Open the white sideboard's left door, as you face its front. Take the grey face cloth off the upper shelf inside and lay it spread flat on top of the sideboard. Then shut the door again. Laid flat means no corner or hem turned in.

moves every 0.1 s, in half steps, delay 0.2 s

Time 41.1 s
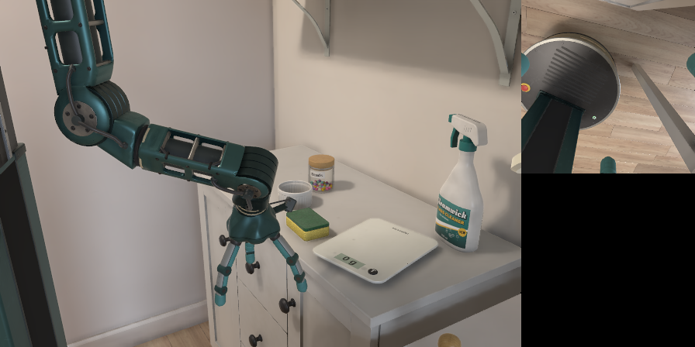C521 R494623436504600497518496402148t500416653i573542653m427542653e434541428

hold
R500494514500498496500t500506500i495497500m505497500
R502486538501496492500t500512500i490494500m510494500
R503474564502492486500t500511500i490494500m510494500
R503466584502490482500t500509500i491495500m509495500
R503462598502490478500t500506500i491495500m509495500
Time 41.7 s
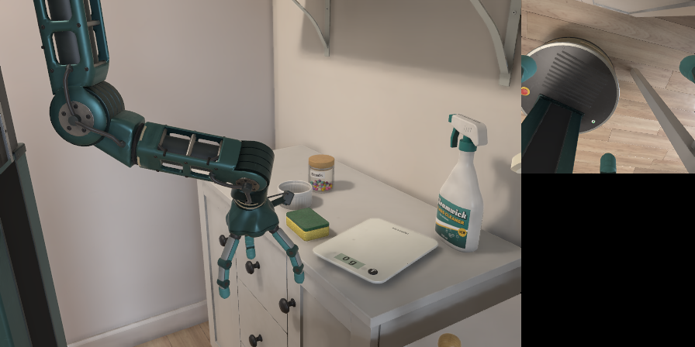C521 R495621441508600497520496402134t500425653i565538653m435538653e432541428

R503460602503488475500t500505500i491495500m509495500
R503458602503488475500t500505500i491495500m509495500
R499458601503488475500t500507500i491495500m509495500
R493454601505486473500t500508500i491495500m509495500
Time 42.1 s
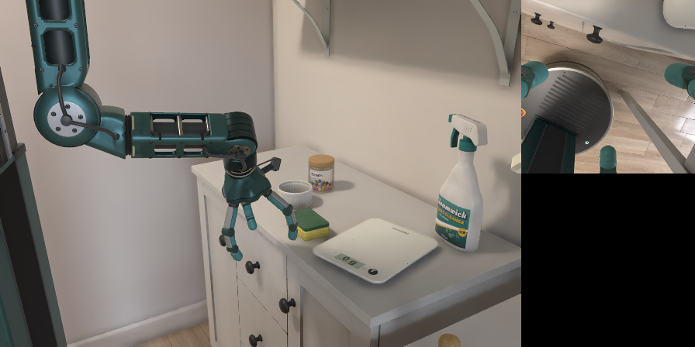C521 R496613462525597500527493404112t500433653i555532653m445532653e426540426

R485454598505484471500t500508500i490494500m510494500
R474452595504482467500t500508500i490494500m510494500
R466450590504482465500t500508500i490494500m510494500
R459450583504482465500t500508500i490494500m510494500
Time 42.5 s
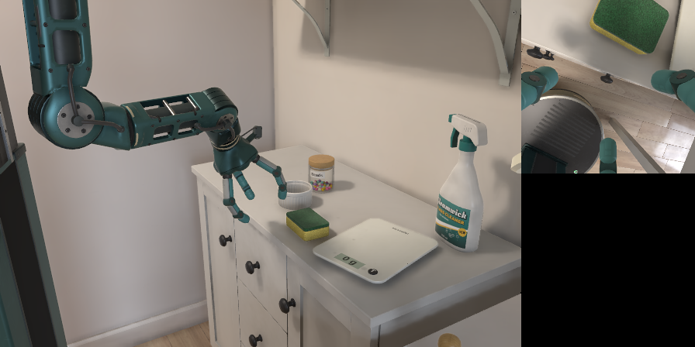C521 R495604481541591504534489407092t500441653i545526653m455526653e426540422

R454452575504482467500t500509500i489494500m511494500
R447452570504482467500t500512500i495497500m505497500
R445452564504482465500t500512500i495497500m505497500
R442454561502482466500t500512500
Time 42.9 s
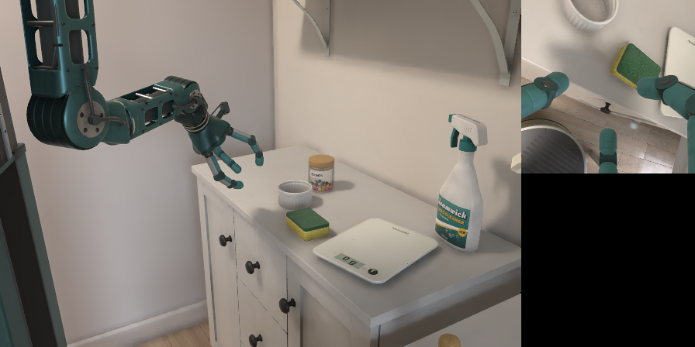C521 R486592501564576514543480412064t500453653i532518653m468518653e428540418

R442456559502482466500t500504499i492495498m508495498
R442454559502482466500t500511496i484491494m516491494
R442454559502482466500t500504499i497498499m503498499
R444454558502482466500t500501501i505503502m495503502
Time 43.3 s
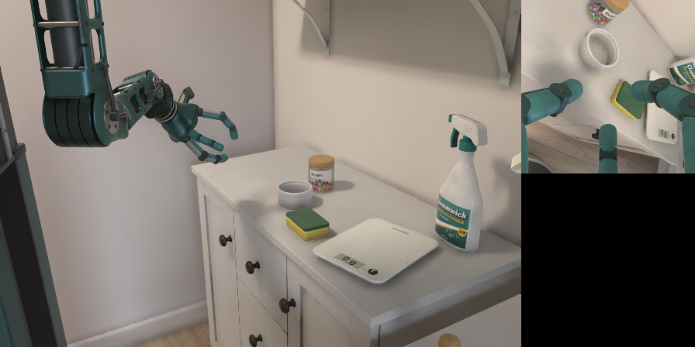C521 R474581515579557524547470417047t500465652i526515652m474515652e433540420

R444454558504482465500i509505503m491505503
R444456558503482468500
R446458556503482468500
R457464547503486472500
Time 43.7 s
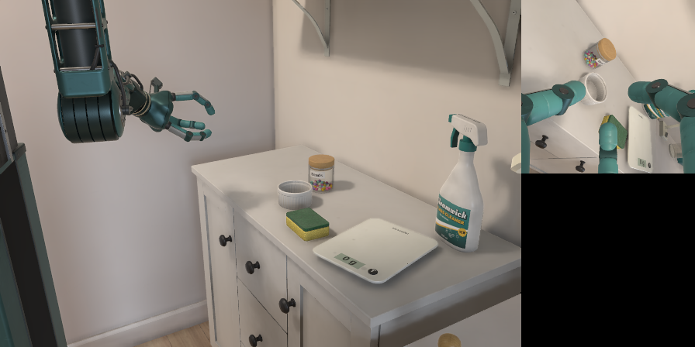C521 R463572526586537535549460422045t500468652i526515652m474515652e434541427

R469474533502490480500
R482484520501494490500
R493492507500496496500
hold
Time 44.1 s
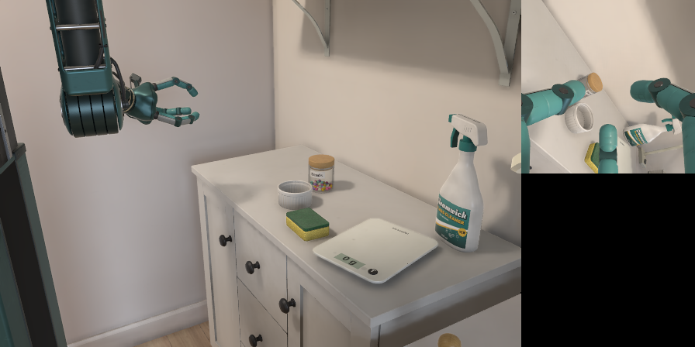C521 R454564537588519544547452426048t500467653i528516652m472516652e431540435

R502502498500500500500
hold
R500500500
R500502500
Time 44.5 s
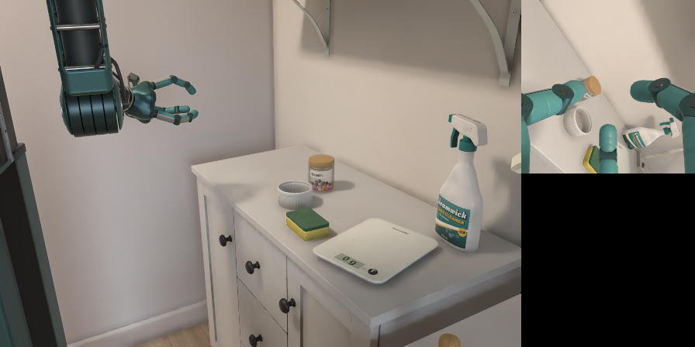C521 R453563537587517545548451427048t500467653i528516652m472516652e431540436

R500506500e500506500
R500512500e500514500
R500520500e500522500
R500526500e500528500
R500532500e500534500
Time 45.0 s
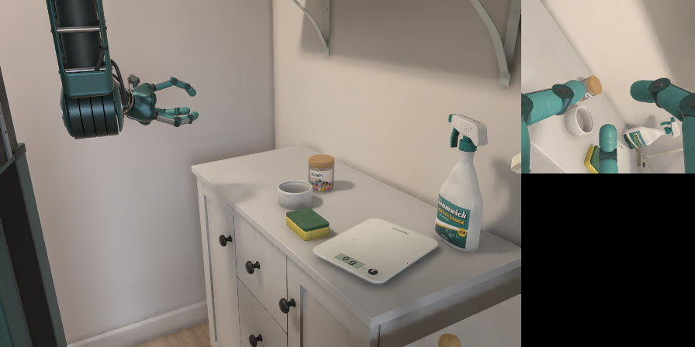C521 R453564538587517545548451427048t500467653i528516652m472516652e431542436

R500538500e500538500
R500544500e500542500
R500550500e500542500
R500550500e500542500
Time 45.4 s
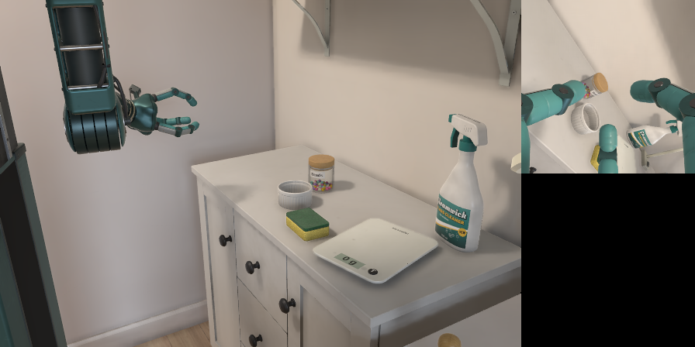C521 R453571538587517545548451427048t500467653i528516652m472516652e431549436

R500546500e500542500
R500544500e500542500
R500542500e500542500
R500540500e500542500
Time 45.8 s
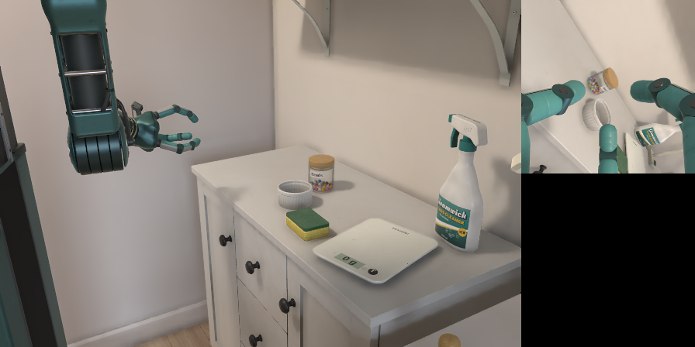C521 R453582538587517545548451427048t500467653i528516652m472516652e431558436

R500542500e500542500
R500544500e500542500
R500540500e500542500
R500540500e500542500
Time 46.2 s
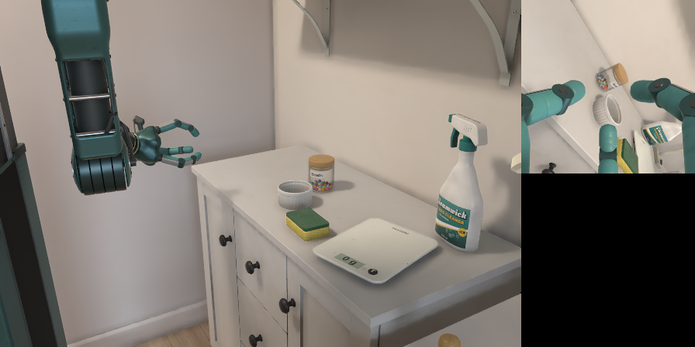C521 R453591538587517545548451427048t500467653i528516652m472516652e431567436

R500540500e500542498
R500544500e500542500
R500542498e500542500
R500540500e500542498
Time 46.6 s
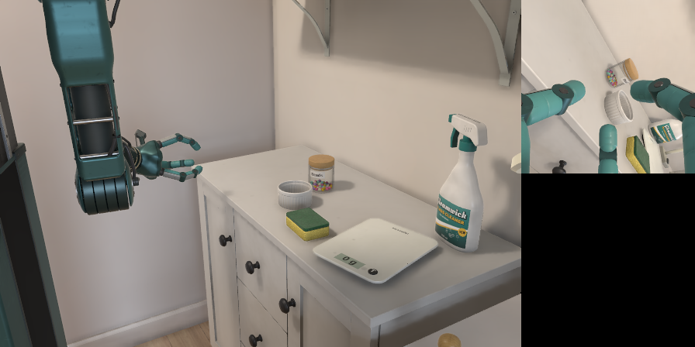C521 R453600538587517545548451427048t500467653i528516652m472516652e431576436

R500540500e500542500
R500542500e500542500
R500542500e500542500
R500542500e500542500
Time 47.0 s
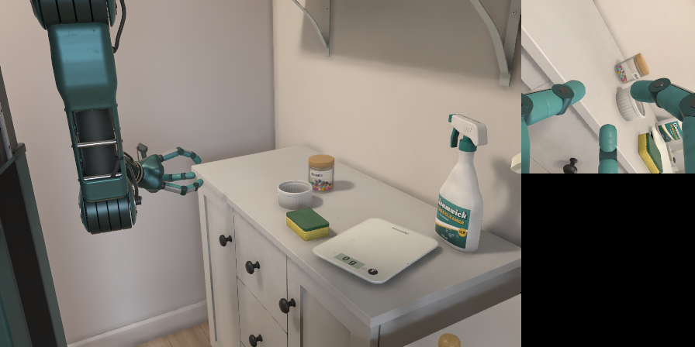C521 R453609538587517545548451427048t500467653i528516652m472516652e431585436

R500540500e500542500
R500542500e500542500
R500542500e500542500
R500540500e500542500
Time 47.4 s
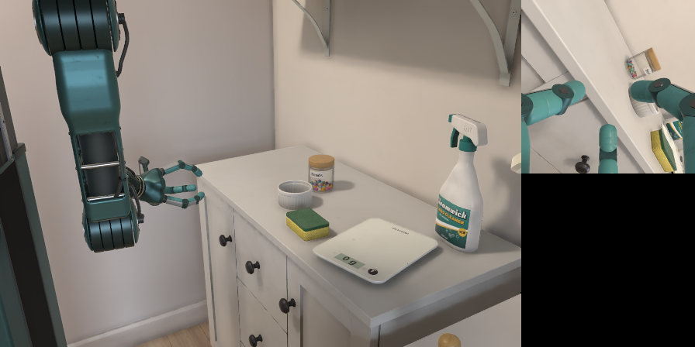C521 R453618538587517545548451427048t500467653i528516652m472516652e431594436

R500542500e500542500
R500542500e500542500
R500542500e500542500
R500540500e500542498
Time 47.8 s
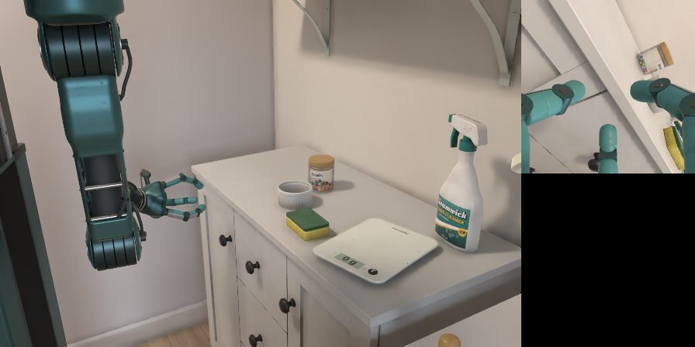C521 R453627538587517545548451427048t500467653i528516652m472516652e431603436

R500540500e500542498
R500542498e500542498
R500542500e500542498
R500542500e500542500
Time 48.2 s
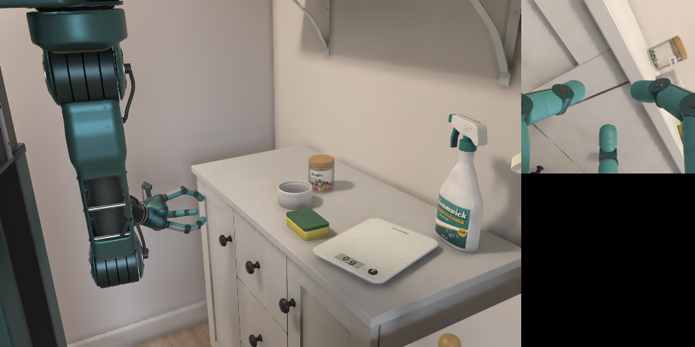C521 R453636538587517545548451427048t500467653i528516652m472516652e431612436

R500544500e500542500
R500544500e500542500
R500540500e500542500
R500538500e500542500
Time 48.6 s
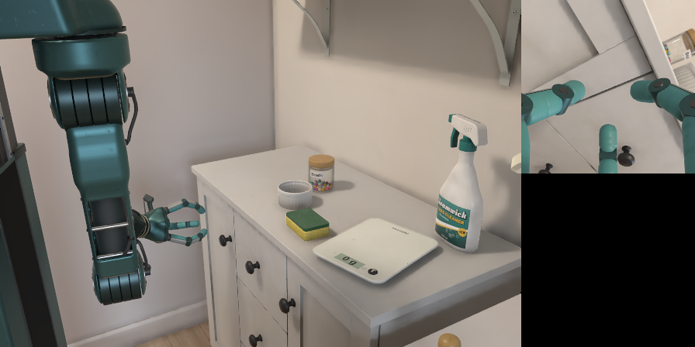C521 R453645538587517545548451427048t500467653i528516652m472516652e431621436

R500540500e500542500
R500542500e500542500
R500538500e500542498
R500532500e500542498
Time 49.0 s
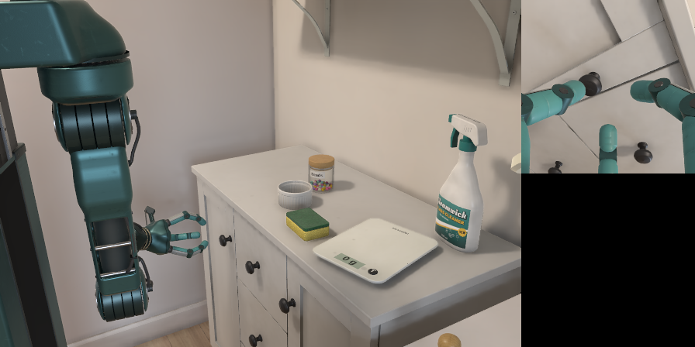C521 R453654538587517545548451427048t500467653i528516652m472516652e431630436

R500526500e500536498
R500520500e500524500
R500514500e500512500
Re500506500
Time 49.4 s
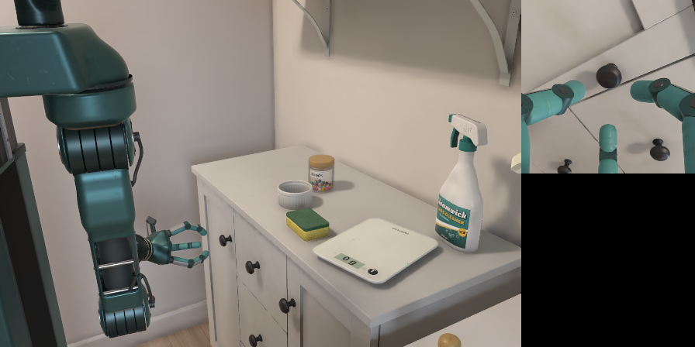C521 R453661538587517545548451427048t500467653i528516652m472516652e431639436

hold
hold
R519500510
R536500520
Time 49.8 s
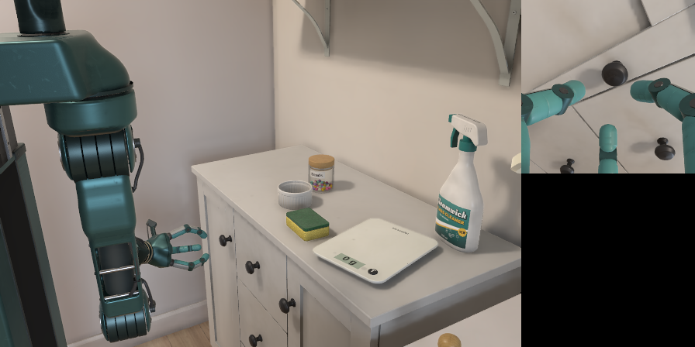C521 R453663538587517545548451427048t500467653i528516652m472516652e431641436

R545500525
R543500526
R539500522
R534500518
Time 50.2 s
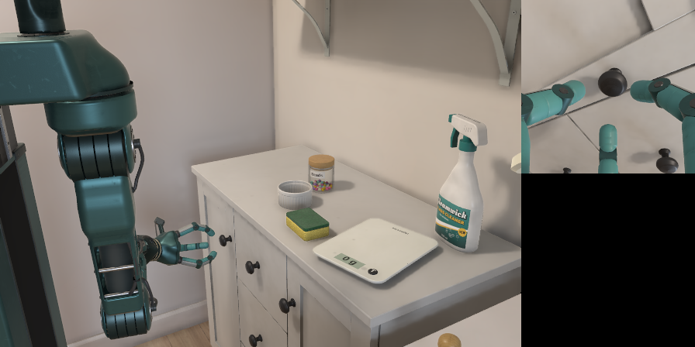C521 R459663541587517545547451427048t500467653i528516652m472516652e431640438

R530500515
R526500513
R517500508
hold
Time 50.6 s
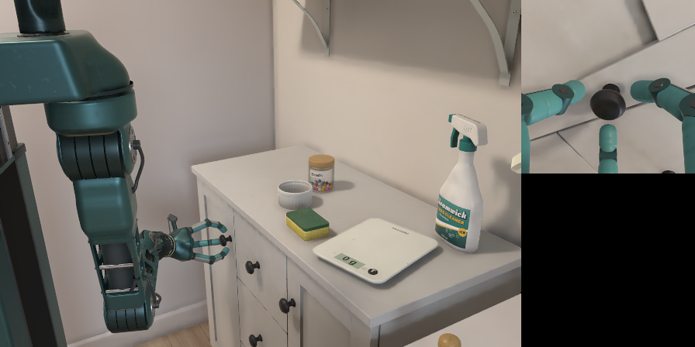C521 R467663545587517545548451427048t500467653i528516652m472516652e432640441

hold
Rt500503500i499499501m502499500
Rt500506500i497498501m504497500
hold
Rt500506500i496498500m504497500
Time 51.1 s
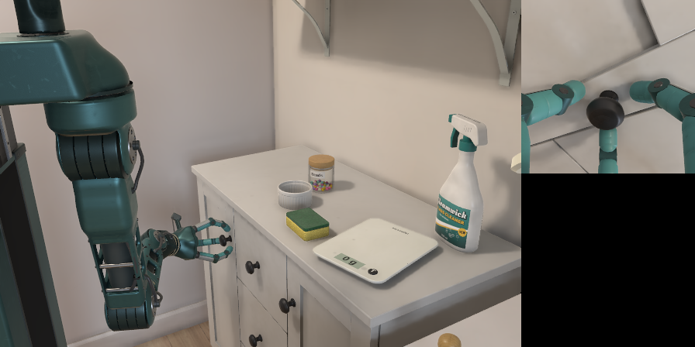C521 R469662546587517545548451427047t500468653i527516652m472516652e432640441

Rt500505500i495497500m504497500
Rt500505500m504497500
Rt500501500i496498500m504497500
Ri496497500m505497500
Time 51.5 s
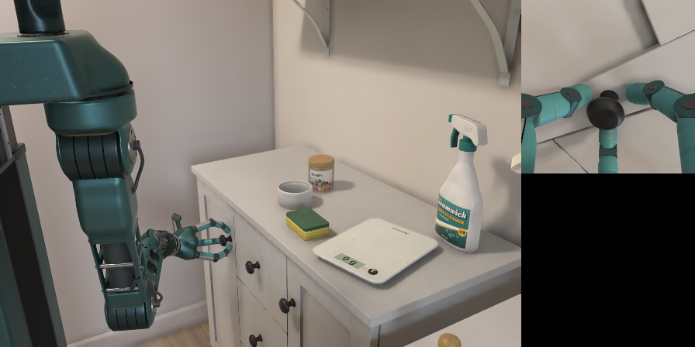C521 R469663546587517545548451427035t500475653i523513652m477513653e432640441

Ri495497500m500500499
hold
Ri495497500
Ri495497500
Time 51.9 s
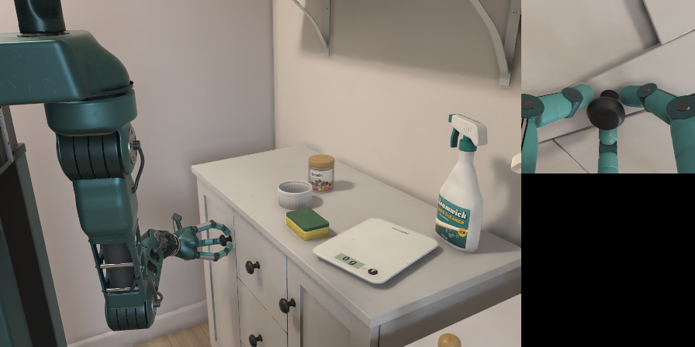C521 R469663546587517545548451427029t500475653i519511653m480512653e432640442

hold
Rt500506498i494497497m505497498
Rt500516493i483490489m518490491
Rt500525487i473484479m529483482
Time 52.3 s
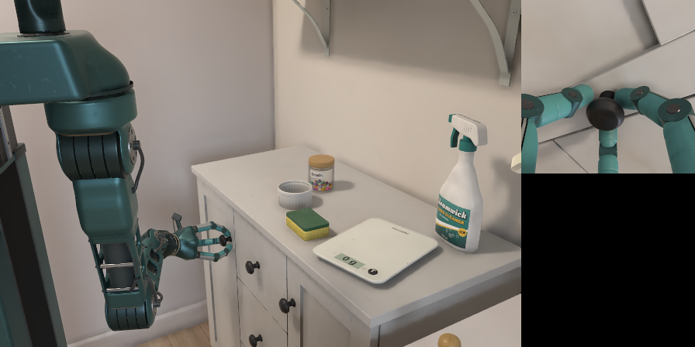C521 R469662546587517545548451427027t500475653i514508653m479512652e432640442

R500500500t500526486i471483477m530482480
Ri474485480m527484482
Ri475486481m525485482
R498500498
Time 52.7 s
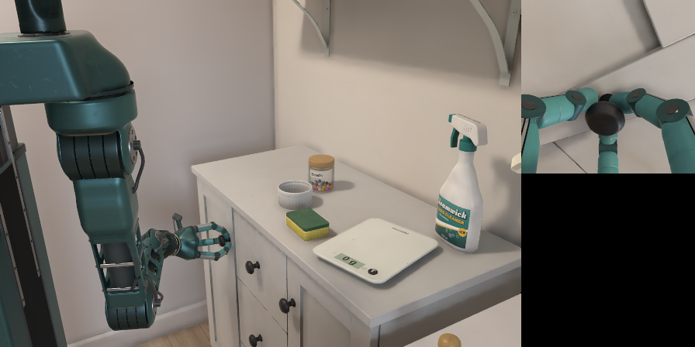C521 R469663547587517546548451427015t500480651i509505649m485509650e432640442

hold
R500500498
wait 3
R500500498
Ri476486482m525484482
Ri477486482m524484482
Ri477486482m524484482
Ri477486482m524484482
R498500498i477486483m524484482
R491500495i477486483m524484482
R481500492498502502500i478486483m524484482
R470500487498504504500i478486483m524484482
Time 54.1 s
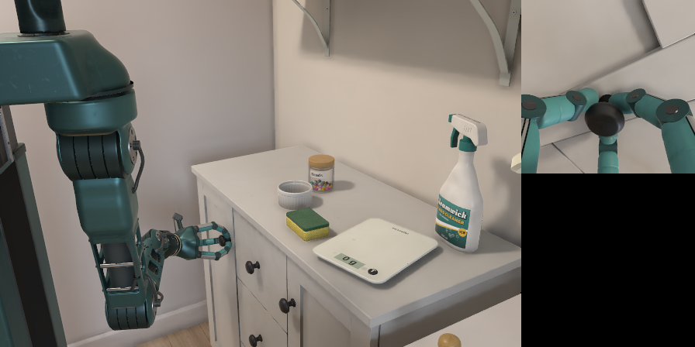C521 R470663547587517546548451427015t500481651i509505649m485509650e433640442

R458500484498506504500i478486483m524484482
R446500482496508504500i478486484m524484483
R436500483497508506500t500524487i479486485m522484484
R432500485497508506500t500525486i479486485m521485484
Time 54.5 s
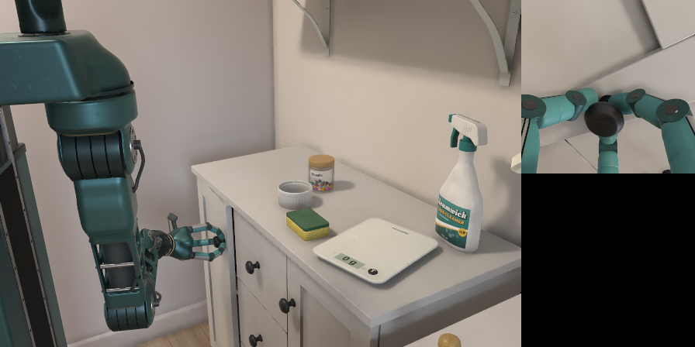C521 R466662545588518544547451426014t500480651i508505649m485508649e432640441

R432500489497508506500i480486486m520485486
R433500493497508506500t500525486i481486487m518486487
R431500495497508508500t500526485i481486487m517486488
R432500501497506508500i482486487m516486488
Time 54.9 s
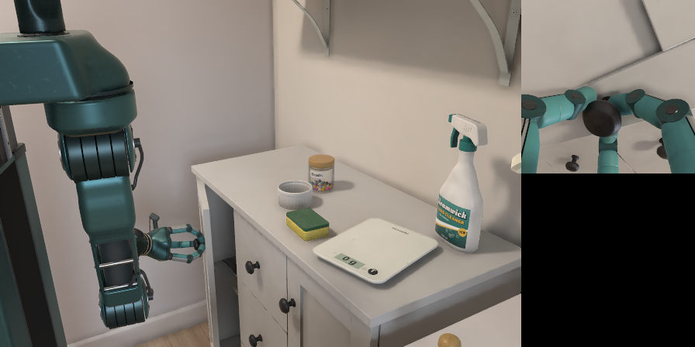C521 R451662542590521537543451424013t500479652i507504648m488507648e428639444

R434502503497506506500i482486488m516486489
R442502504499504506500t500528483i483485488m515486489
R454502505499500506500i483485488m514486490
R474502503i484485488m514486490
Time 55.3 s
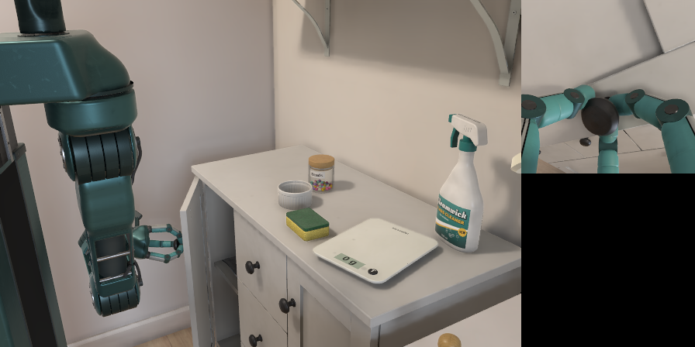C521 R437662541592524530538451421013t500477653i507504648m489506647e421637452

R488502501t500530482i484484489m513486491
Ri485484489m513486491
Ri485484489m513486491
Rt500524488i488489493m510490494
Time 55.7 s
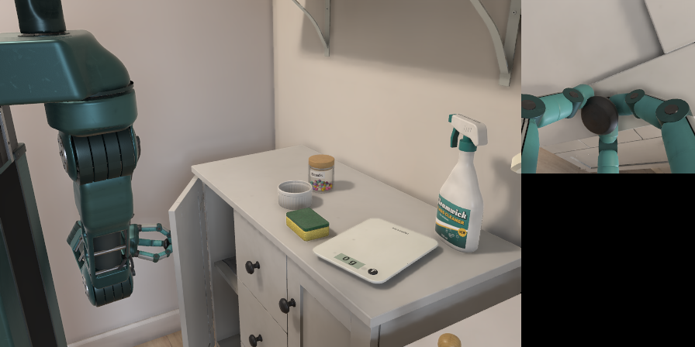C521 R432662542593525526536451420014t500476653i507504648m489506647e417635456

R492502499t500508497i496496498m504496498
Rt500499500i500500501m500500501
R494504499i501501500m499501500
R496502498t500499499i501501500m498501500
R498502500t500499499i501501499
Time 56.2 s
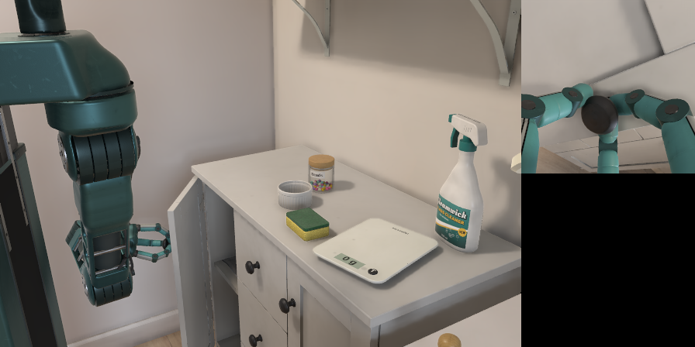C521 R431662542593526527537452421016t500474654i508505648m489507647e417635456

Rt500496499i507504501m494504501
Rt500492499i518510503m487508504
Rt500494499i521512503m485509504
R500498500t500498500i521512503m487507504
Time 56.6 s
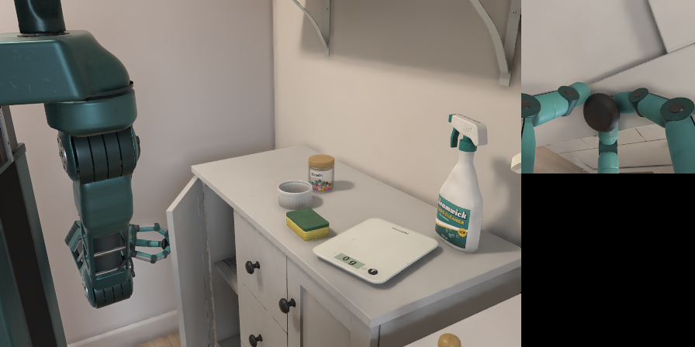C521 R430663542592527529539452422022t500471653i511506648m486508647e417635455

Rt500501500i507504502m495503502
R498500500i499500501
R494500501
R476496499
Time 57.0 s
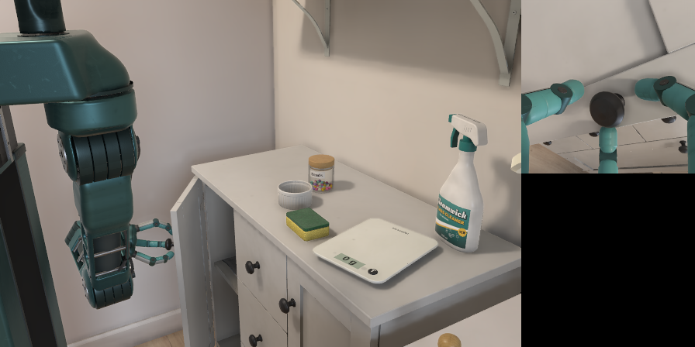C521 R430663542592527529539452422052t500466653i532518652m472516652e418635455

R457492495500500502500
R460488480499496510500
R474486467498490518500
R495486454497486526500
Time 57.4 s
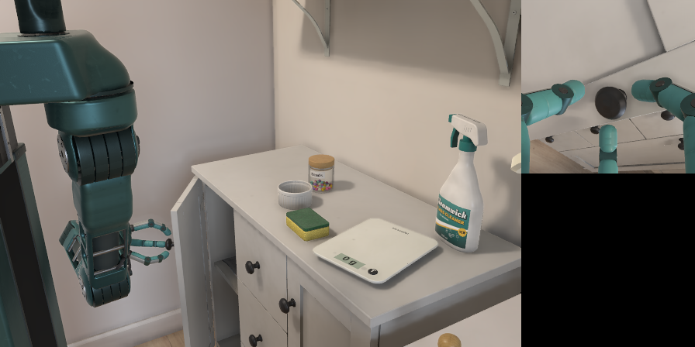C521 R425662542591528530540452422050t500467653i529517653m472516652e415634456

R511486449497484530500
R520484447497482532500
R529484449497480532500
R550484458497482532500
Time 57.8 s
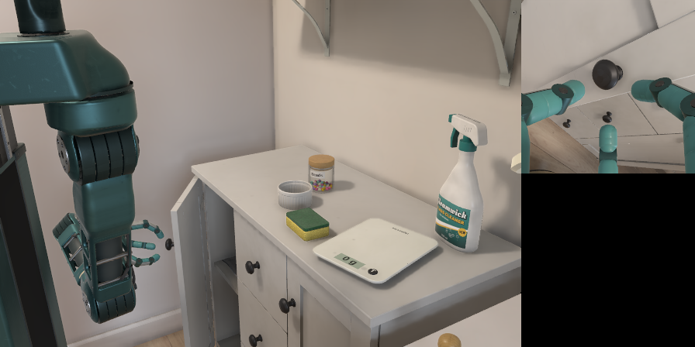C521 R422659533582544537555459427049t500467653i529517653m472516652e422638445

R573482468497482532500
R592482480497484530500
R605482489499486528500
R607484500499486526500
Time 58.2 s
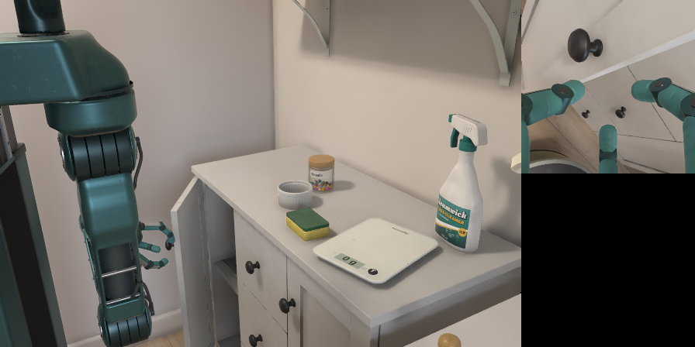C521 R430657525565561546571472436049t500467653i529517653m472516652e433641430

R600484513499484526500
R577484542500486522500
R550488569500490518500
R523492580498494514500
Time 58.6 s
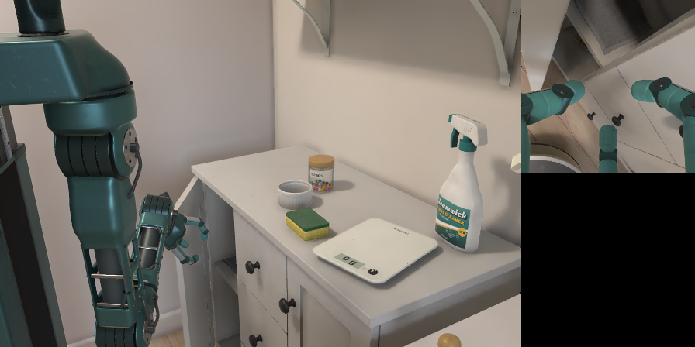C521 R453653524542574552584490446049t500467653i529517653m472516652e433641428

R502494574499494510500
R475496545
R451498513502500498500
R439500497503500494500
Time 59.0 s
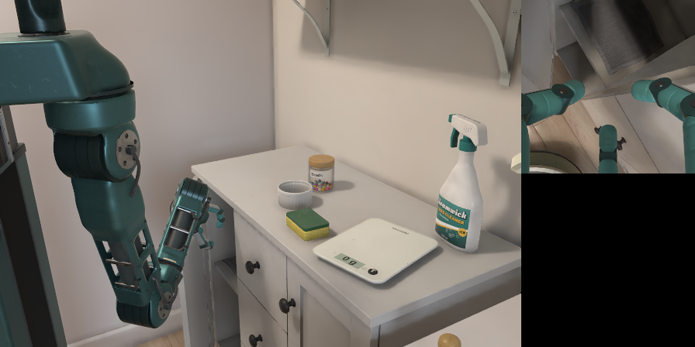C521 R459651539531578554588499452049t500467653i529517653m472516652e439639445

R437500495503500494500
R428500500503502494500
R416500503505502493500
R411500510505500491500
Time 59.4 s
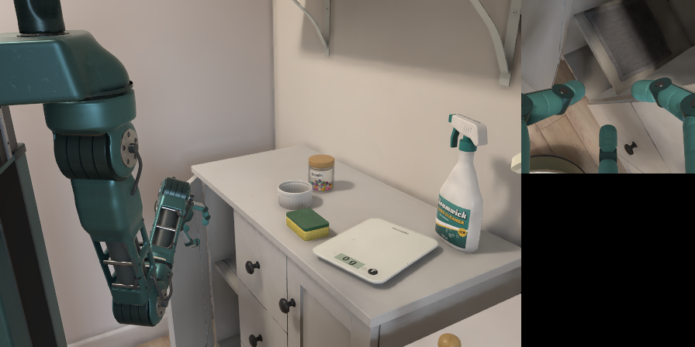C521 R448651541533577555588497452049t500467653i529517653m472516652e436639444

R411502514505500491500
R418500521503500492500
R426500524503500494500
R435500527503500494500
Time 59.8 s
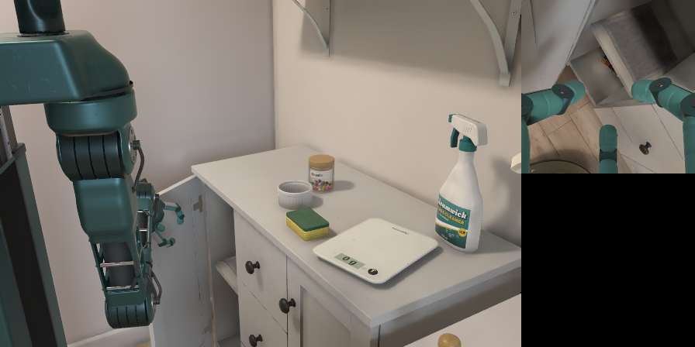C521 R430651543538573557587493451049t500467653i529517653m472516652e431640443

R443500526501502494500
R454500525502502496500
R462500522502500498500
R466500522502498498500
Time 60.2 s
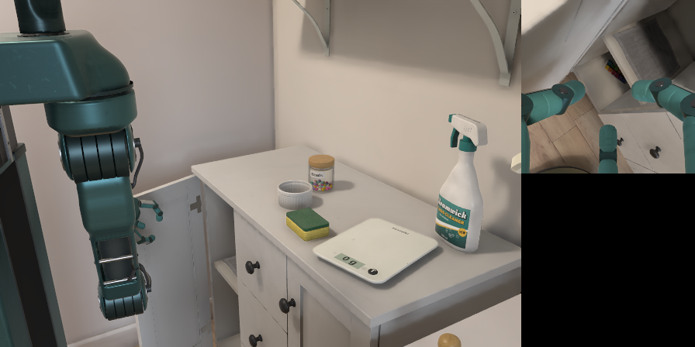C521 R415651548542569558586489450049t500467653i529517653m472516652e426638450

R468500524502500496500t500498500i502501500m498501500
R480504520499502494500t500492500i507504500m493504500
R498506516497502494500t500486500i511507500m488507500
R535514508493506493500t500483500i515508500m485509500
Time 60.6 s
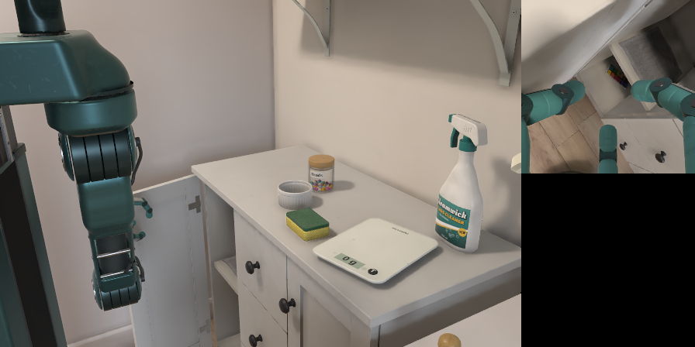C521 R409651553544568559586488450049t500467653i529517653m472516652e422636455

R573522502491510489500t500486500i512507500m487507500
R594530498488512485500
R602530499486512485500
R600530499486514485500i502501500
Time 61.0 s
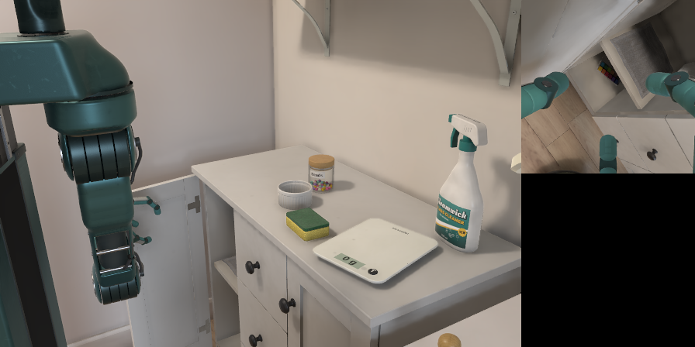C521 R414654555551567554582480446083t500449653i543525653m457525653e422635457

R592528498488512485500
R572522498491510487500
R550514499493506491500
R526506501
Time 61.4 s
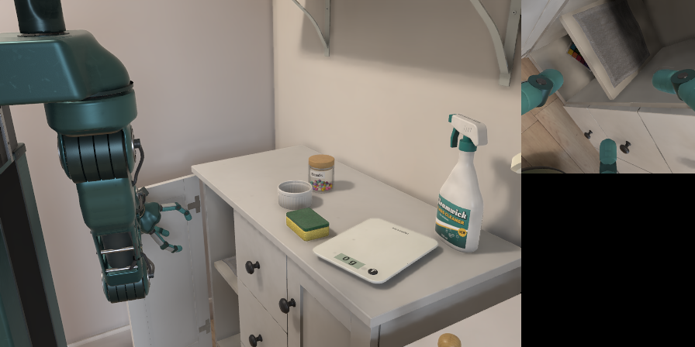C521 R436661555563565542574466442091t500446653i546527653m454527652e427635458

hold
R500500500500502500500
hold
hold
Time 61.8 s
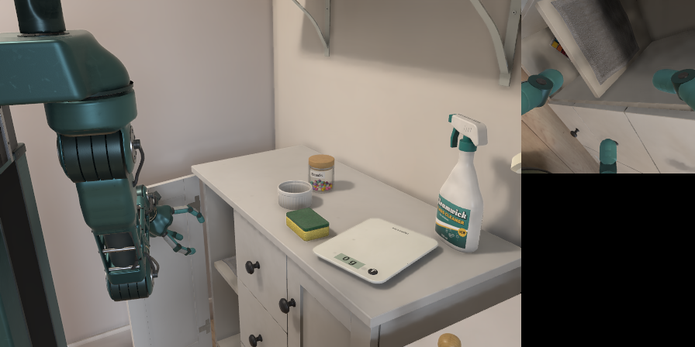C521 R443663554566564538571462441091t500446653i546527653m454527652e428635459

hold
R500506498e500506500
R500518498e500518500
R500532500e500534500
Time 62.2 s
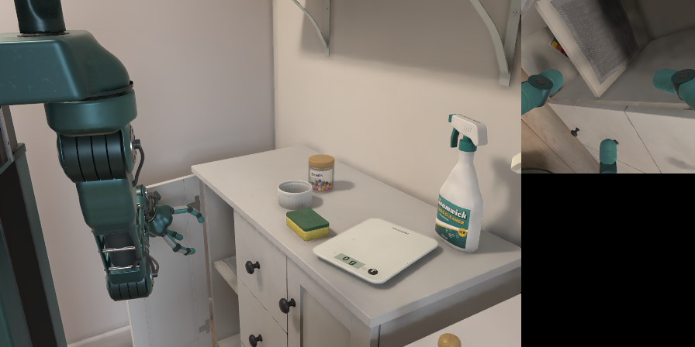C521 R443663554567564538570462440091t500446653i546527653m454527652e428635459

R500544500e500542500
R500552500e500544498
R500550500e500542498
R500544500e500542500
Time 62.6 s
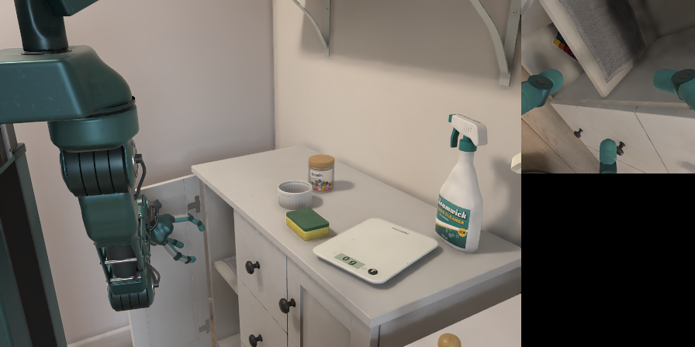C521 R443671554567564538570461440091t500446653i546527653m454527652e428641459

R500542500e500542500
R500542500e500542500
R500542500e500542500
R500540500e500542500
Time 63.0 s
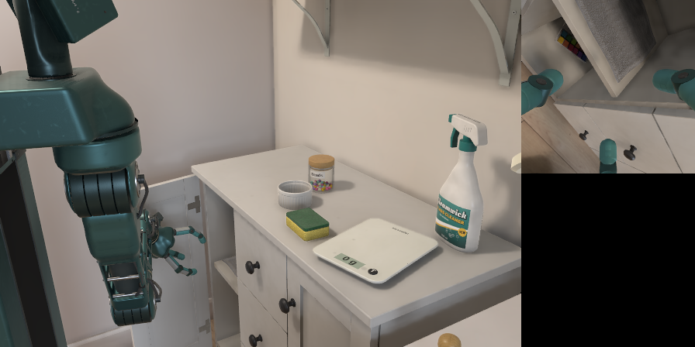C521 R443681554567564538570462440091t500446653i546527653m454527652e428650459

R500540500e500542500
R500542500e500542500
R500540500e500542500
R500540500e500542500
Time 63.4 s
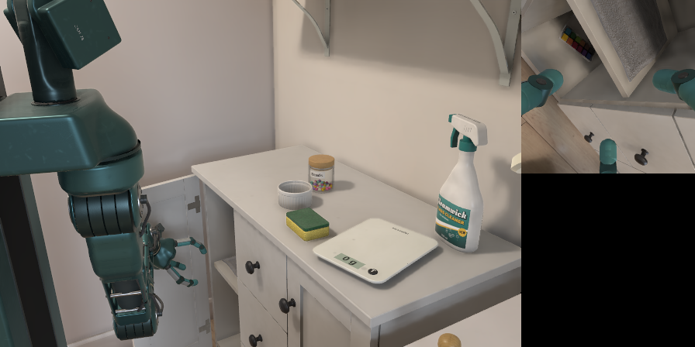C521 R443690554567564538570462440091t500446653i547527653m454527652e428659459

R500538500e500542500
R500530500e500540502
R500518500e500528502
hold
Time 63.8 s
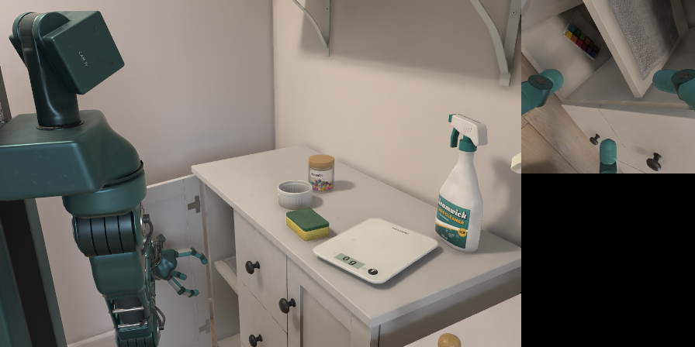C521 R443698554567564538570461440091t500446653i546527653m454527652e428668459

R500500500
hold
hold
R516520502500504500500
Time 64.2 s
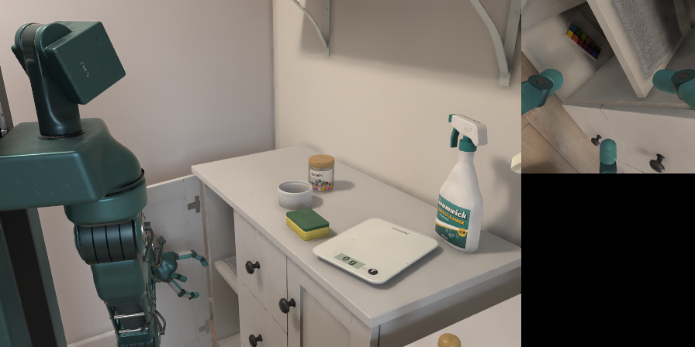C521 R443699554567564538571462440091t500446653i547527653m454527652e428672459

R533540504500508500500
R549560507500514500500
R559570510500518500500
R566572513500518500500
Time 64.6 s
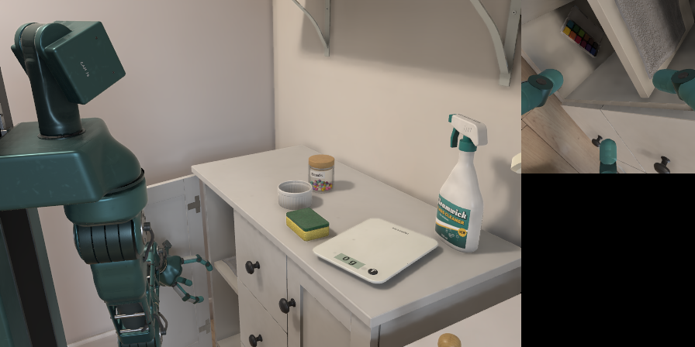C521 R447705555568564535568461438091t500446653i547527653m454527652e429672459

R566564515500514502500
R565542521500508502500
R563520527500504500500
R564508533
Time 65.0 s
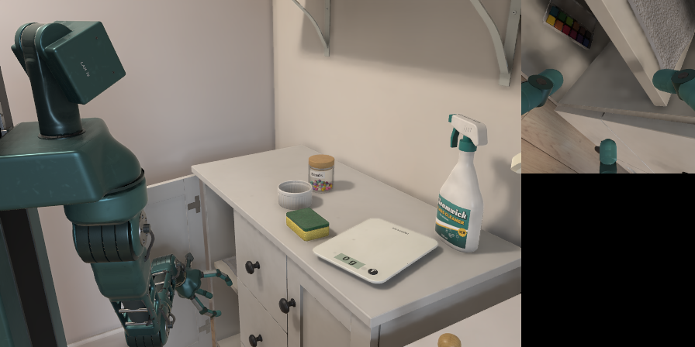C521 R462719557572565526560462430091t500446653i547527653m454527652e432670464

R562504532
R549504527
R536506518
R517512508
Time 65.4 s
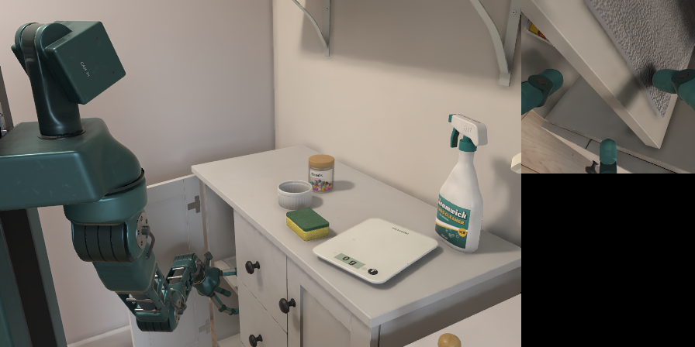C521 R475721564572564525559461429091t500446653i547527653m454527652e437666472

R500514500
R481510492
R468504483
R464502480
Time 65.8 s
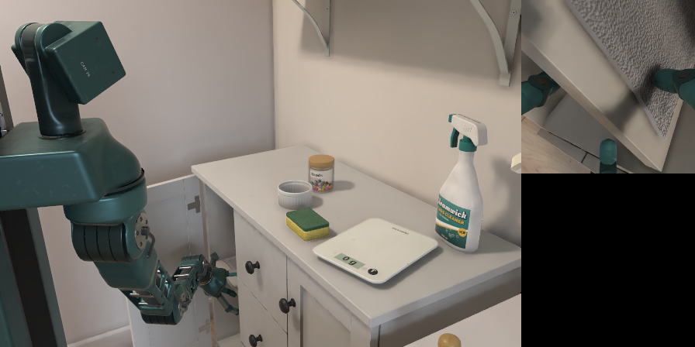C521 R477723566572564525559461429092t500446653i548528653m454527652e439663475

R464500482i498499500
R468502481i497498500
R472500485
R483496490
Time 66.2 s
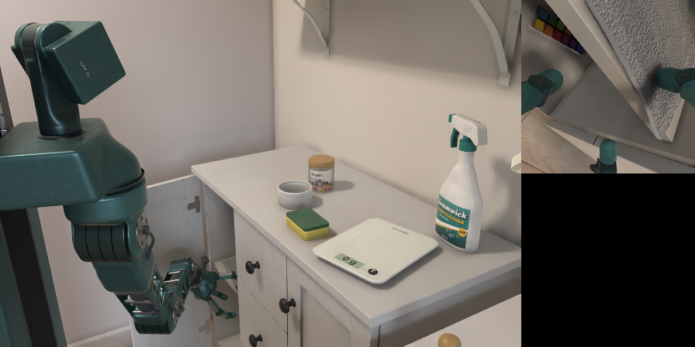C521 R470724562572564525559461429093t500446653i549528653m454527652e436666470

R494490497t500502500m502499500
R498488500t500504500i496497500m504497500
R500490500t500504500i496498500
R502492500t500505500i496498500m504497500
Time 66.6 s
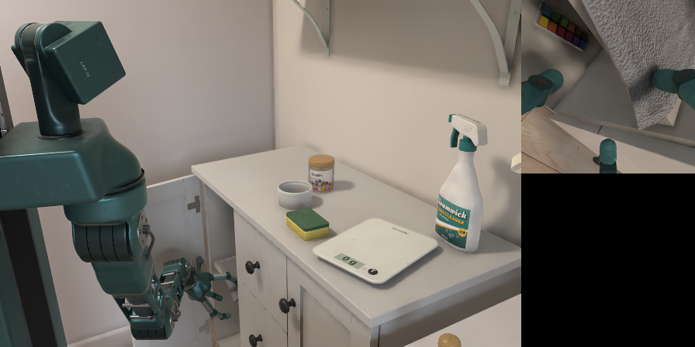C521 R467722560572564525559461429090t500447653i546527653m454526652e434668468

R504492500t500505500i496498500m504498500
Rt500505500i496497500m504498500
R502494500t500505500i496497500m504497500
R502494500t500506500i496497500m504497500
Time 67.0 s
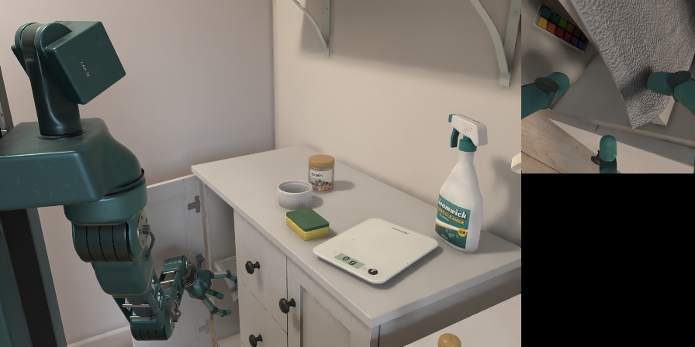C521 R467720560572564525559462429079t500453653i542524653m459524652e434668467

R502494502t500506500i495497500m504497500
R502496502t500506500i495497500m504497500
R502494500t500506500i495497500m504497500
R504494500t500506500i495497500m504497500
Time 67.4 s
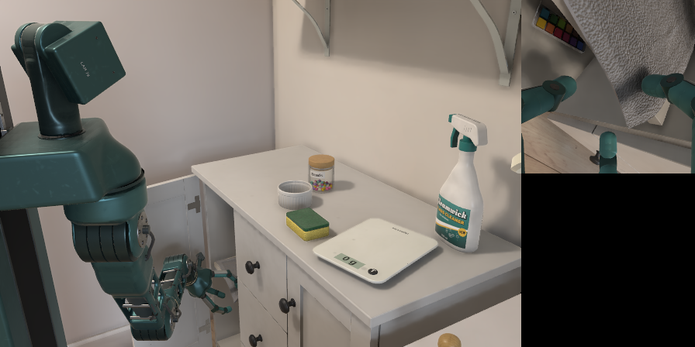C521 R468719560572564525559461429067t500459653i537521653m464521653e435668467

R504496500t500506500i495497500m505497500
R502494502t500506500i495497500m505497500
R502494500t500506500i495497500m504497500
R502494500t500506500i495497500m504497500
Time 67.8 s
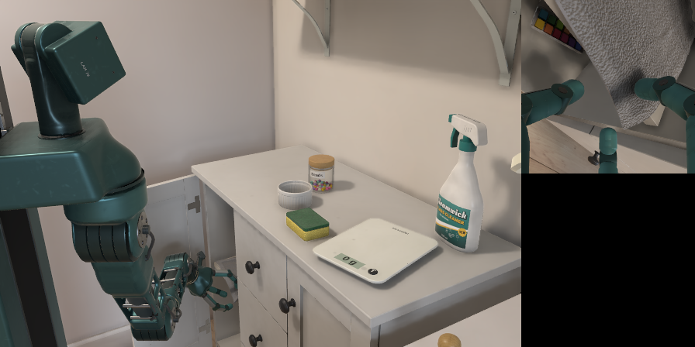C521 R468718560572564525559461429053t500467653i531518653m469518653e435668467

R502496500t500506500i495497500m504497500
R502496500t500506500i495497500m504497500
R502496500t500506500i495497500m504497500
R502496500t500506500i495497500m504497500
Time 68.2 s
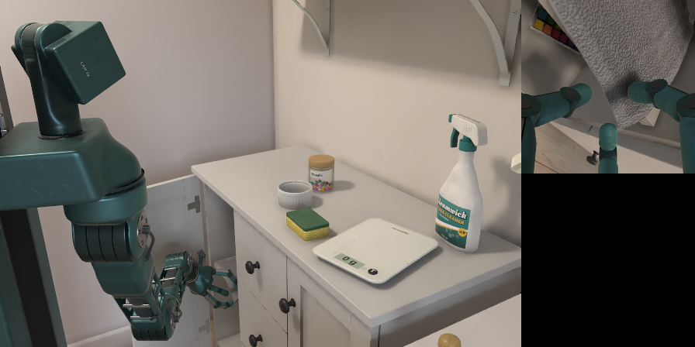C521 R469717560572564525559461429040t500475653i525514653m474515653e435668467

R502494502t500506500i495497500m504497500
R504494502t500506500i495497500m505497500
R504494500t500506500i495497500m505497500
R502494500t500506500i495497500m505497500
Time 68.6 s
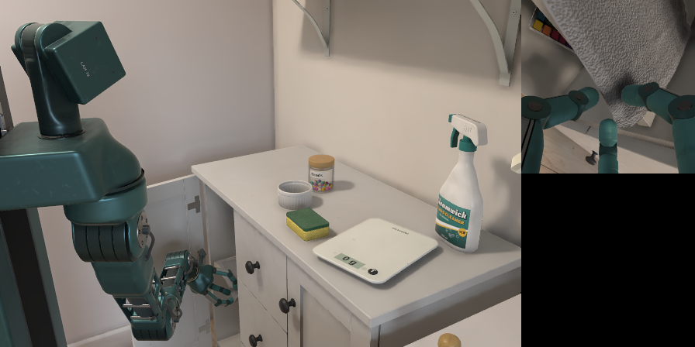C521 R469716560572564525559461429027t500482653i519511653m479512653e435668467

R502496500t500506500i495497500m505497500
R502496500t500506500i495497500m505497500
R502494500t500506500i495497500m505497500
R502494500t500506499i494497499m505497499
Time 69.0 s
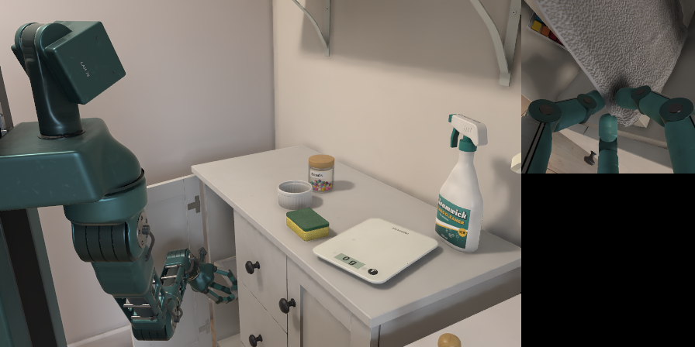C521 R470715560572564525559461429013t500489653i514508653m485509653e435668467

R502494500t500507499i494497499m505497499
R504496500t500507499i493496499m505497500
R504496500t500502499i497498499
R502496500t500502498i497498498m505497500
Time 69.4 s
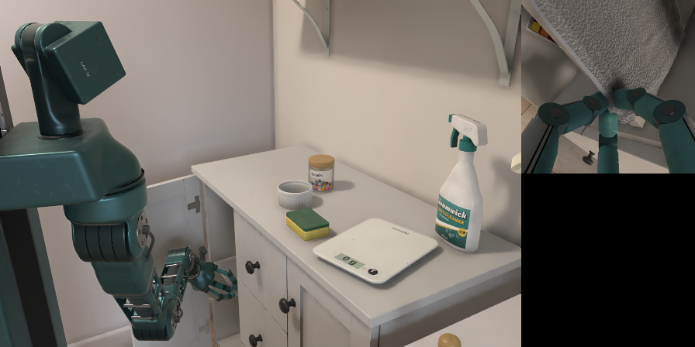C521 R470714560572564525559461429005t500493654i511507654m489506653e435668467

R502494502m507496499
R502494502m507496499
R502496502m508496498
R502498500t500508496i489494494m510494494
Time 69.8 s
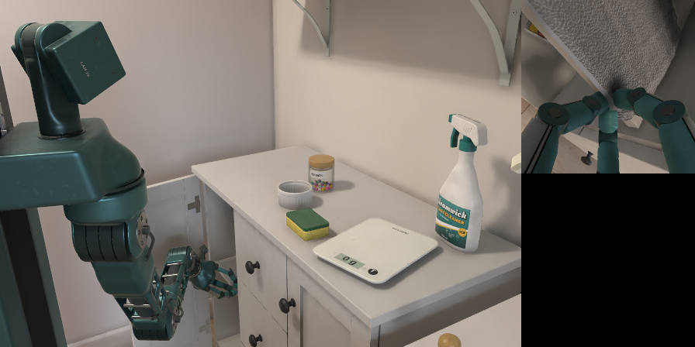C521 R471713560572564525559461429004t500493654i512507654m492505654e436668467

Rt500518490i476486485m522487484
Rt500527482i466481473m532482471
Rt500528480i464479470m534480468
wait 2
R483486492
R464474484
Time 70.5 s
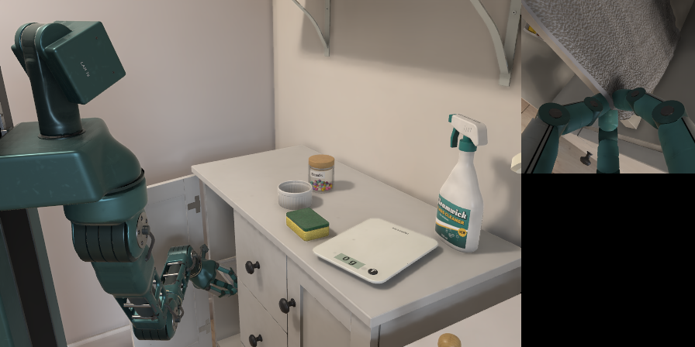C521 R471713560572564525559461429000t500494653i511506654m494503654e436668467

R454466481
R452460481
R452454483500498500500
R455446489500494500500
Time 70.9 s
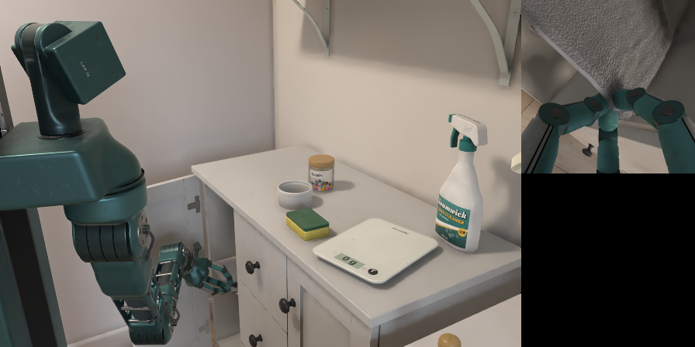C521 R466709558572564526559462429000t500494653i511506654m494503654e434669465

R455430497500488500500
R454414505500484500500
R457404509500482502500
R461400510500484504500
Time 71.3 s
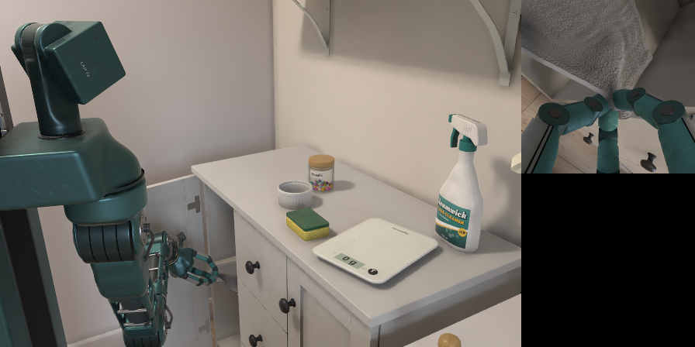C521 R455696556571564529563462432000t500494653i511506654m494503654e431670463

R471396509503492510500
R479396508506500515500
R490400505508510521500
R502408502511518525500
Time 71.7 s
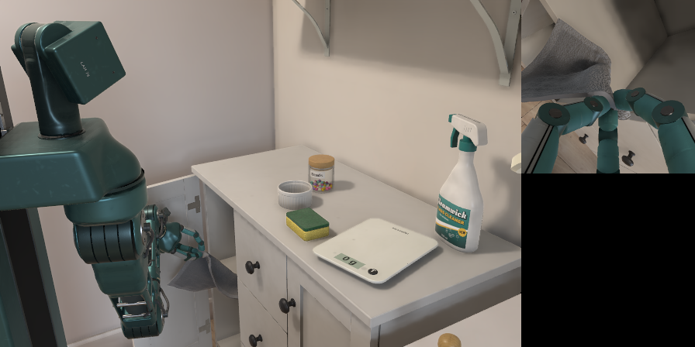C521 R446675558565566538571465439000t500494653i511506654m494503654e428666470

R508416499511522527500
R508420499511522529500
R508424499511522529500
R510430499511520525500
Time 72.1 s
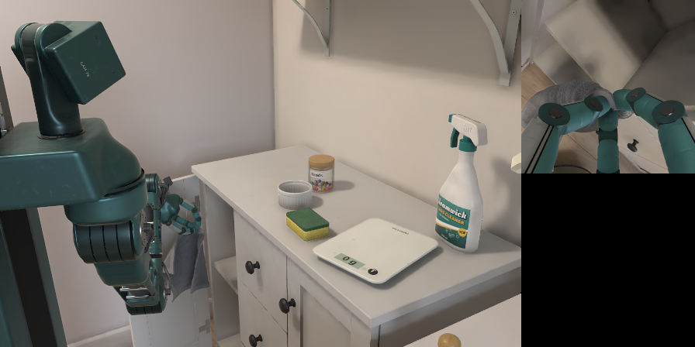C521 R445657558557573537570480431000t500494653i511506654m494503654e429659481

R508446499508516519500
R506462497505512513500
R502480498
hold
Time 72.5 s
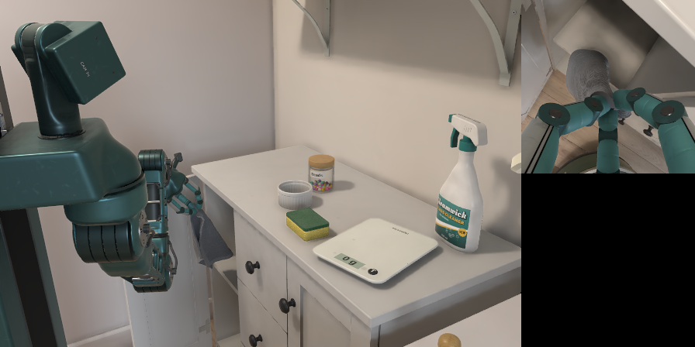C521 R447641558547581535560500420000t500495653i511506654m494503654e431651490

R500500502500500500500
hold
R500500500
R500492500e500492500
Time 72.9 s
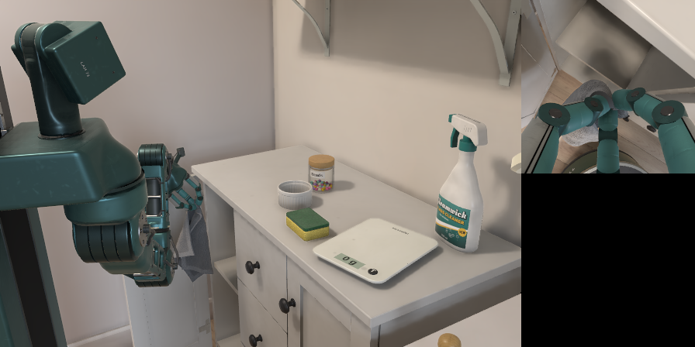C521 R447638558545582535558503418000t500495653i511506654m494503654e432650491

R500476500e500476500
R500460500e500460500
R500450498e500452502
R500444498e499448506
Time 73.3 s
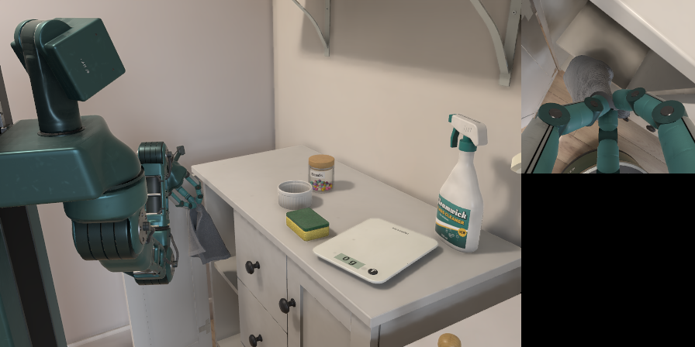C521 R447636558545582535558503418000t500495653i511506654m494503654e432647492

R500450500e500452504
R500454500e500456502
R500460500e500460500
R500460500e500460500
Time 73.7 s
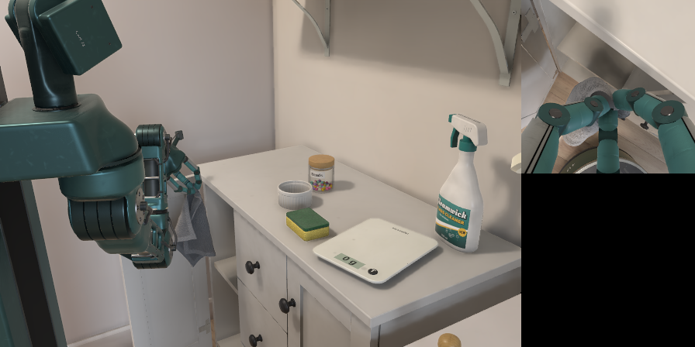C521 R447625558545582535558503418000t500495653i511506654m494503654e432637492

R500468500e499466494
R500482500e501476490
hold
hold
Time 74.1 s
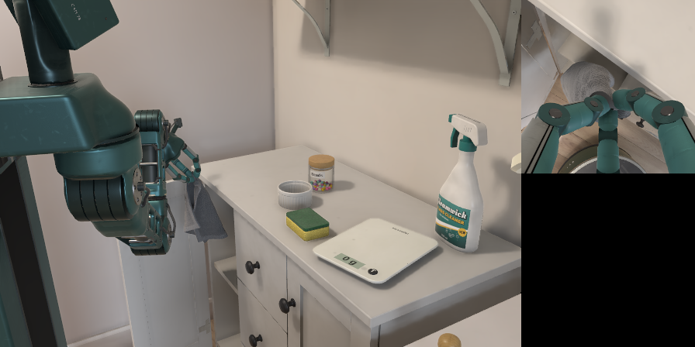C521 R447617558545582535558503418000t500495653i511506654m494503654e432628492

hold
hold
hold
hold
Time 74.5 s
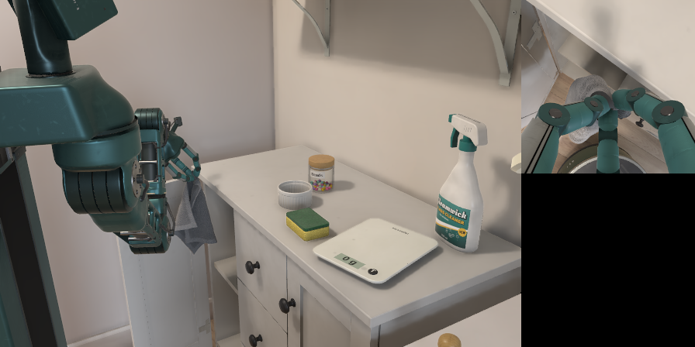C521 R447616558545582535558503418000t500495653i511506654m494503654e432627491

hold
hold
hold
hold
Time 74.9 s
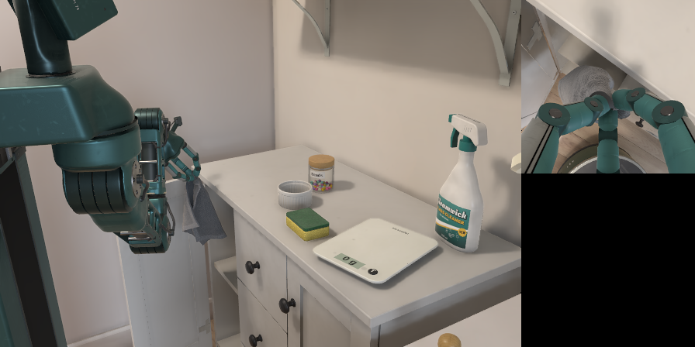C521 R447616558545582535558503418000t500495653i511506654m494503654e432627491

hold
hold
hold
hold
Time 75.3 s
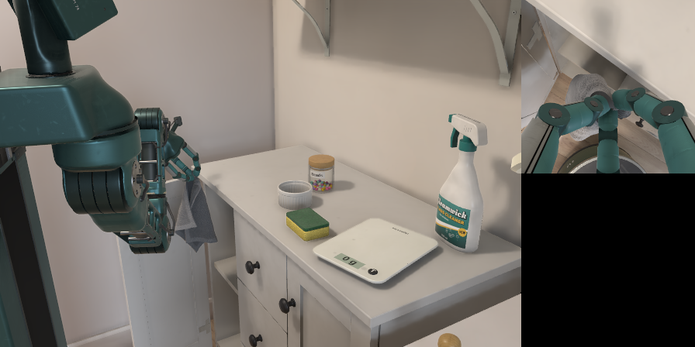C521 R447616558545582535558503418000t500495653i511506654m494503654e432627491

hold
hold
hold
hold
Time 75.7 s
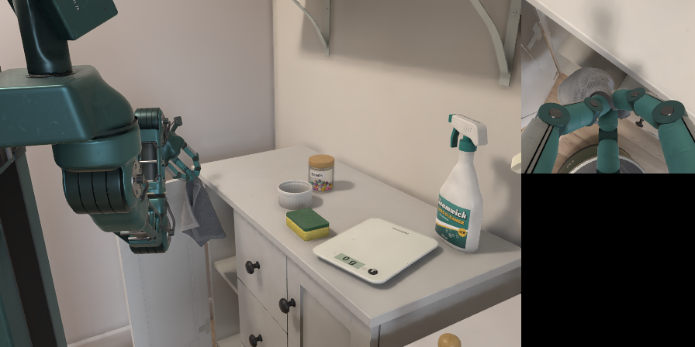C521 R447616558545582535558503418000t500495653i511506654m494503654e432627491

hold
hold
hold
hold
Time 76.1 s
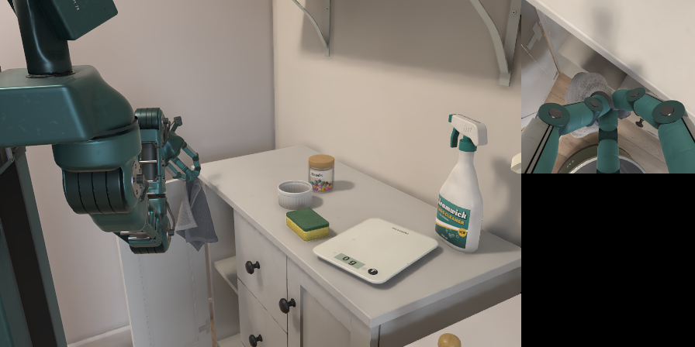C521 R447616558545582535558503418000t500495653i511506654m494503654e432627491

hold
hold
hold
hold
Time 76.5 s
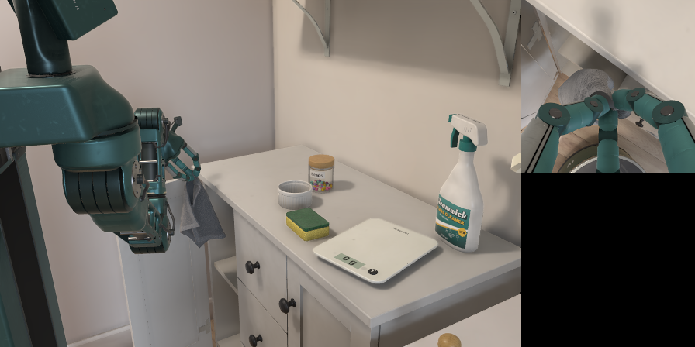C521 R447616558545582535558503418000t500495653i511506654m494503654e432627491

hold
hold
hold
hold
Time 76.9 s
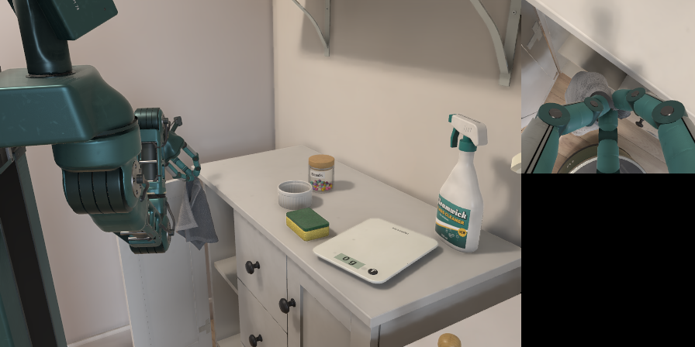C521 R447616558545582535558503418000t500495653i511506654m494503654e432627491

hold
hold
hold
hold
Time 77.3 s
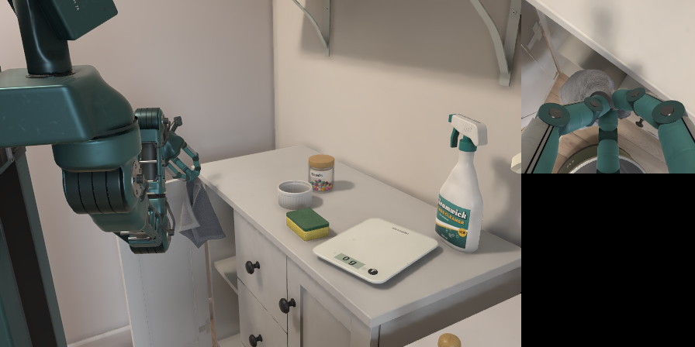C521 R447616558545582535558503418000t500495653i511506654m494503654e432627491

hold
R519500508
R540502516
R553506522
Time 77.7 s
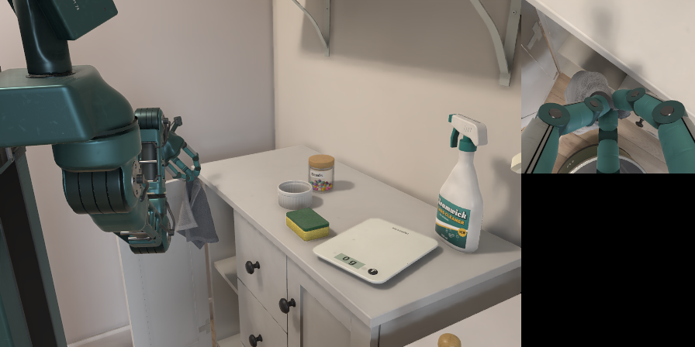C521 R447616558545582535558503418000t500495653i511506654m494503654e432627491

R557506524
R559504526
R559504526
R561504526
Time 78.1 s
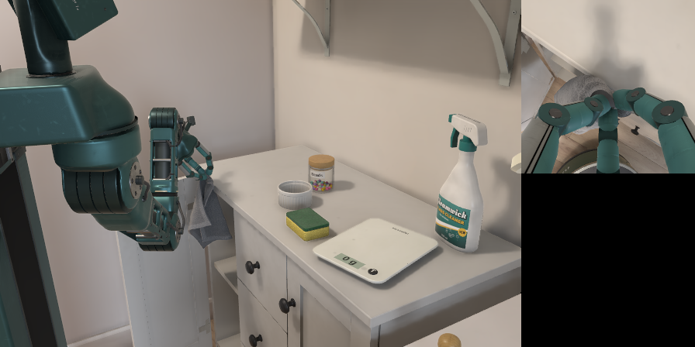C521 R457617562545582535558503418000t500495653i511506654m494503654e438626492

R565502527500500498500
R569500527
R571500528500500498500
R571500528500500496500
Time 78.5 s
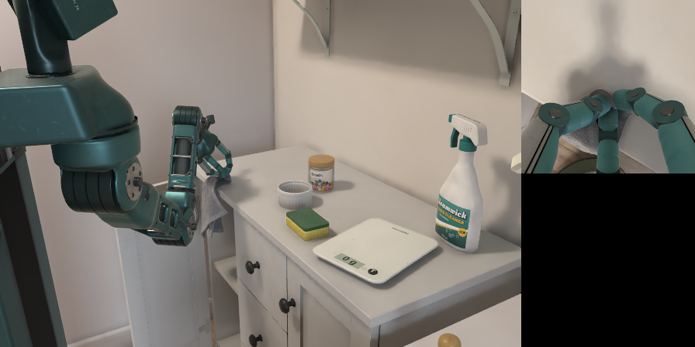C521 R468618567545582534558503418000t500495653i511506654m494503654e446623494

R571502526
R571500526500500496500
R573502524498500496500
R573504522498498496500
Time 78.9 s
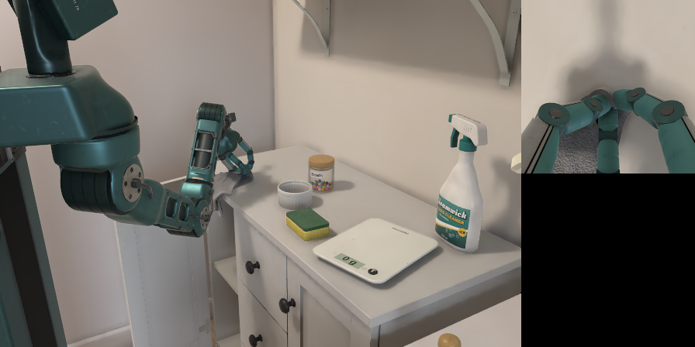C521 R486618574547581534557500418000t500495653i511506654m494503654e455618495

R573504520498498496500
R572504518498500496500
R574506516498500496500
R574506516498500496500
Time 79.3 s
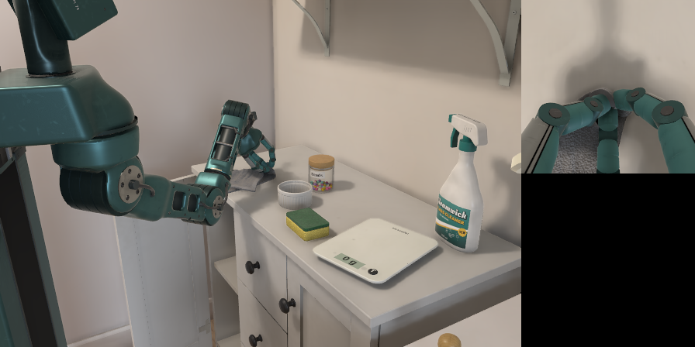C521 R501619579549581532558497419000t500495653i511506654m494503654e463611497

R574506514497500494500
R574508514497500494500
R572508514497498494500
R560506512
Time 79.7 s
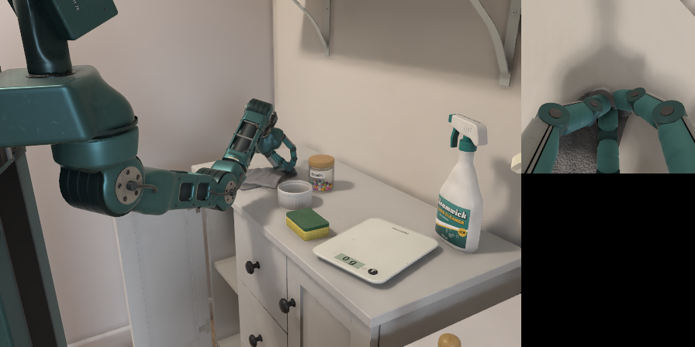C521 R518620582552580530558493419000t500495653i511506654m494503654e470602498

R543504507500500496500
R523502504500500498500
hold
hold
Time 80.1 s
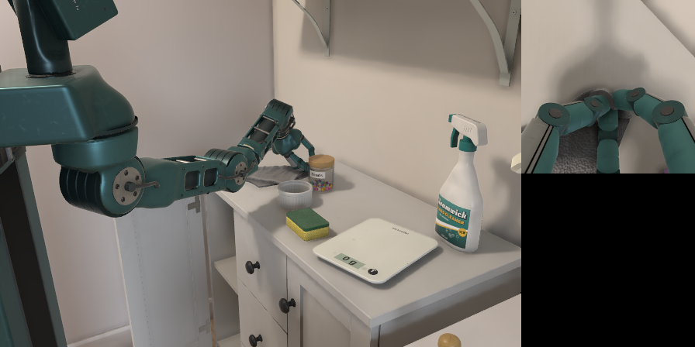C521 R530622584554579529558490419000t500495653i511506654m494503654e476592499

hold
R502500502t500524484i468482475m529483474
R504500502t500506493i485491488m512493488
R506496503t500489498i505503497m491505497
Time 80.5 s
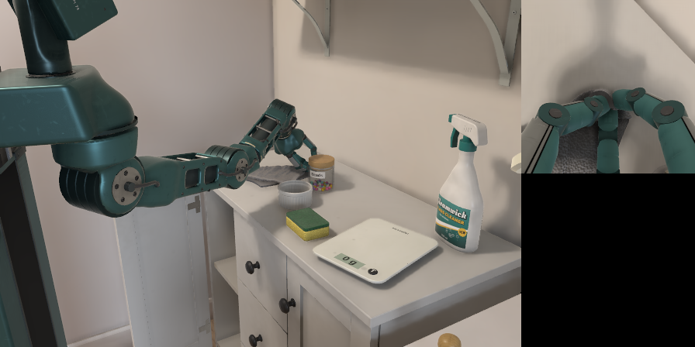C521 R531622584554579529558489419000t500495653i511506654m494503654e477591499

R506494503t500482500i513507499m483510499
R511488505t500480501i514508500m481511500
R511482505t500482501m485509501
R509466505t500491501i504502501m491505501
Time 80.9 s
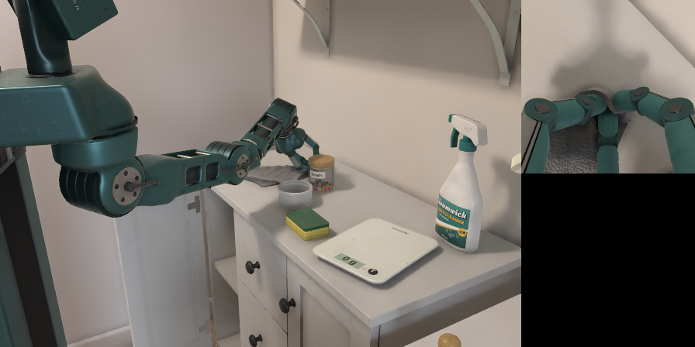C521 R533621585554579529558489419013t500486651i514508651m488507651e477588499

R502454502500502502500t500498501m498501501
R485460490503506506500t500504499i496498499m504498499
R467476475507510511500t500510497i489493495m512493496
R454488467508514515500t500501500i498499500m501500500
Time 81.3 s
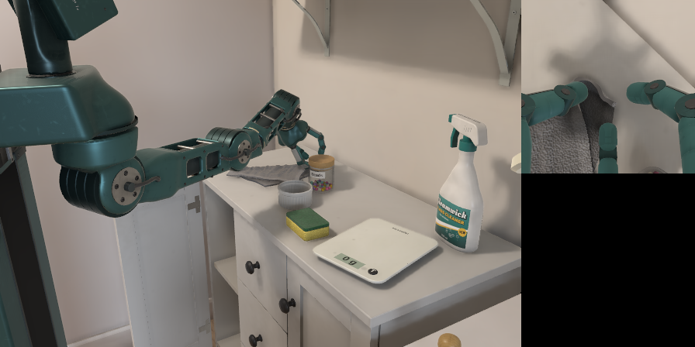C521 R534616586554579529558490419043t500470652i525514652m474515652e479580500

R441492458510518519500t500504499i495497498m505497498
R428498449513522523500t500496502i506503503m495503503
R422504444513524527500m497502502
R419504442513524527500
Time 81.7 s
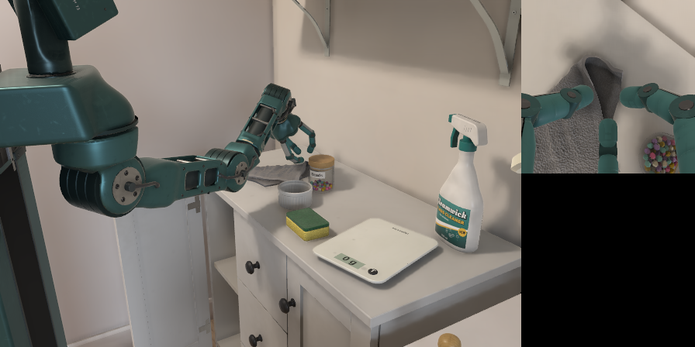C521 R525611580549583529550501413030t500475651i519511651m480512651e476595498

R426506448511522525500
R435510455510520521500
R454520469508514515500
R474528483
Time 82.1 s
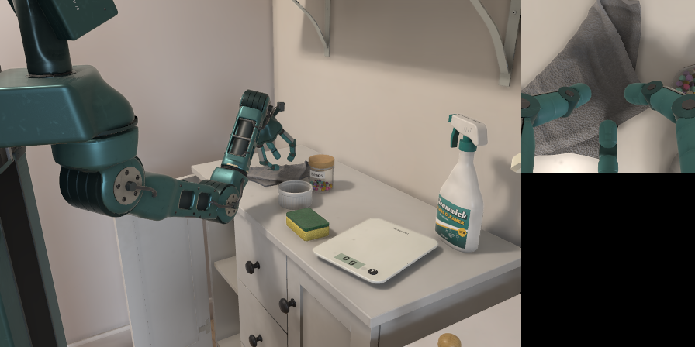C521 R510611569539587530535516408037t500473652i523513653m477513653e470611494

R487534491500502504500
R491534495
R481526496
R469514493
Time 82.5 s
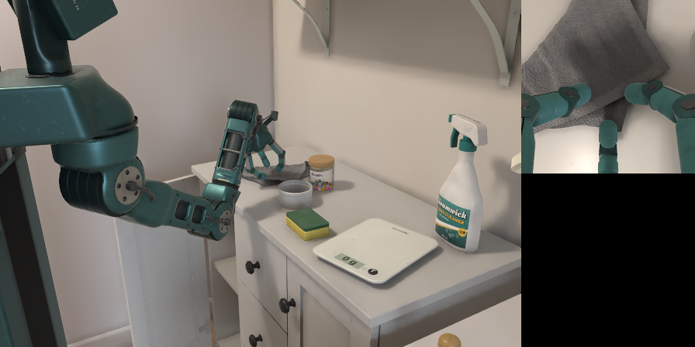C521 R502616564534589531526523406037t500473653i523513653m477513653e466619490

R457506489
R450502487
R448500488
R449500489m498501500
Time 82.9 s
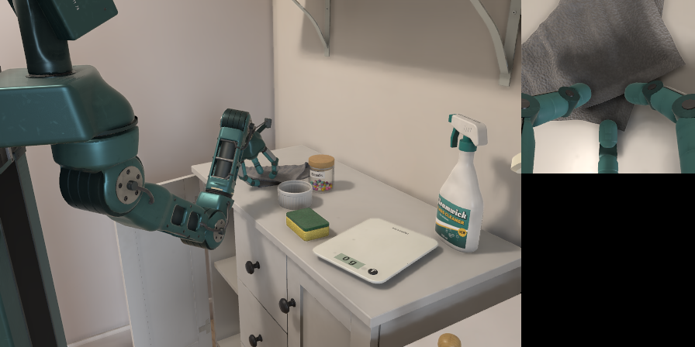C521 R495620562533589531526523406037t500473653i523513653m477513652e462623488

R457488491
R471472491498500500500t500502500i497498500m501499500
R495460490493504507500t500502499i497498498m502499499
R519458486488506515500t500510496i487492494m513493495
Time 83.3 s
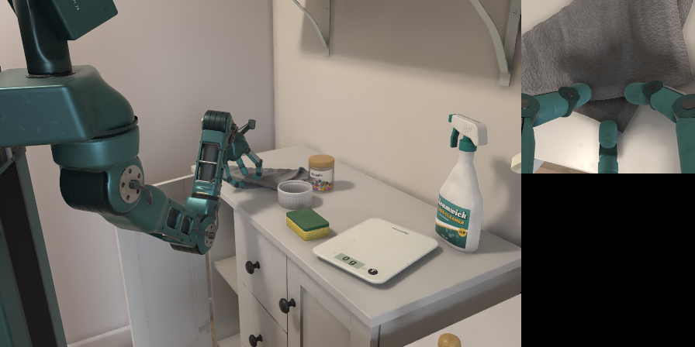C521 R486620560533589531526523406037t500473653i523513653m477513652e456626489

R534464480482508520500t500504500i498499500m503498500
R538472476480510522500t500504499i495497498m505497498
R532478478484508520500t500510496i487493494m512493494
R522486483489506513500t500499501i501500501m499500501
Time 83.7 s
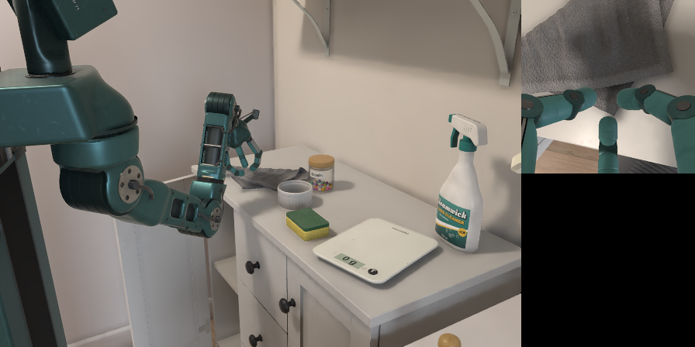C521 R487612556526594522520517404021t500480650i515509650m484509650e462616494

R511492491493504507500t500503499i496498499m504498499
Rt500493504i510506505m491505505
hold
hold
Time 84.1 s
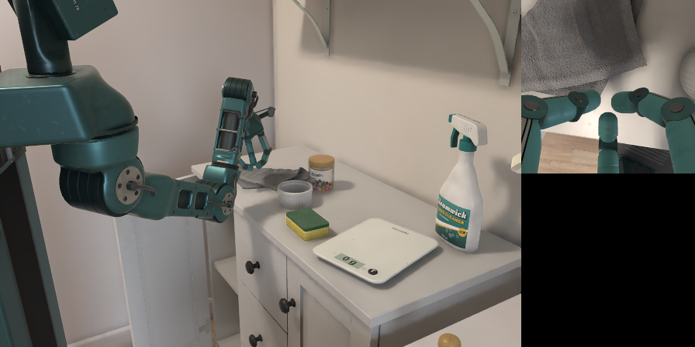C521 R492609553517598513514510402014t500482650i512507649m487507649e468609496

R518508500498498504500t500500501i502501501m499501501
R538516498493496509500t500501500
R556524496489496513500
R560528496490496515500
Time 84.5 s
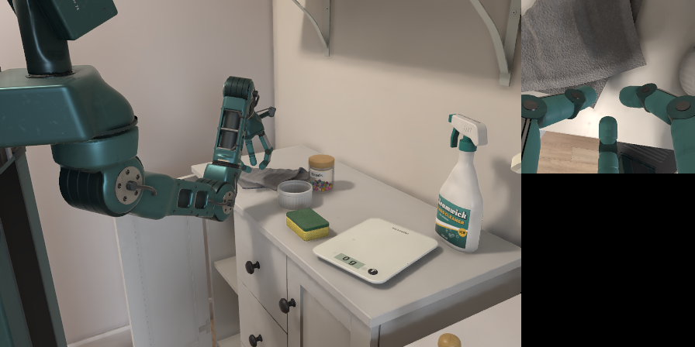C521 R493609553515598512514510401026t500478653i518511652m481511652e469609495

R546530497491498511500
R528530499495498507500
R512530501
R506532499
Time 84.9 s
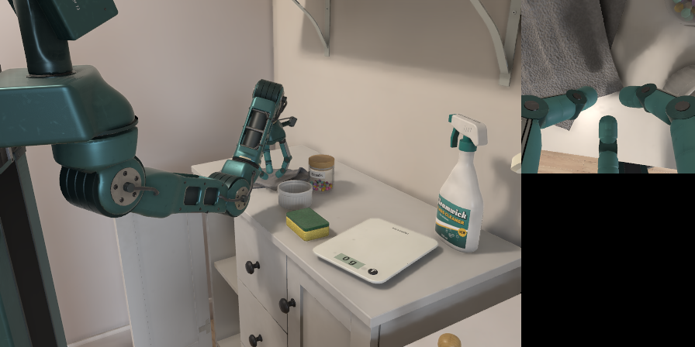C521 R504615551506600504516503401025t500480653i518510652m482510652e477605493

R502530498500500500500
R500524498
R500514500
R500506500
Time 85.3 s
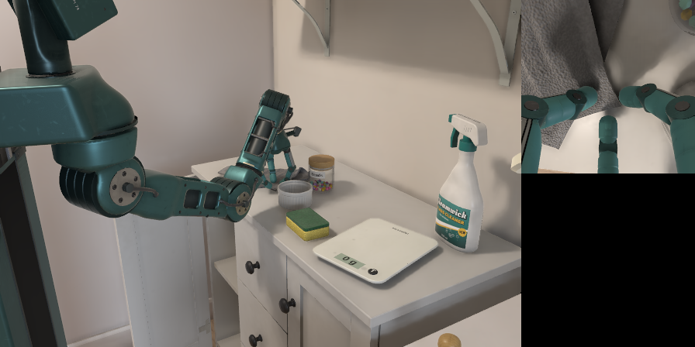C521 R505621551504600503517502401025t500480653i518510652m482510652e477607491

hold
Rt500503500i498499500m502499500
Rt500505500i496498500m504498500
hold
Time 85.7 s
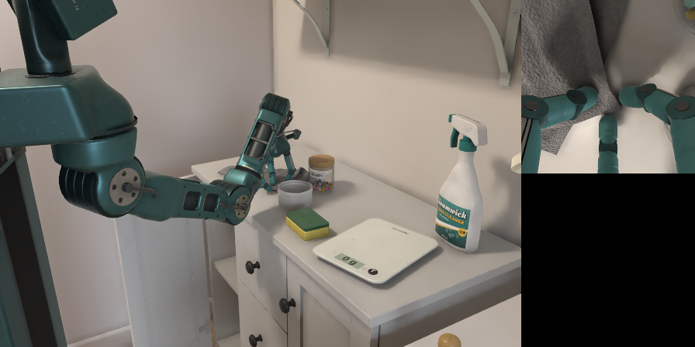C521 R505623552504600504517503401024t500480652i518510652m482510652e477608491

Rt500504500i496498500m504498500
Rt500504500i496498500m504498500
Rt500504500i496498500m504498500
Rt500504500i496498500m504497500
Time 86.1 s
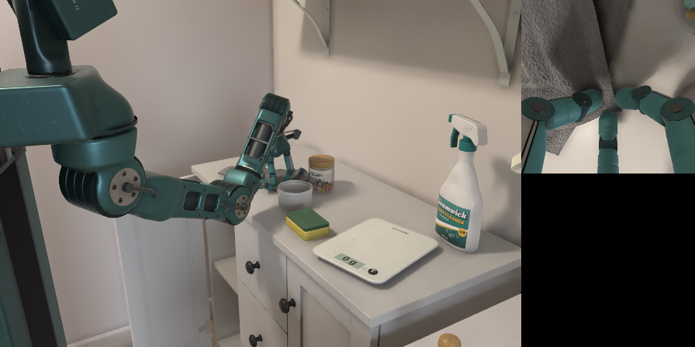C521 R505623552504600504517503401014t500486652i514508652m486508652e477609491

Rt500504500i496497500m505497500
Rt500504501i496497500m505497500
Rt500504501i495497500m505497500
Rt500500499i495497500m506496499
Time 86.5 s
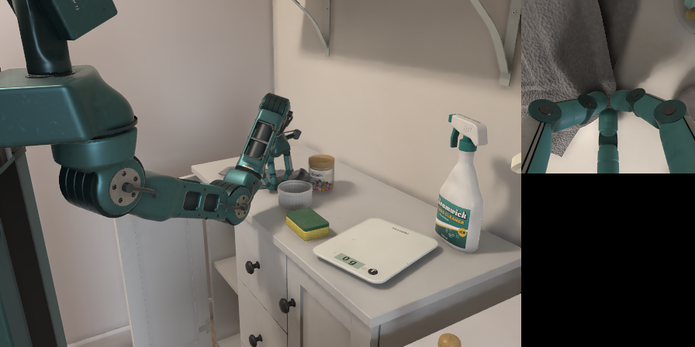C521 R505623552504600504517503401006t500490652i510506653m490506653e477609491

Rt500499499i494497499m508496498
Ri493496499m504498498
Rt500502500i495497498m506497497
Rt500511495i483490489m518490489
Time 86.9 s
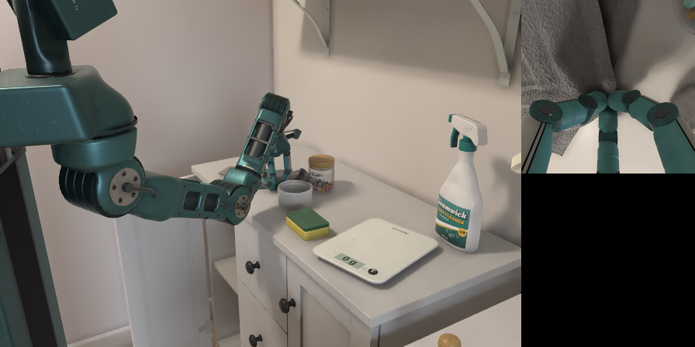C521 R505623551505600504517503401003t500490652i508505655m491505655e477608491

Rt500521488i472484477m530483477
Rt500526482i465480467m537479467
Rt500522485i466481469
Rt500519487
hold
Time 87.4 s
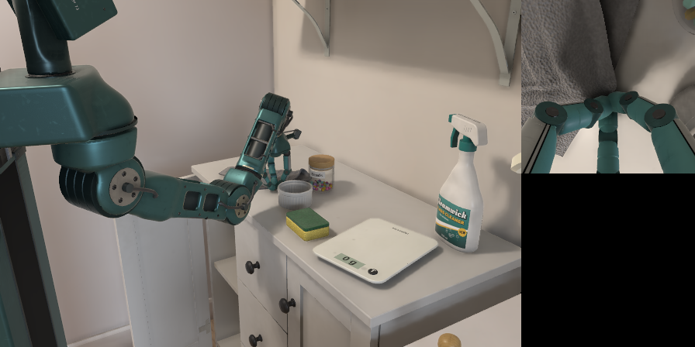C521 R505623551505600504517503401000t500497649i506504654m492505654e477608491

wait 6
R500502502
R501488508
R504470516m535480468
R504460518
R504462516t500519487
R501478508
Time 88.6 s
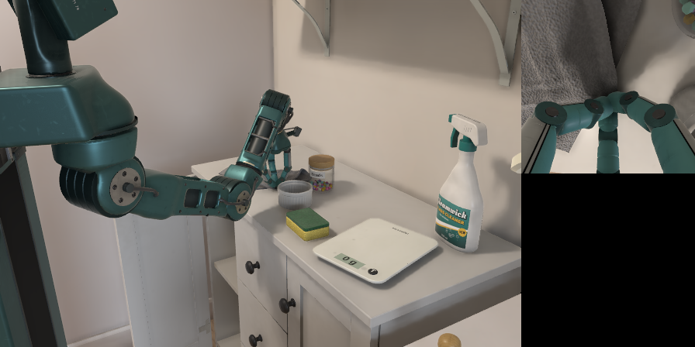C521 R506620553504600503517502401000t500497649i506504654m494504654e478605492

R500492504
R500500500
hold
Rt500516489i470483473m530482473
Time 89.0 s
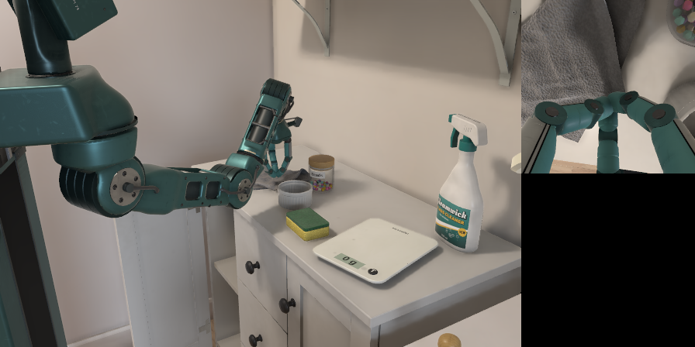C521 R506615555504600503517502401000t500497649i506504654m494504654e478600494

R500502498500492500500t500507493i480488482m521488482
R500502496500484500500t500491500i499500494m501499494
R497502494500476502500t500480503i514508499m486508499
R497504490500470502500t500480504i515509501m484509501
R497504490500466502500m487508503
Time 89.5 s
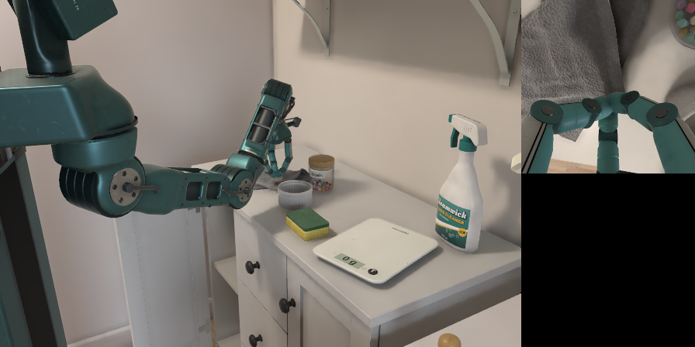C521 R506615555504600503522502403000t500495647i507504652m493504652e479600494

R495506490500466502500t500496501
R495504490500466502500i502501500
R497504490500466500500m500500499
R499504492502470500500i499500500
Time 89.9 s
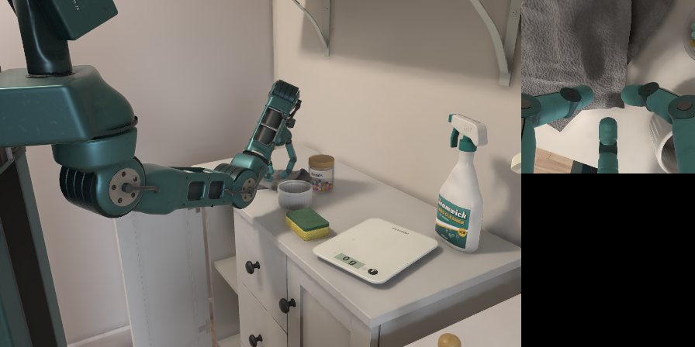C521 R505616553502600504545503411032t500476652i521512653m479512653e481600493

R497506494502476502500
R497512494500484502500t500501501i499499500m501499500
R500516498498492500500
R500520500
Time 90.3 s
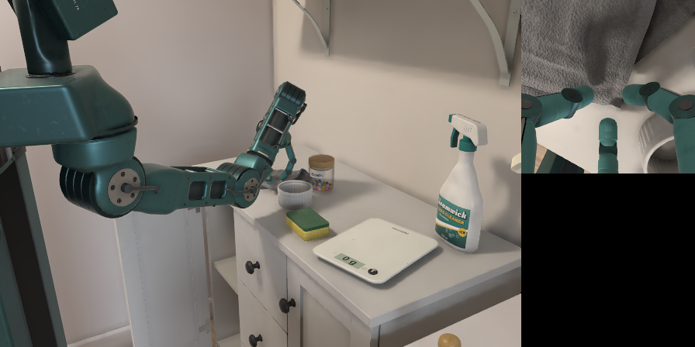C521 R505617551501600506563504423031t500476652i521512653m479512652e483599492

R498520500500498500500
R498520500
R500518500
R500512500
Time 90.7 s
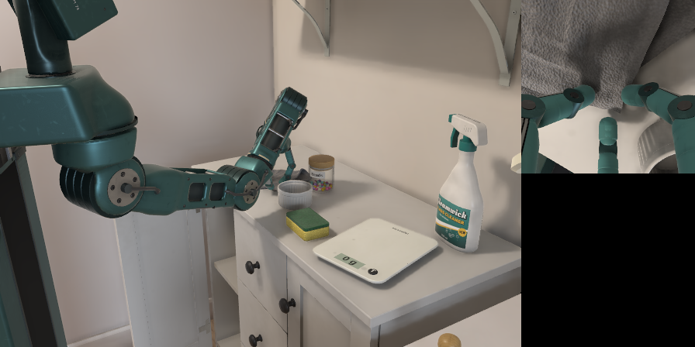C521 R504621551500600505566504425029t500477653i520512653m480511652e482601491

hold
hold
Rt500503500i497498500m502499500
Rt500505500i495497500m504498500
Rm504497500
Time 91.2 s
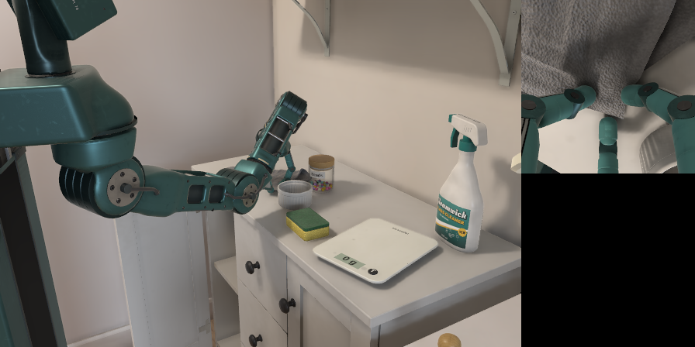C521 R504623551500600506567504426028t500478652i520511653m480511652e482602491

R502506498t500505500i495497500m504497500
Rt500504500i495497500m505497500
Rt500504500i495497500
Rt500504501i495497500m505497500
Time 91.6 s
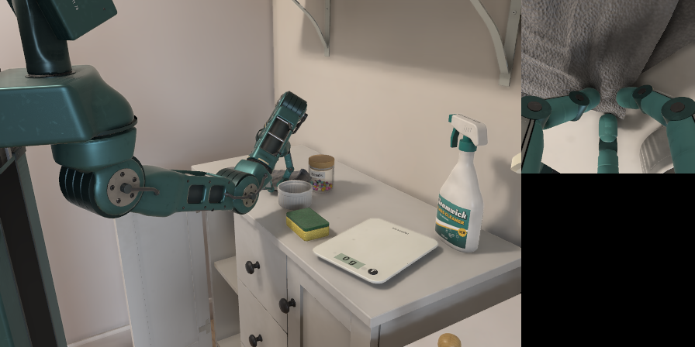C521 R504623551500600506567504426018t500483652i515509653m484509653e482602491

Rt500504501i495497500m505497500
Rt500504500i494497499m505497499
Rt500501500i494496499m505497500
Ri493496499m506497500
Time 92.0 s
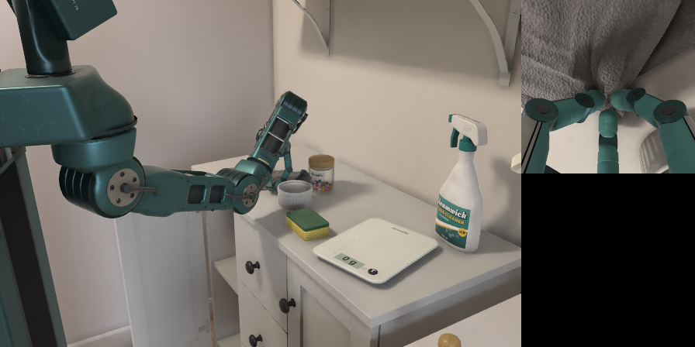C521 R504623551500600506567504426008t500488653i510506653m489506653e482602491

Ri497498498
Rm508496498
Rt500507497i489494494m511494494
Rt500516491i476486485m522487484
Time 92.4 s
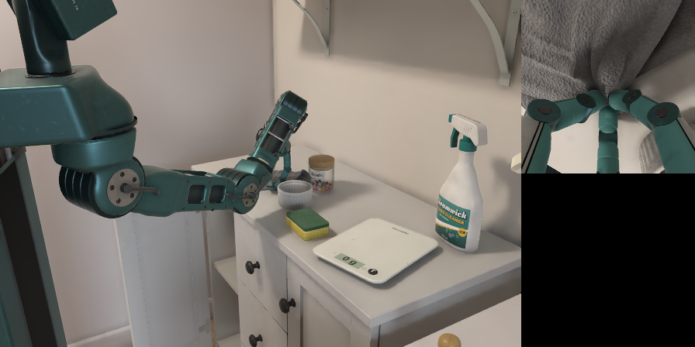C521 R504623551500600506567504426005t500488653i509505654m492505655e482602491

Rt500525485i466480473m531482472
Rt500525483i464479469m530483471
Rm528484473
Ri465480469m527484474
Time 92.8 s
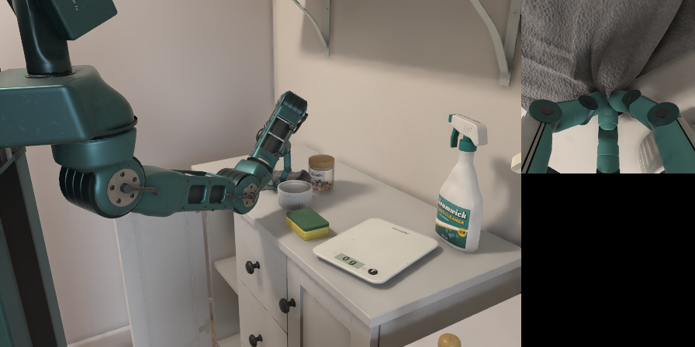C521 R504623551500600506567504426000t500491652i508504654m498501651e482602491

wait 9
R500504500
R500494504
R501482510
R503472512
R503468512
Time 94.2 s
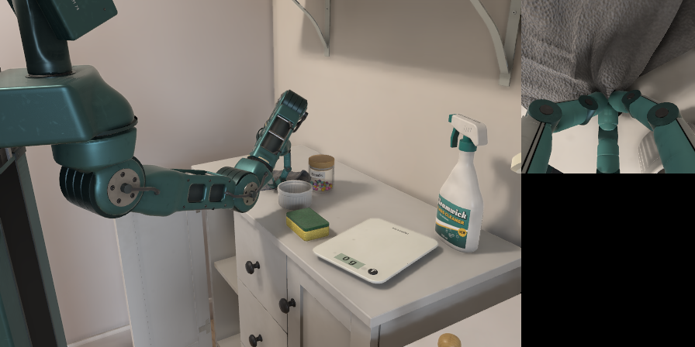C521 R505622552500600505567504426000t500491652i508504654m498501651e482601491

R503470512
R501474510
R501486506
hold
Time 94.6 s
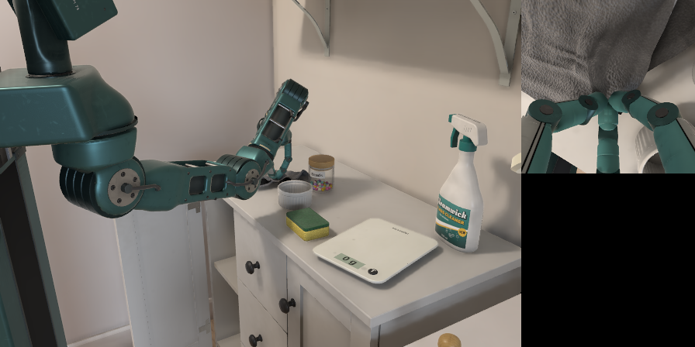C521 R505616554500600505567504426000t500491652i508504654m498501651e483594493

hold
hold
R503490508508506499500
R506480519516510498500
R509468531524514497500
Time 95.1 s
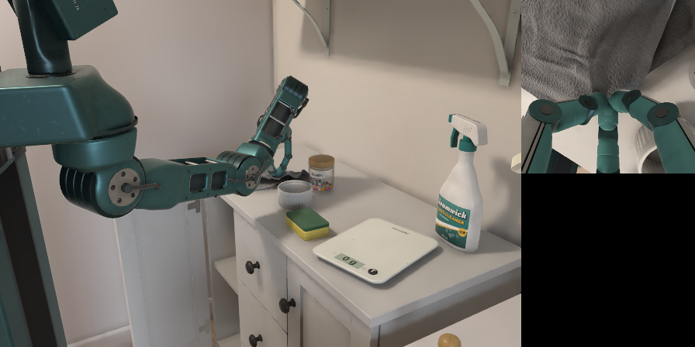C521 R505614555500600506566504425000t500491652i508504654m498501651e483593494

R512462539528516497500
R513462543532518495500
R513466545534518494500
R511476547534518494500
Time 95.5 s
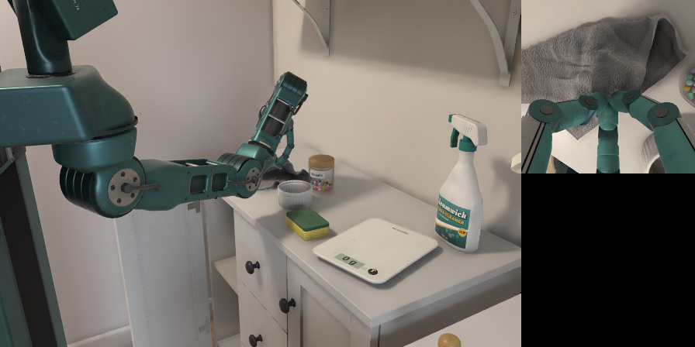C521 R507608561503598520559515421000t500491652i508504654m498501651e484594493

R514486551534518496500
R514496553534520496500
R514502553534520494500
R514504553534518494500
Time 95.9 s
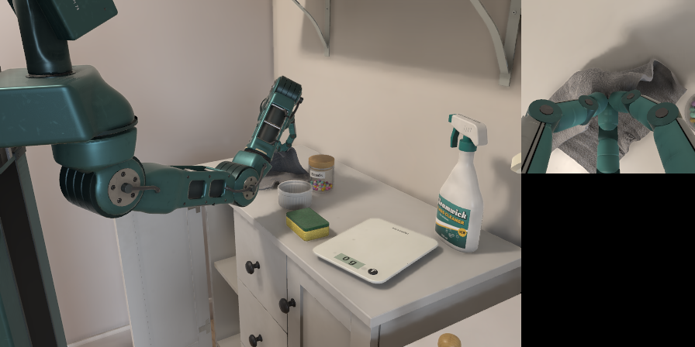C521 R511602574512589545548535419000t500491651i508504654m498501651e482598493

R514502555534518494500t500524484
R514506555532518495500
R514510553532518495500
R512516551526514497500
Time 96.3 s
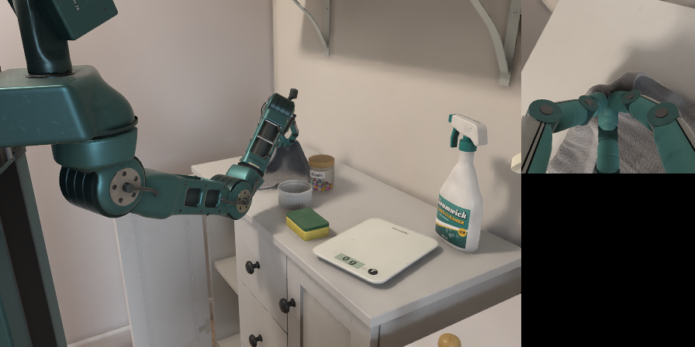C521 R514603586522575562538552424000t500491651i507504654m498501651e478606492

R511524547520512498500
R512528541516508496500
R508534535512506497500
R508534533508504499500
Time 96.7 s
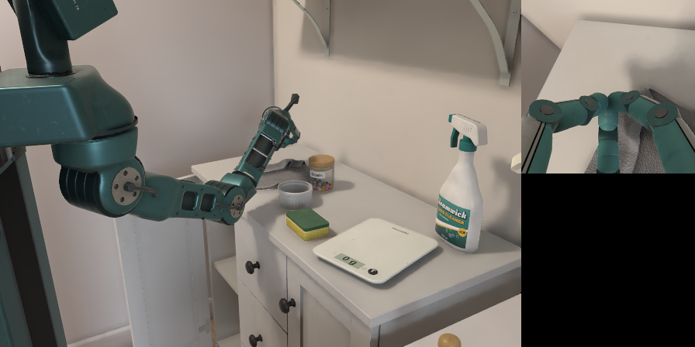C521 R517606597531563571532564430000t500491651i507504654m498501651e474609492

R508534533508504499500
R510534533508504499500t500518489i472484477m522487481
R510536533508504499500t500511493i480488485m515491488
R507532529506504499500t500505497i488493492m507496495
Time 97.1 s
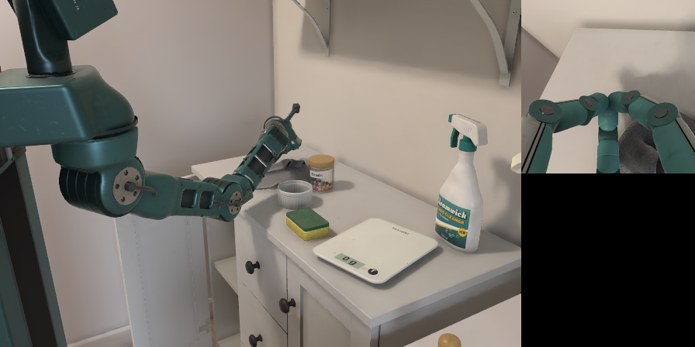C521 R519613603533558574531567433000t500491651i507504654m498501651e473608494

R507526525504504498500t500501499i493496495m502499498
R506514515t500496499i499499496m497502499
R503504506502500500500t500488500i509505498m487508501
R500496502t500484501i516509500m481511502
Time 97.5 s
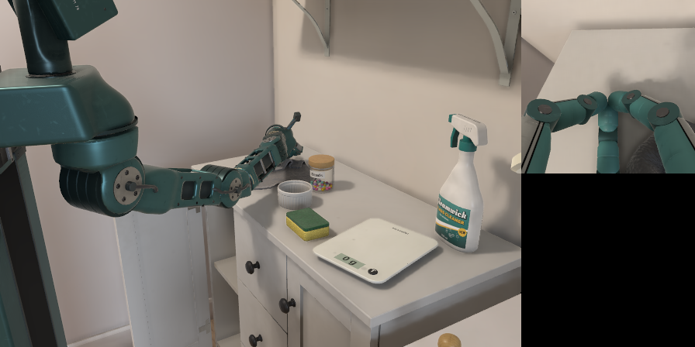C521 R521620610536555575529570435000t500489652i508505654m496502651e473601497

R500494502m483510502
R500492500m490506501
R500492500t500499500i503502500
R500488500m496502501
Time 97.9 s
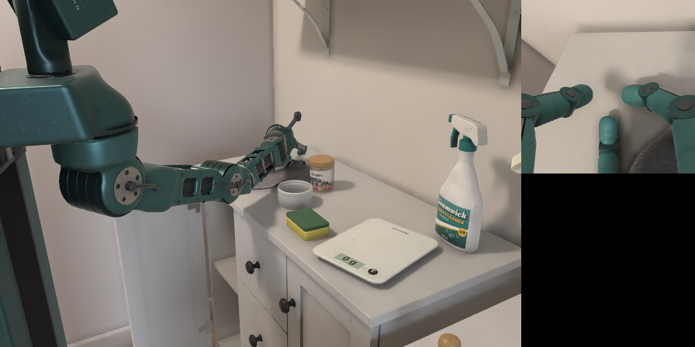C521 R521619611536554576529570435032t500474652i522513653m481511652e473599498

R500482500
R500470498i499500500m500500501
R498458496t500501500m501499500
R489450487498498500500
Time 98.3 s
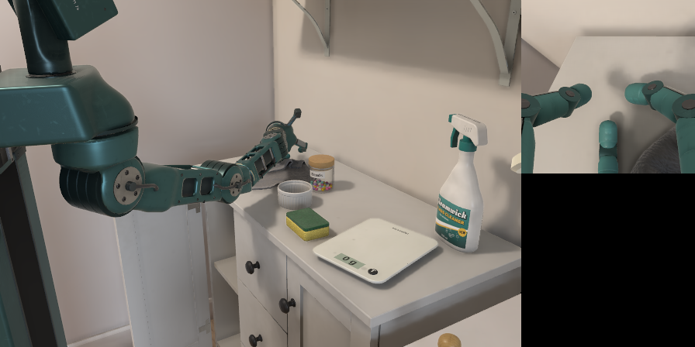C521 R521616611536555576529570435037t500474652i523513653m477514653e473599498

R479450474494496501500
R470458463490494501500i499499500
R465466456488494501500
R463474454486494502500
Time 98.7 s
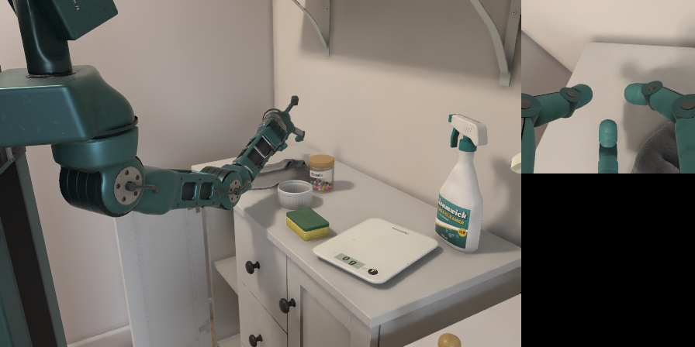C521 R518606607534557575531569434035t500475652i523513653m478513653e472602497

R463476456488494503500
R470478465490494503500
R479484474492496501500
R489492487
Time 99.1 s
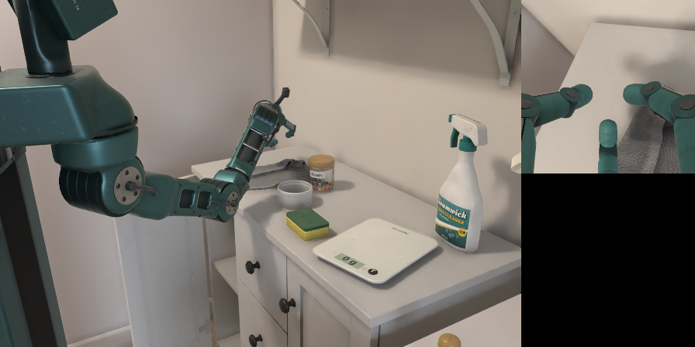C521 R510601597530563571533563430034t500475652i522512653m478513653e471609495

R496498496
hold
hold
hold
R479506492494506499500t500497500i503502500m498501500
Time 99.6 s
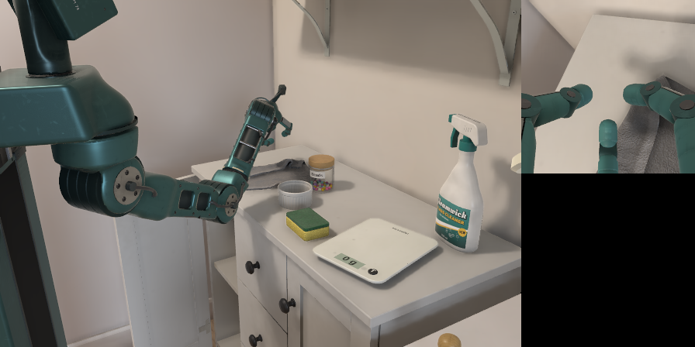C521 R508599595529565570534561428034t500475652i522512653m478513653e470609494

R458512480488512497500t500494500i505503500m495503500
R434520471483520494500
R422522464479526492500m497502500
R413526461477530492500
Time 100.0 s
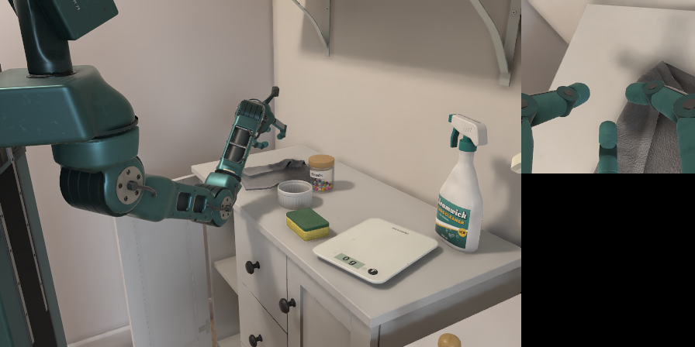C521 R502601592534569564530557423041t500471652i525514653m475514653e467612495

R413526459477530490500
R415528461477528490500
R426528466477526492500
R456536481483520496500
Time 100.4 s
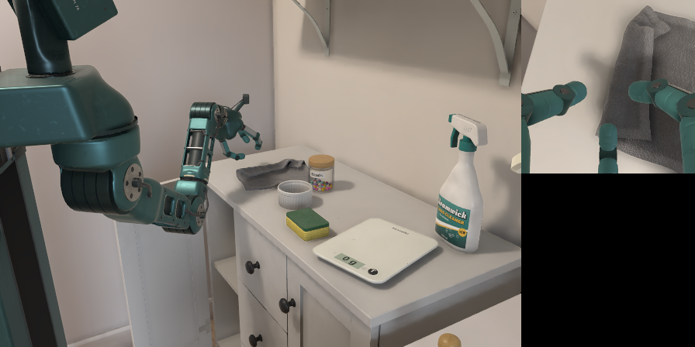C521 R484607583550575544516542411045t500469652i527515653m473516653e451618497

R490544497492510497500
R517542508496504498500
R530530513
R536514516
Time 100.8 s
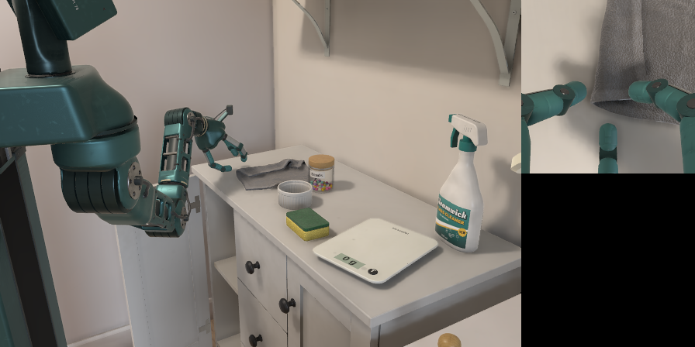C521 R477615580557576530506532406046t500469652i527515653m473516653e441620497

R538504516
R538500516
R538500514
R540498514
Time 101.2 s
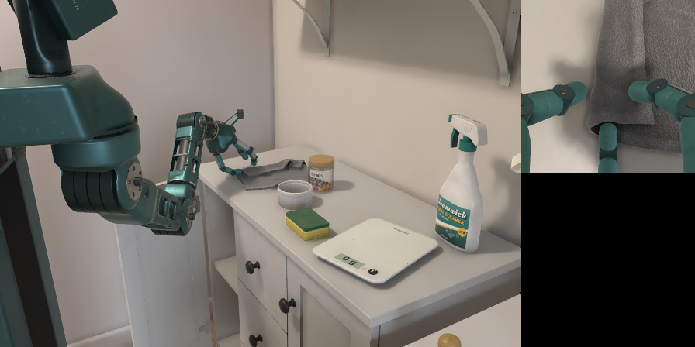C521 R485618583557577529506532405046t500469652i527515653m473516653e444619497

R542496514
R542494514
R542492514
R542490514500498500500
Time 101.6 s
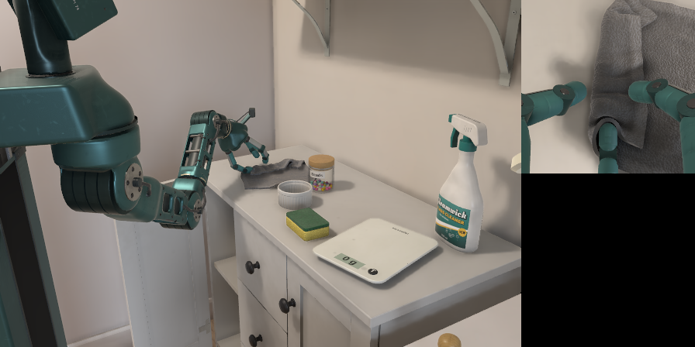C521 R492618586557577529506532405046t500469652i527515653m473516653e449616498

R538486516502496498500
R531480523502492498500
R519476530504488498500
R508478537504486496500
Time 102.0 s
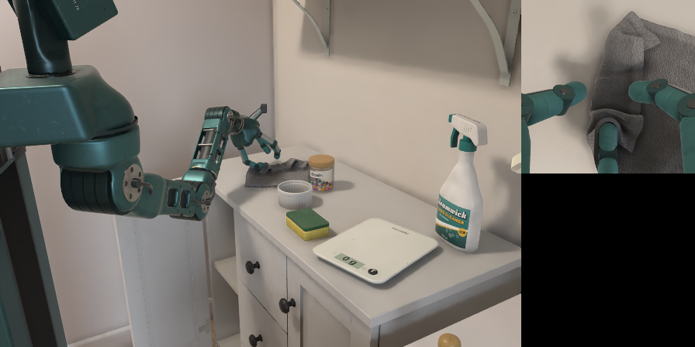C521 R502615589557576531508532406046t500469652i527515653m473516653e454611500

R499484544504486496500
R489488551504486496500
R482494554502486498500
R478498553502488498500
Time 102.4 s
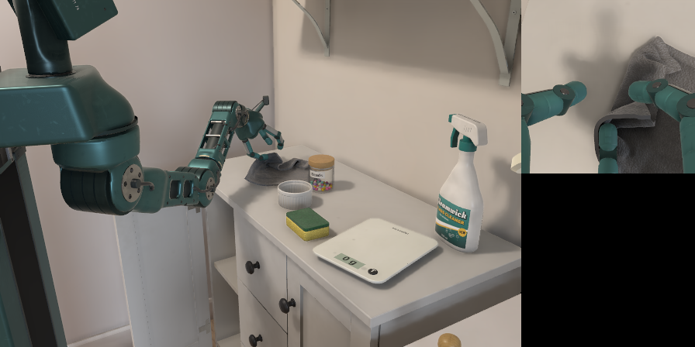C521 R504611597556574537517533407046t500469652i527515653m473516653e457604503

R476498553504488496500
R471498551504488496500
R467494546504488498500
R463474528
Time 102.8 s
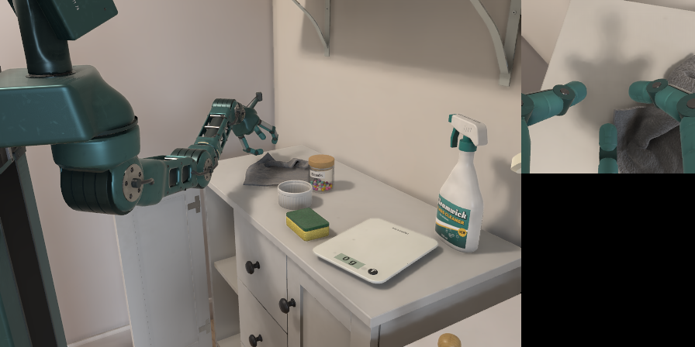C521 R499610610554572544527534410046t500469652i527515653m473516653e456594507

R459454511502494500500
R464448500
R475460495
R487476495
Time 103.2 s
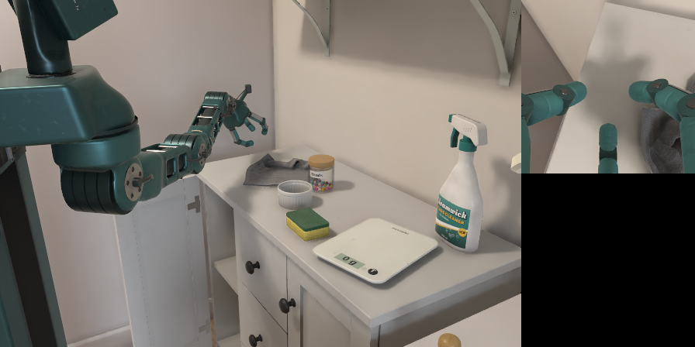C521 R490604616552571548532535412046t500469652i527515653m473516653e452586510

R496492498
hold
hold
R502504496496496496500t500502500i497498500m503498500
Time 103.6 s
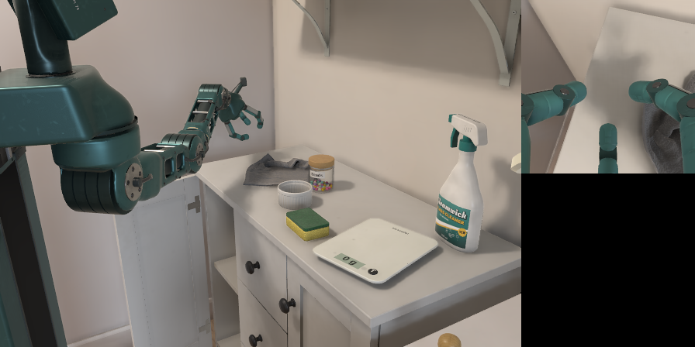C521 R488599615552571548533535412046t500469652i527515653m473516653e451586510

R505506493491490491500t500504500i495497500m505497500
R509510491487484487500t500504500
R511512489484480484500t500504501
R511514487482478482500t500502499i496498498m504498498
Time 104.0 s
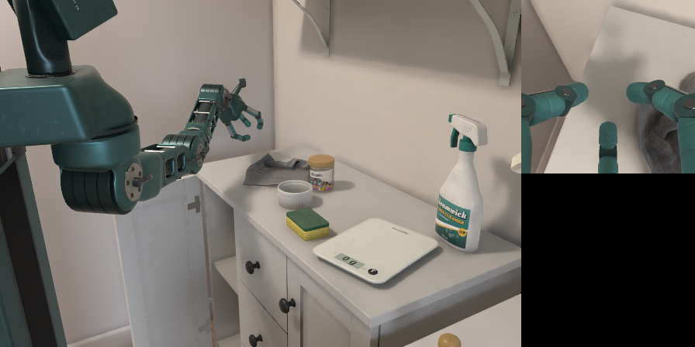C521 R488600614553571547536531412041t500470652i524514653m475514653e451586510

R513514487480476482500t500506498i491495496m509495496
R513514487480476482500t500501500i501500500m500500501
R513514487480478482500m498501501
R511516487480478482500
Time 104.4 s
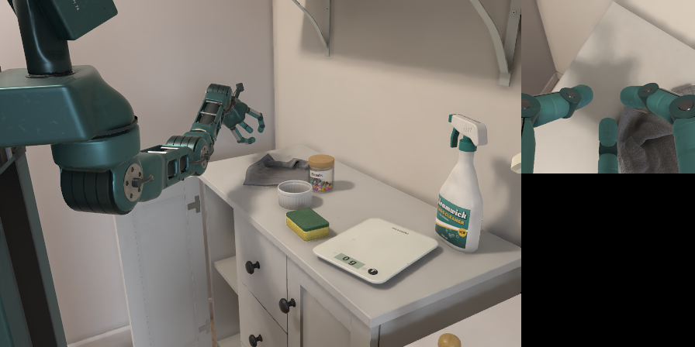C521 R491603612554570547553515417029t500475651i519511651m481511651e454587509

R511514487480478480500i502501501
R513514487480478480500
R513514487480476482500
R512514485480476482500
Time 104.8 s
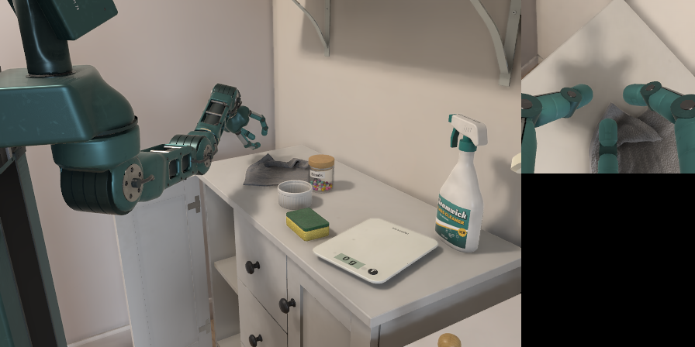C521 R494607609557569545568491428033t500475652i522512652m479512652e456586509

R510514485482478482500
R511516487482480484500
R511516491484484486500
R509522493489488489500
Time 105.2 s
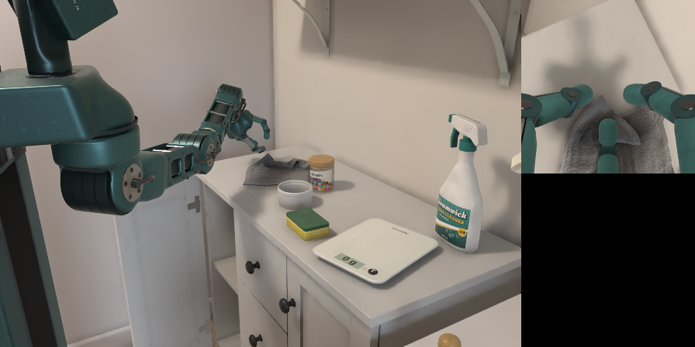C521 R496609606558568546577474441033t500475652i522513653m479512652e458585509

R508530495493492495500
R508534497
R506532499
R506532501
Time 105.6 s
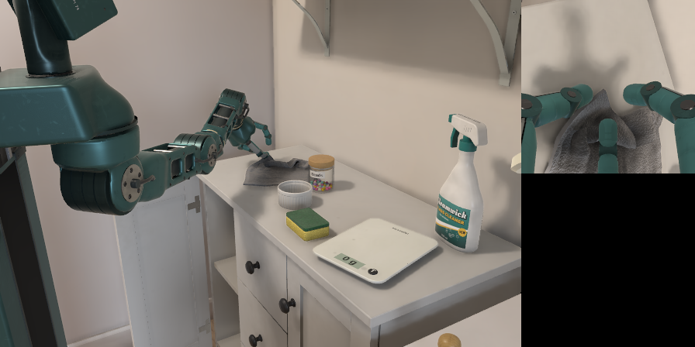C521 R498614604559567546579463451033t500475652i522513653m479512652e459585508

R504528502t500503500i497498500m501499501
R502516500t500505500i495497500m503498501
R502506498t500505500m504498500
Rt500505500i495497500m505497500
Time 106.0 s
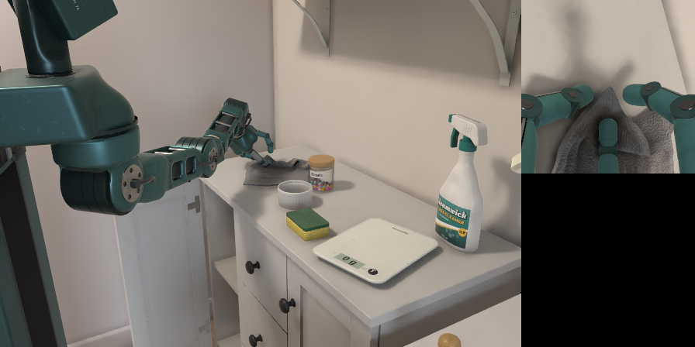C521 R499621605559567546579463452031t500476652i520512653m479512652e459587508

R502502498t500505500i495497500m505497500
Rt500505500i495497500
R502500498t500505500i495497500m504497500
R502500498t500505500i495497500m505497500
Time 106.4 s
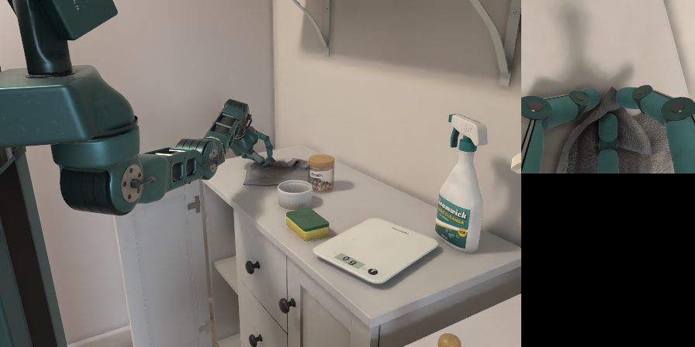C521 R499622604559567546579463452019t500482652i515509653m484509653e459588508

R502500496t500505500i495497500
Rt500506500i495497500m505497500
R502500498t500507499i494497499m506496499
Rt500503498i494497499m507496498
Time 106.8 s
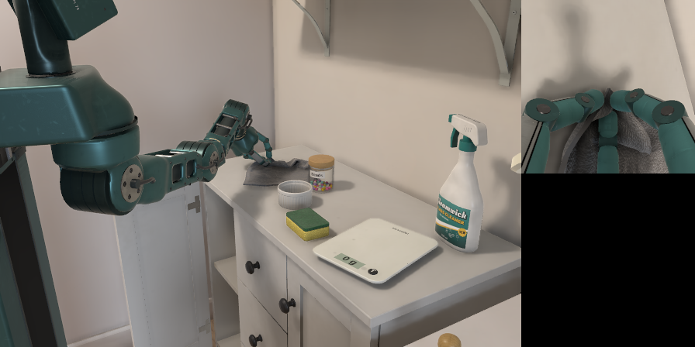C521 R500622603559567546579463452009t500487653i509505653m488507654e460590507

R502502498t500502498i494497499m504498497
Rt500503498i497498498m505497497
Rt500513494i486492490m518490489
Rt500522487i475485479m529483479
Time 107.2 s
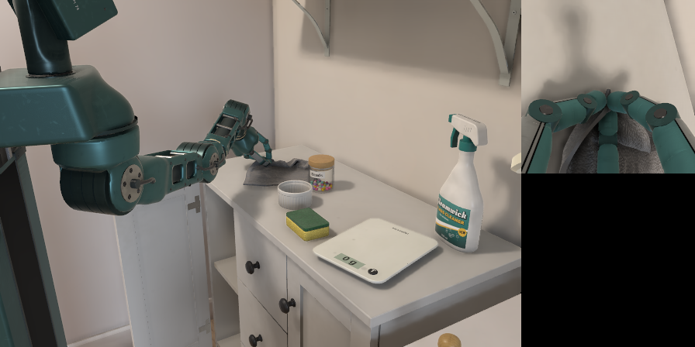C521 R500622603559567546579463452005t500489653i507504654m488507654e460590507

R498498500t500528482i467481470m536479470
R494486501t500525484
R488472503i468482471m535480471
R484462504t500524484
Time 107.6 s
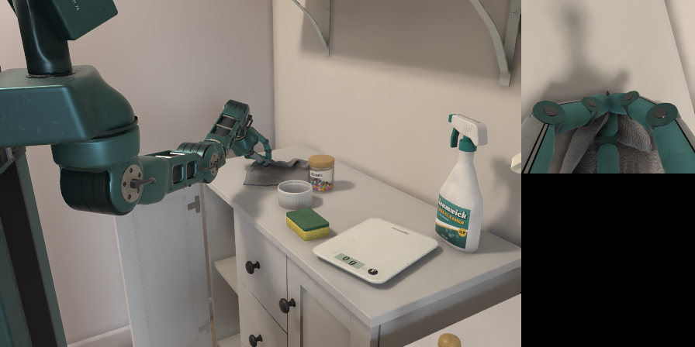C521 R500622603559567545579463452000t500494651i506503653m489506653e460590507

R482462504
R484466504
R486472504
R492484501
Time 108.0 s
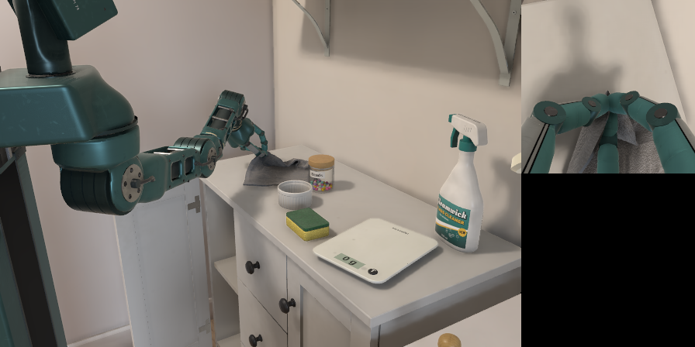C521 R496614604559567546580463452000t500494651i506503653m489506653e458588508

hold
hold
hold
R490480505498498500500
R481462510496498502500
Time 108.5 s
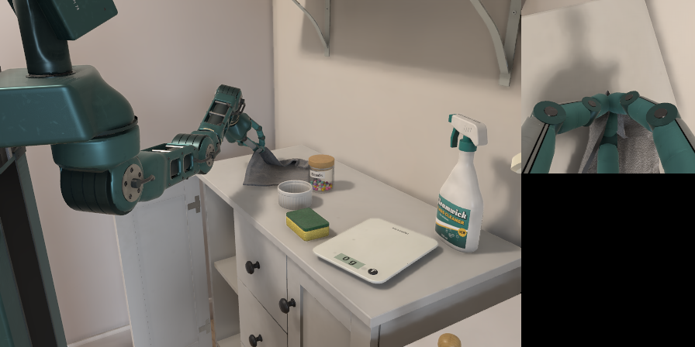C521 R495611604559567546579463452000t500494651i506503653m489506653e457586509

R471448513495498507500
R465450512495496507500
R456454505495494507500
R449466497495494507500
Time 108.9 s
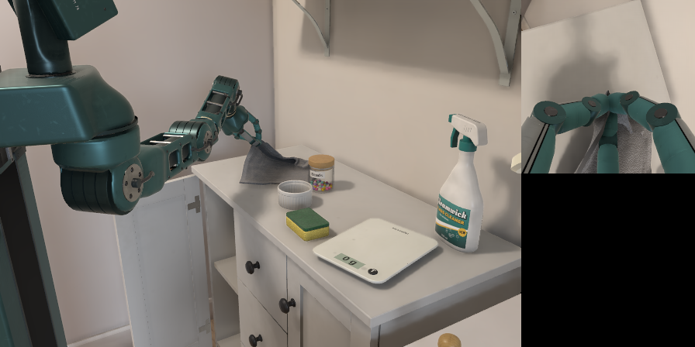C521 R492605606557569545581464453000t500494651i506503653m489506653e456575511

R444480488495496509500
R442492482493496509500
R441502478493496507500
R441502478495496507500
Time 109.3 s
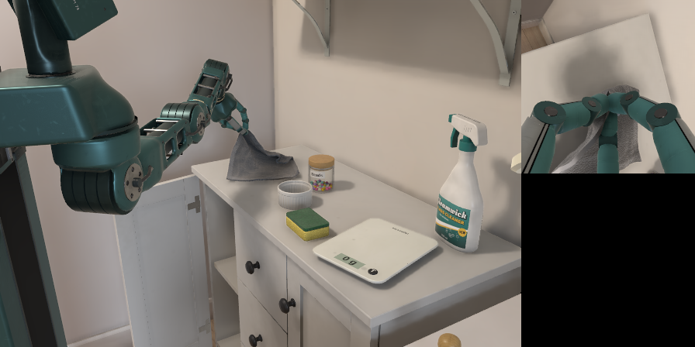C521 R483598606552573544584466458000t500494651i506503653m489506653e452569512

R449504479494496505500
R462502484496498504500
R479502490
hold
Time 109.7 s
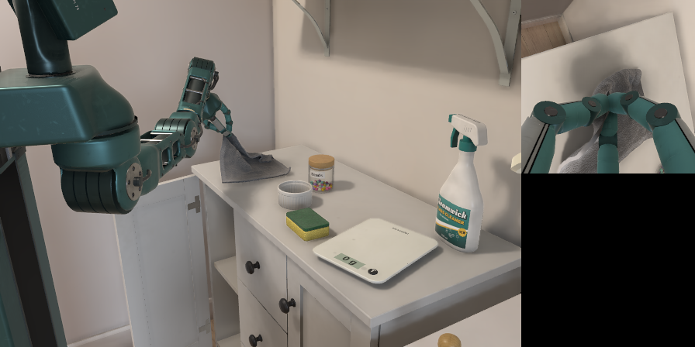C521 R469598601546578542587469462000t500494651i506503653m489506653e448577512

R500500498498500500500
hold
hold
hold
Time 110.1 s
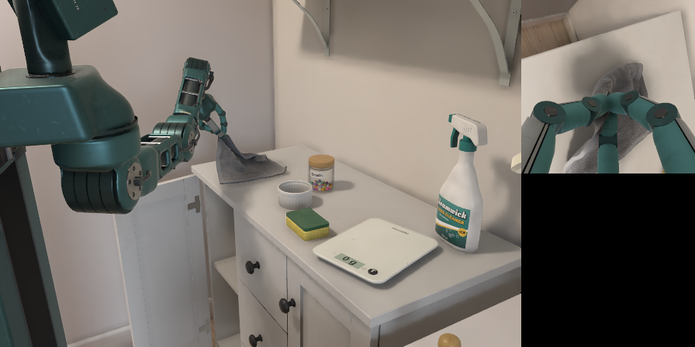C521 R466598600545579541587469463000t500494651i506503653m489506653e446579512

hold
R498500502
R485514506504496498500
R467528512506492495500
R457540515505490493500
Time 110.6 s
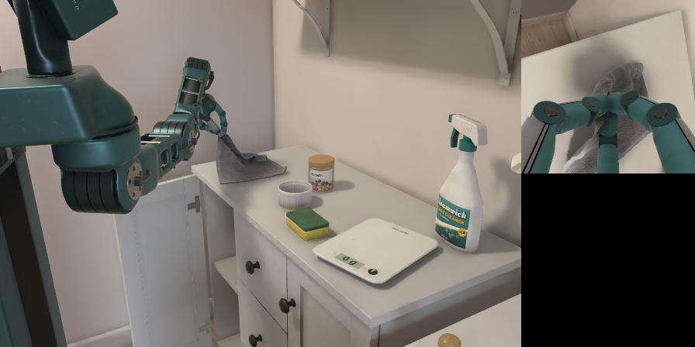C521 R466598600545579542588469463000t500494651i506503653m489506653e446579512

R456542517507492493500
R457546515506492495500
R463546512504494496500
R469546511504496498500
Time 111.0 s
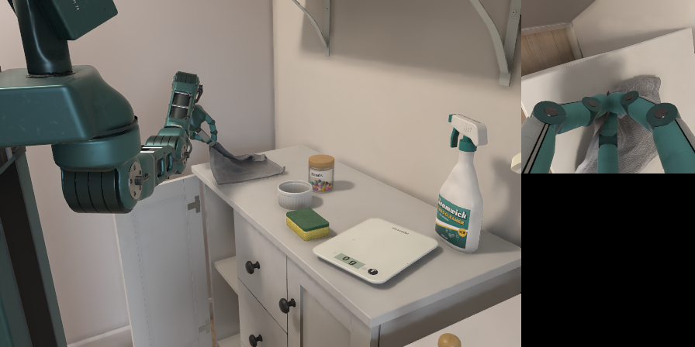C521 R457607604546575548588467467000t500494651i506503653m489506653e441587512

R473546511
R477542509
R483536506t500523484i469482472m534480472
R490520505t500514490i479488482m525486481
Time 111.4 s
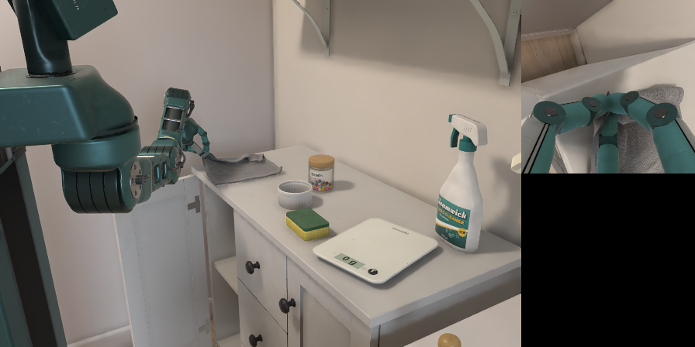C521 R451615606546573550589466468000t500494651i506503653m489506653e437593510

R494504505500500500500t500494498i500500495m504498494
R497498506t500485500i516509499m489506499
R497496506t500478502i519511501m486508500
R495496507t500481503i519511503m485509502
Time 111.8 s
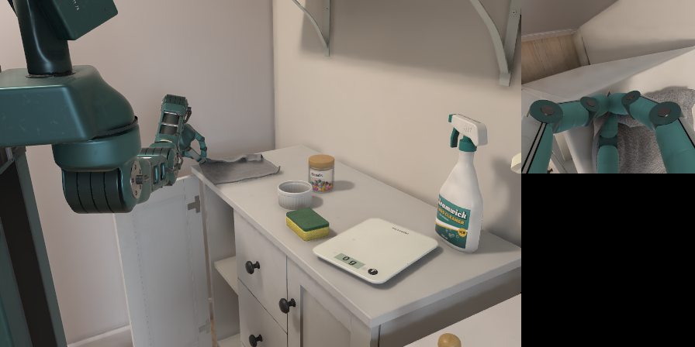C521 R448620608546573550589466468003t500491650i507504651m489507651e436593510

R495496509t500491501i508505501m493504501
R497490508t500499500i502501500
R499482506m501499500
R498468502
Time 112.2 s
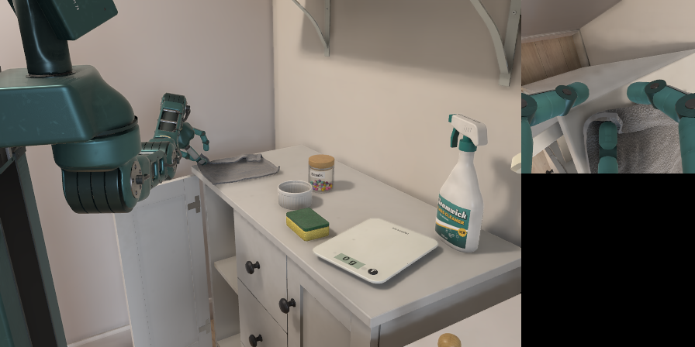C521 R447620609546573550589466468041t500471652i525514653m475514652e435590511

R504456496
R526452481500504500500
R550460464498510502500
R569478450496514502500
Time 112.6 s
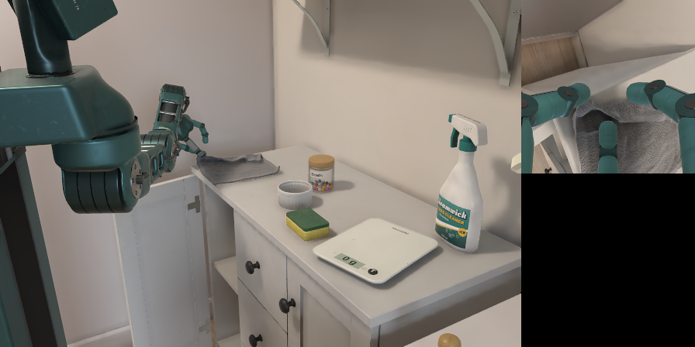C521 R448612609546573550589466468039t500472652i524514652m476514652e435586512

R580494443496516502500
R584502443496518504500
R582504443496518504500
R580502443496518502500
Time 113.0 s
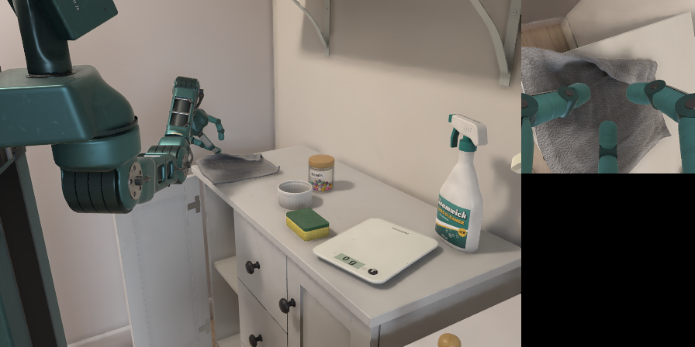C521 R463608598549575544586467460039t500472652i524514652m476514652e442592510

R577504445496516502500
R562510457498514502500
R543520469498510502500
R524528483
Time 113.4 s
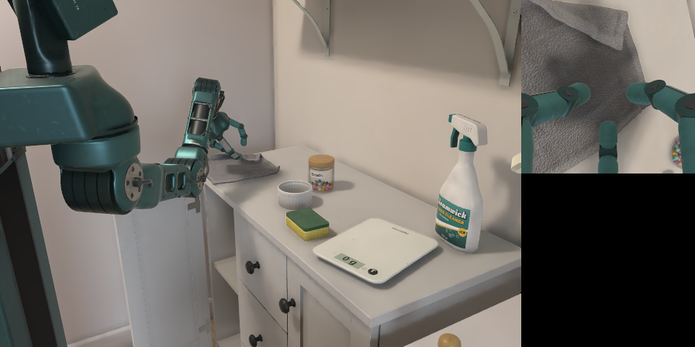C521 R480609586552577536581469450039t500472652i524514652m476514652e451599506

R511530493
R504532498
R502532498
R500532500
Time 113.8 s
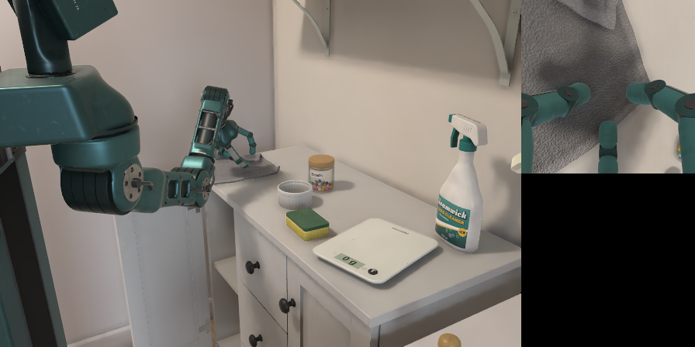C521 R484615583553578534580469448039t500472652i524514652m476514652e454604504

R502528498
R511518487500498500500
R521506474500494500500
R527502467498492500500
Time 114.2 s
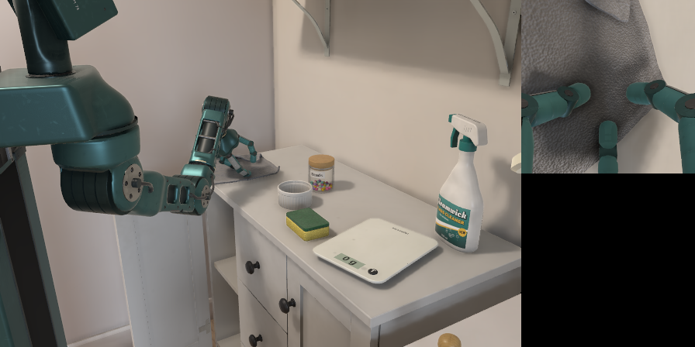C521 R485621583553578534580469448039t500473652i524514652m476514652e454608502

R530502465498492500500
R531502467500492500500t500500501
R530502465500490500500
R528502465500490500500
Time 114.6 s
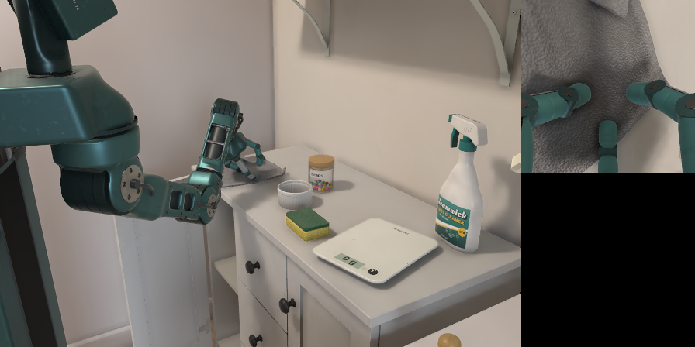C521 R490621576551578537583469453038t500473652i524514652m477513652e458612498

R530502465498492500500
R531502467498492500500
R529502467500492500500t500499500
R527502469500492500500
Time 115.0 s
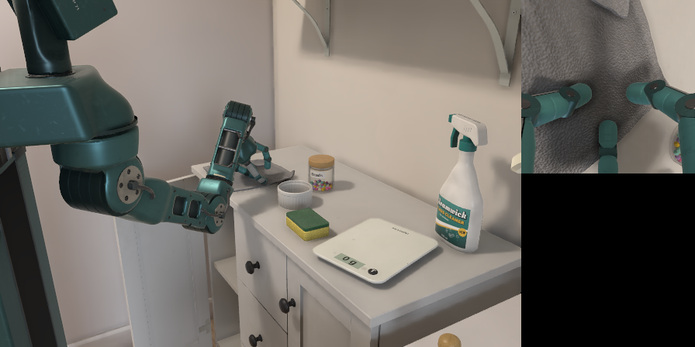C521 R496621569548578541585469458038t500474653i524514652m477513652e463616494

R523500473498494500500t500498500m499501500
R515484486498500504500
R506468501501508508500
R503456512501516510500
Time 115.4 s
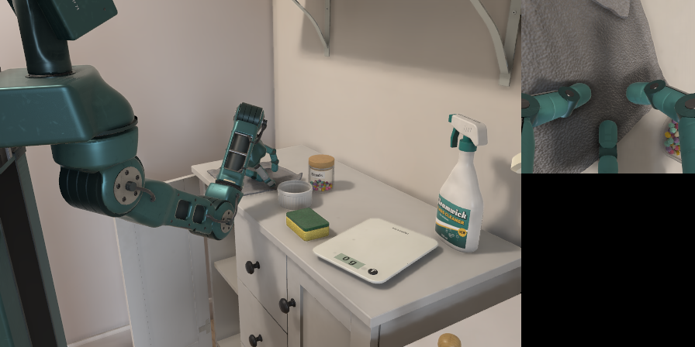C521 R501621562545578543588469463039t500473652i524514652m477514652e468618490

R504456514500520514500t500501500
R504460516500522518500
R506468517500522518500m501500500
R506472519500522518500
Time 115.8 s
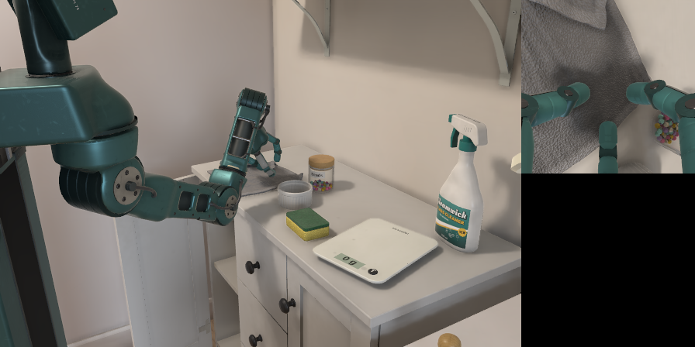C521 R502613564543582538585477453039t500472653i524514652m476514652e470610494

R504476518500520516500
R503482512499516512500
R503488508499510508500
hold
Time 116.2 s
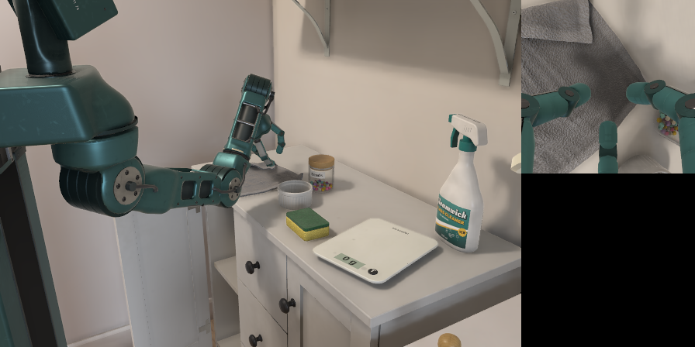C521 R503607568537587531579488440039t500473653i524514652m476514652e472601498

R500496502
hold
hold
R490502505506506501500t500497500i502501500m497502500
R481504512515512504500t500491500i507504500m492504500
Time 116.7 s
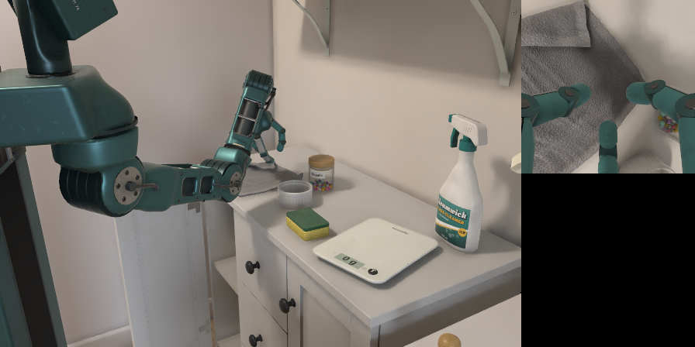C521 R503606569536588530578489438039t500473653i524514652m476514652e473598499

R470504521521516506500t500489500i509505500m490506500
R465506526525520507500m493504500
R461506528529524509500
R459506529529524509500
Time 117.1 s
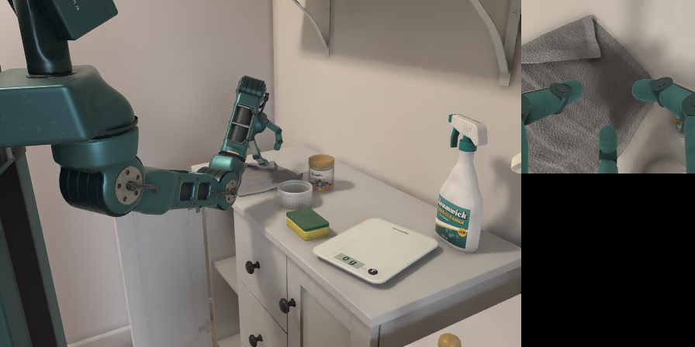C521 R499606572536586536572499430056t500463653i531518652m469518652e470603498

R457506529529522507500
R459506529529522507500
R463508526527522507500
R469510526523520508500
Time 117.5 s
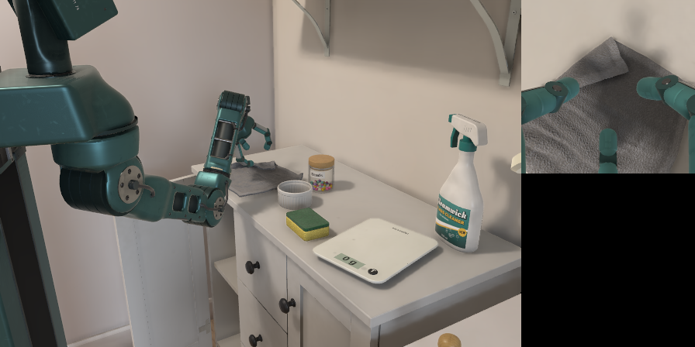C521 R490608579538579547558519421060t500461653i533519652m467519652e462613496

R482522524517512504500
R496532523508506501500
R509534523
R513526525502500500500
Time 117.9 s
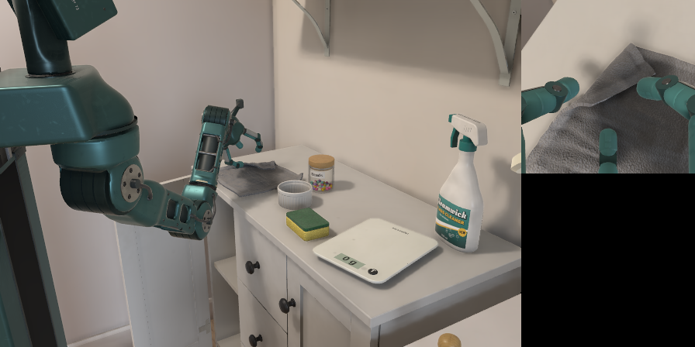C521 R485610584541574554547533418060t500461653i533519652m467519652e455620494

R517514526
R519504528
R521498530
R523500526
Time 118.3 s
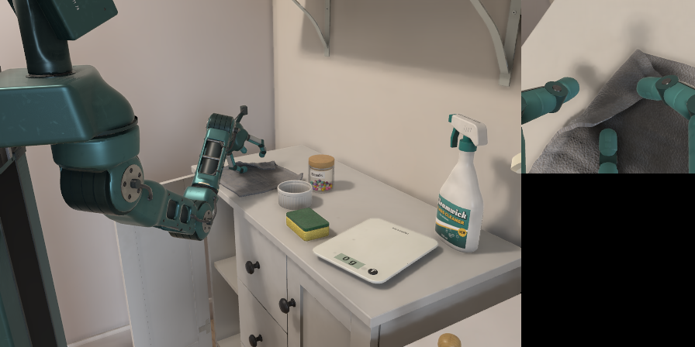C521 R487616589541573554546534418060t500461653i533519652m467519652e455620494

R528498515
R531498507
R532496501
R532496499
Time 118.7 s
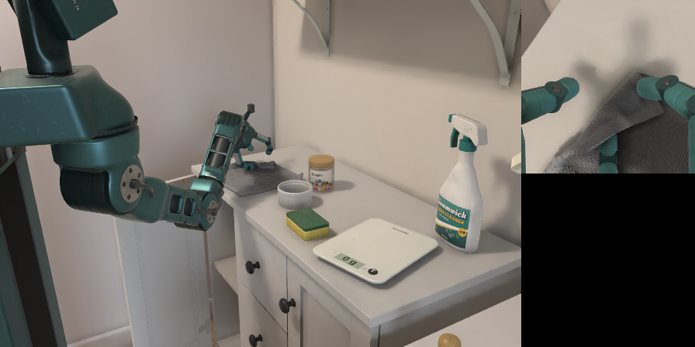C521 R493616594542573554547534418060t500461653i533519652m467519652e458615496

R532496499
R530494501
R530492503
R529490505
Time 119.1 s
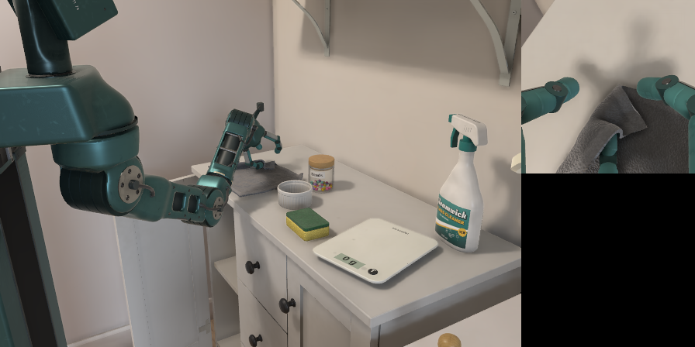C521 R500615594541573554547534418060t500461653i533519652m467519652e462613496

R522486514502498498500
R513484523504498498500
R503486530506498497500
R498490534506496497500
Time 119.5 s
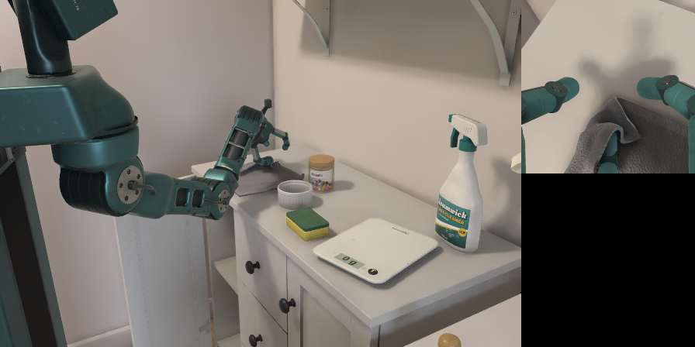C521 R505612597541572555548534419060t500461653i533519652m467519652e465609497

R494494537506496495500
R492500537504496496500
R490506537504496498500
R490508539506498497500
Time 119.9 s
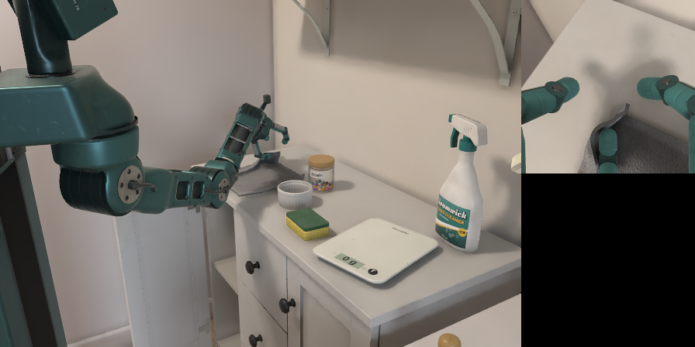C521 R505611604542569559550536421060t500461653i533519652m467519652e465603500

R492510539504498498500
R492506537
R491488527
R488468517
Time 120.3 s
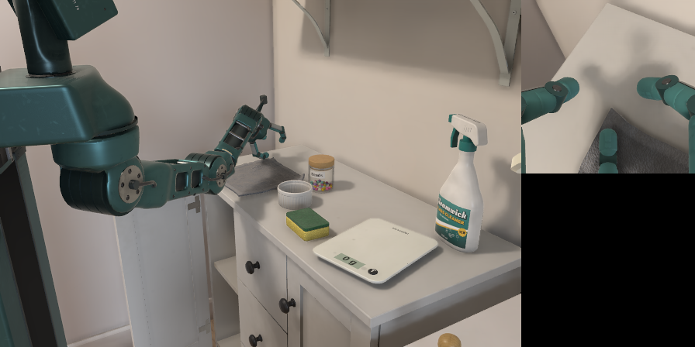C521 R503612613542567561552537423060t500461653i533519652m467519652e464596504

R490450499
R493444477
R499446452
R503450437
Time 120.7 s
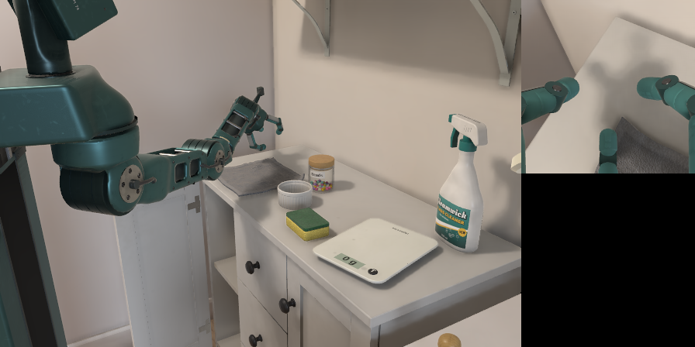C521 R501606616542567561552537423060t500461653i533519652m467519652e463588506

R504462441
R503472455
R501486476
hold
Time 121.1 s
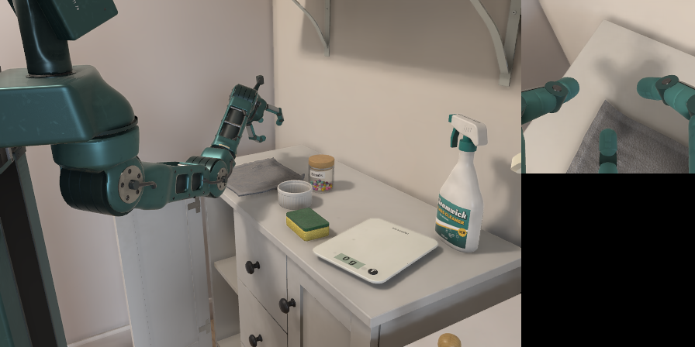C521 R501595603542567561552537424060t500461653i533519652m467519652e464598503

hold
hold
R508506485494500497500t500503500i498499500m502499500
R521514468485498496500t500509500i493496500m507496500
R533524450477498494500t500512500i490494500m510494500
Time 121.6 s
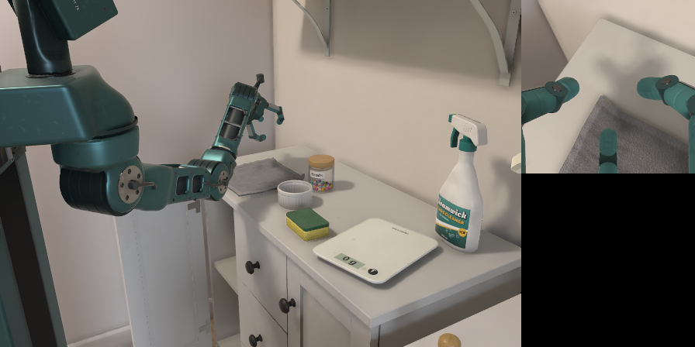C521 R501594601542567561552537423060t500461653i533519652m467519652e465599502

R540532439471498491500t500510500i490494500m509495500
R543536431467496490500t500507498i491495497m509495497
R545536429465496490500t500502500i499499500m501499500
R545534431467498492500t500503499i497498499m503498499
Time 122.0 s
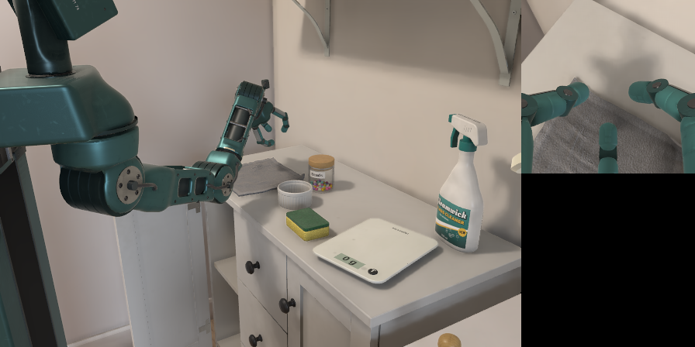C521 R507599591545573551555523420040t500472653i525514652m475514652e468600500

R543534433467498492500t500510497i489494496m511494496
R535534448473498493500t500501500i499500500m501499500
R528534465481500496500t500505499i493496498m507496498
R522536480492500497500t500494502i506504503m494503503
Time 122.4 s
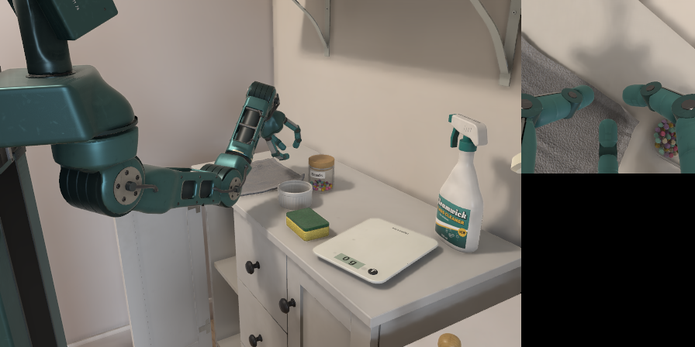C521 R517607576549581533558499418027t500478651i519511651m481511651e473601497

R519536490496500498500
R518532496
R518522498
R518514498
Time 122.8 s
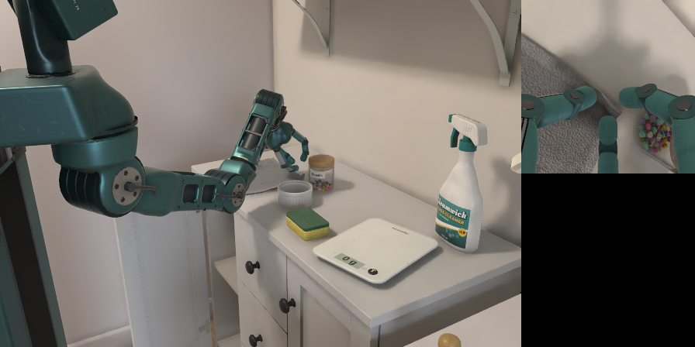C521 R522614571551582527558490419025t500478651i518510651m483510651e475604495

R518510496
R516508496
R514510498
R512512499
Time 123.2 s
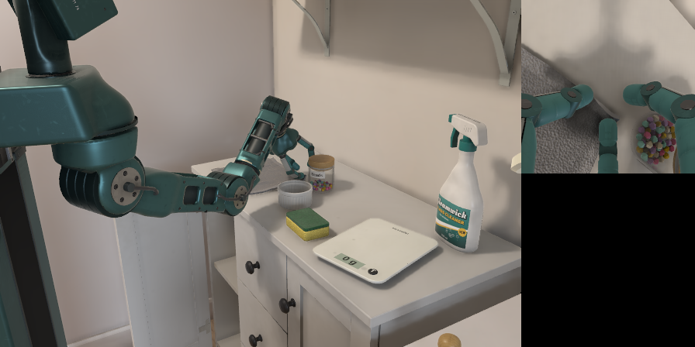C521 R526619570551582526558490419033t500475652i521512652m479512652e476604494

R510512499
hold
R502500498
R498482500
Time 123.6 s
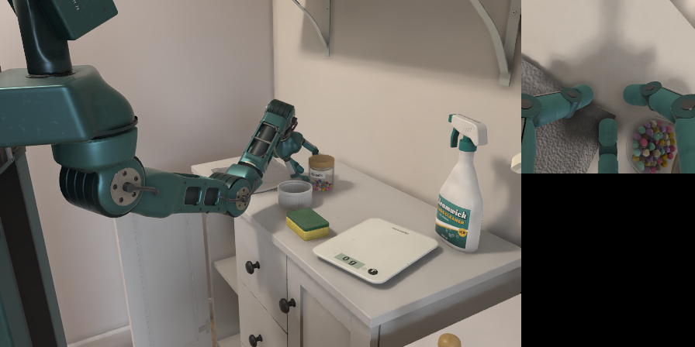C521 R528621570551582526558490419033t500475652i522512652m479512652e477605493

R492464503m498501501
R479454508502500502500
R461456514503500506500
R438462525505500510500
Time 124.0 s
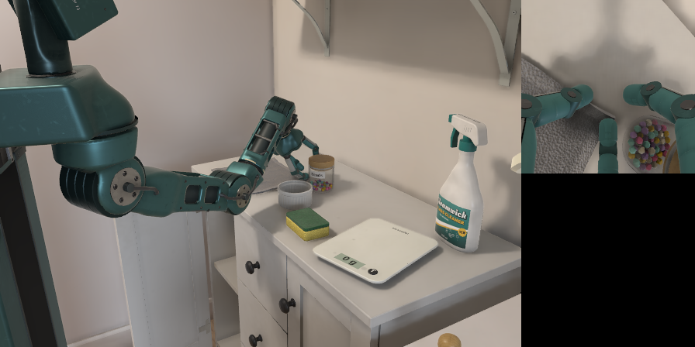C521 R528617570551582526558490419033t500475652i522512652m479512652e478603494

R421464535505500513500
R414468538505502513500
R417468535505502513500
R435476527505500511500
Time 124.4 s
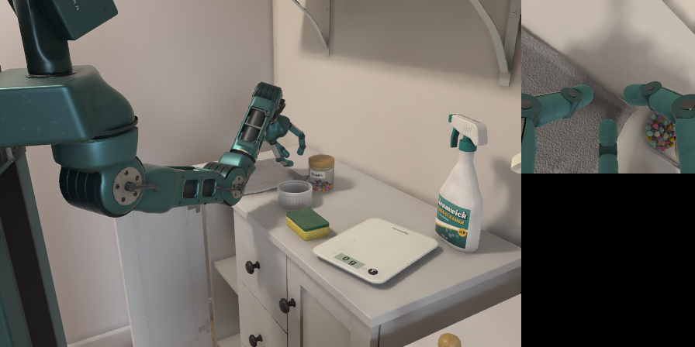C521 R516609575546584529558496419033t500475652i522512652m478513653e474599498

R456484519505500508500
R479492510502500504500
hold
hold
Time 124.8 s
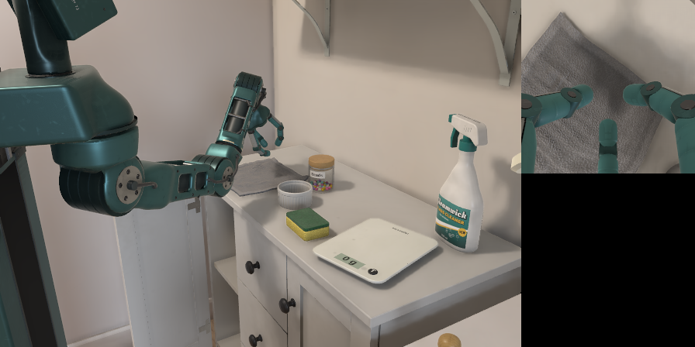C521 R502604581539586531558503418034t500475652i522512652m478513653e468597502

hold
R521506490498506498500
R546512479496510496500
R571520468493516493500
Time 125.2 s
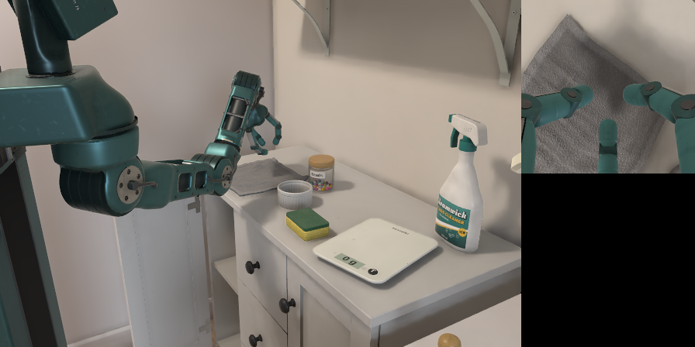C521 R501604581539587532557504418034t500475652i522512652m478513653e467596502

R586524460491520491500
R590526458491520491500
R584526461491518493500
R561530473493512495500
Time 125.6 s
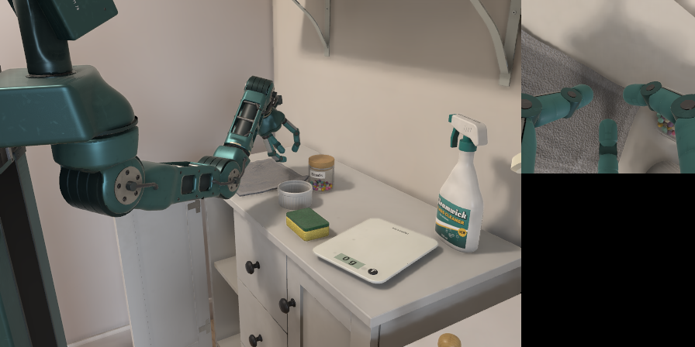C521 R517608574546586521547497412034t500475652i522512652m478513653e472597500

R539534488498506496500
R526536495
R518530500500502498500
R514524500
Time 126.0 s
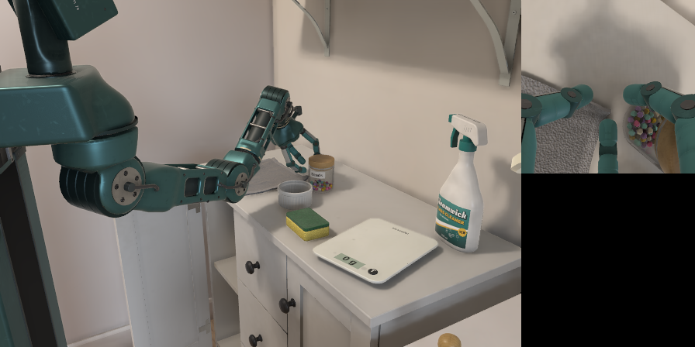C521 R529615569551585515540492409034t500475652i522512652m478513653e476598497

R514518498
R512516499
R508514501
R504508502
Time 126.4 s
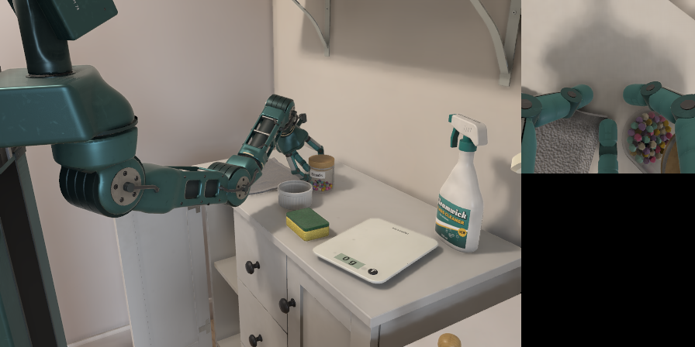C521 R532619569551585514539492408034t500475652i522512652m478513653e477600495

R502500500
R498482504
R495464509
R479454512502498502500
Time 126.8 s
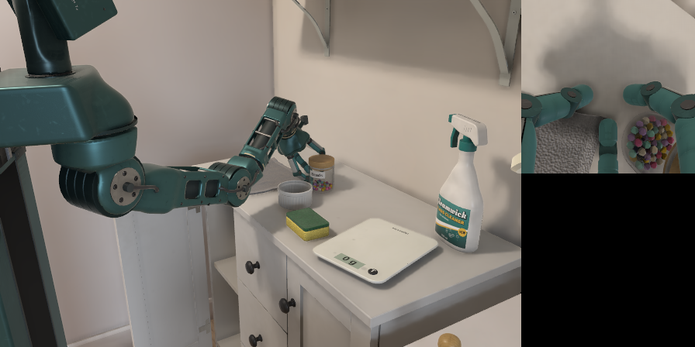C521 R533621569551585514539492408033t500475652i522512652m479512652e478600495

R461456514504496504500
R435460517507494505500
R412470522507492507500
R402474523509490507500
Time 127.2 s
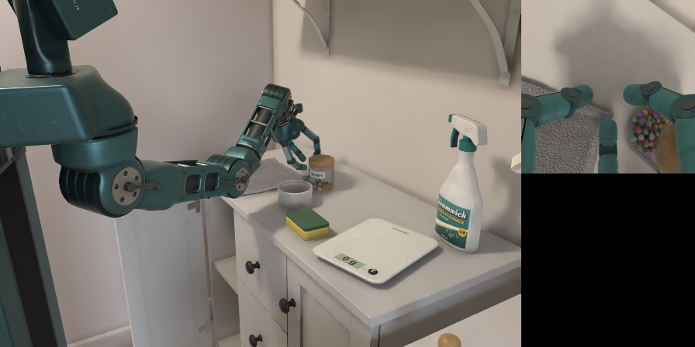C521 R527611572550585517541494409034t500475652i522512652m478513653e477595497

R402474523509490507500
R406476520509490509500
R412476520509492509500
R431482516507494507500
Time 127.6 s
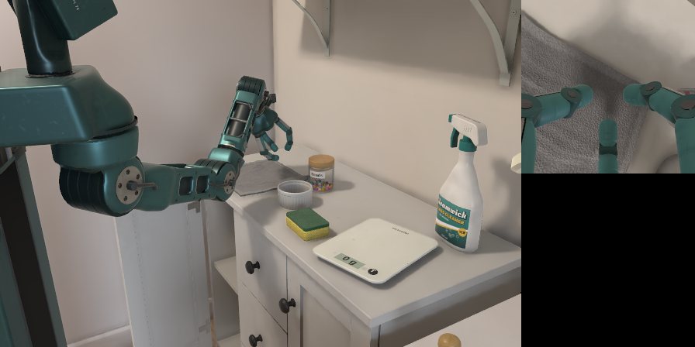C521 R506606577544586526547502412034t500475652i522512652m478513653e469599500

R453488509504496504500
R476494505
hold
hold
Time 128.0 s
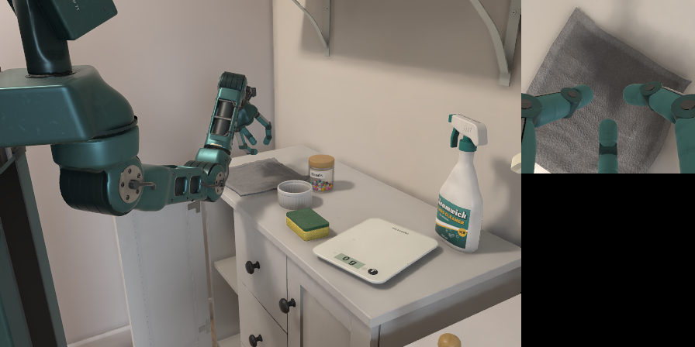C521 R493602580539586532551508414034t500475652i522512652m478513653e463600502

hold
R478502502500496502500
R450508505500492502500
R422512508500488504500
R406514508498486504500
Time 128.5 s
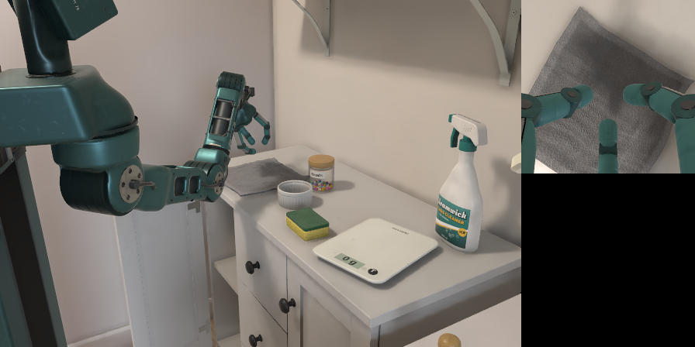C521 R491602580538587532552509415034t500475652i522512652m478513653e462600503

R398516509498484504500
R397516511498484504500
R395516511500484504500
R394516509501484506500
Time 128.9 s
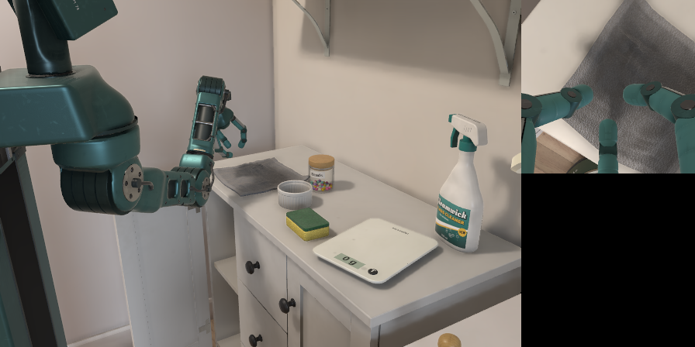C521 R472606582532588535560510420034t500475652i522512652m478513653e453605504

R394516509499484506500
R395516511498484504500
R395518511498484504500
R394518509499484506500
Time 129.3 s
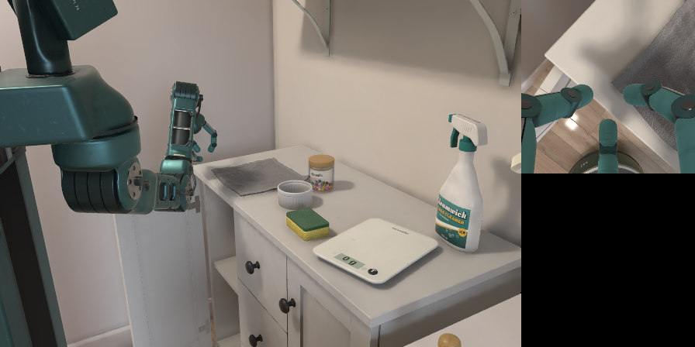C521 R450609585525589538568512428034t500475652i522512652m478513653e442607504

R394516509501484506500
R397516511501484506500
R397516511500484504500
R395516511500484504500
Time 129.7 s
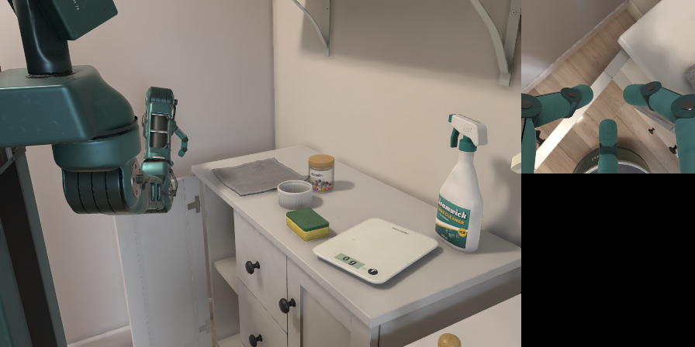C521 R429612587518590540575514435034t500475652i522512652m478513653e431608504

R396522509501484506500
R402530509499486506500
R426550508500490504500
R454570505500492502500
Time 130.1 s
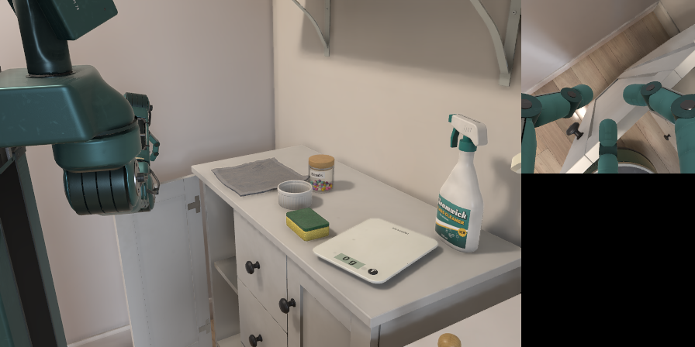C521 R404617590510590542582516445034t500475652i522512652m478513653e421607504

R480582502
R496578498
R505560489502500500500
R512538479502502500500
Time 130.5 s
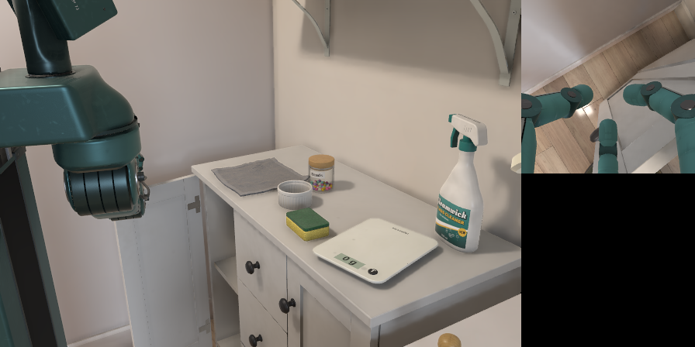C521 R392630591506591541585517450034t500475652i522512652m478513653e417611501

R517516472504502500500
R521508468504502500500
R524506461506504497500
R529510453508508495500
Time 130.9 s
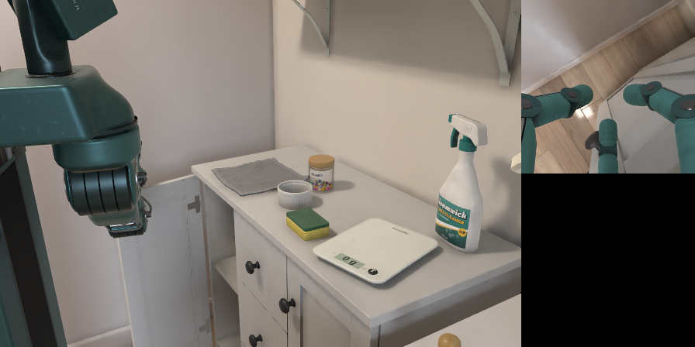C521 R394639587506590543585518450033t500475652i522512652m478513653e419620496

R536512446509510493500
R544514441509510491500
R554514440511510489500
R560518439513512487500
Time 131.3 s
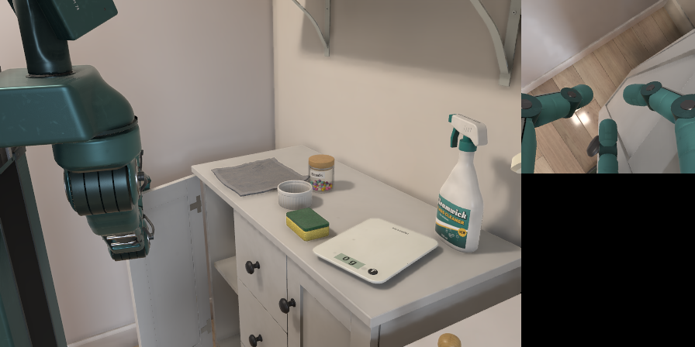C521 R401641578511587548583519447033t500475652i522512652m478513653e421630487

R564520441512516485500
R569522446512518483500
R574520456512516483500
R579520465510514483500
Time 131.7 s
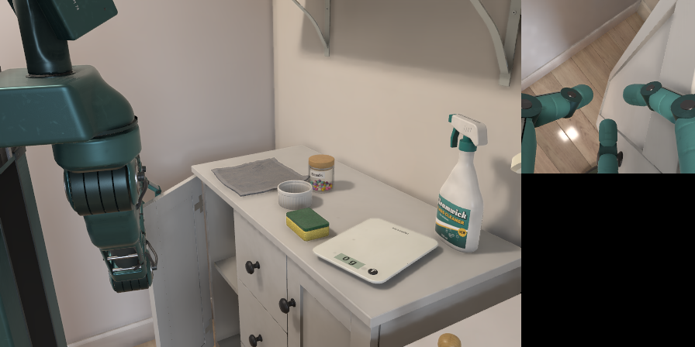C521 R411644566521582553580517442033t500475652i522512652m478513653e424642473

R582520473508514483500
R582518481506516483500
R581516489506516483500
R578516496506514483500
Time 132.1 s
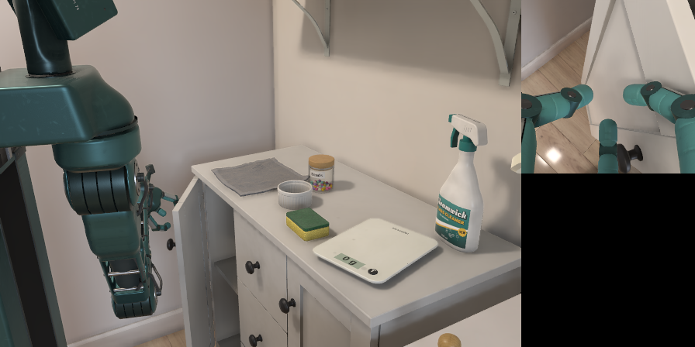C521 R430649557539573556574512434034t500475652i522512652m478513653e429649460

R572516500504514483500
R565514505502512486500
R549512509503510488500
R539508508501508490500
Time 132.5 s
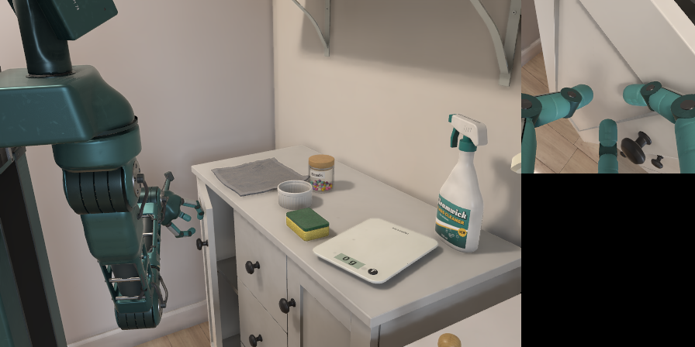C521 R448652555553565554567506426034t500475652i522512652m478513653e432651455

R531506509501506492500
R529504509501504494500
R527506509501504494500
R523504508502504496500
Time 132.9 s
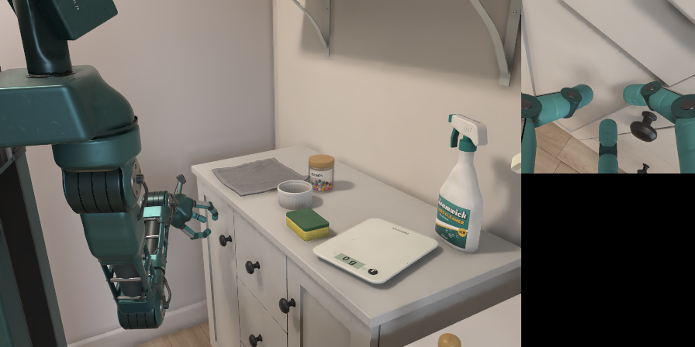C521 R457654557561560551563502422034t500475652i522512652m478513653e433651455

R513502505
R506502501500502498500
Ri504502502
Ri505503503
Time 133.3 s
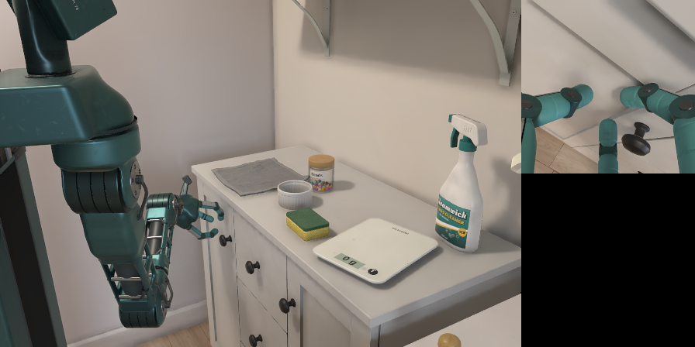C521 R461654558564557550561500421031t500475652i519511651m478513653e434650456

R502502500t500497500i509505503m498501500
R489502493t500491501i515509503m493504500
R472500483t500491500i518511502m492505499
R451488473t500493500i517510501m494504500
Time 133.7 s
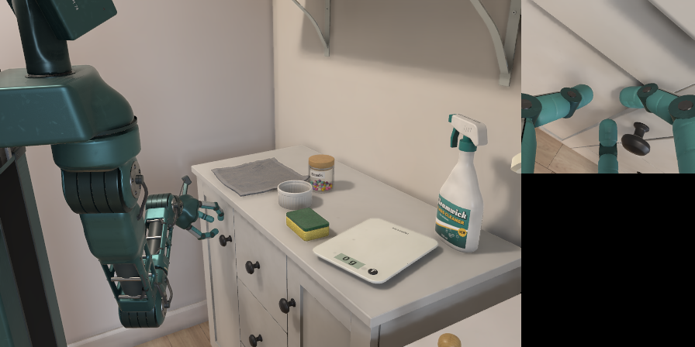C521 R461654558565557550561500421032t500475652i519511651m478513653e434650456

R438476467i504502500
R438466468i497498499
R445462472i494497499
R457466478
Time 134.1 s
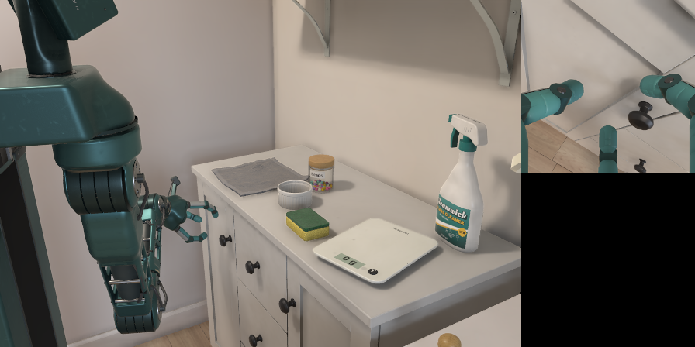C521 R452652553565557550561500421058t500465652i537521653m470517653e431651453

R472476485
R487488493i499499500
hold
hold
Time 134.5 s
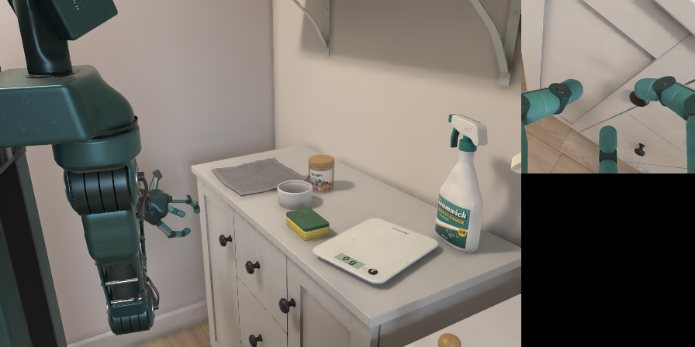C521 R443645548565557550561500421054t500465652i531518652m470517653e428651453

R500500500
hold
hold
hold
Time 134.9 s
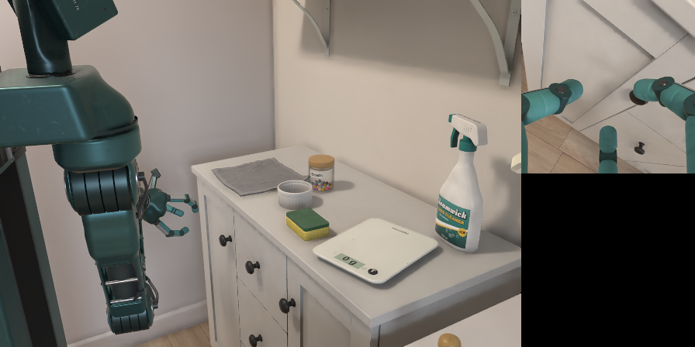C521 R442645548565557550561500421053t500465652i531518652m470517653e428651453

hold
hold
hold
hold
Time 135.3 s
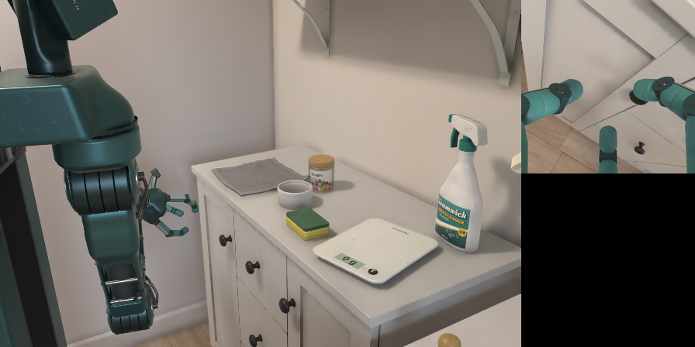C521 R442645548565557550561500421053t500465652i531518652m470517653e428651453

hold
R500500500
done
